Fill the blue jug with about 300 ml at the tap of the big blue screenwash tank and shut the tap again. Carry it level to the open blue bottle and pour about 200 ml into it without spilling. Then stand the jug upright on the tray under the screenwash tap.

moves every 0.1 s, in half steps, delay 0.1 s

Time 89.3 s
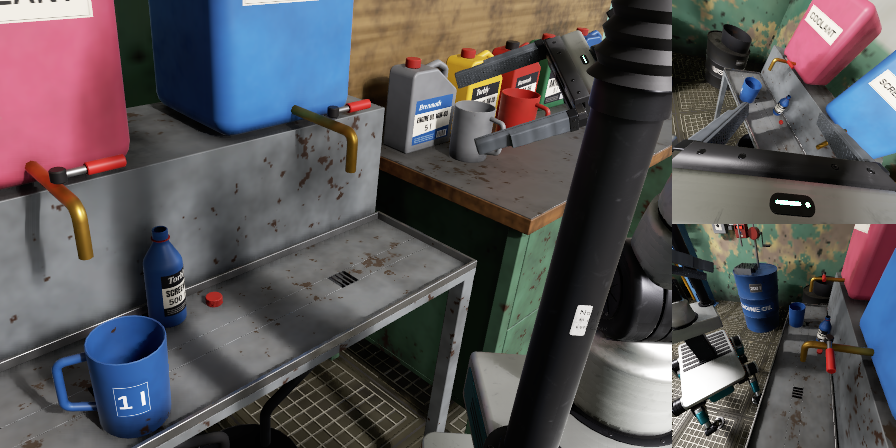C529 R550565454409541509491461592128e597503369

hold
R490506498
R478516495499498498500
R454530490496498495500
R433546486494498492500
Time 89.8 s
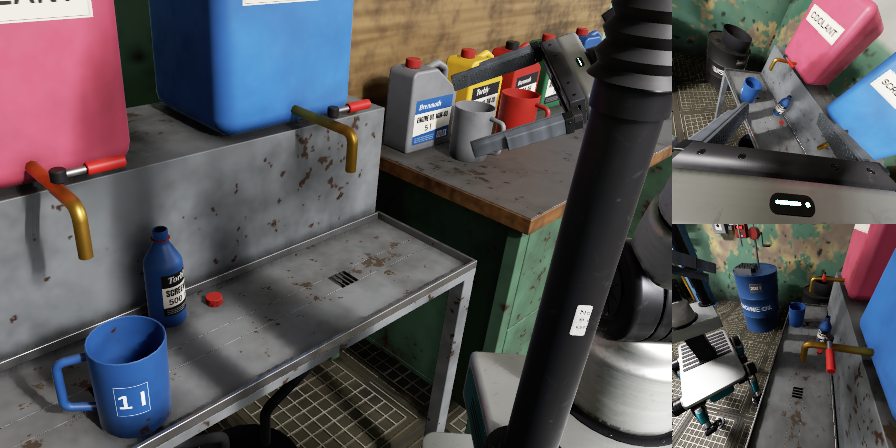C529 R548566454409541508490461592128e597503368

R413558482491498491500
R401568481491496491500
R393572482491496489500
R391574481491496489500
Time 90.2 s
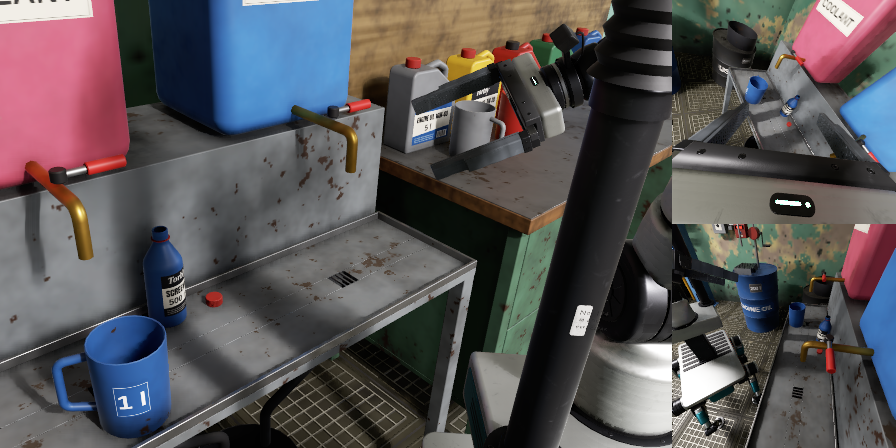C529 R534576451411546504487466593128e597503369

R388574480492496488500
R389576477492496488500
R392576474491496489500
R392576469491496489500
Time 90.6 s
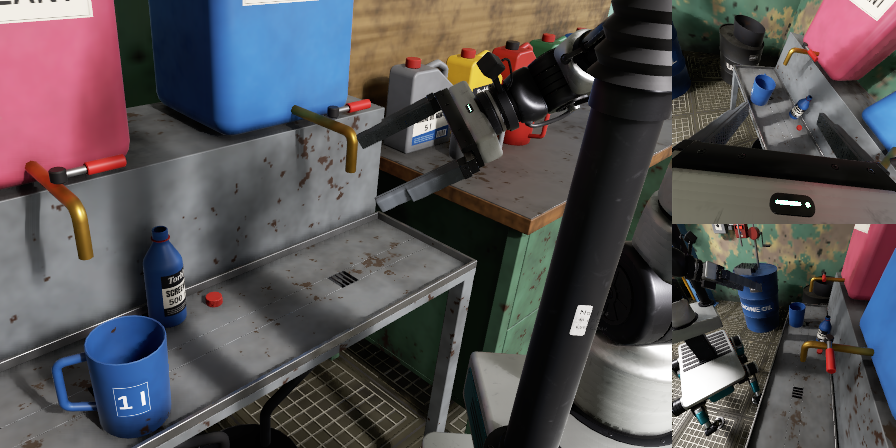C529 R515589448415552499482472594128e596501377

R394576469491496491500
R393578467493496490500
R394578469491496489500
R392576469491496489500
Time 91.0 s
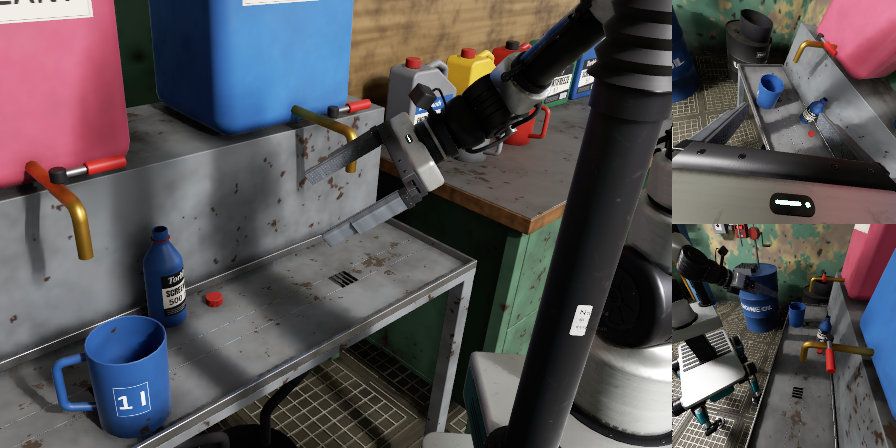C529 R497601442418557494478478595128e591501390

R391576472491498489500
R391576472493496490500
R391576472493496490500
R392576474491496489500
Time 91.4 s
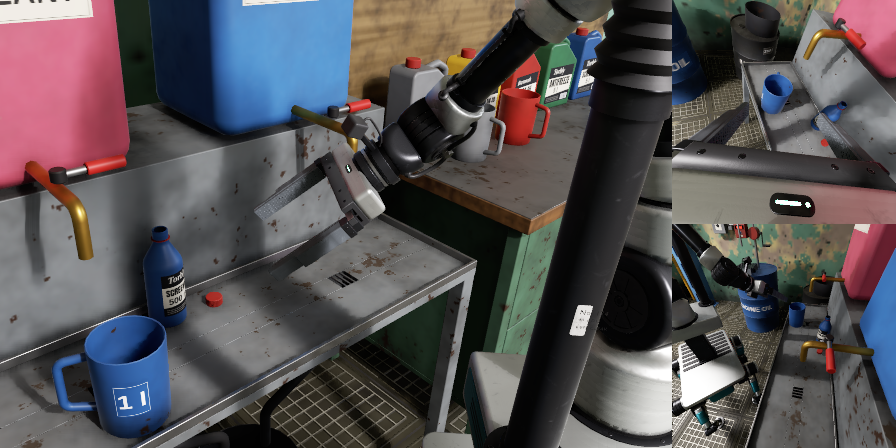C529 R479614438422562489474484595128e582504406

R391576472491496489500
R391576472491496489500
R391576472493496490500
R392576474493498490500
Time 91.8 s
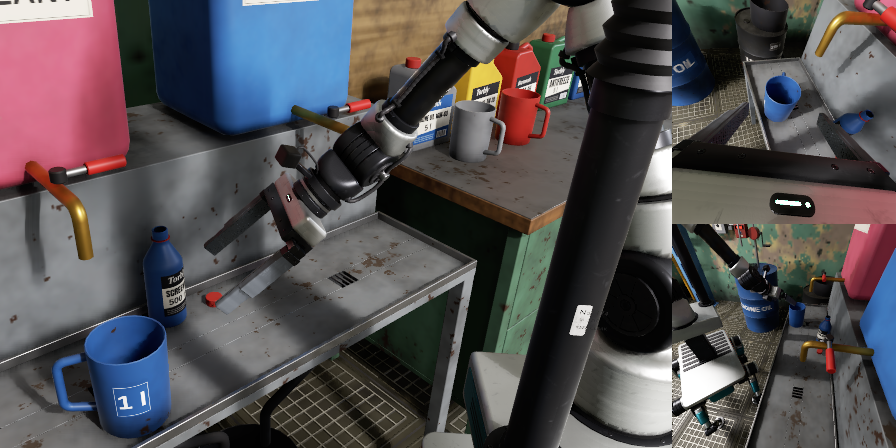C529 R461627433427566483470492595128e568512421

R396572474491498491500
R404566477491498491500
R422554482494498492500
R442540489496498495500
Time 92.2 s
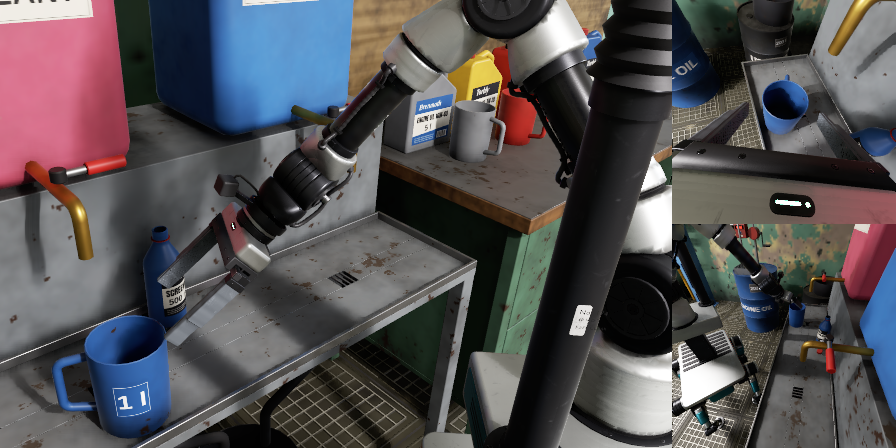C529 R444639428431570478468498595128e552523429

R464526492
R481512497499500498500
hold
hold
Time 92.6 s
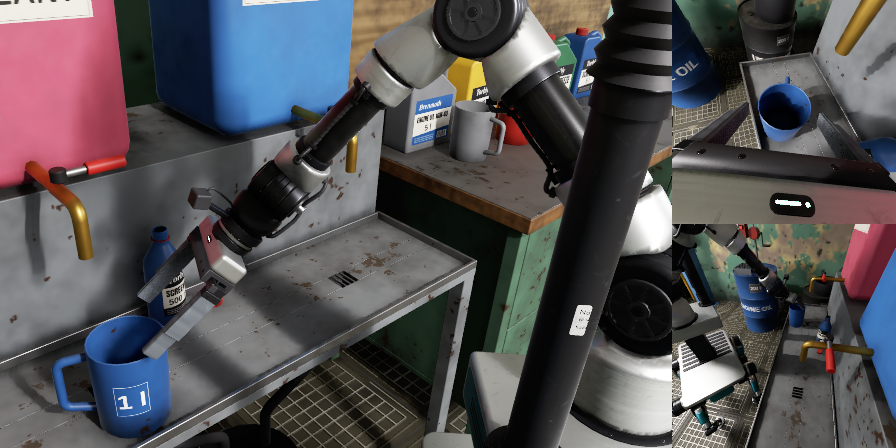C529 R438643427433571477468500595128e545529429

hold
hold
R493514499
R488532497
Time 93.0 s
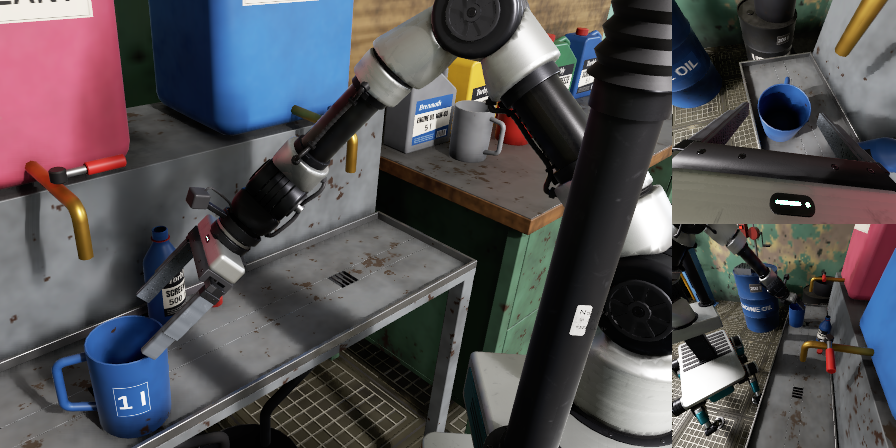C529 R438643427433571477468500595128e545529429

R478556495
R471572493501500502500e465560533
R468578492
R469576490
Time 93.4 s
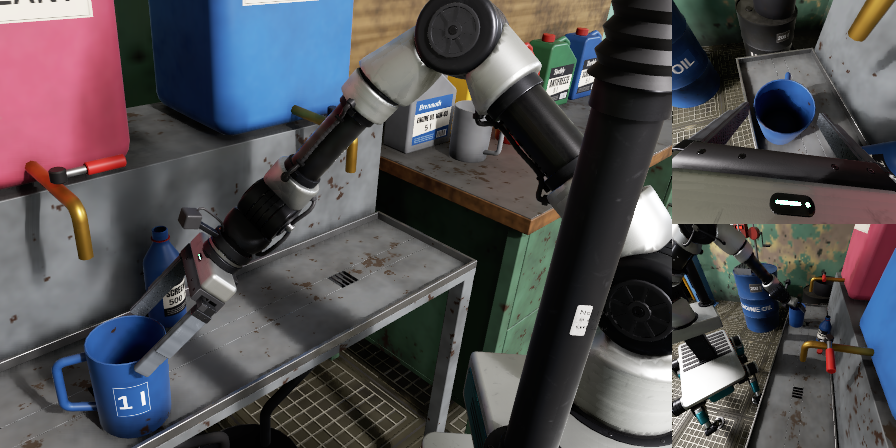C529 R434652426433571477468500595128e541535432

R474566490
R477558493
R480548494
R483538497
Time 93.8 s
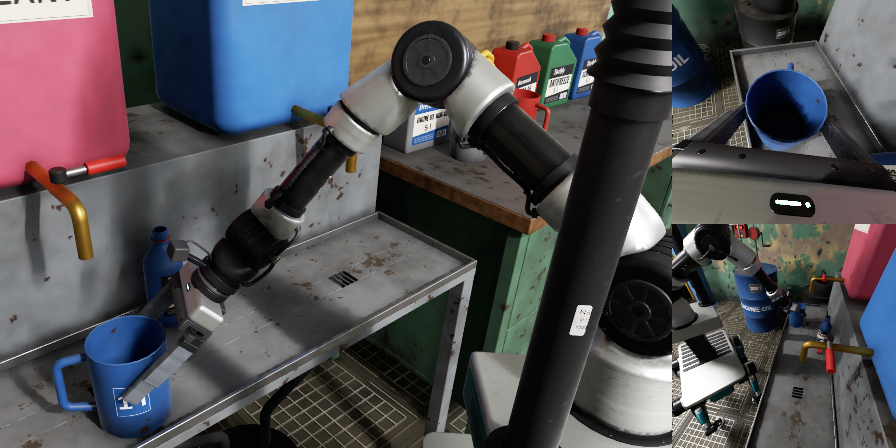C529 R430664425433571477468500595128e535546437

R490524498
R496512500
hold
hold
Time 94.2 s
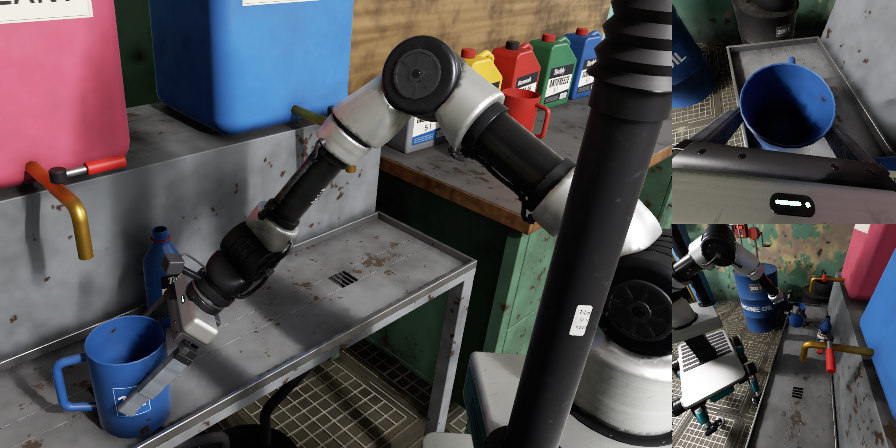C529 R428668424433570477468500595128e533551438

hold
R500500500500500500460
R500500500500500500460
R500500500500500500460
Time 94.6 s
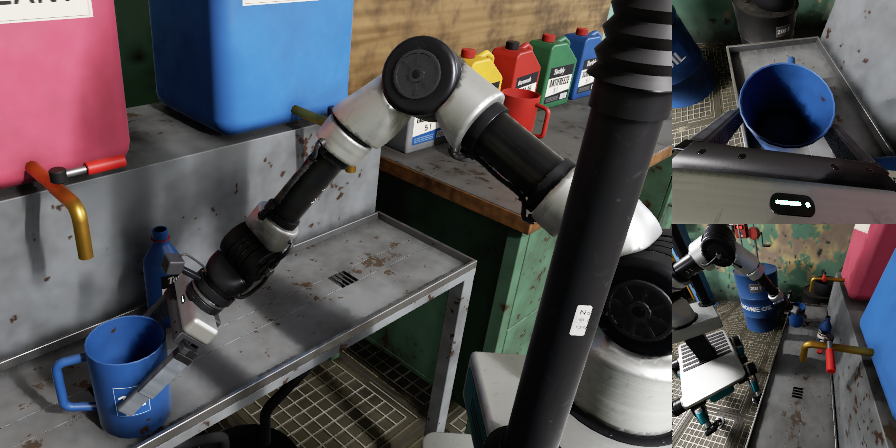C529 R428668424433570477468500595115e533551439

R500500500500500500460
R500500500500500500490
R500500500500500500490
R500492500500500500490
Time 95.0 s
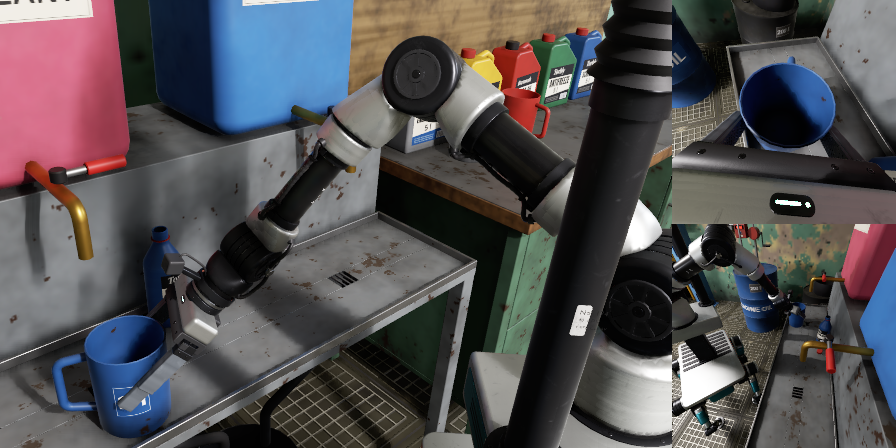C529 R428668424433570477468500595108e533551439

R501476502
R514462518500504500500
R535458544500512500500
R557464573500520500500
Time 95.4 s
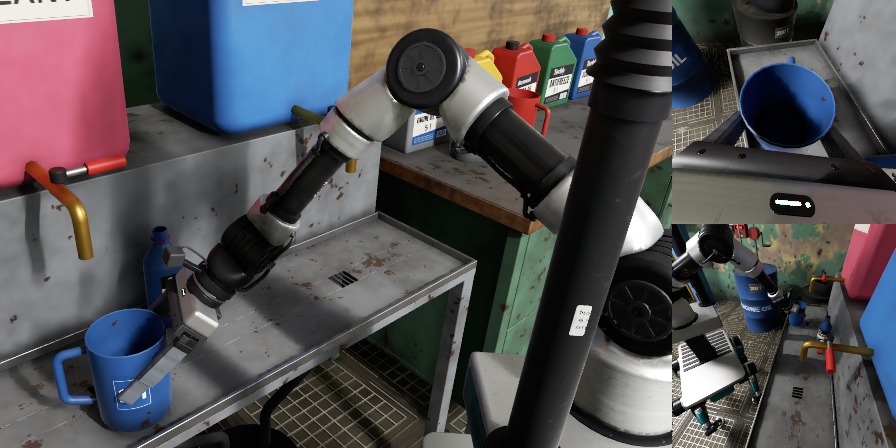C529 R429664425433571478469499595108e534548438

R572470593498524501500
R580478600498526501500
R585488607500528500500
R585494607500528500500
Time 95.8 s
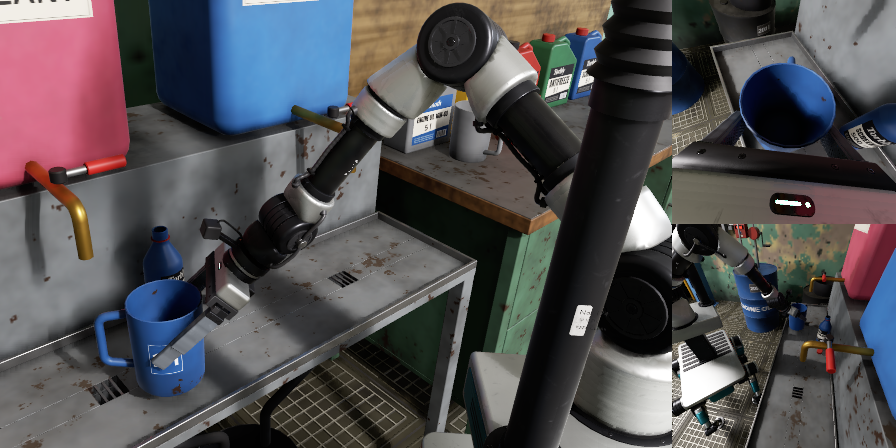C529 R441659441430570487482500598108e543541441

R586500608500528500500
R587502610500528500500
R586506608500530500500
R587506610500530500500
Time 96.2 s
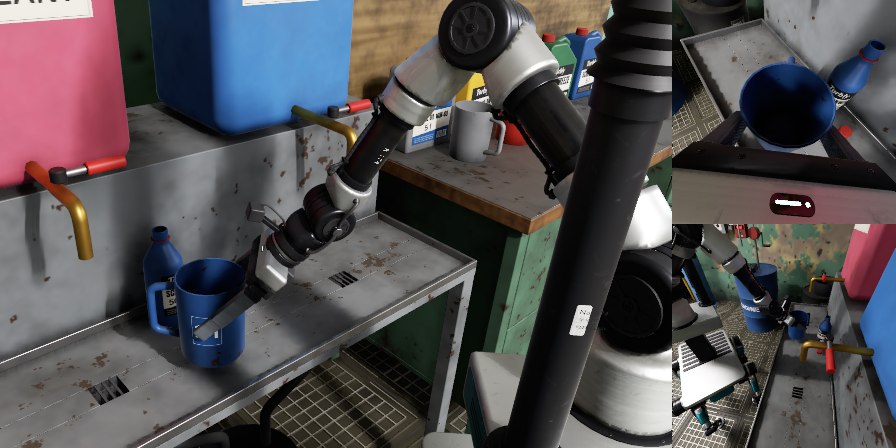C529 R455659459429570499499500600108e550536442

R586506608500530500500
R586504608500528500500
R588500608500528500500
R588496608502528499500
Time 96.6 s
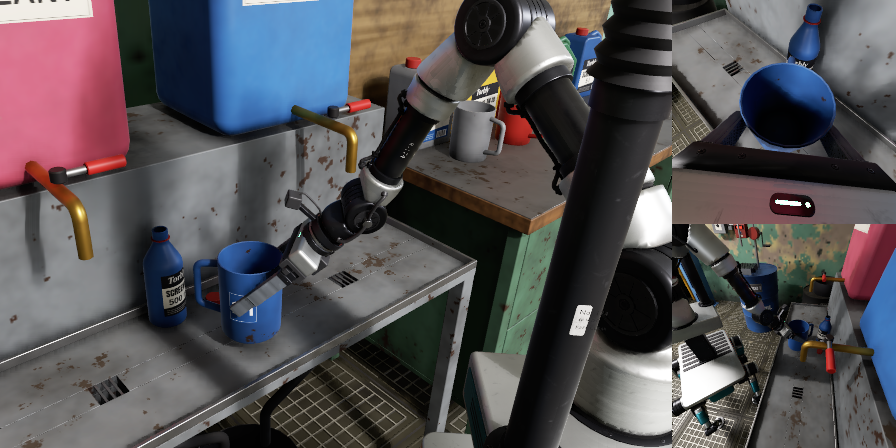C529 R470660477430570511516500599108e556534445

R588492609500530500500
R588492609500530500500
R588492609500530500500
R588496608502528499500
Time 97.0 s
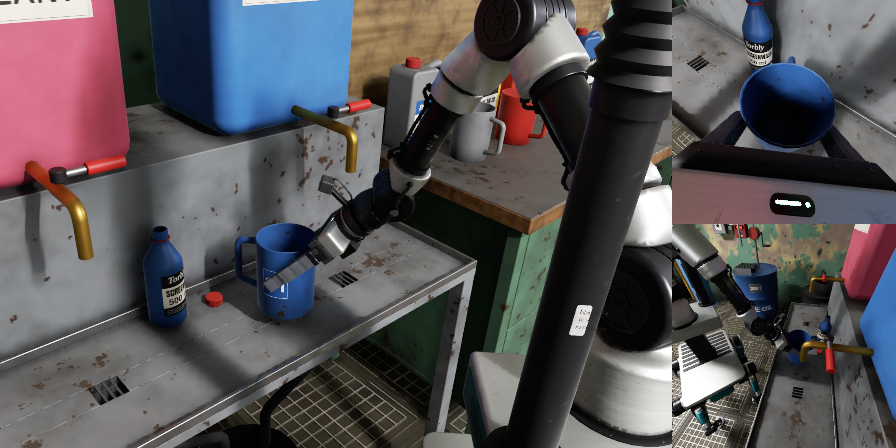C529 R484659495433570523532500595108e563533448

R588502608502528499500
R588508608500528500500
R589514607500530500500
R582516599500528500500
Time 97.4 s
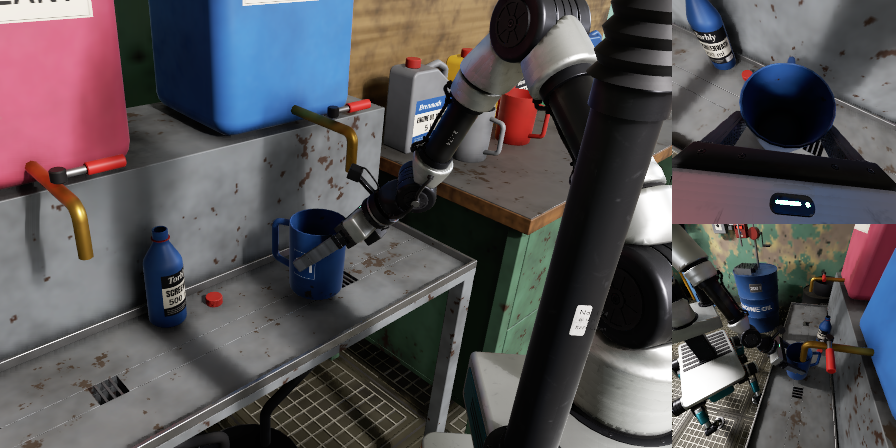C529 R499660513437571533547500588108e569534451

R573520585500524500500
R556522567500518500500
R538524546502512499500
R522528525
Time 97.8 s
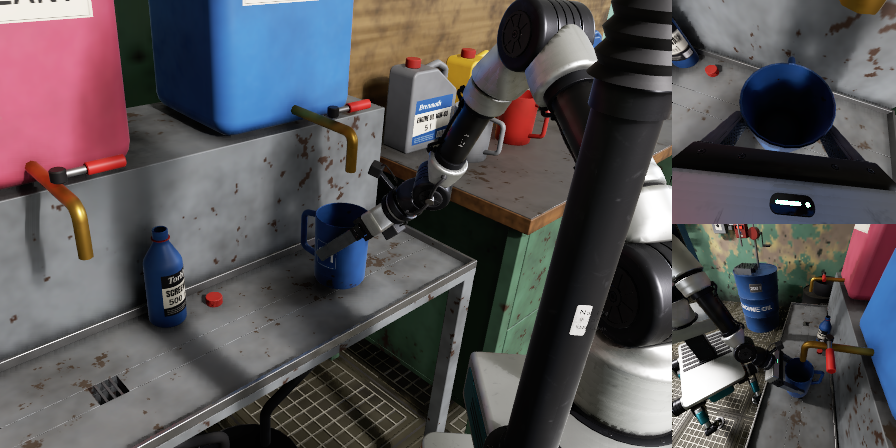C529 R511664527442571541558500581108e573538456

R509528511502504499500
R506526504500502500500
hold
R500508500
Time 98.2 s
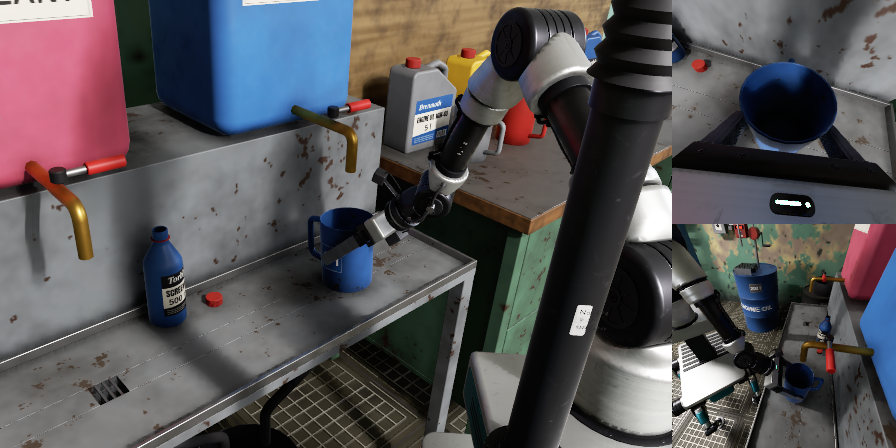C529 R513668530444571543560500580108e572542458

hold
hold
hold
R500500500500500500520
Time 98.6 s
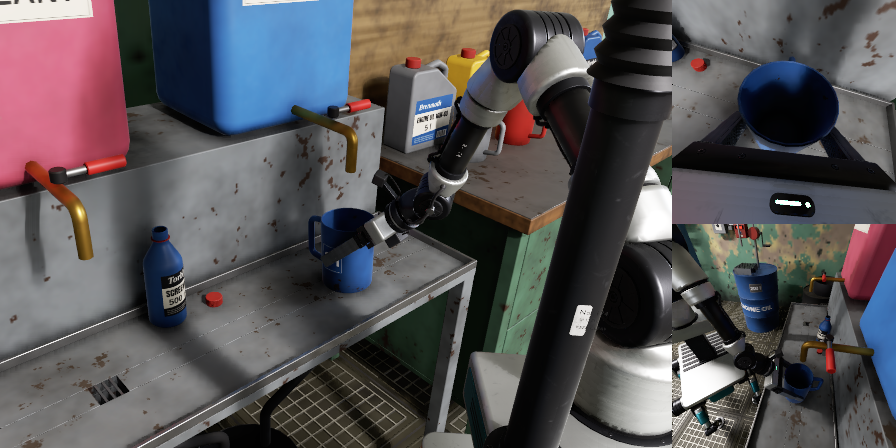C529 R513669530444571543560500580108e572542459

hold
hold
hold
R502498499
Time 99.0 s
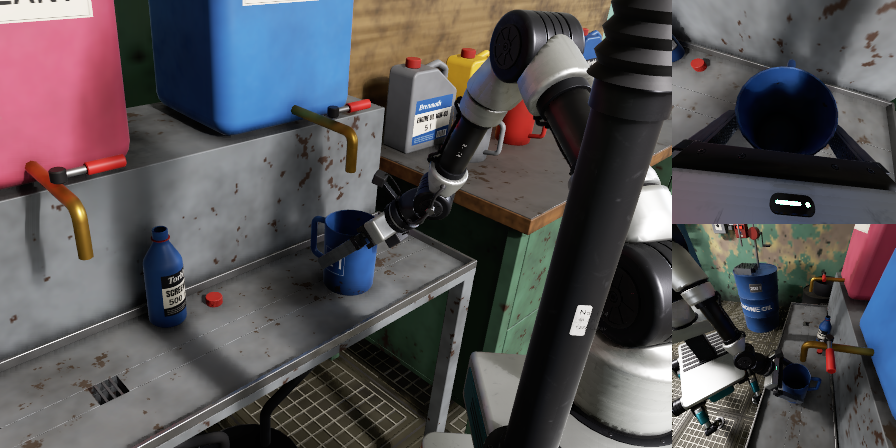C529 R513669530444571543560500580128e572542459

R509488491
R521472484
R539450474501496497500
R551428468504492494500
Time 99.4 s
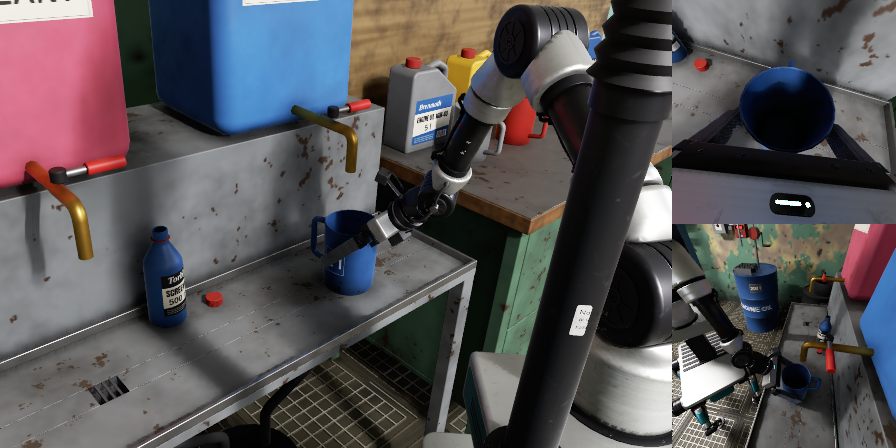C529 R515666528444571543560500580128e572541458

R560412467508482488500
R558400472510472483500
R554394483513466479500
R545392493515462476500
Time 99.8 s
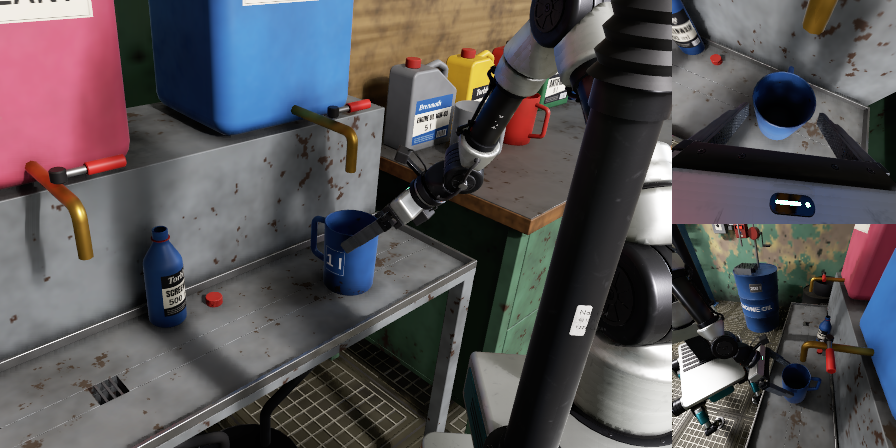C529 R524651523444572540551492586128e580528450

R533394501515462476500
R524394509515462474500
R517392514515462474500
R512390517515462474500
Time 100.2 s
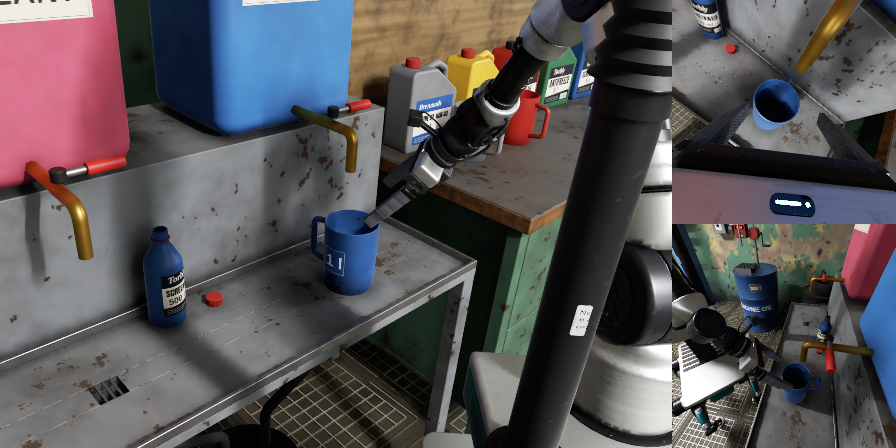C529 R529633523446577535529478593128e584518438

R511390519515462474500
R511392519515462474500
R510394522515462476500
R508398523515462476500
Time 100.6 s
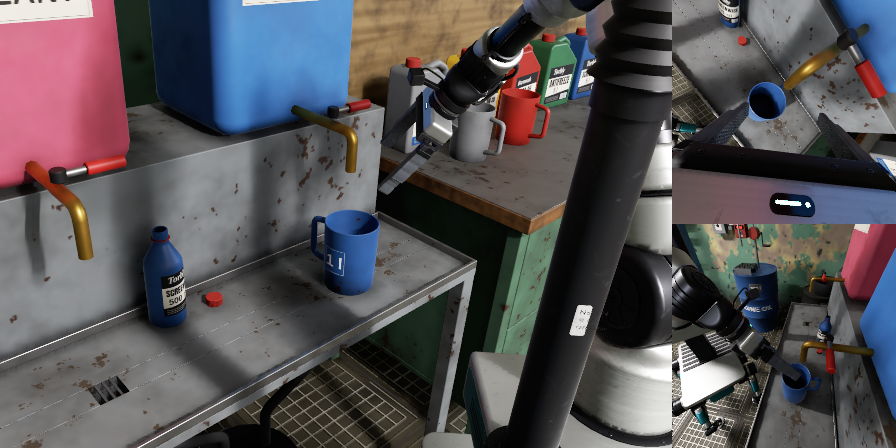C529 R531614526451582530504467594128e581513430

R504404529515462476500
R498412534517462475500
R488422542517462475500
R479434551515462476500
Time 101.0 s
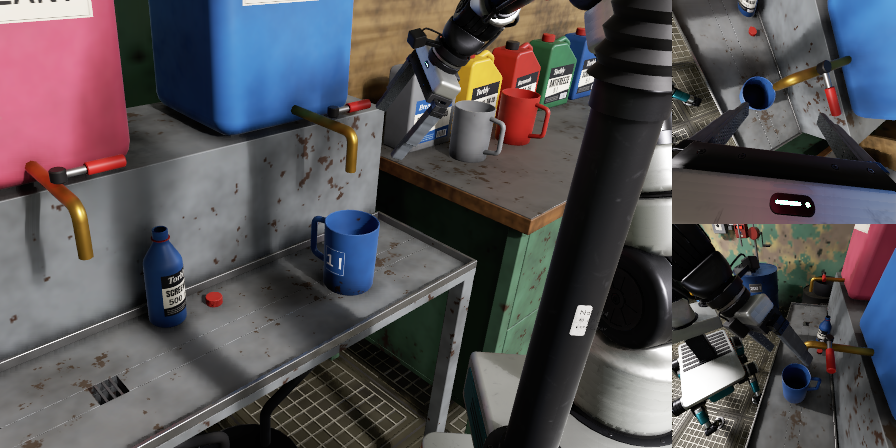C529 R532598531456585528478460589128e580513428

R470444560515462476500
R463454565515464476500
R461464566516466477500
R461474564513470481500
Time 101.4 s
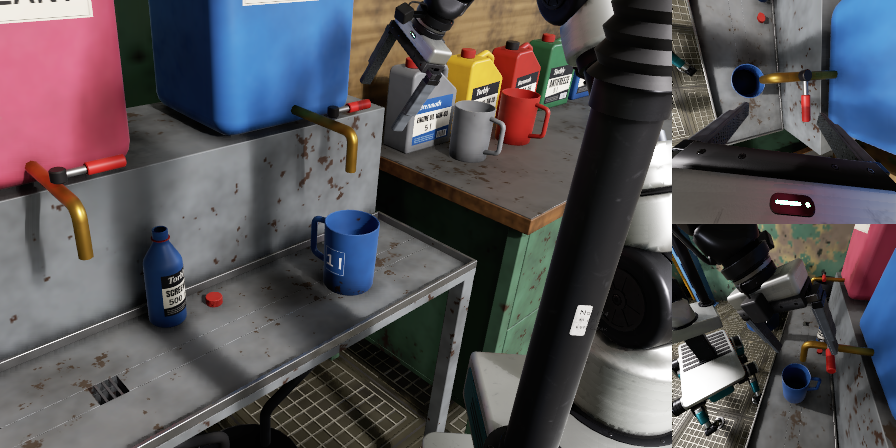C529 R527589541463589526453458578128e576518436

R467482554511476484500
R476488539508482490500
R486494522
hold
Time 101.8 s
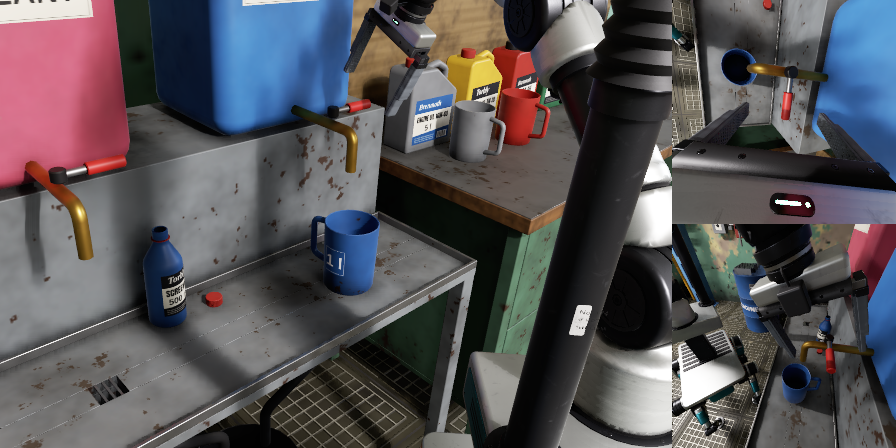C529 R522586549467591526439458568128e570528446

hold
R499498503
hold
hold
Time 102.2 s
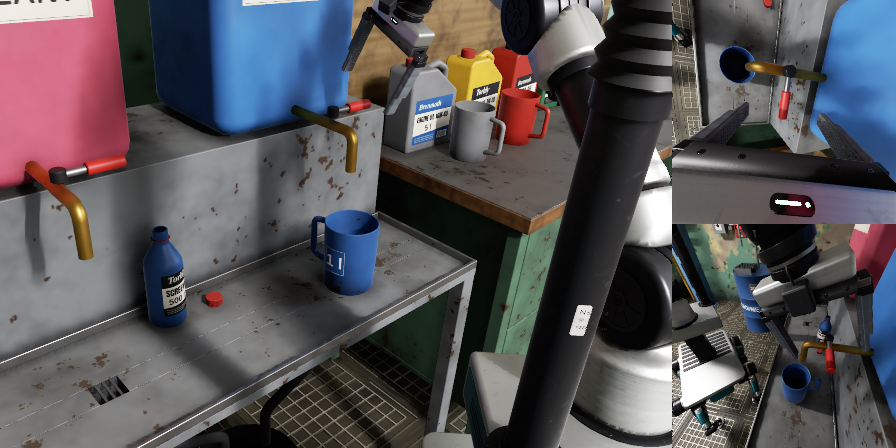C529 R521586550467591527439458567128e570529447

hold
R494516505500500500460
R489532509502500499460
R480550513502500499460
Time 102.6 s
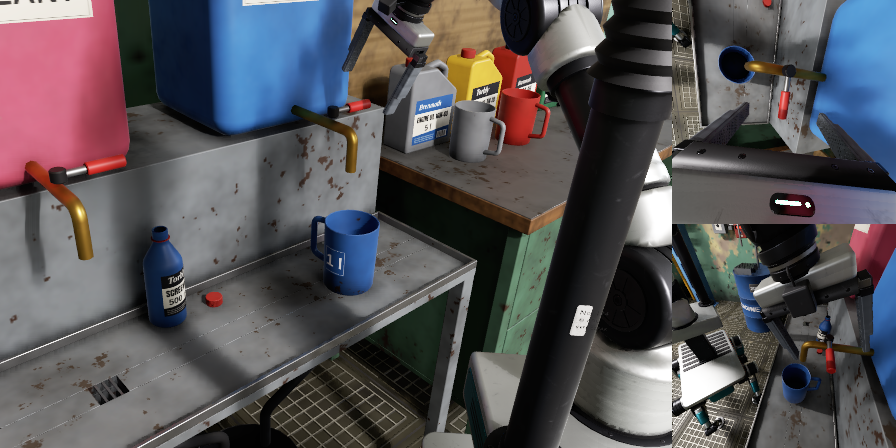C529 R521587551467591527439458567115e570529447

R479556516500500500460
R481554515500500500460
R484546514500500500480
R489528509
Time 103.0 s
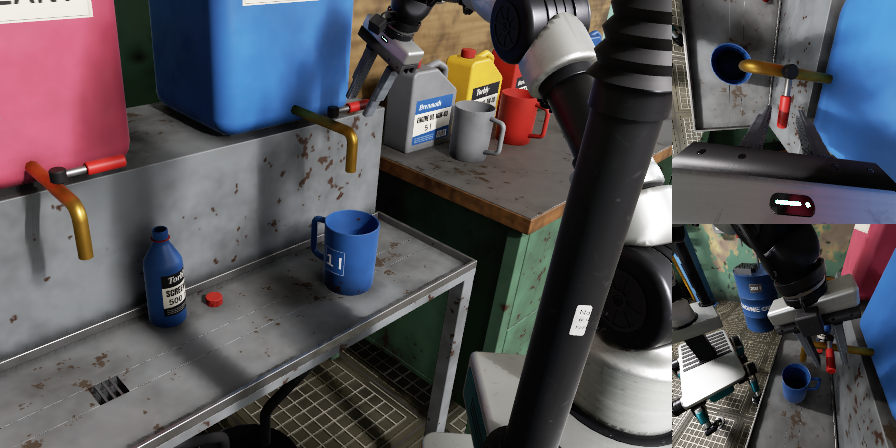C529 R517596553468591527439458567045e568533450

hold
hold
R500500500
hold
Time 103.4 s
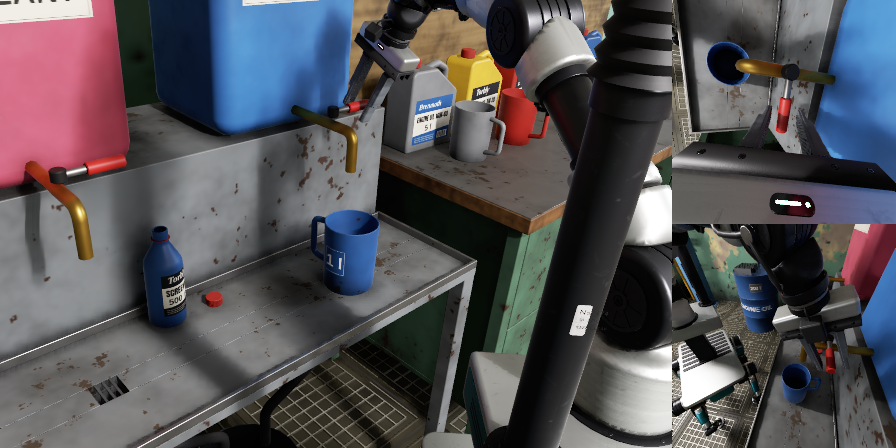C529 R516598554468590528439458567045e567534451

hold
R500500500500500500460
R500500500500500500460
R500500500500500500467
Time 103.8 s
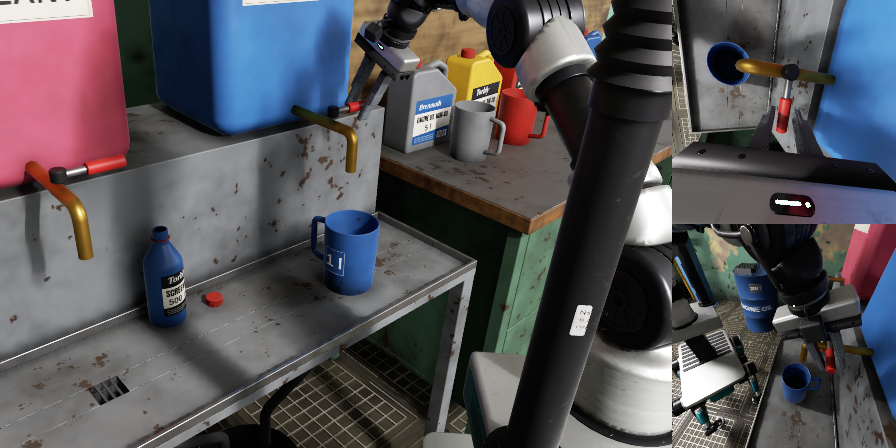C529 R516598554468591527439458567022e567534451

hold
R503498497500508500500
R511498491500524500500
R516498482500538500500
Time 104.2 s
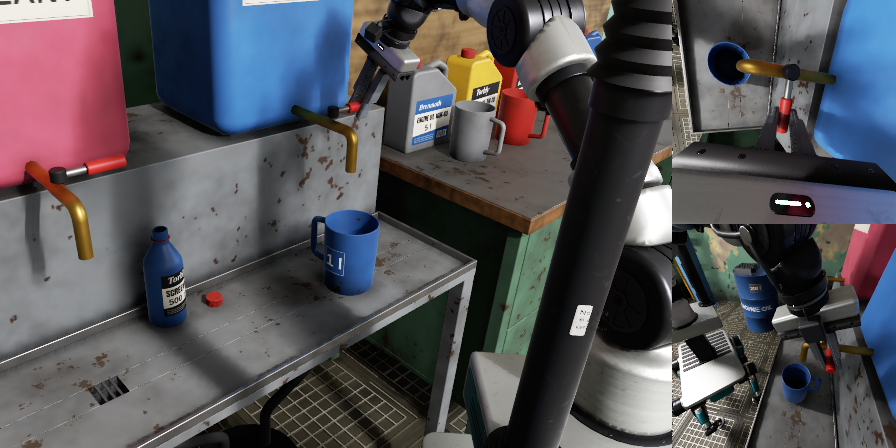C529 R517598554468591528440458568019e567534451

R520498476500546500500
R519498474500550500500e472460442
R518498472500550500500
R516498471500550500500
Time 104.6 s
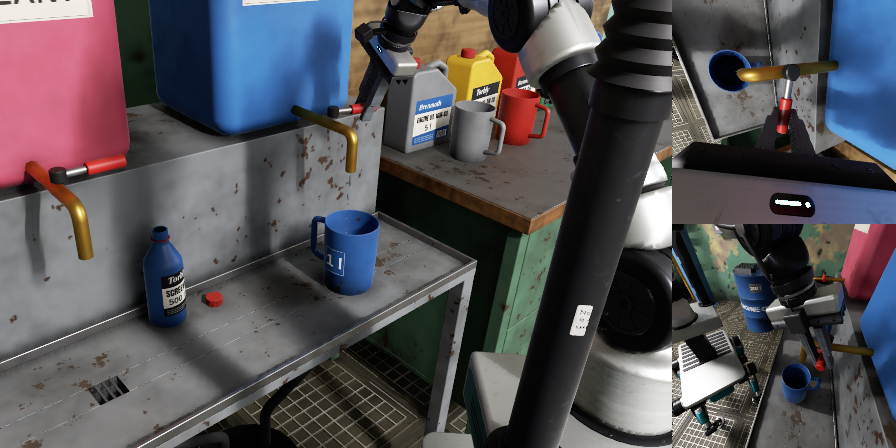C529 R520598550476590535460458581019e564527443

R513498470500548500500
R512498468500548500500
R509498467499548498500
R507498466499548498500
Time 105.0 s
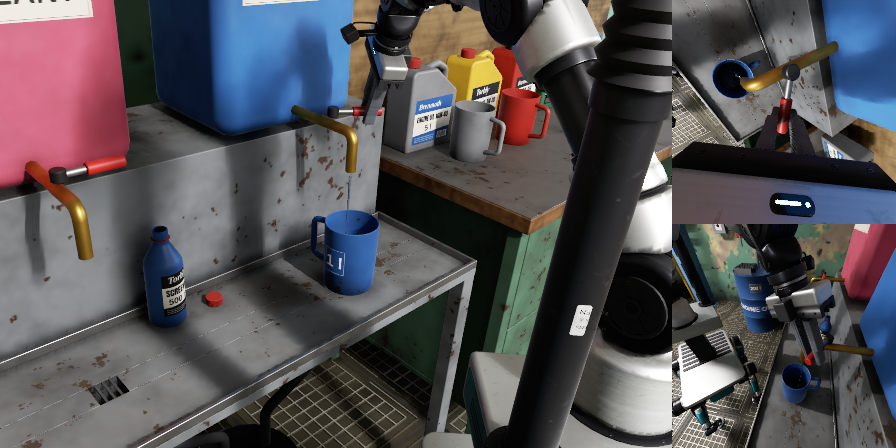C529 R522598545487590541485457589019e559523434

R505498467499548498500
R502498466500548500500
R500498465500548500500
R500498471500540500500
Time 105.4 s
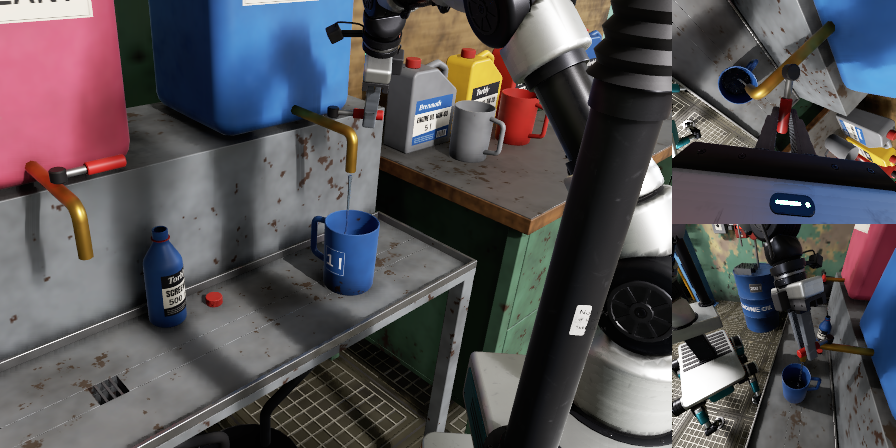C529 R523598540500590543511457590019e553522428

R500498480500524500500
hold
hold
hold
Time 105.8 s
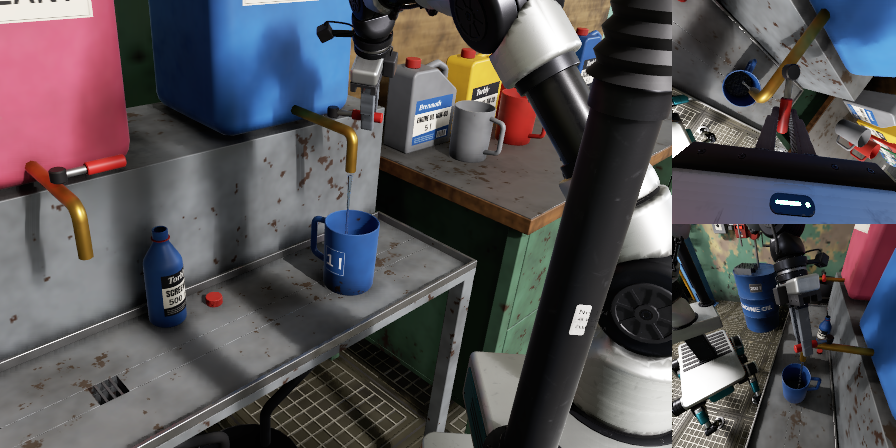C529 R522598537506590543524457587019e549523425

hold
hold
hold
hold
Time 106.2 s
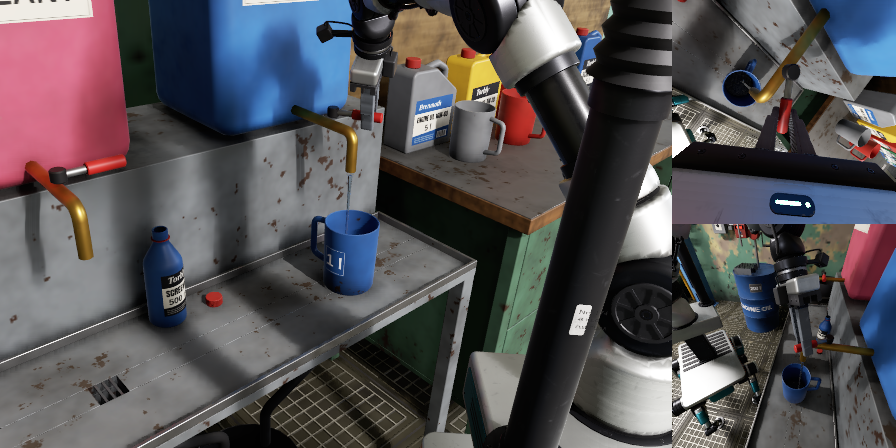C529 R522598537506590543524457587019e549523425

hold
hold
hold
hold
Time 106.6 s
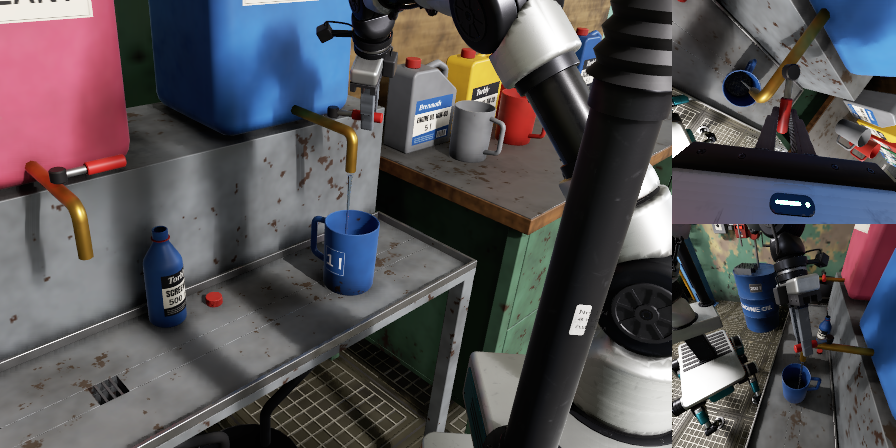C529 R522598537506590543524457587019e549523425

hold
hold
hold
hold
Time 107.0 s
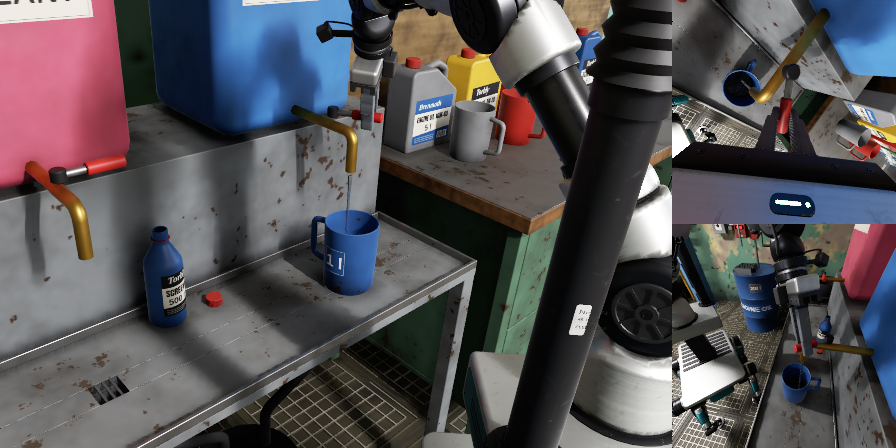C529 R522598537506590543524457587019e549523425

hold
hold
hold
hold
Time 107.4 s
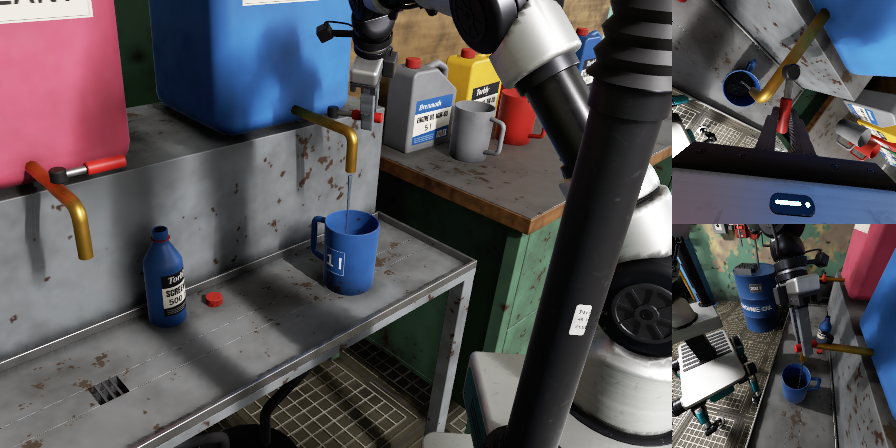C529 R522598537506590543524457587019e549523425

hold
hold
hold
hold
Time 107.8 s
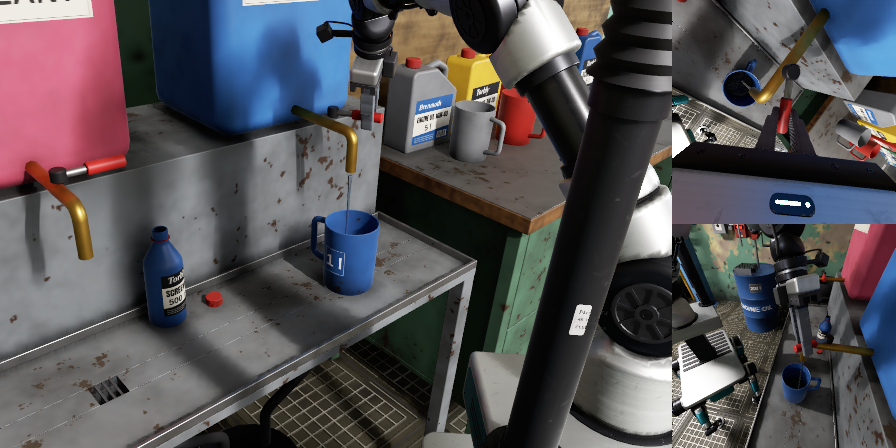C529 R522598537506590543524457587019e549523425

hold
hold
hold
hold
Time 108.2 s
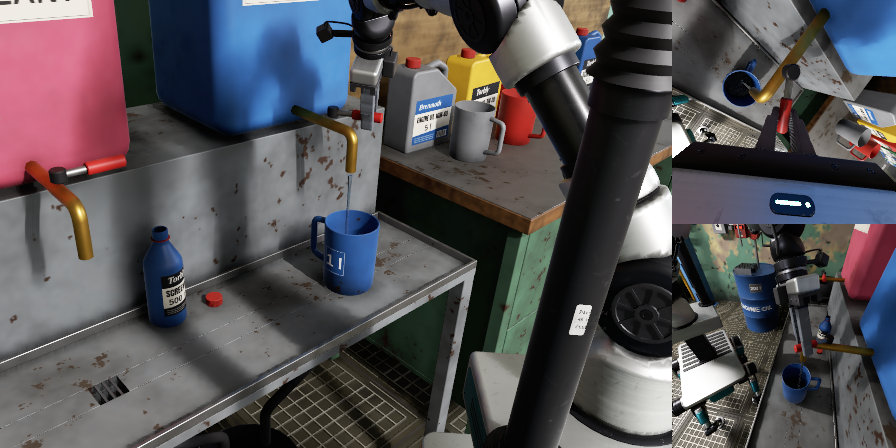C529 R522598537506590543524457587019e549523425

hold
hold
hold
hold
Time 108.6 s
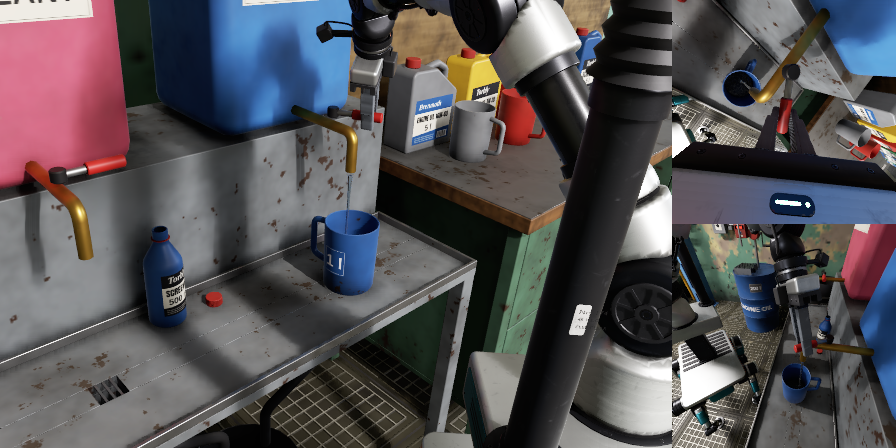C529 R522598537506590543524457587019e549523425

hold
hold
hold
hold
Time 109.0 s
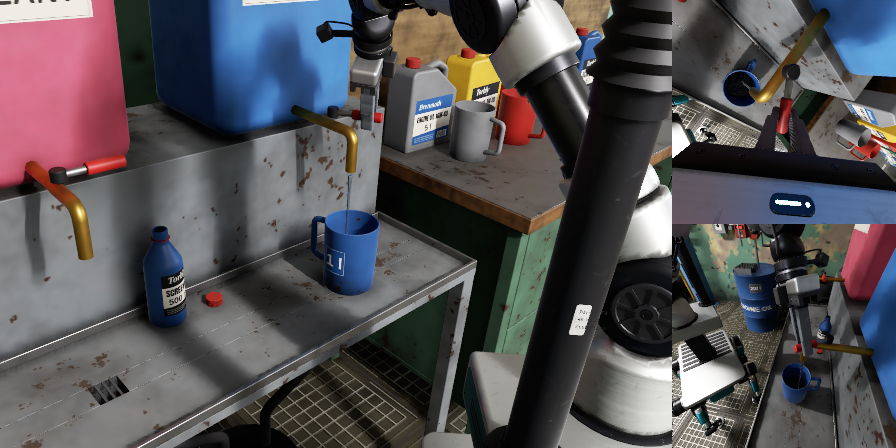C529 R522598537506590543524457587019e549523425

hold
hold
hold
hold
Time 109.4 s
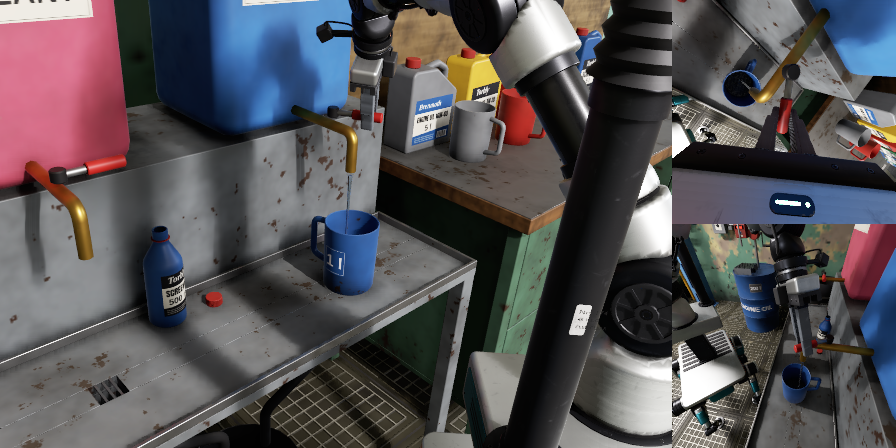C529 R522598537506590543524457587019e549523425

hold
hold
hold
hold
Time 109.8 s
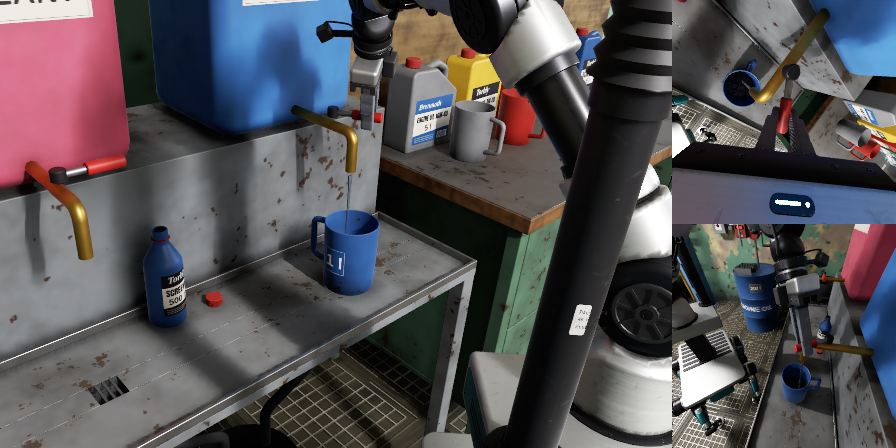C529 R522598537506590543524457587019e549523425

hold
hold
hold
hold
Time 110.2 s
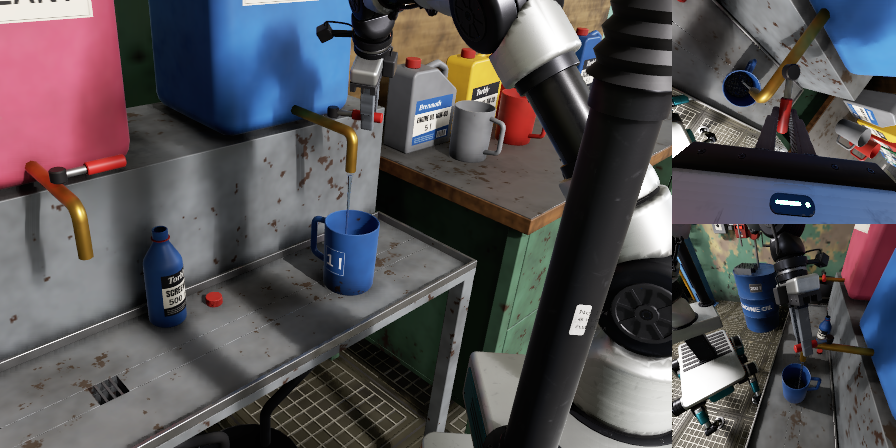C529 R522598537506590543524457587019e549523425

hold
hold
hold
hold
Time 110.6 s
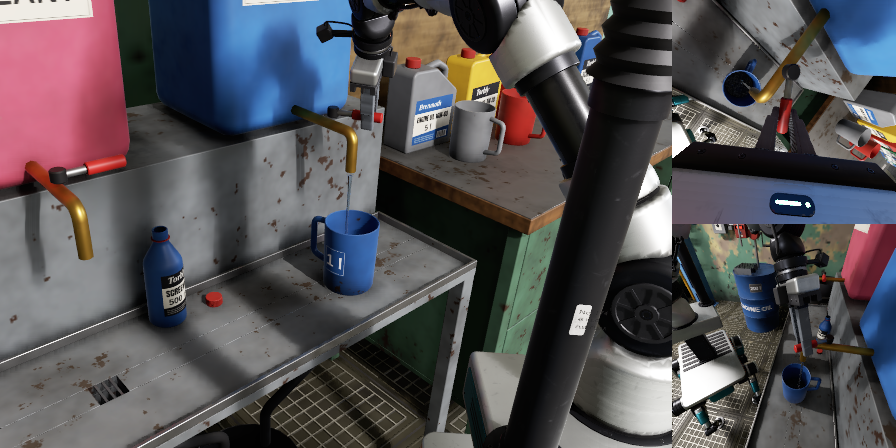C529 R522598537506590543524457587019e549523425

hold
hold
hold
hold
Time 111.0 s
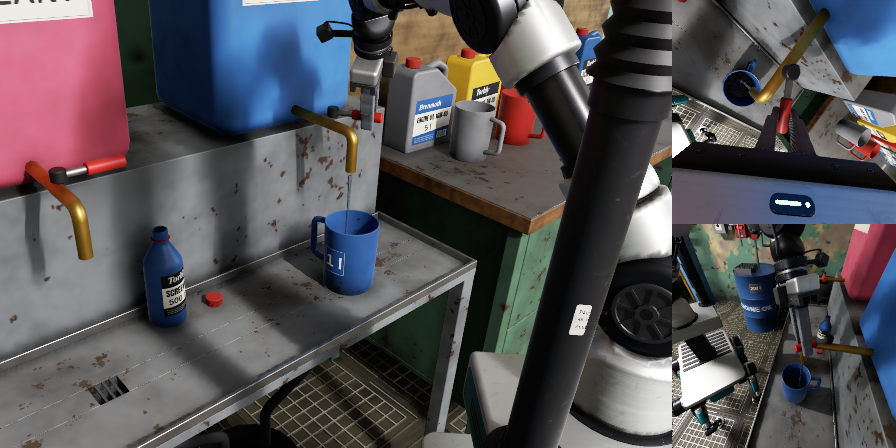C529 R522598537506590543524457587019e549523425

hold
hold
hold
hold
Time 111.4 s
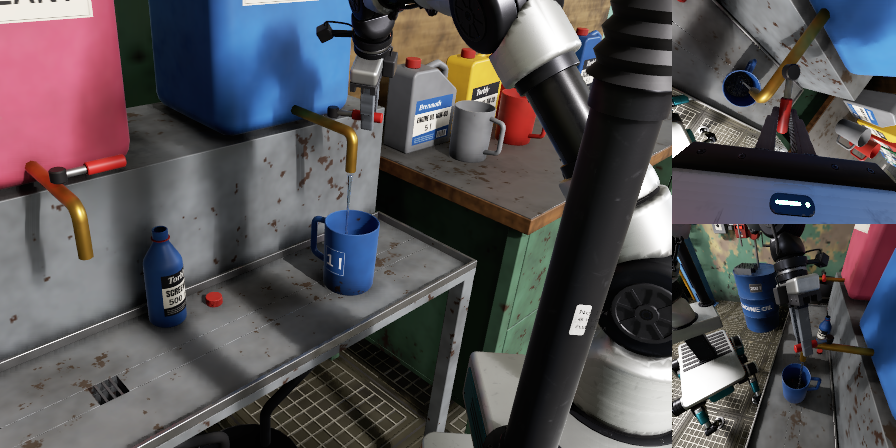C529 R522598537506590543524457587019e549523425

hold
hold
hold
hold
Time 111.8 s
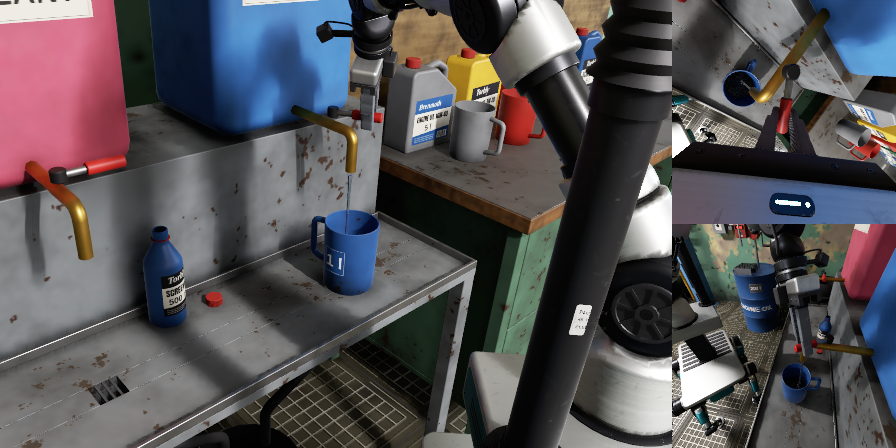C529 R522598537506590543524457587019e549523425

hold
hold
hold
hold
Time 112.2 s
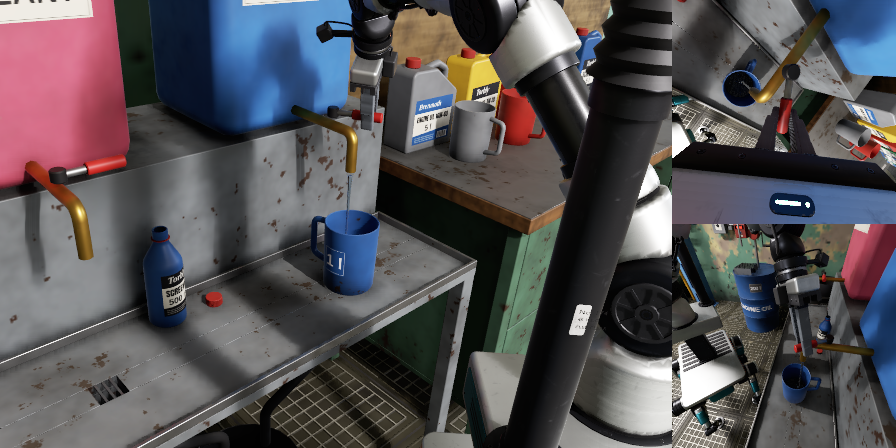C529 R522598537506590543524457587019e549523425

hold
hold
hold
hold
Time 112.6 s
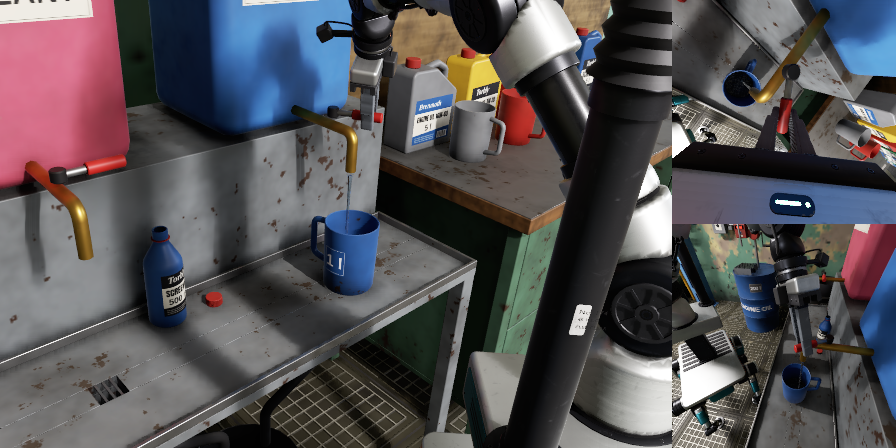C529 R522598537506590543524457587019e549523425

hold
hold
hold
R502498499497496499500
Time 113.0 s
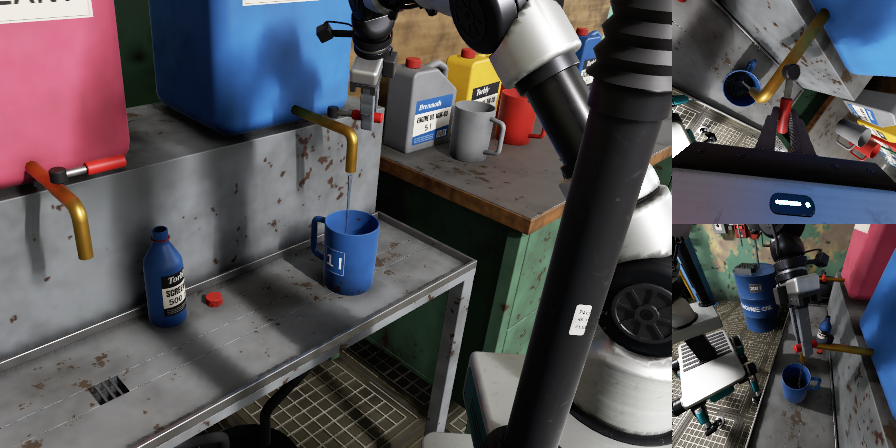C529 R522598537506590543524457587019e549523425

R501500508497482499500
R502500519497466499500
R502500528497454499500
R500498530499450498500
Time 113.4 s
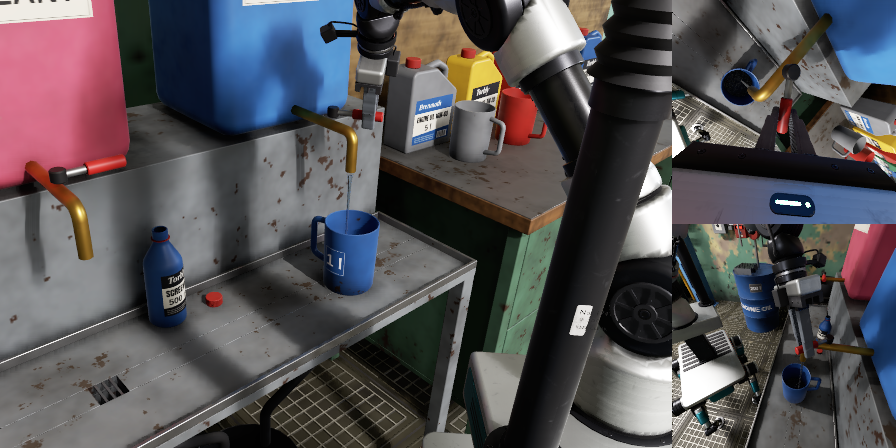C529 R523598539501590543514457589019e551523426

R497498532500448500500
R495498533500448500500
R492498532500448500500
R490498531500450500500
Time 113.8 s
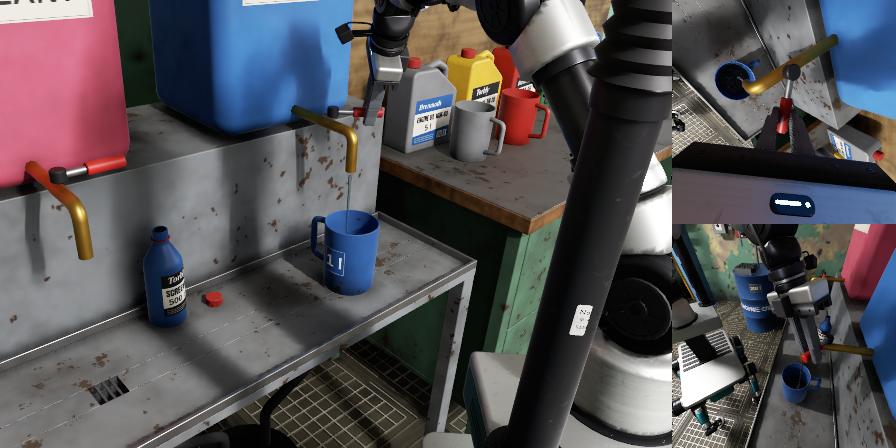C529 R522598544489590541487458590019e557522432

R487500530500450500500
R484500529500450500500
R482500528500450500500
R479498527500450500500
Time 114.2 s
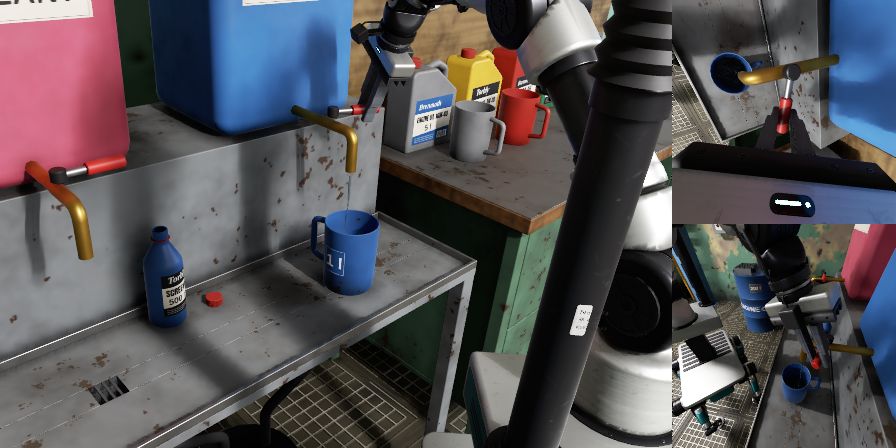C529 R520598549477591536461458582019e563525439

R478498525500450500500
R478498523500452500500
R483498516500466500500
hold
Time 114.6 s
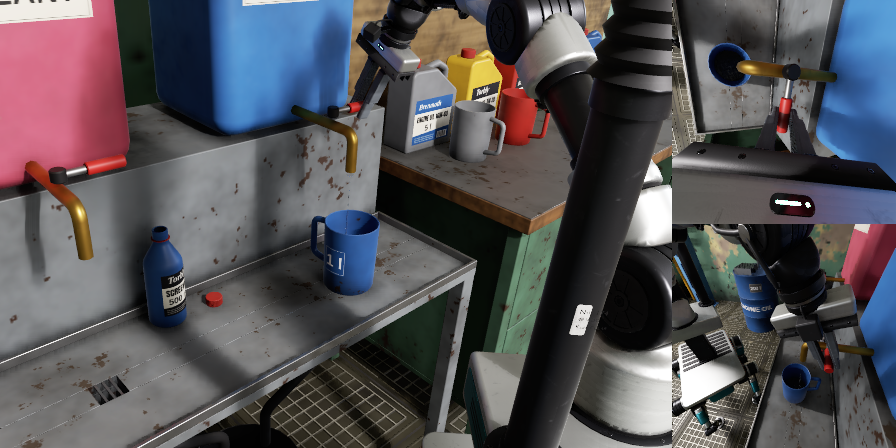C529 R517598554468591527439458567019e566533449

hold
hold
hold
R495498504503496501540
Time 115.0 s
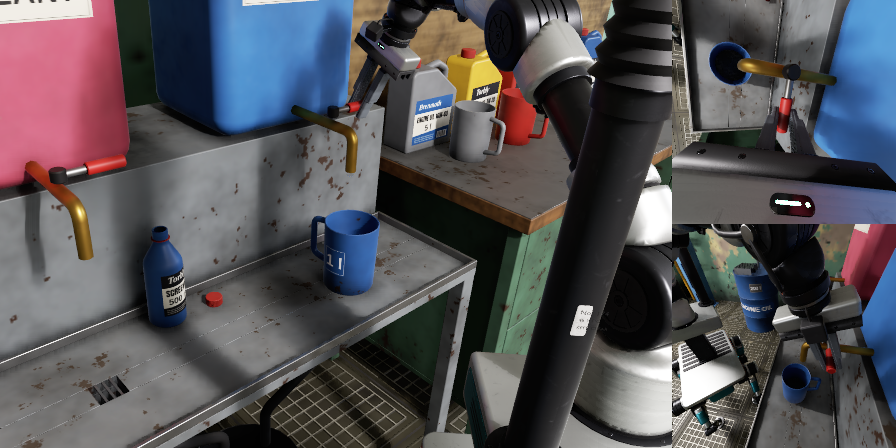C529 R517598554468591526437459566019e567536452

R495498504503496501540
R497500503503496501540
R503504501500498500540
R502502499500500500540
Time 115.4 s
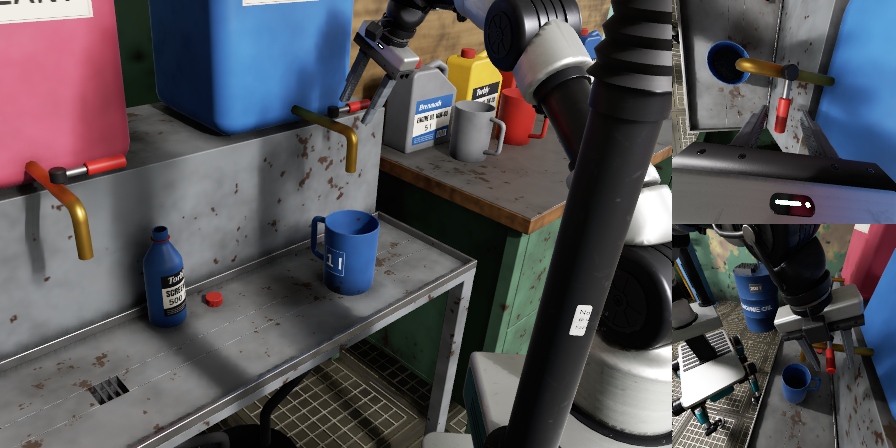C529 R516598554467591526436458565071e567536452

R500500500500500500540
R500500500500500500527
hold
R502498499
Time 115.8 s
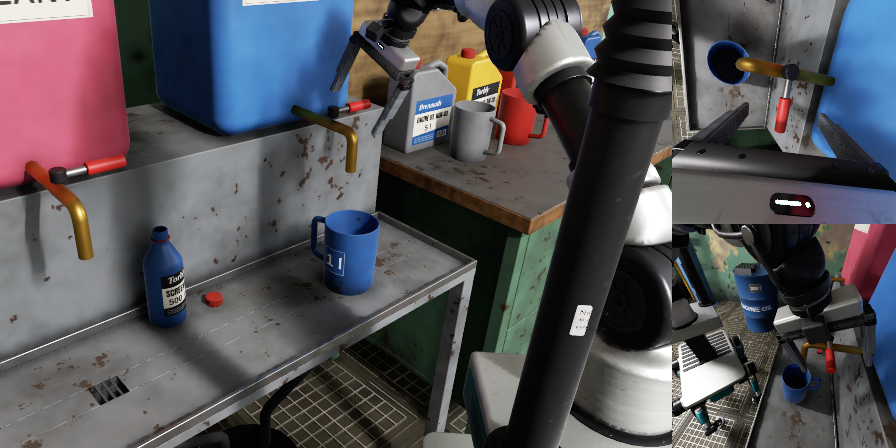C529 R516598554467591526436458565128e567536452

R505486496
R512470488
R522454475498506505500
R533450461494512511500
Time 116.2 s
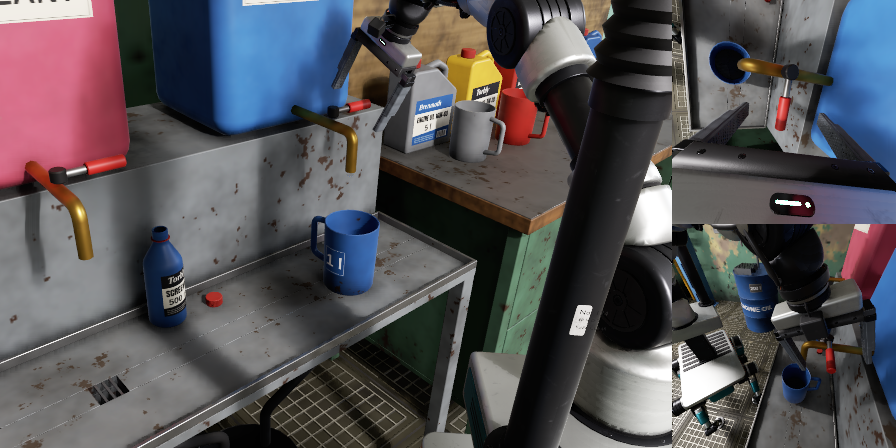C529 R517595553467591526437458565128e567535451

R536460449491518519500
R537480440487524525500
R535498436487528530500
R534510439485530531500
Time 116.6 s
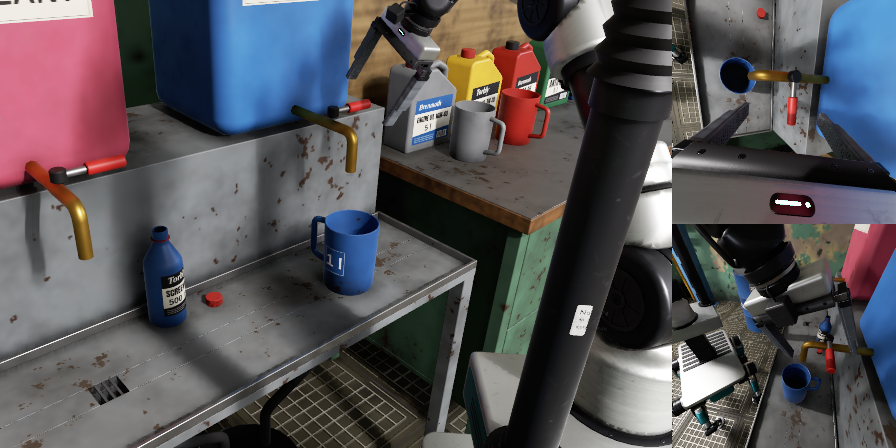C529 R523589545459588526449455573128e573524443

R528518441485530531500
R523528448483530532500
R516536453483530532500
R512544459485530531500
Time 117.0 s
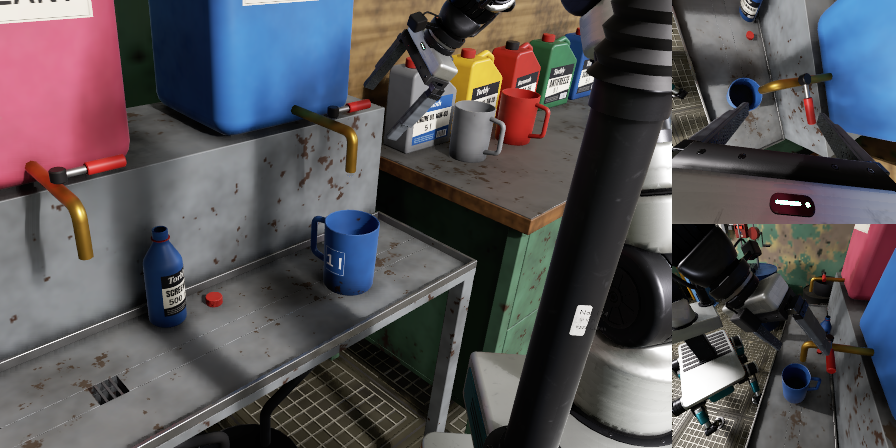C529 R527593535448581527472454584128e581515433

R506554464485530531500
R501560469485530531500
R496568476485530531500
R492572482485530531500
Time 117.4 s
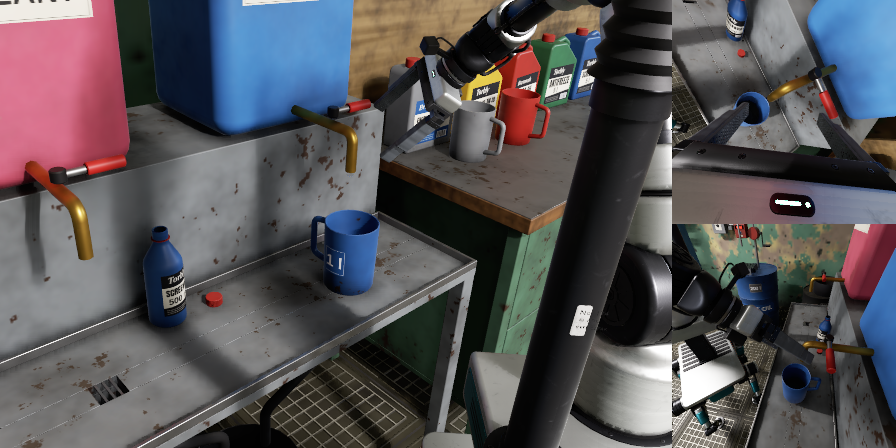C529 R528602530439573531496458591128e585512429

R488576483486530533500
R487576486486530533500e511516530
R485578487486530533500e510522537
R485578487485530531500
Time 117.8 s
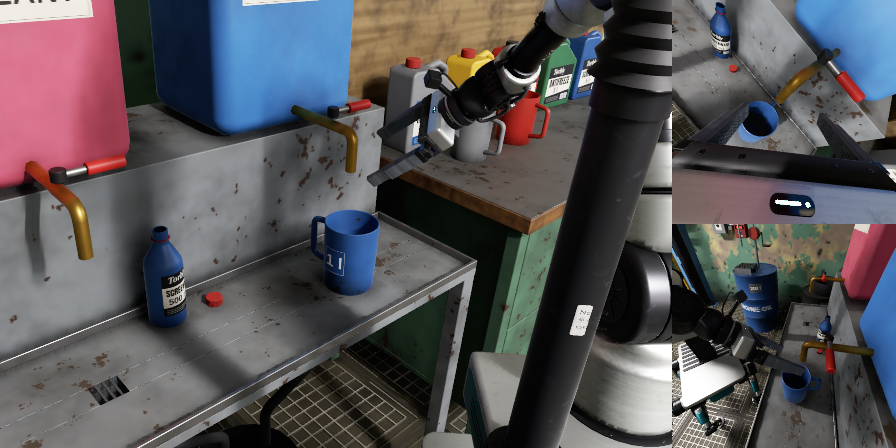C529 R526614527432564536519467593128e589514432

R488580488485530531500
R488578488485532531500
R488576488486532533500
R489576490486530533500
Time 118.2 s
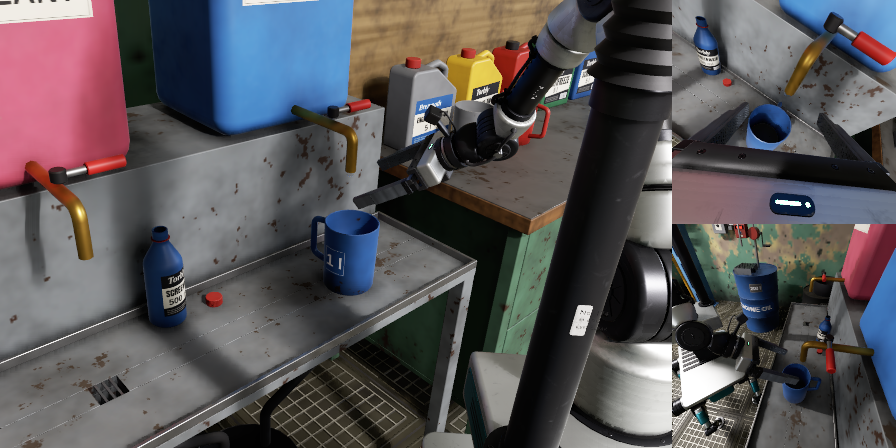C529 R524627525428555544540481590128e590519440

R490572492487528530500
R490564493489526525500
R493550494491520519500
R497536497493516514500
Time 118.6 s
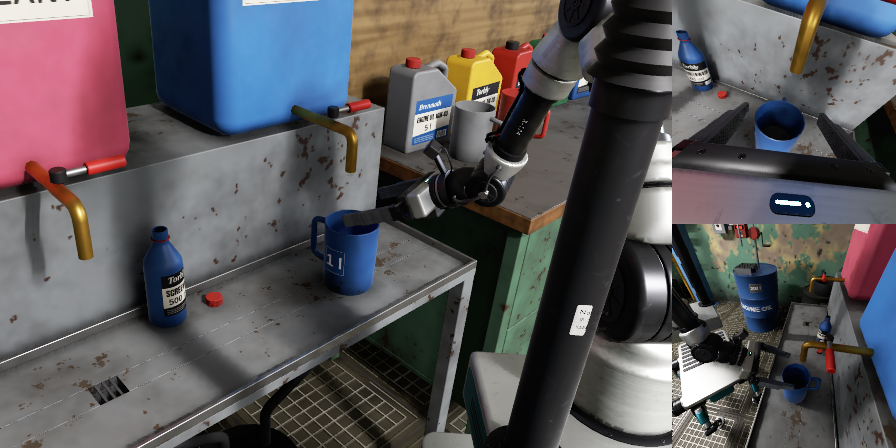C529 R522639523428546552556495583128e589527449

R499522498
hold
hold
hold
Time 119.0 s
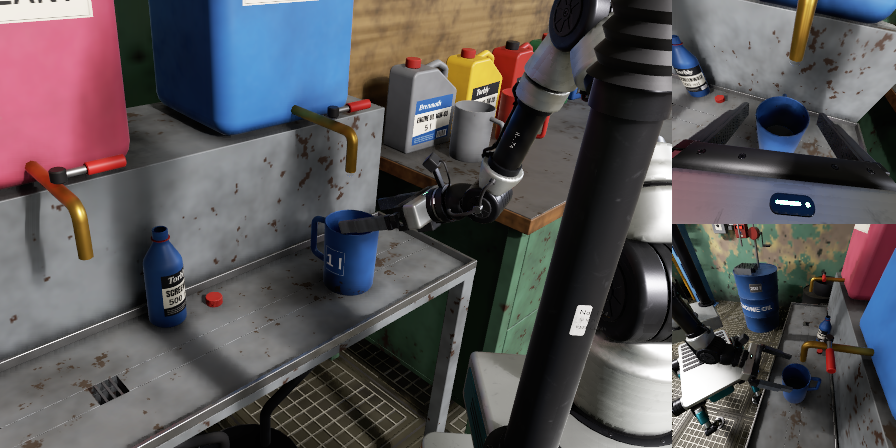C529 R522643523428544554560500580128e588531453

hold
R495514504
R490528507
R482552513
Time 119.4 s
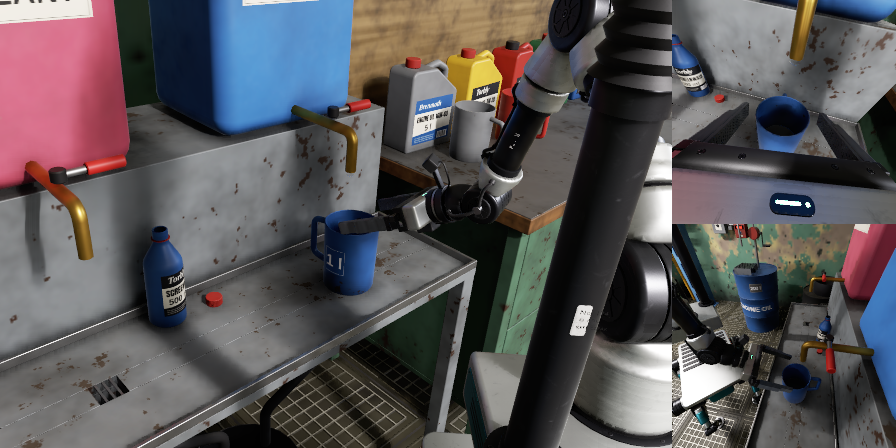C529 R521644523428544554560500580128e588531453

R479568516
R477574517501500502500
R479572516
R481564515
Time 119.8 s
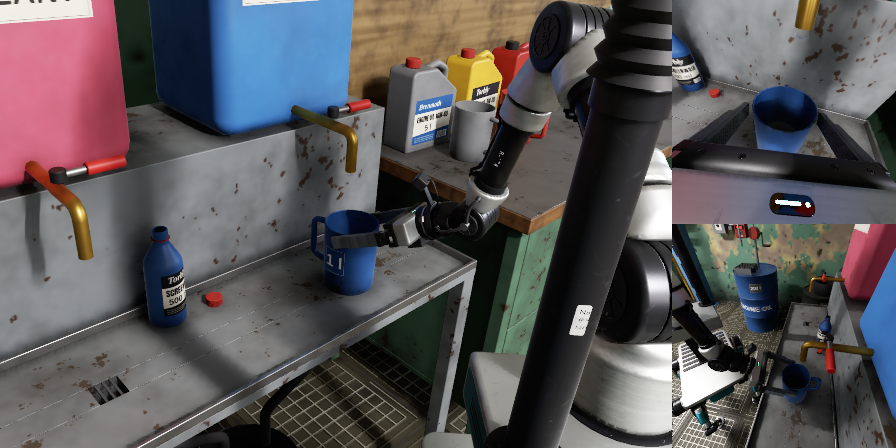C529 R518655526428544554560500580128e585540460

R482558513500500500500
R485548511
R488540508
R494524505
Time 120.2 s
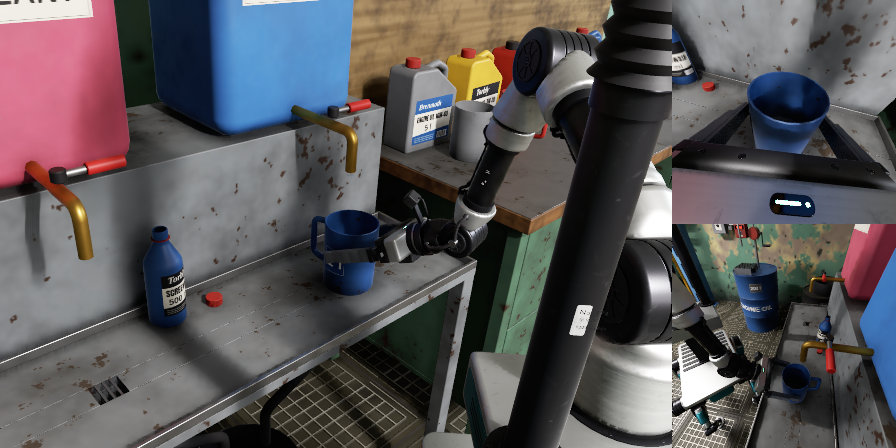C529 R515664528428543554560500580128e583549465

hold
hold
R500502500
hold
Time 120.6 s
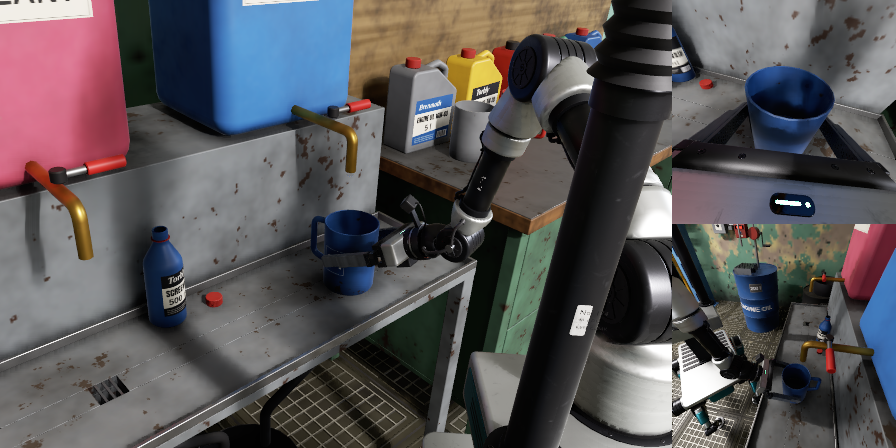C529 R514666528428543554560500580128e582552467

hold
R500500500500500500460
R500500500500500500460
R500500500500500500460
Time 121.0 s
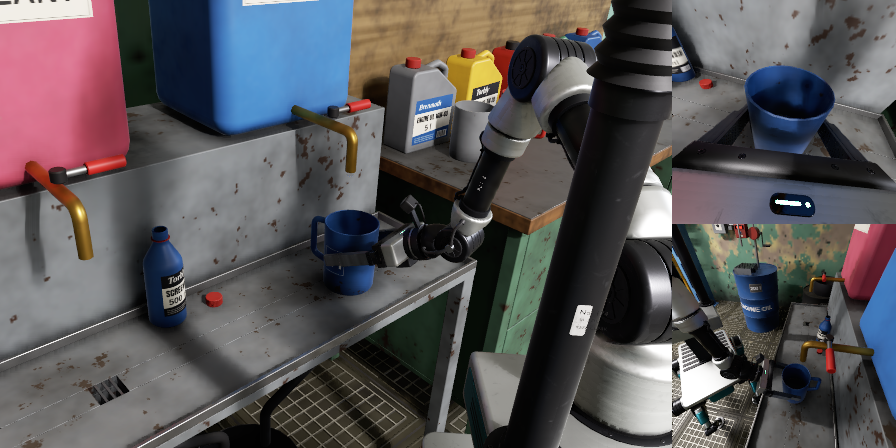C529 R514666528428543554560500580108e582552467

R500500500500500500490
R499490498500500500490
R497474497500498500490
R481460482500494500500
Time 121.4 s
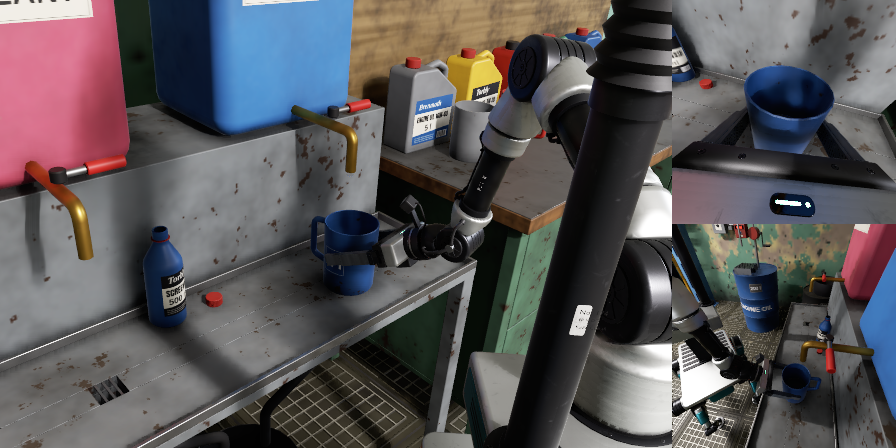C529 R514666528428544554560500580108e582552467

R457452458501486502500
R436458430501478502500
R421468413501472502500
R418474405501470502500
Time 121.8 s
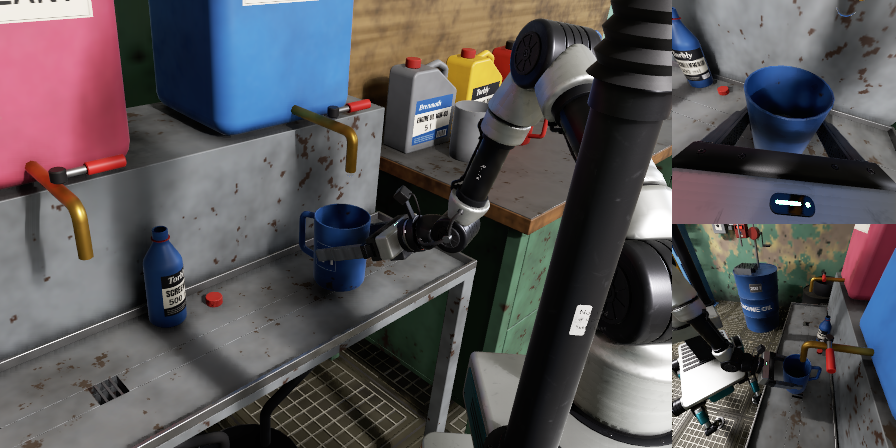C529 R507660520424544548553500585108e581546463

R416480402500470500500
R414484401500470500500
R413488399500470500500
R412490401501470502500
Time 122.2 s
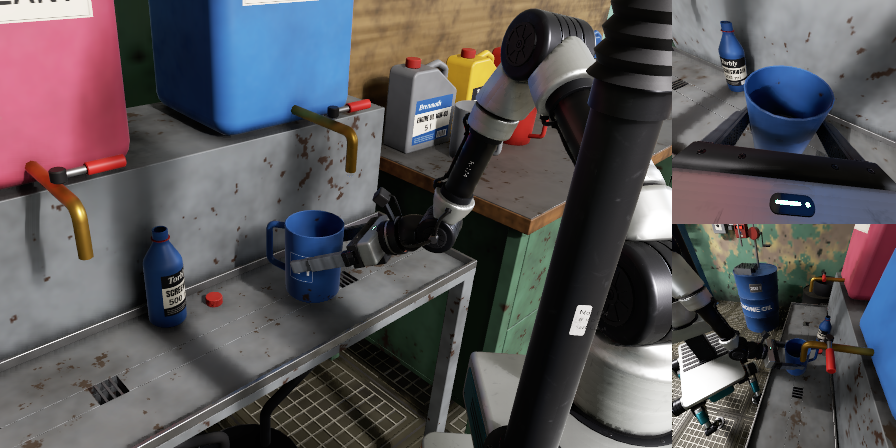C529 R493657504417544534538500593108e576543461

R412490401501468502500
R413492403501468502500
R413490403501468502500
R412490406501470502500
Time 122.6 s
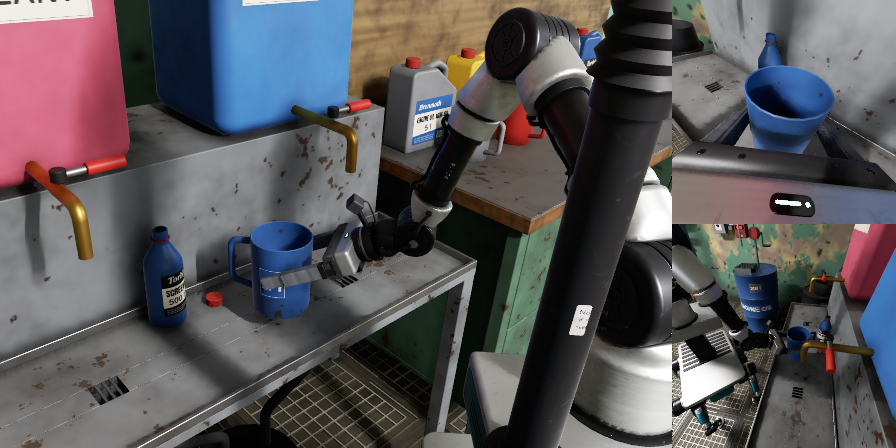C529 R478656488412544518520500598108e570543459

R410488407500470500500
R407490410500470500500
R404490414500470500500
R399492422501470502500
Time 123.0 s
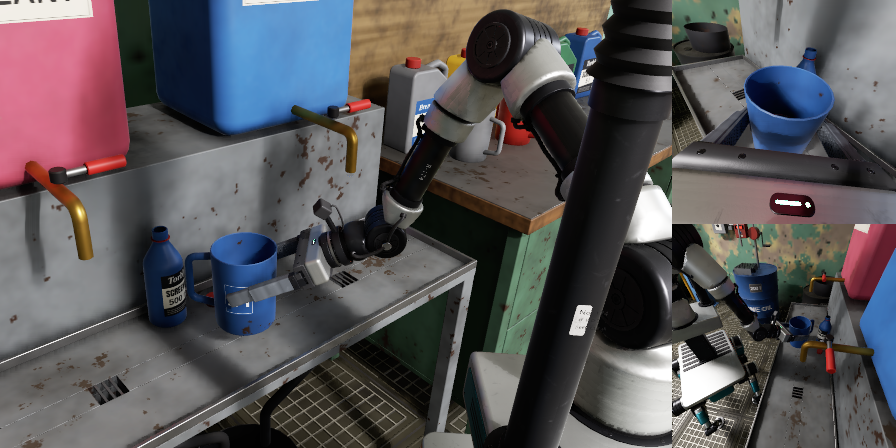C529 R462654472410544502503500600108e563544457

R395494433501470502500
R392492445501470502500
R394494460500472500500
R407494474500476500500
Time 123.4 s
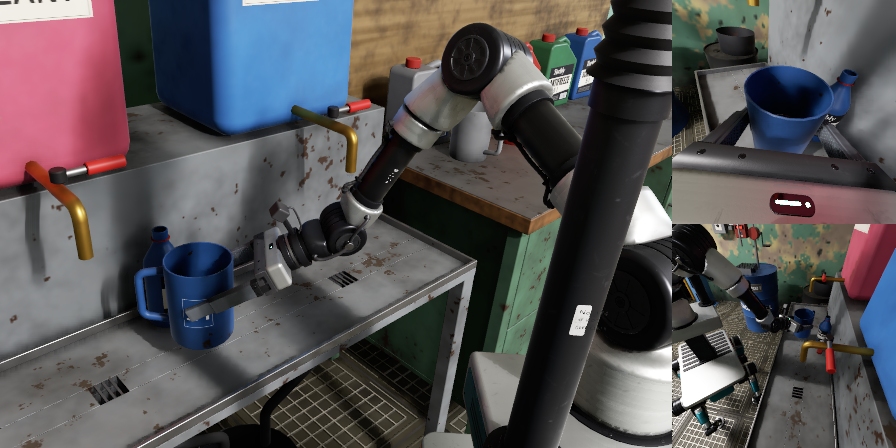C529 R444654461411544486484500599108e555549456

R428496486501482502500
R454496494501490502500
R475496498
hold
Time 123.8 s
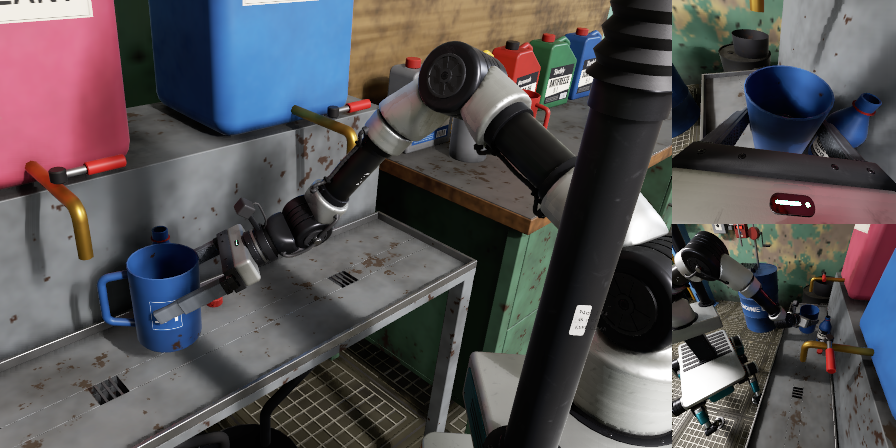C529 R433653458413544477474500597108e548555455

hold
hold
hold
R502494499495500498500
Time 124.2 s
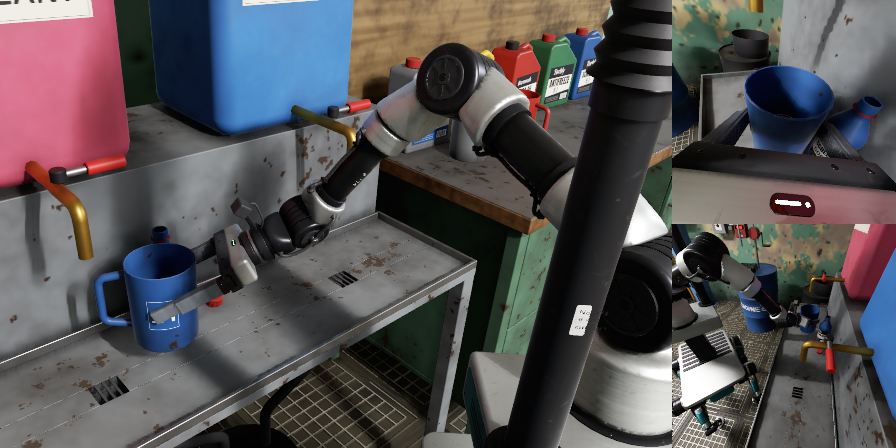C529 R432653458413544477474500597108e547555454

R501490497488500497500
R500482496479500496500
R502476495472500495500
R502468495465500491500
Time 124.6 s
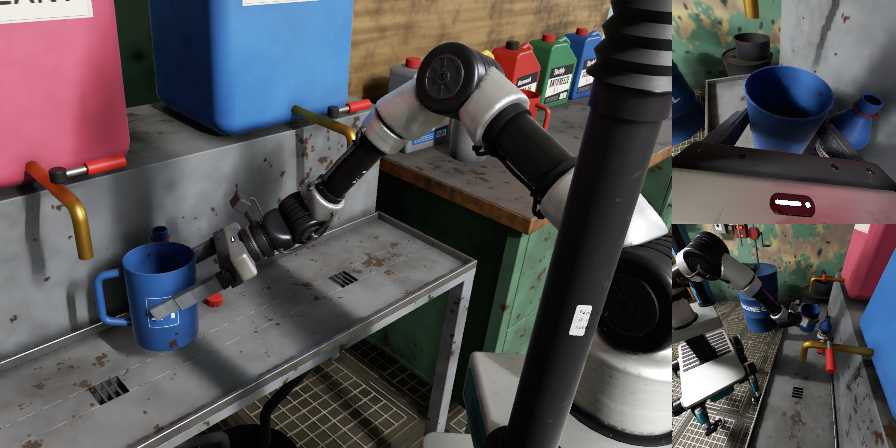C529 R432652458414543473474508596108e547555454

R502462495460500489500
R502460495458500490500
R503458497458500490500
R501458497458500490500
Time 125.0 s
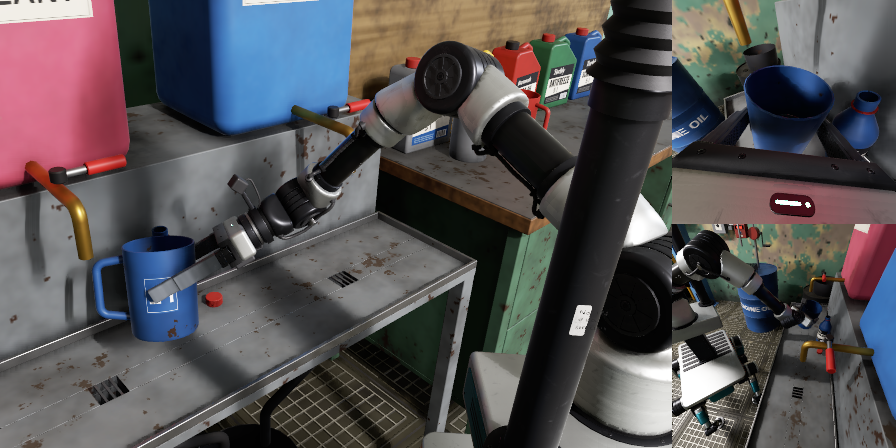C529 R432646457417541463475532592108e546554453

R500456500458500488500
R499456503456500489500
R499456507456500489500
R498458510456500489500
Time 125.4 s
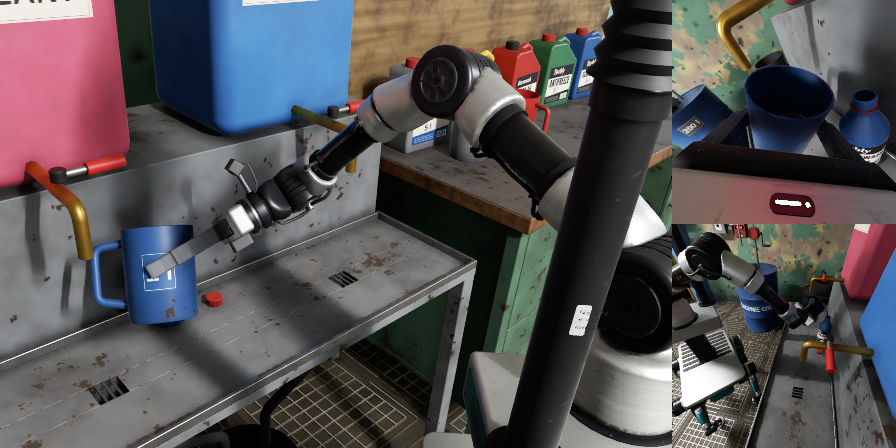C529 R432639457419536453478555581108e545555453

R497458512458500490500
R495458513458500490500
R496458515458502490500
R497462517458502490500
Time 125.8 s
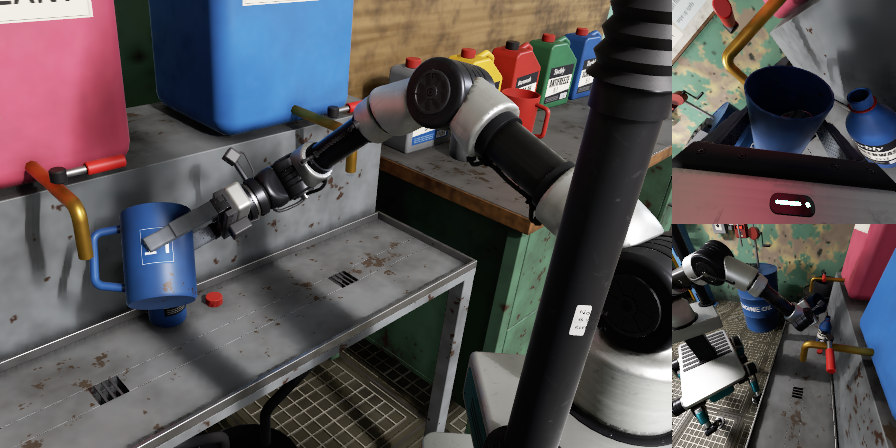C529 R432632459422529445482574565108e544559454

R496468515464500492500
R497476512471500493500
R498482510480500496500
hold
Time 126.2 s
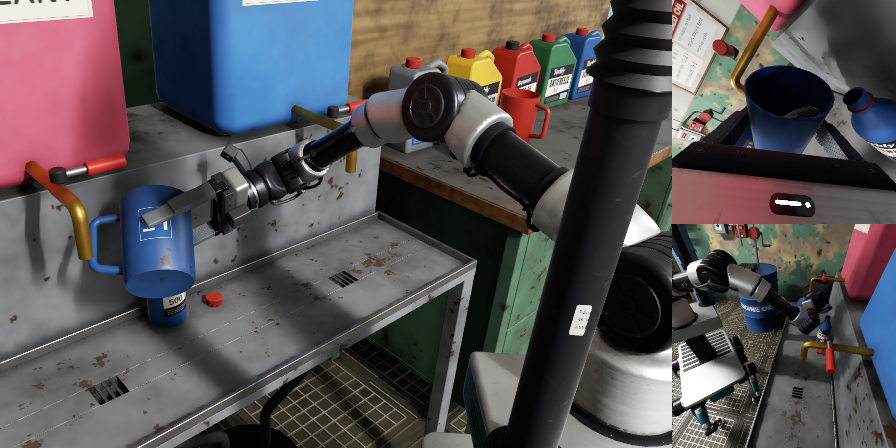C529 R431627461423522440487587548108e543565456

hold
R500496500496500500500
hold
hold
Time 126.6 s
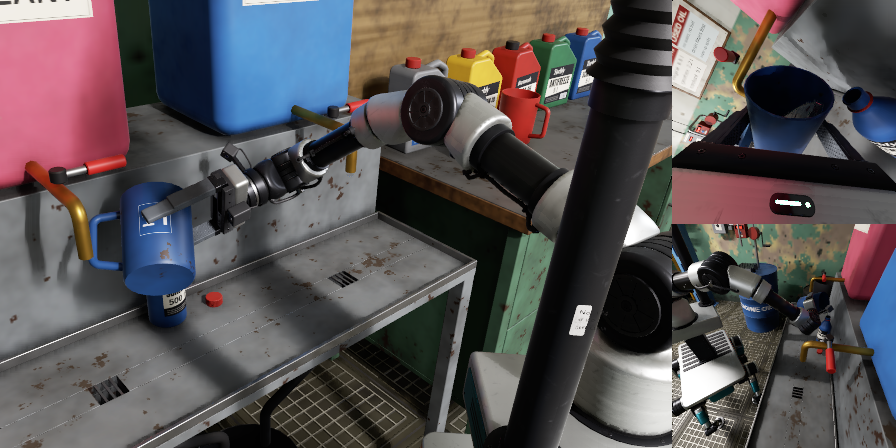C529 R431627462423520439488588545108e543566456

hold
hold
hold
hold
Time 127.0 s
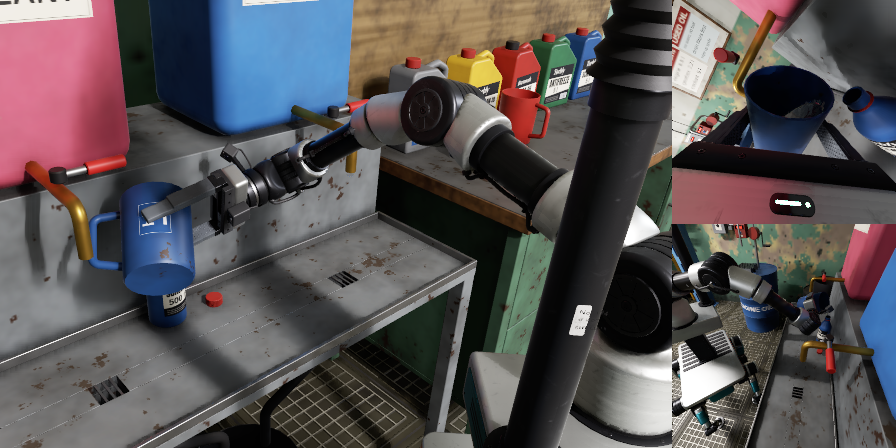C529 R431627462423520439488588545108e543566456

hold
hold
hold
hold
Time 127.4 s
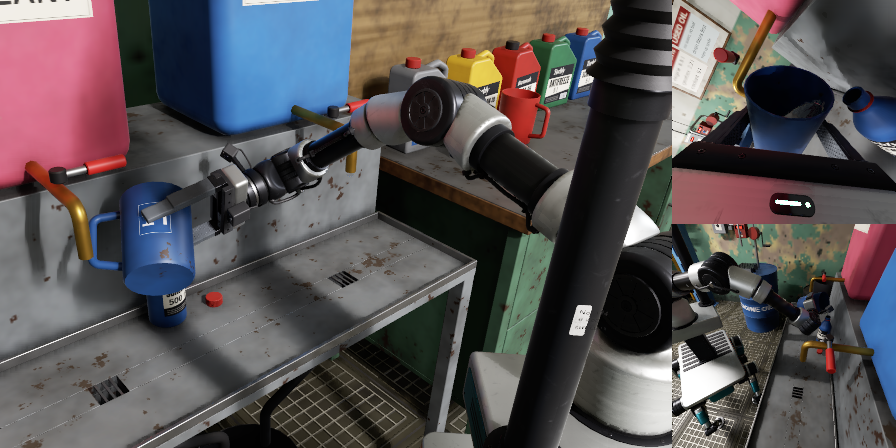C529 R431627462423520439488588545108e543566456

hold
R501496502496500500500
R501496506491502500500
R500496509488502497500
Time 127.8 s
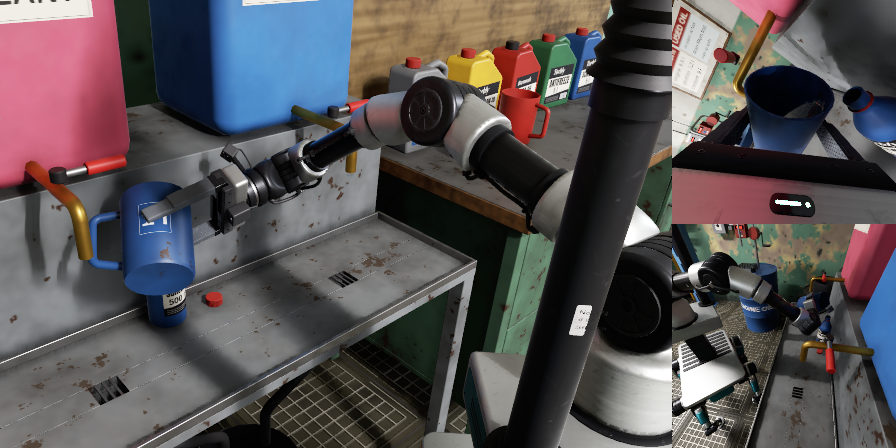C529 R431626462423520439488589544108e543567457

R499496513488502497500
R499496512488500497500
R500494511486500498500
R501492506486500498500
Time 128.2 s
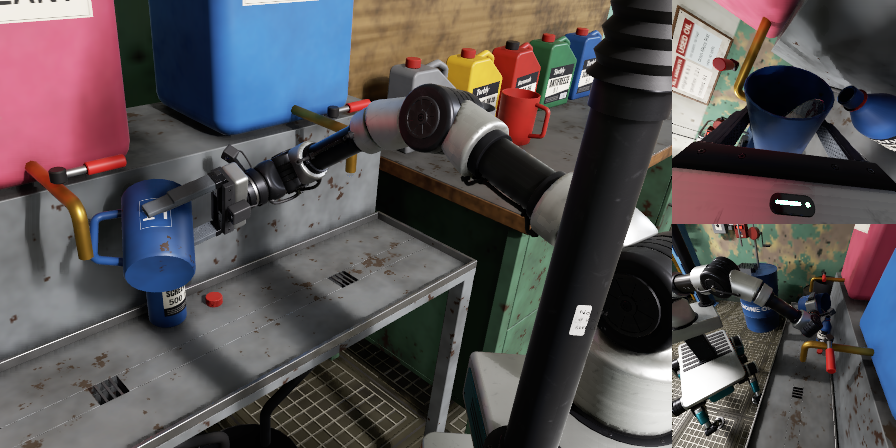C529 R431626464423517438490592538108e543569457

R500490504486500498500
R499486503486500498500
R500486500486500498500
R501488497488500499500
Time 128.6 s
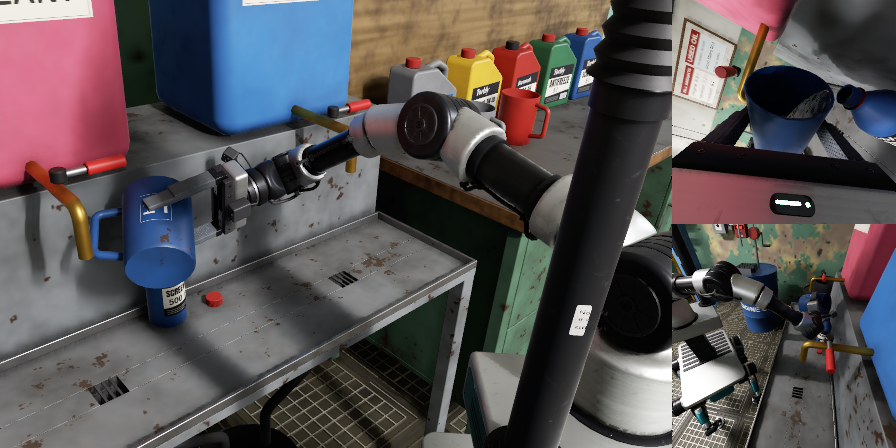C529 R431625465424514437492595531108e543572458

R501492497491500500500
R501494497
R502494499496500500500
R500494500497500499500
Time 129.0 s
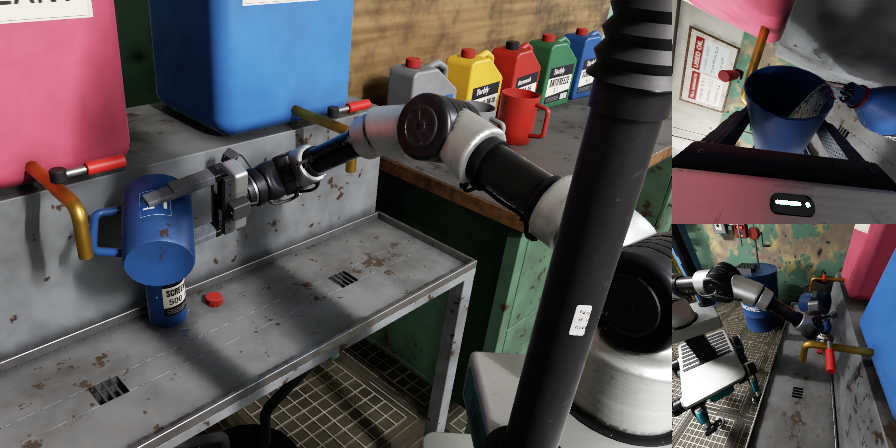C529 R431624464424511437492596527108e543573458

R500492500
R500492500497500499500
hold
R500494500
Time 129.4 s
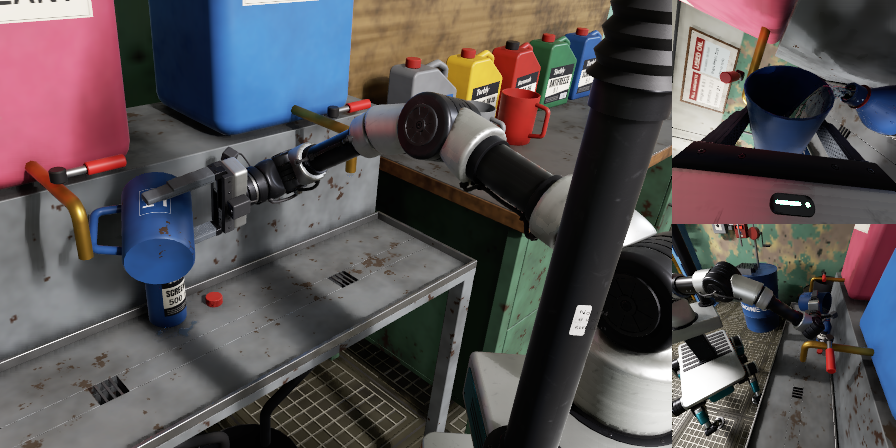C529 R431623464424512436493596526108e543573458

R500492500
R500492500497500499500
R500492500
R500494500496500500500
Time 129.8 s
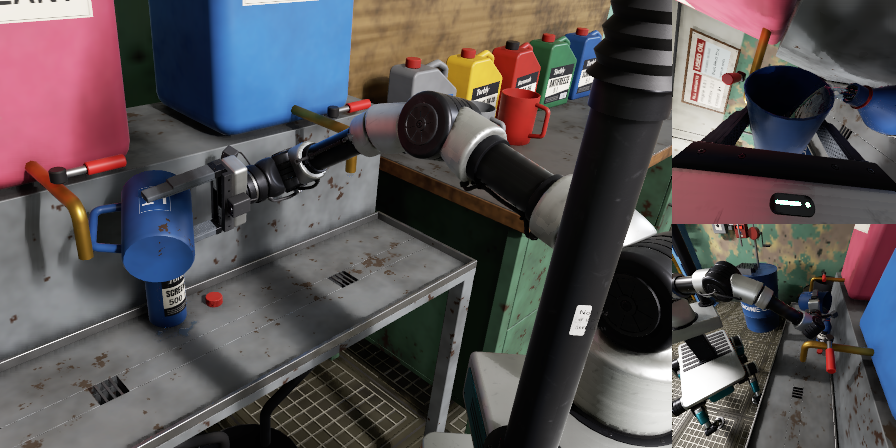C529 R431622464424511436494597525108e543572458

hold
hold
hold
hold
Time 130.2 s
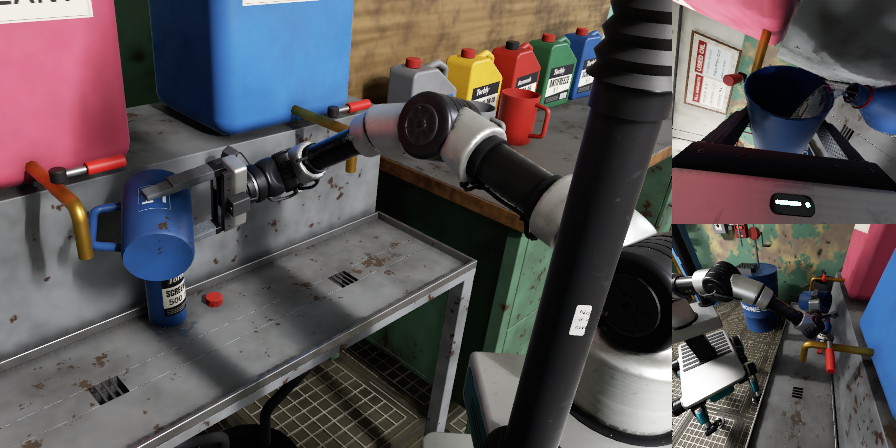C529 R431622464424511436494597524108e543573458

R501498502498500501500
hold
R500496500497500499500
R500496500497500499500
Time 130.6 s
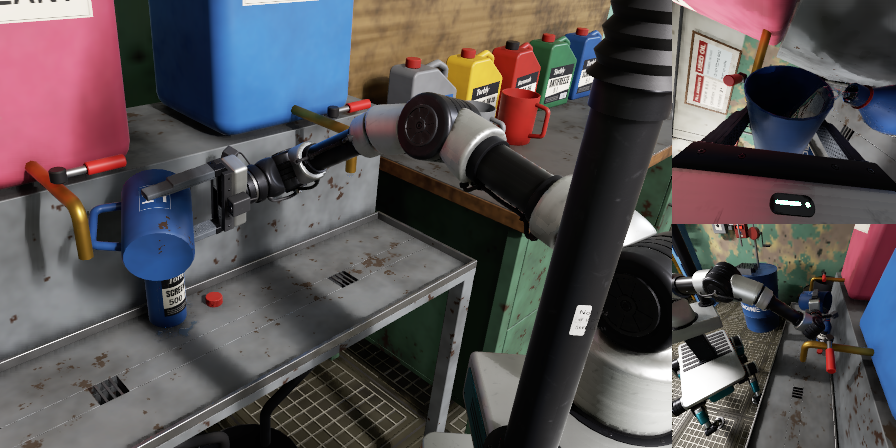C529 R431622464424510436493597523108e543573458

hold
hold
R502496499496500502500
R502496499496500500500
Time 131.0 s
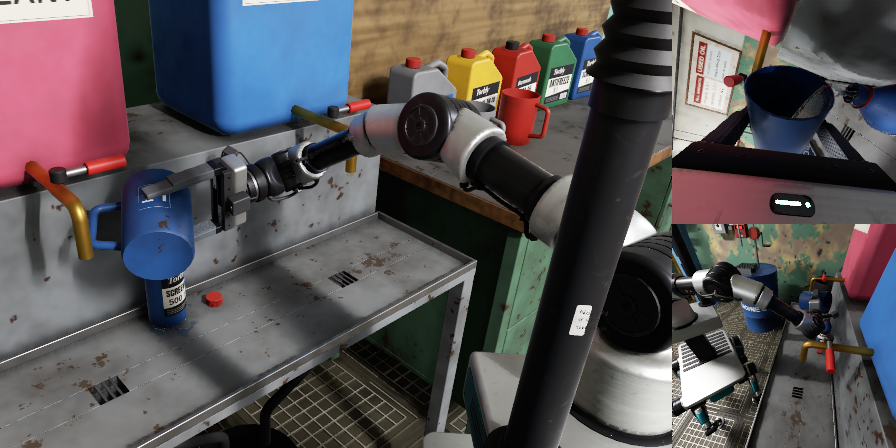C529 R431621464424510436494597523108e543573458

hold
hold
R500496500
R501496502498500501500
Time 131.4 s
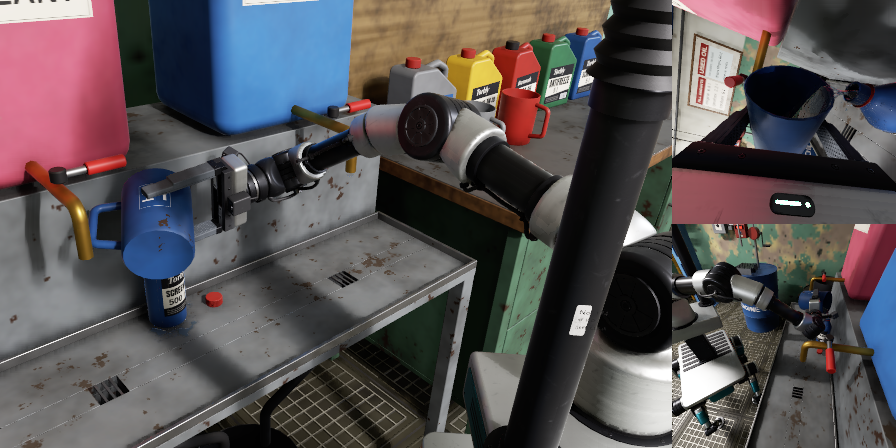C529 R431621464424509436494598521108e543573458

hold
R500498500496500500500
R500498500
R500496500
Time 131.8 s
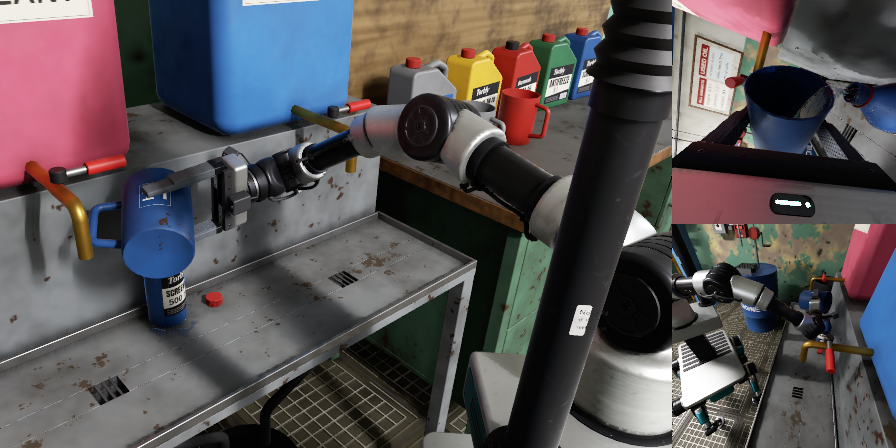C529 R431621465424509436494598520108e543573458

hold
R500496500497500499500
hold
R499496503
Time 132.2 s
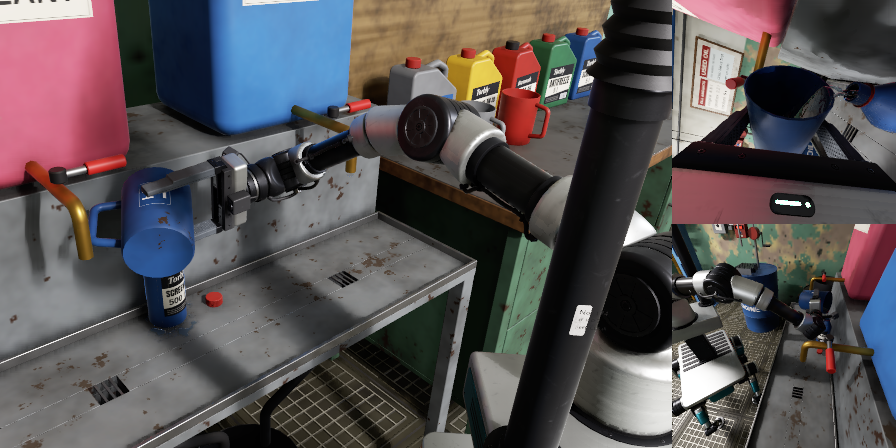C529 R431621465424509436495598519108e543574458

R498498505498500501500
hold
R500498504498500501500
hold
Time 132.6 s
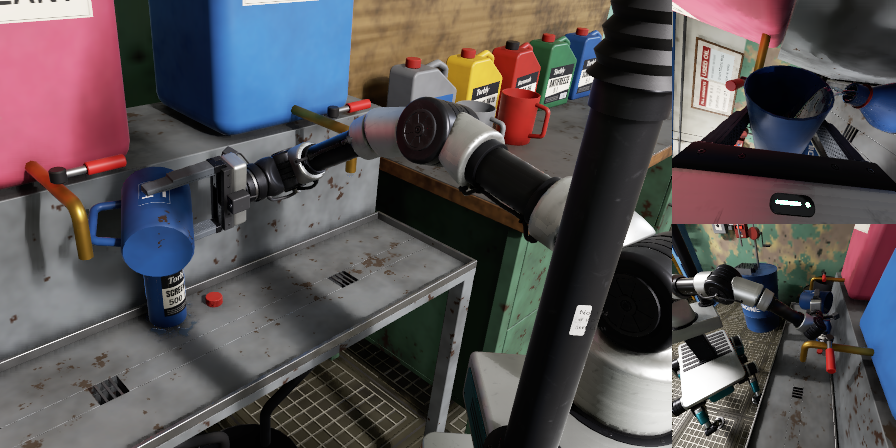C529 R430621465424508436495598518108e543575458

hold
hold
hold
hold
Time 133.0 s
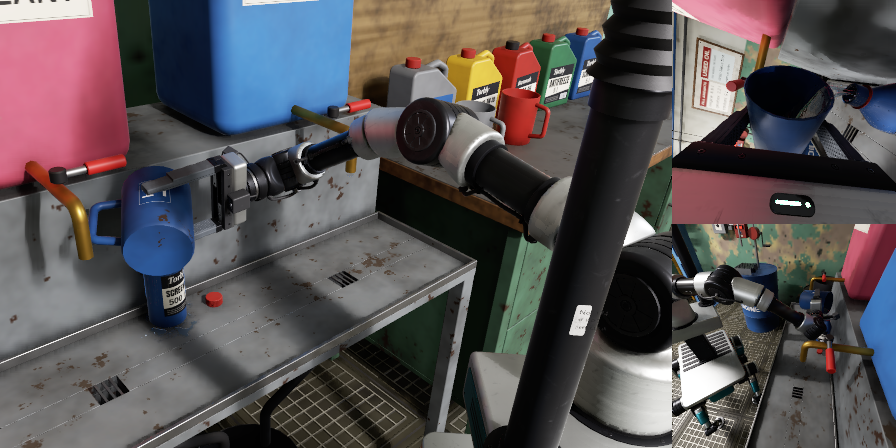C529 R430620466424508436495598518108e543575459

hold
hold
hold
R500496500497500499500
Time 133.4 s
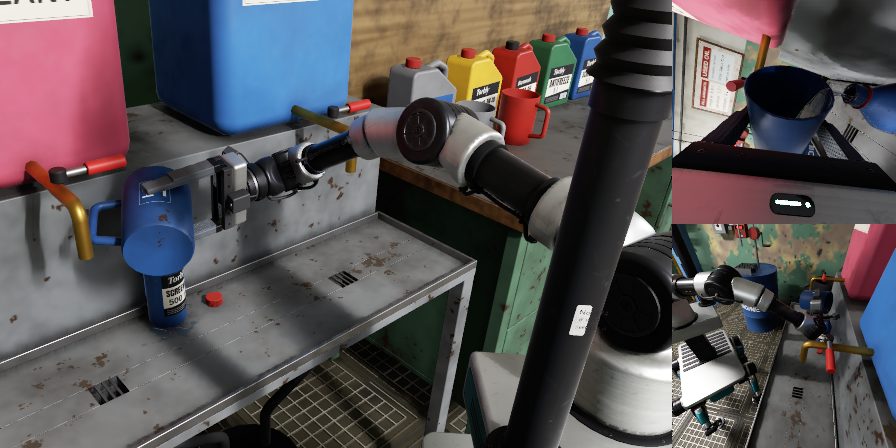C529 R430620466424508436495598518108e543575459

R500496500496500500500
R500496500496500500500
R501496497496500500500
R501496497
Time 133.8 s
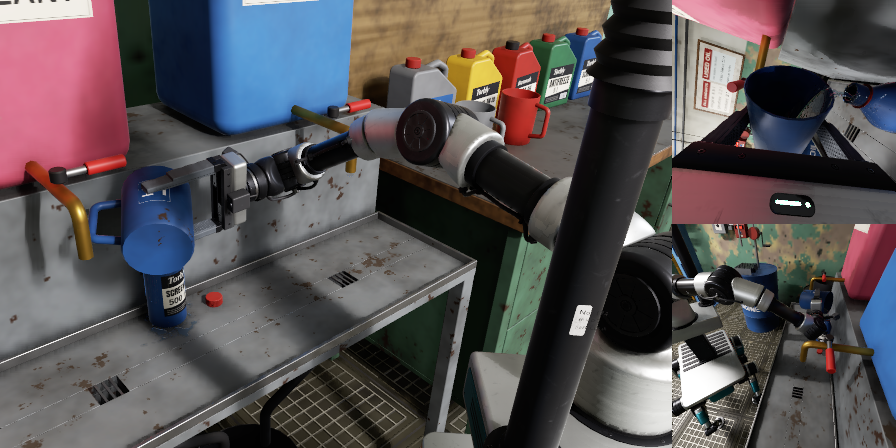C529 R430620466424507436495599516108e543575459

hold
R501496497497500499500
hold
R500496500496500500500
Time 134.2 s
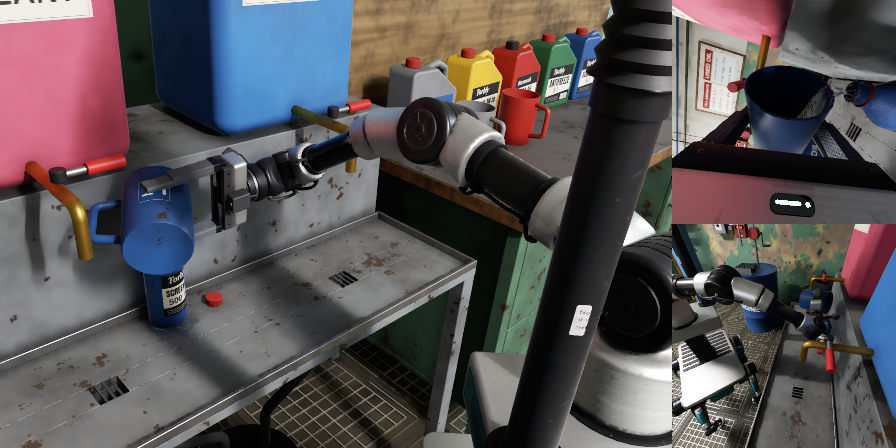C529 R431620465424507435496599515108e543575459

hold
hold
hold
R500496500497500499500
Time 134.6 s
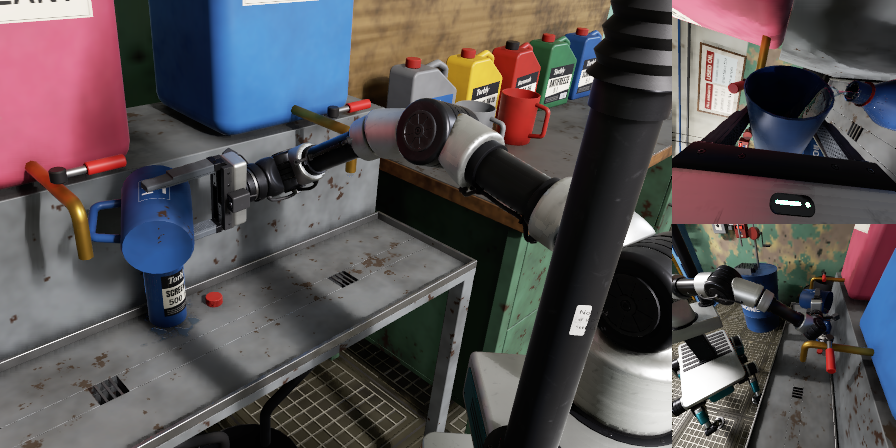C529 R430619465424506435496599514108e543575459

hold
R500496500496500500500
hold
hold
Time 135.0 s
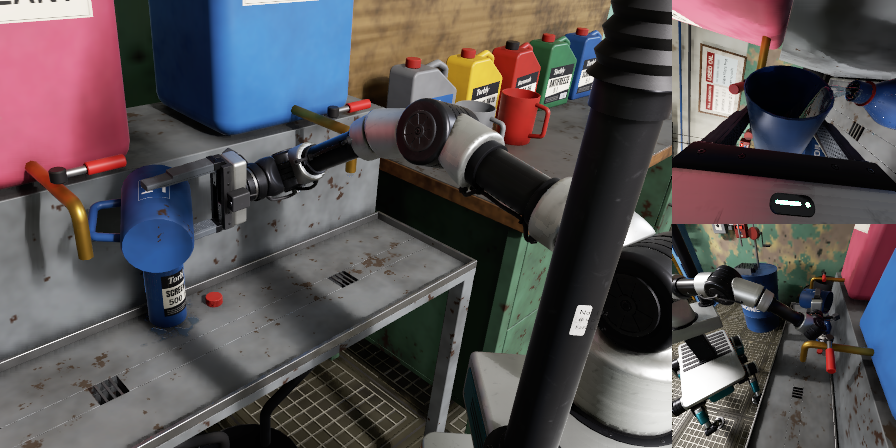C529 R430619465424506435497599513108e543575459

R501498502
R499504503508500503500
R500512504518500505500e493494494
R501520502527500507500
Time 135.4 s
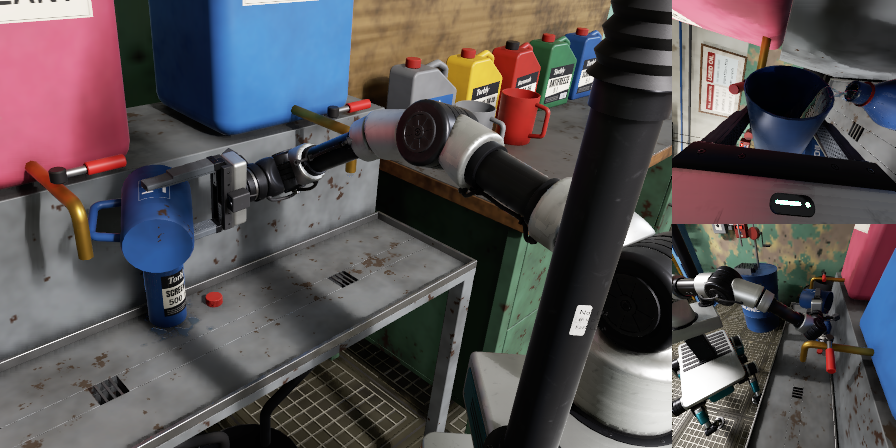C529 R430620466424506435496599514108e543576459

R501524497535500509500
R502524495537500510500
R504522494537500510500
R502518495532500508500
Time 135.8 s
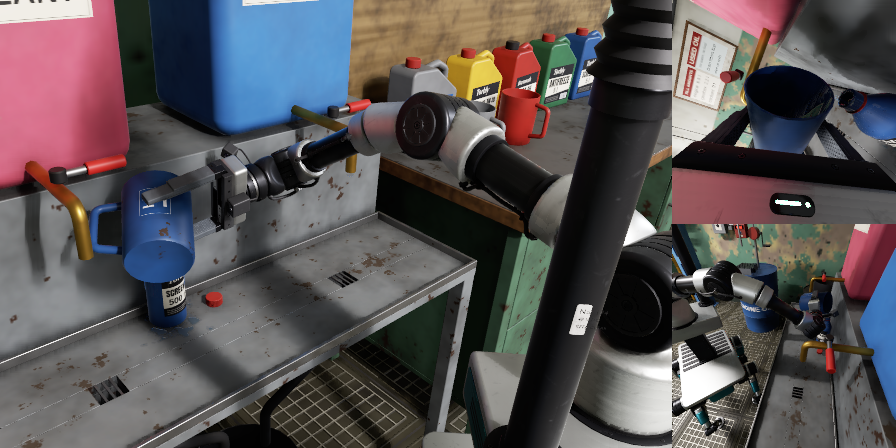C529 R430624465423515438491594534108e542572457

R502510495525500506500
R501504497
hold
hold
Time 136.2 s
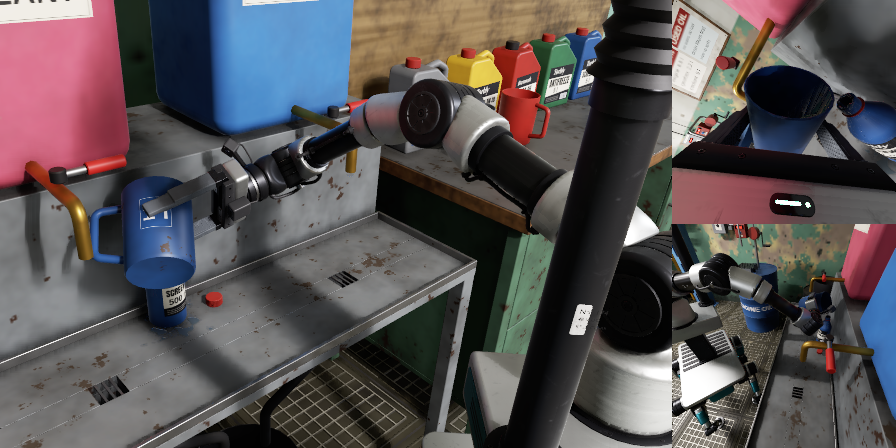C529 R431626465423521440488588546108e543567456

hold
hold
hold
hold
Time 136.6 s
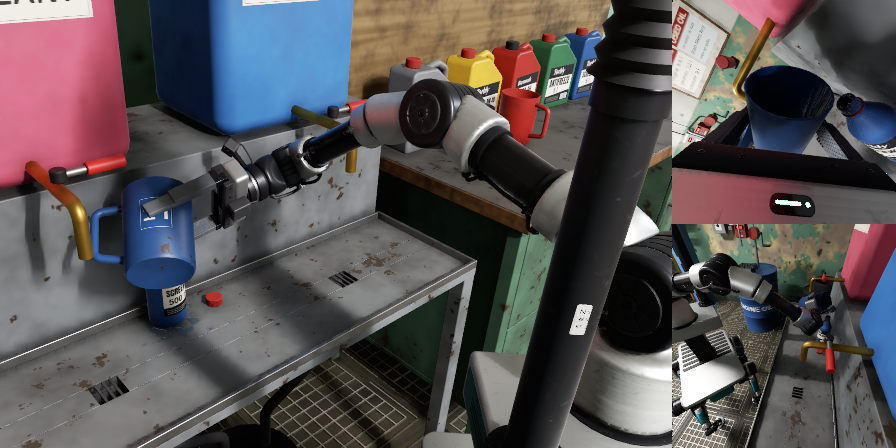C529 R431626465423521440488588546108e543567456

hold
hold
hold
hold
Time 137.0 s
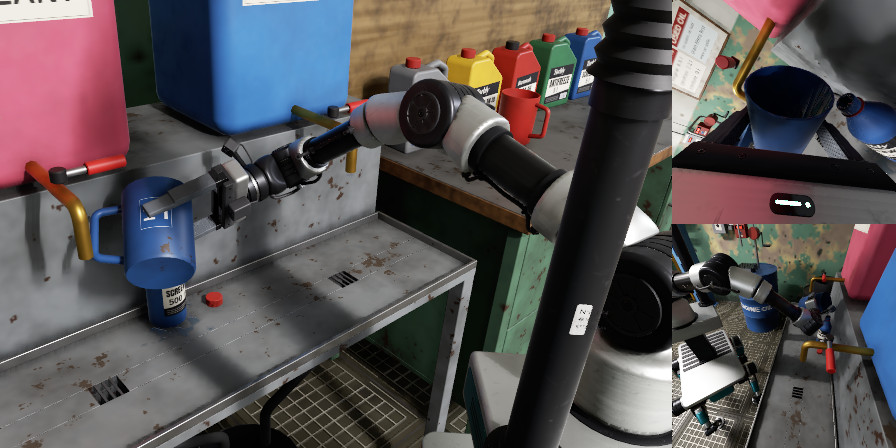C529 R431626465423521440488588546108e543567456

hold
hold
hold
hold
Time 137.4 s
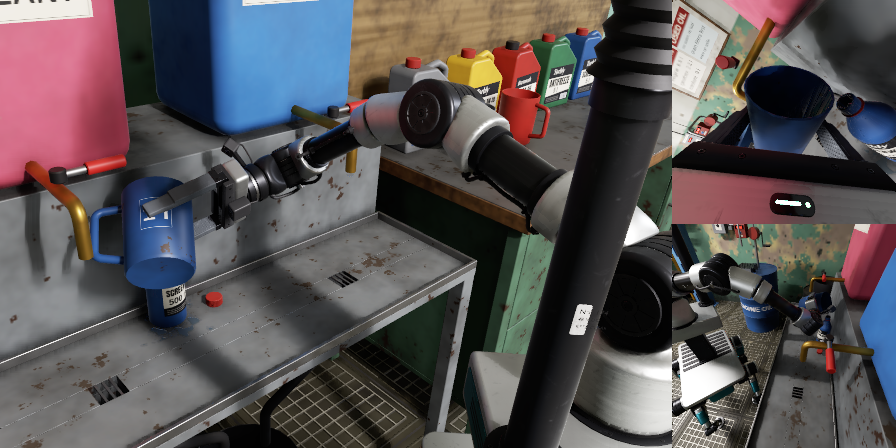C529 R431626465423521440488588546108e543567456

hold
hold
hold
hold
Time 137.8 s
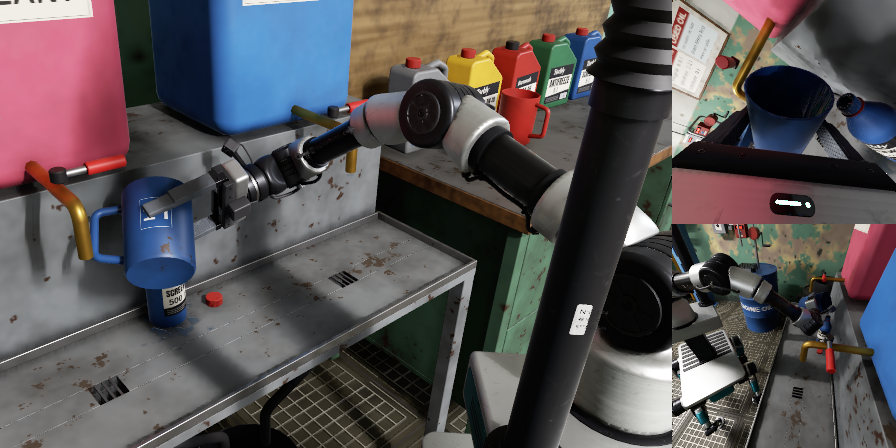C529 R431626465423521440488588546108e543567456

hold
hold
hold
hold
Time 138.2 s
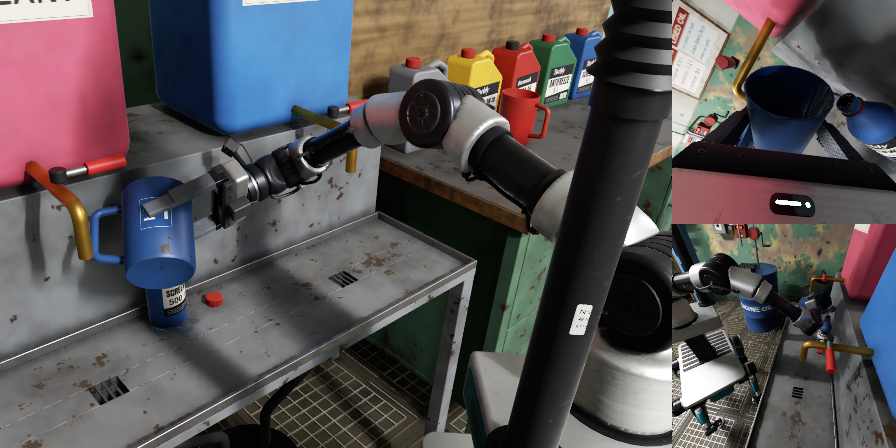C529 R431626465423521440488588546108e543567456

hold
hold
hold
hold
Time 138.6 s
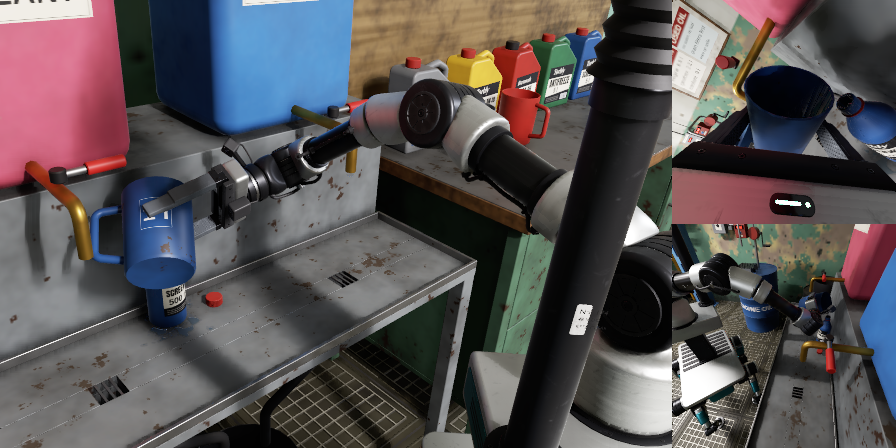C529 R431626465423521440488588546108e543567456

hold
hold
hold
hold
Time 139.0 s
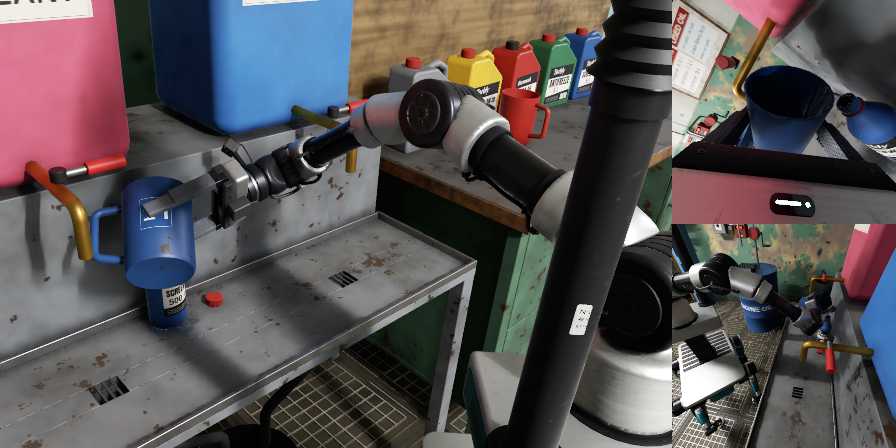C529 R431626465423521440488588546108e543567456

hold
hold
hold
hold
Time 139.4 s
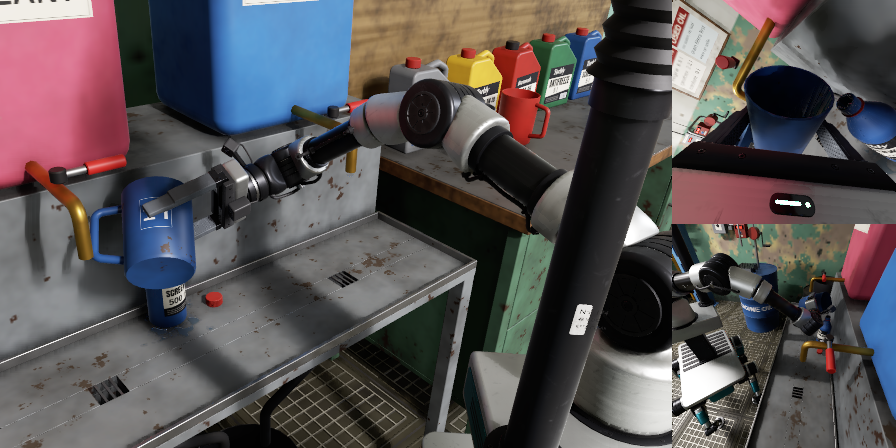C529 R431626465423521440488588546108e543567456

hold
hold
hold
hold
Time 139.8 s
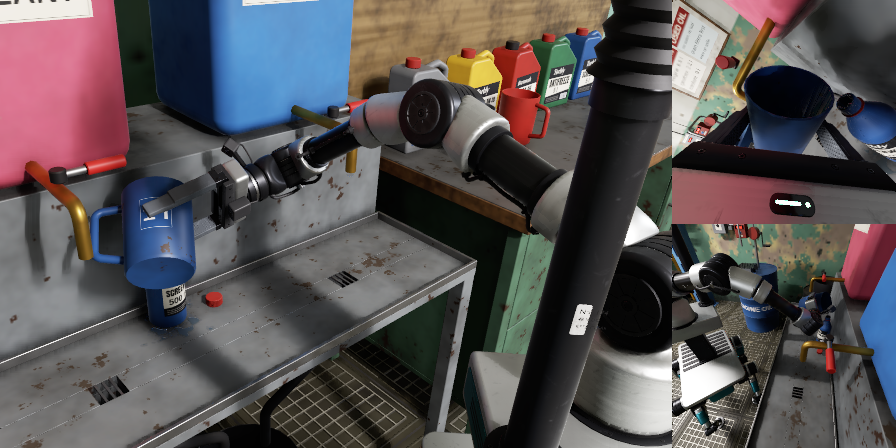C529 R431626465423521440488588546108e543567456

hold
R501506493506500504500
R503512488513500505500
R505522478523500507500
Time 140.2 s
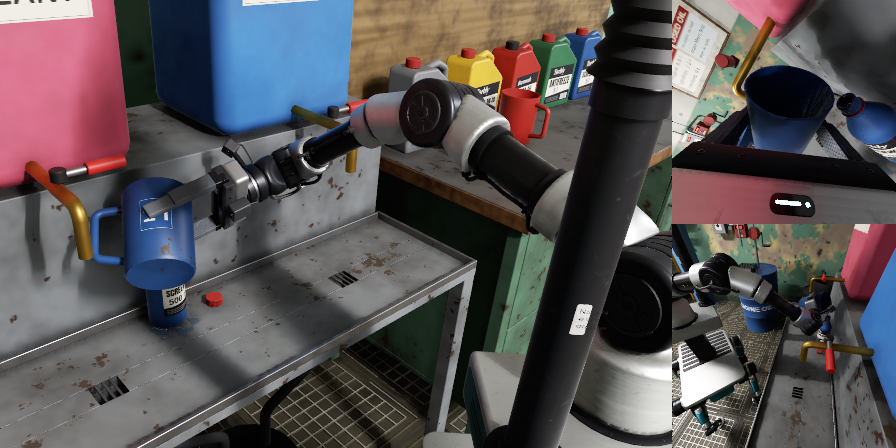C529 R431626464423521440487587548108e543567456

R509530472532500508500
R510538469537500510500
R509540472542498510500
R508542479544498511500
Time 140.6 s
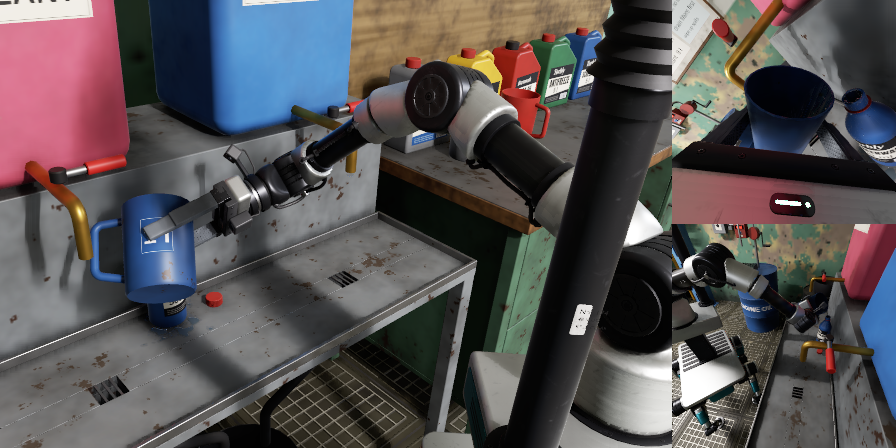C529 R432632460421528446483576563108e544561455

R504542485544498511500
R504542489544500511500
R503540492544500511500
R502542495544500511500e503484492
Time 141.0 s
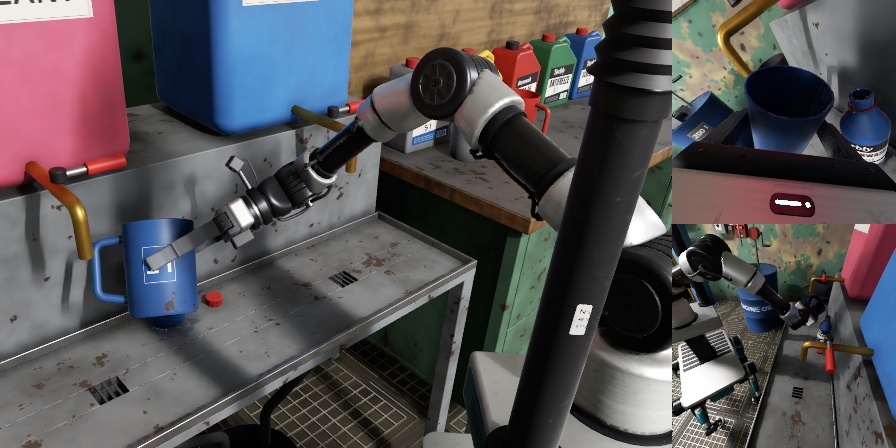C529 R432639457419536454479555581108e545556453

R501540497544500511500e503490497
R500542500542500512500e502496499
R502540504543500513500
R505540506543500513500
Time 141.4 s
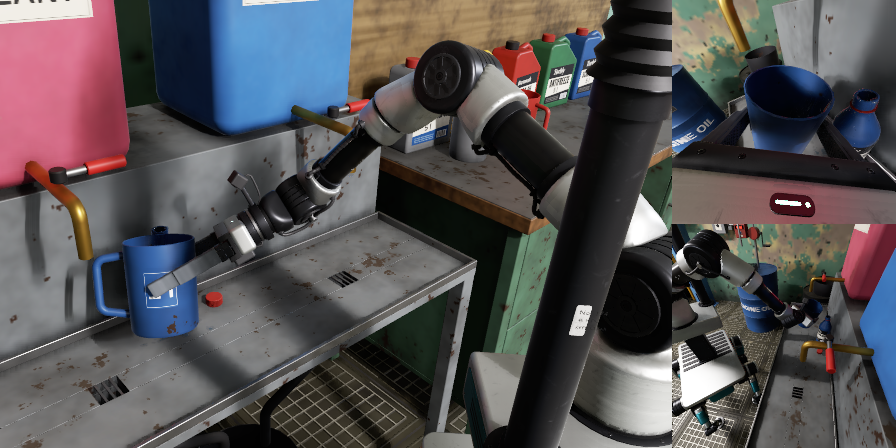C529 R432646457416541464476531592108e546554453

R513538510544502511500
R544534515539510509500
R576528523531518506500
R604518532519524503500e559464515
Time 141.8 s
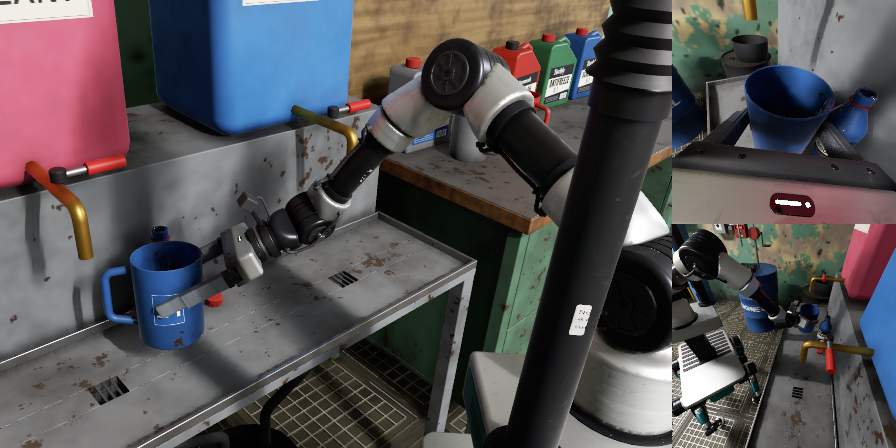C529 R436652459413543478478506597108e549554455

R615510541509528500500
R614506554503530501500
R611506566500530500500
R604506581500530500500
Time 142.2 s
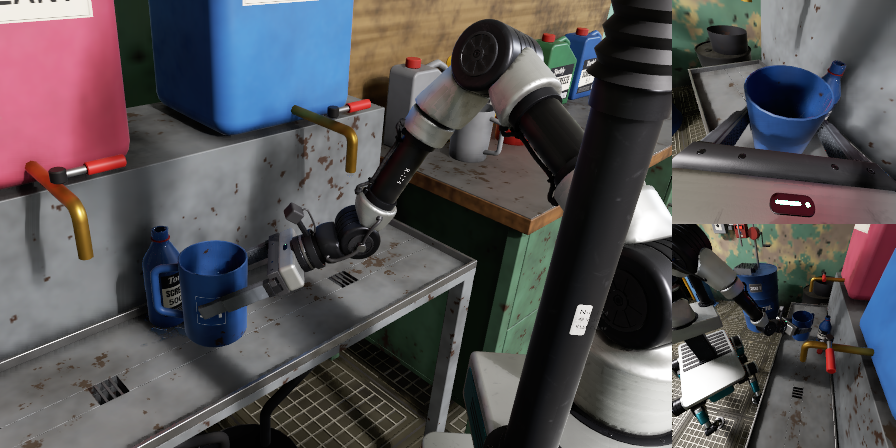C529 R455655466410543495495500600108e559547457

R598506587500530500500
R595506595500532500500
R592506599500532500500
R591506601500532500500
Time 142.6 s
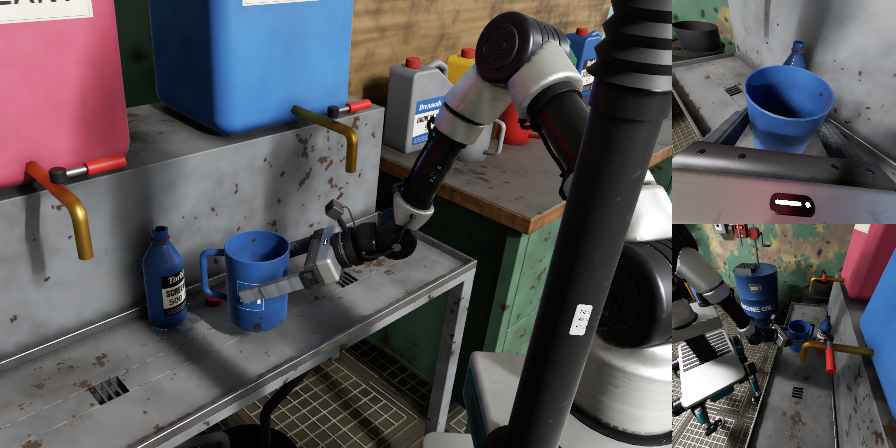C529 R471656481411544511513500599108e567545459

R589506600500532500500
R590506602500532500500
R588506603500532500500
R586506604501532502500
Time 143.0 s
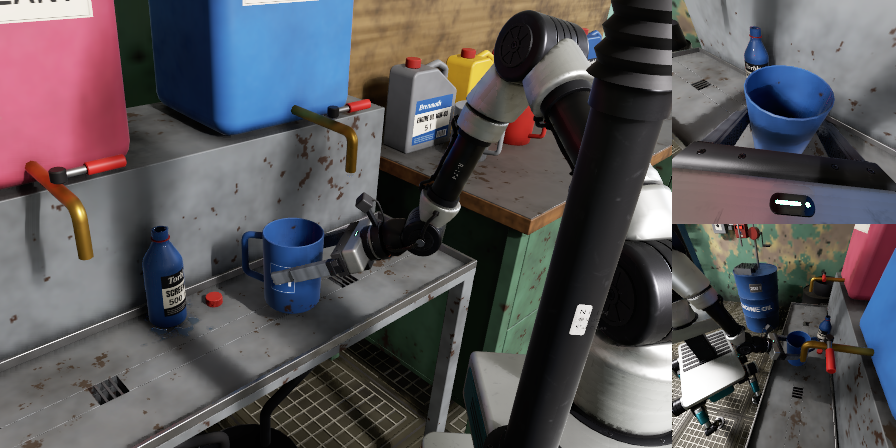C529 R487657498414544528531500595108e574544461

R586508604500532500500
R586512604500532500500
R585516602500530500500
R578520592500528500500
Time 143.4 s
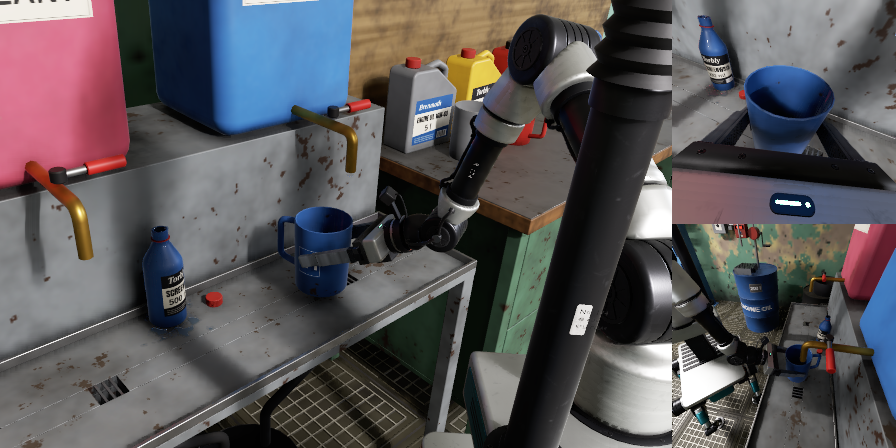C529 R501659516421544543548500588108e580545463

R567520577500524500500
R549522555500518500500
R533526535500512500500
R516528517
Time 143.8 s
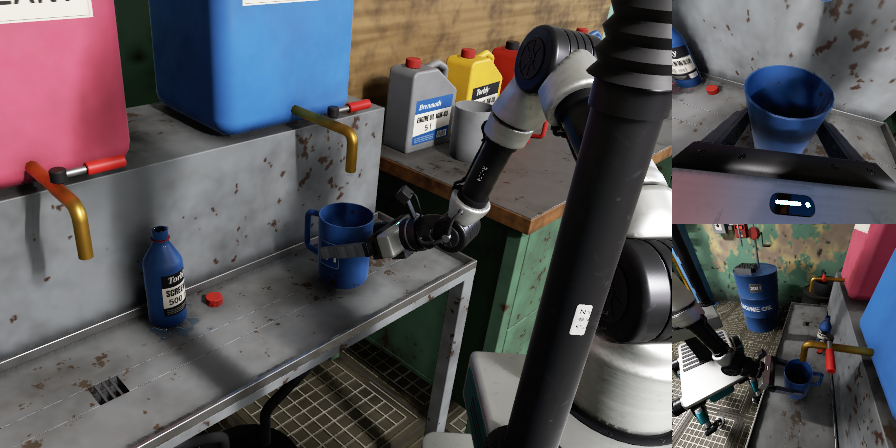C529 R512663528427544553559501581108e583549465

R505528506
R501518502503502501500
hold
hold
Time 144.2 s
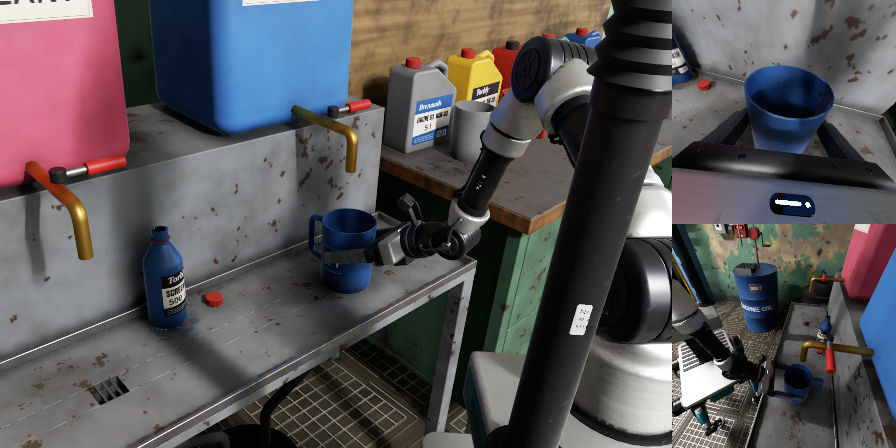C529 R513667530428543554560500580108e583553467

hold
hold
R499504498500500500520
hold
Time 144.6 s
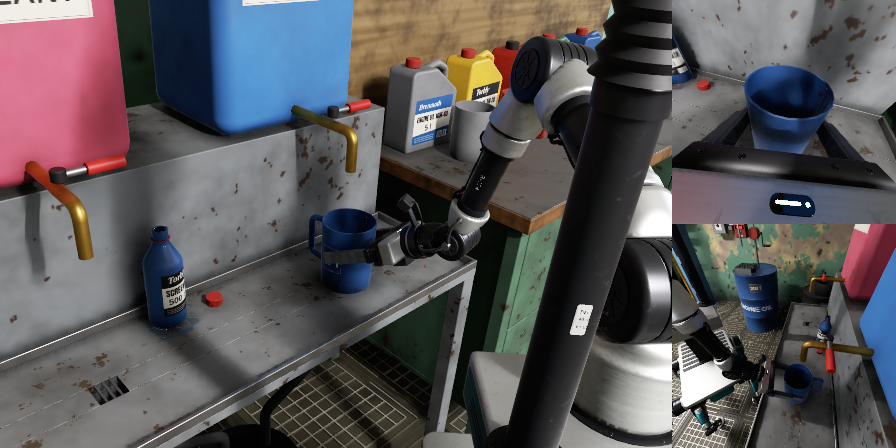C529 R513667530428543554561500580112e583553467

hold
hold
R505494498
R515486489
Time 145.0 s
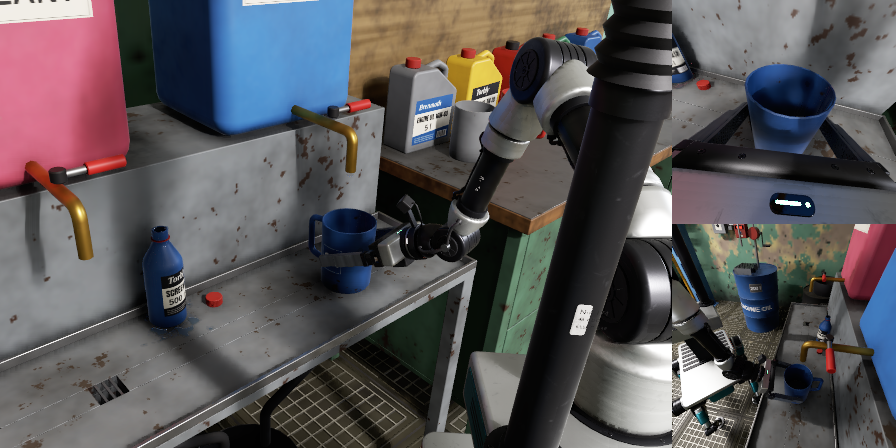C529 R513667530428543555561500580128e583553468

R529470481
R541456469499500498500
R549442463494500492500
R552430459486500482500
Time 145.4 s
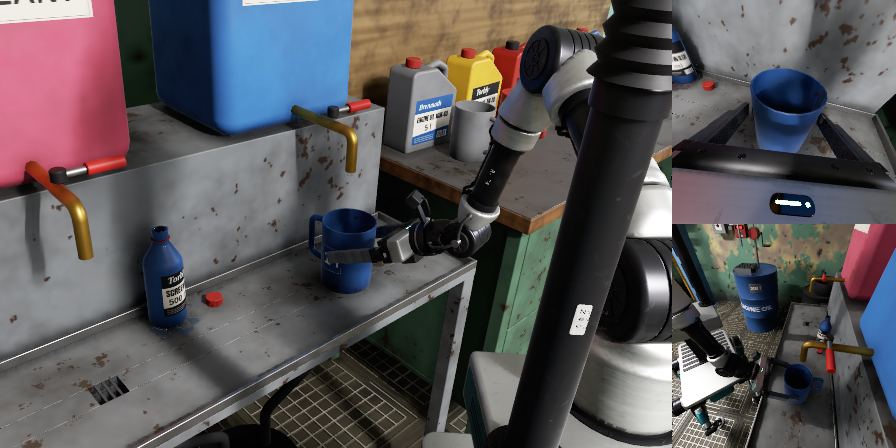C529 R518662526429544555561500579128e585549466

R548426461480498474500
R544428465475498468500
R538434472475500468500
R531440477475500468500
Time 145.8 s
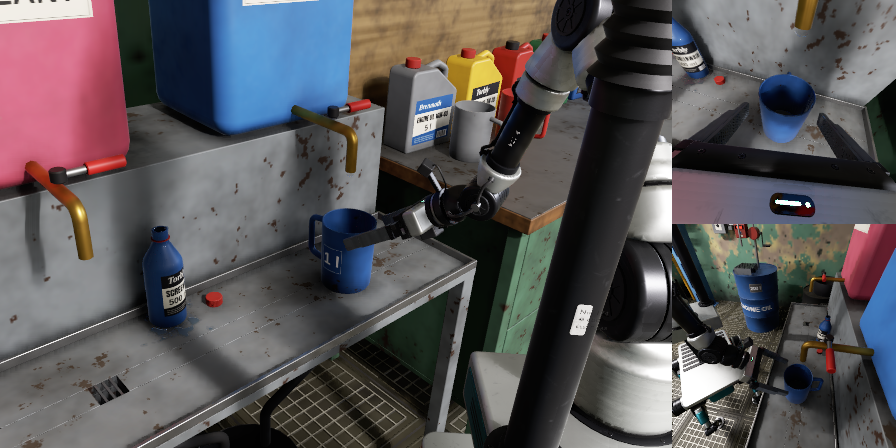C529 R525650520436559548560501580128e589531453

R526446480478500470500
R525452487481500473500e524456446
R521458493485500476500e491464449
R517464494488500479500
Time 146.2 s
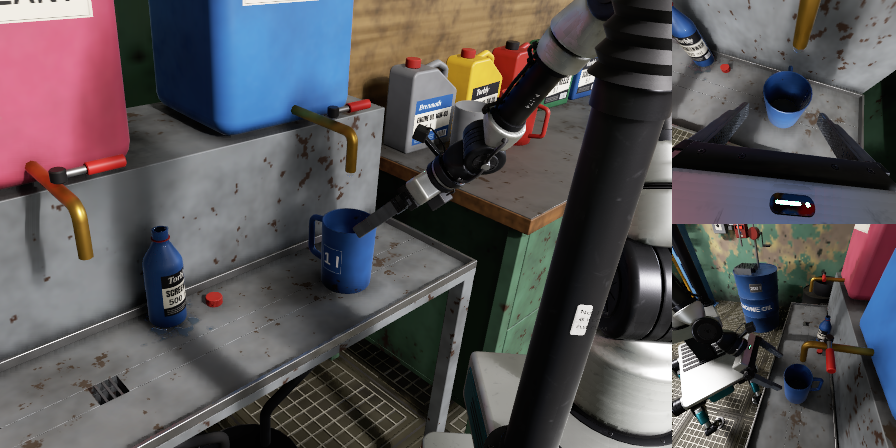C529 R530641516446575539560501580128e594519441

R515472493488500483500
R512480492491502489500
hold
R504496498
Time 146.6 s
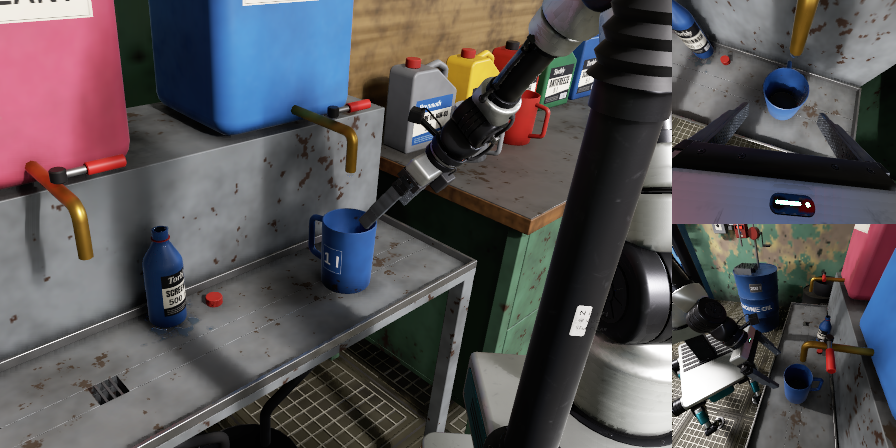C529 R532636515453581535560500580128e588515434

R500500500499500498500
R500500500
hold
hold
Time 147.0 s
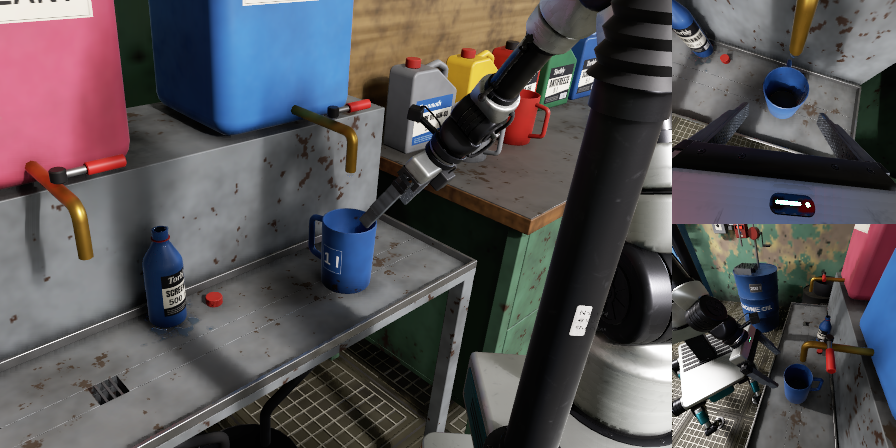C529 R532636515454582535560500580128e586515433

hold
hold
hold
hold
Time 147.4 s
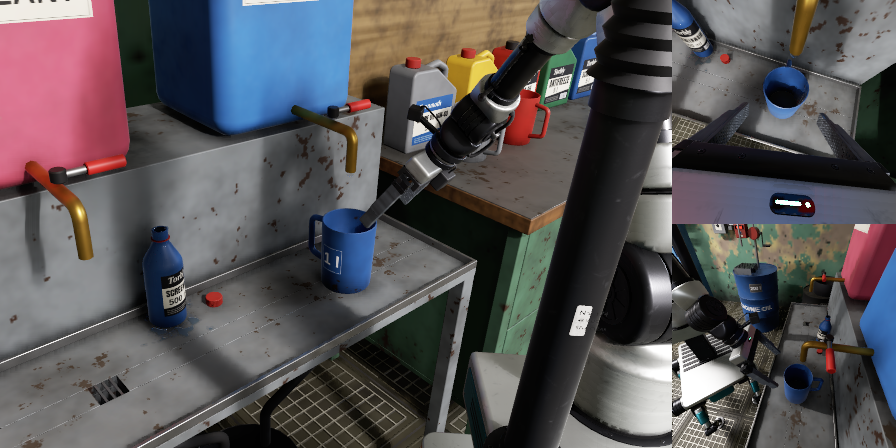C529 R532636515454582535560500580128e586514433

hold
hold
hold
hold
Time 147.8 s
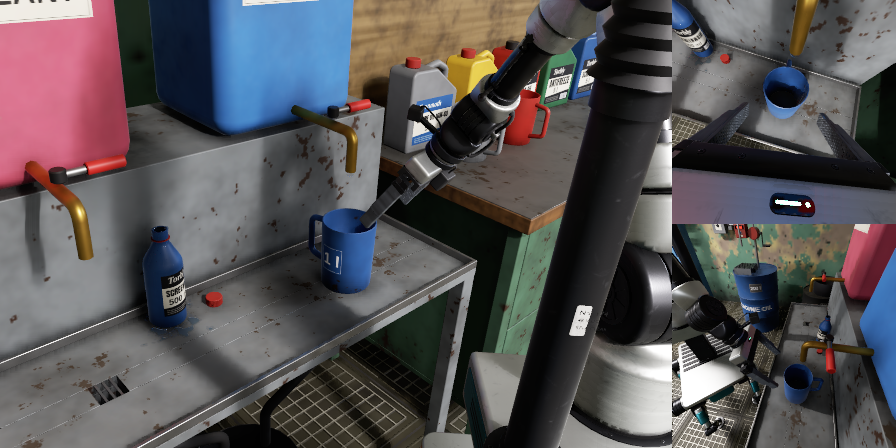C529 R532636515454582535560500580128e586514433

hold
hold
hold
hold
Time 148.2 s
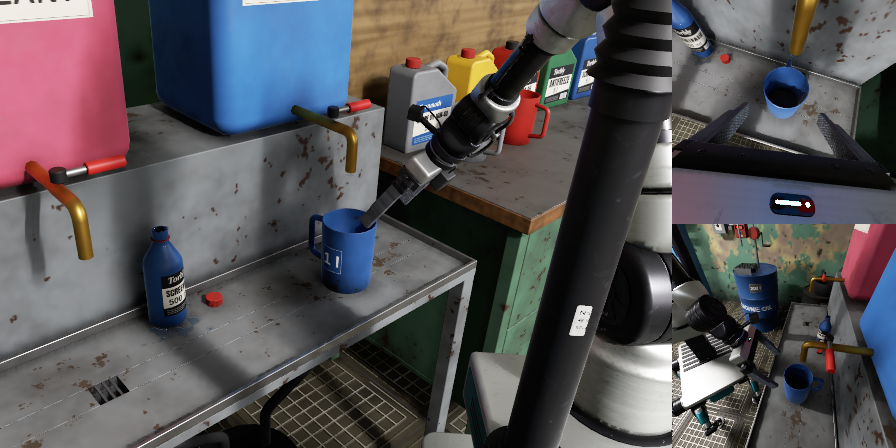C529 R532636515454582535560500580128e586514433

done
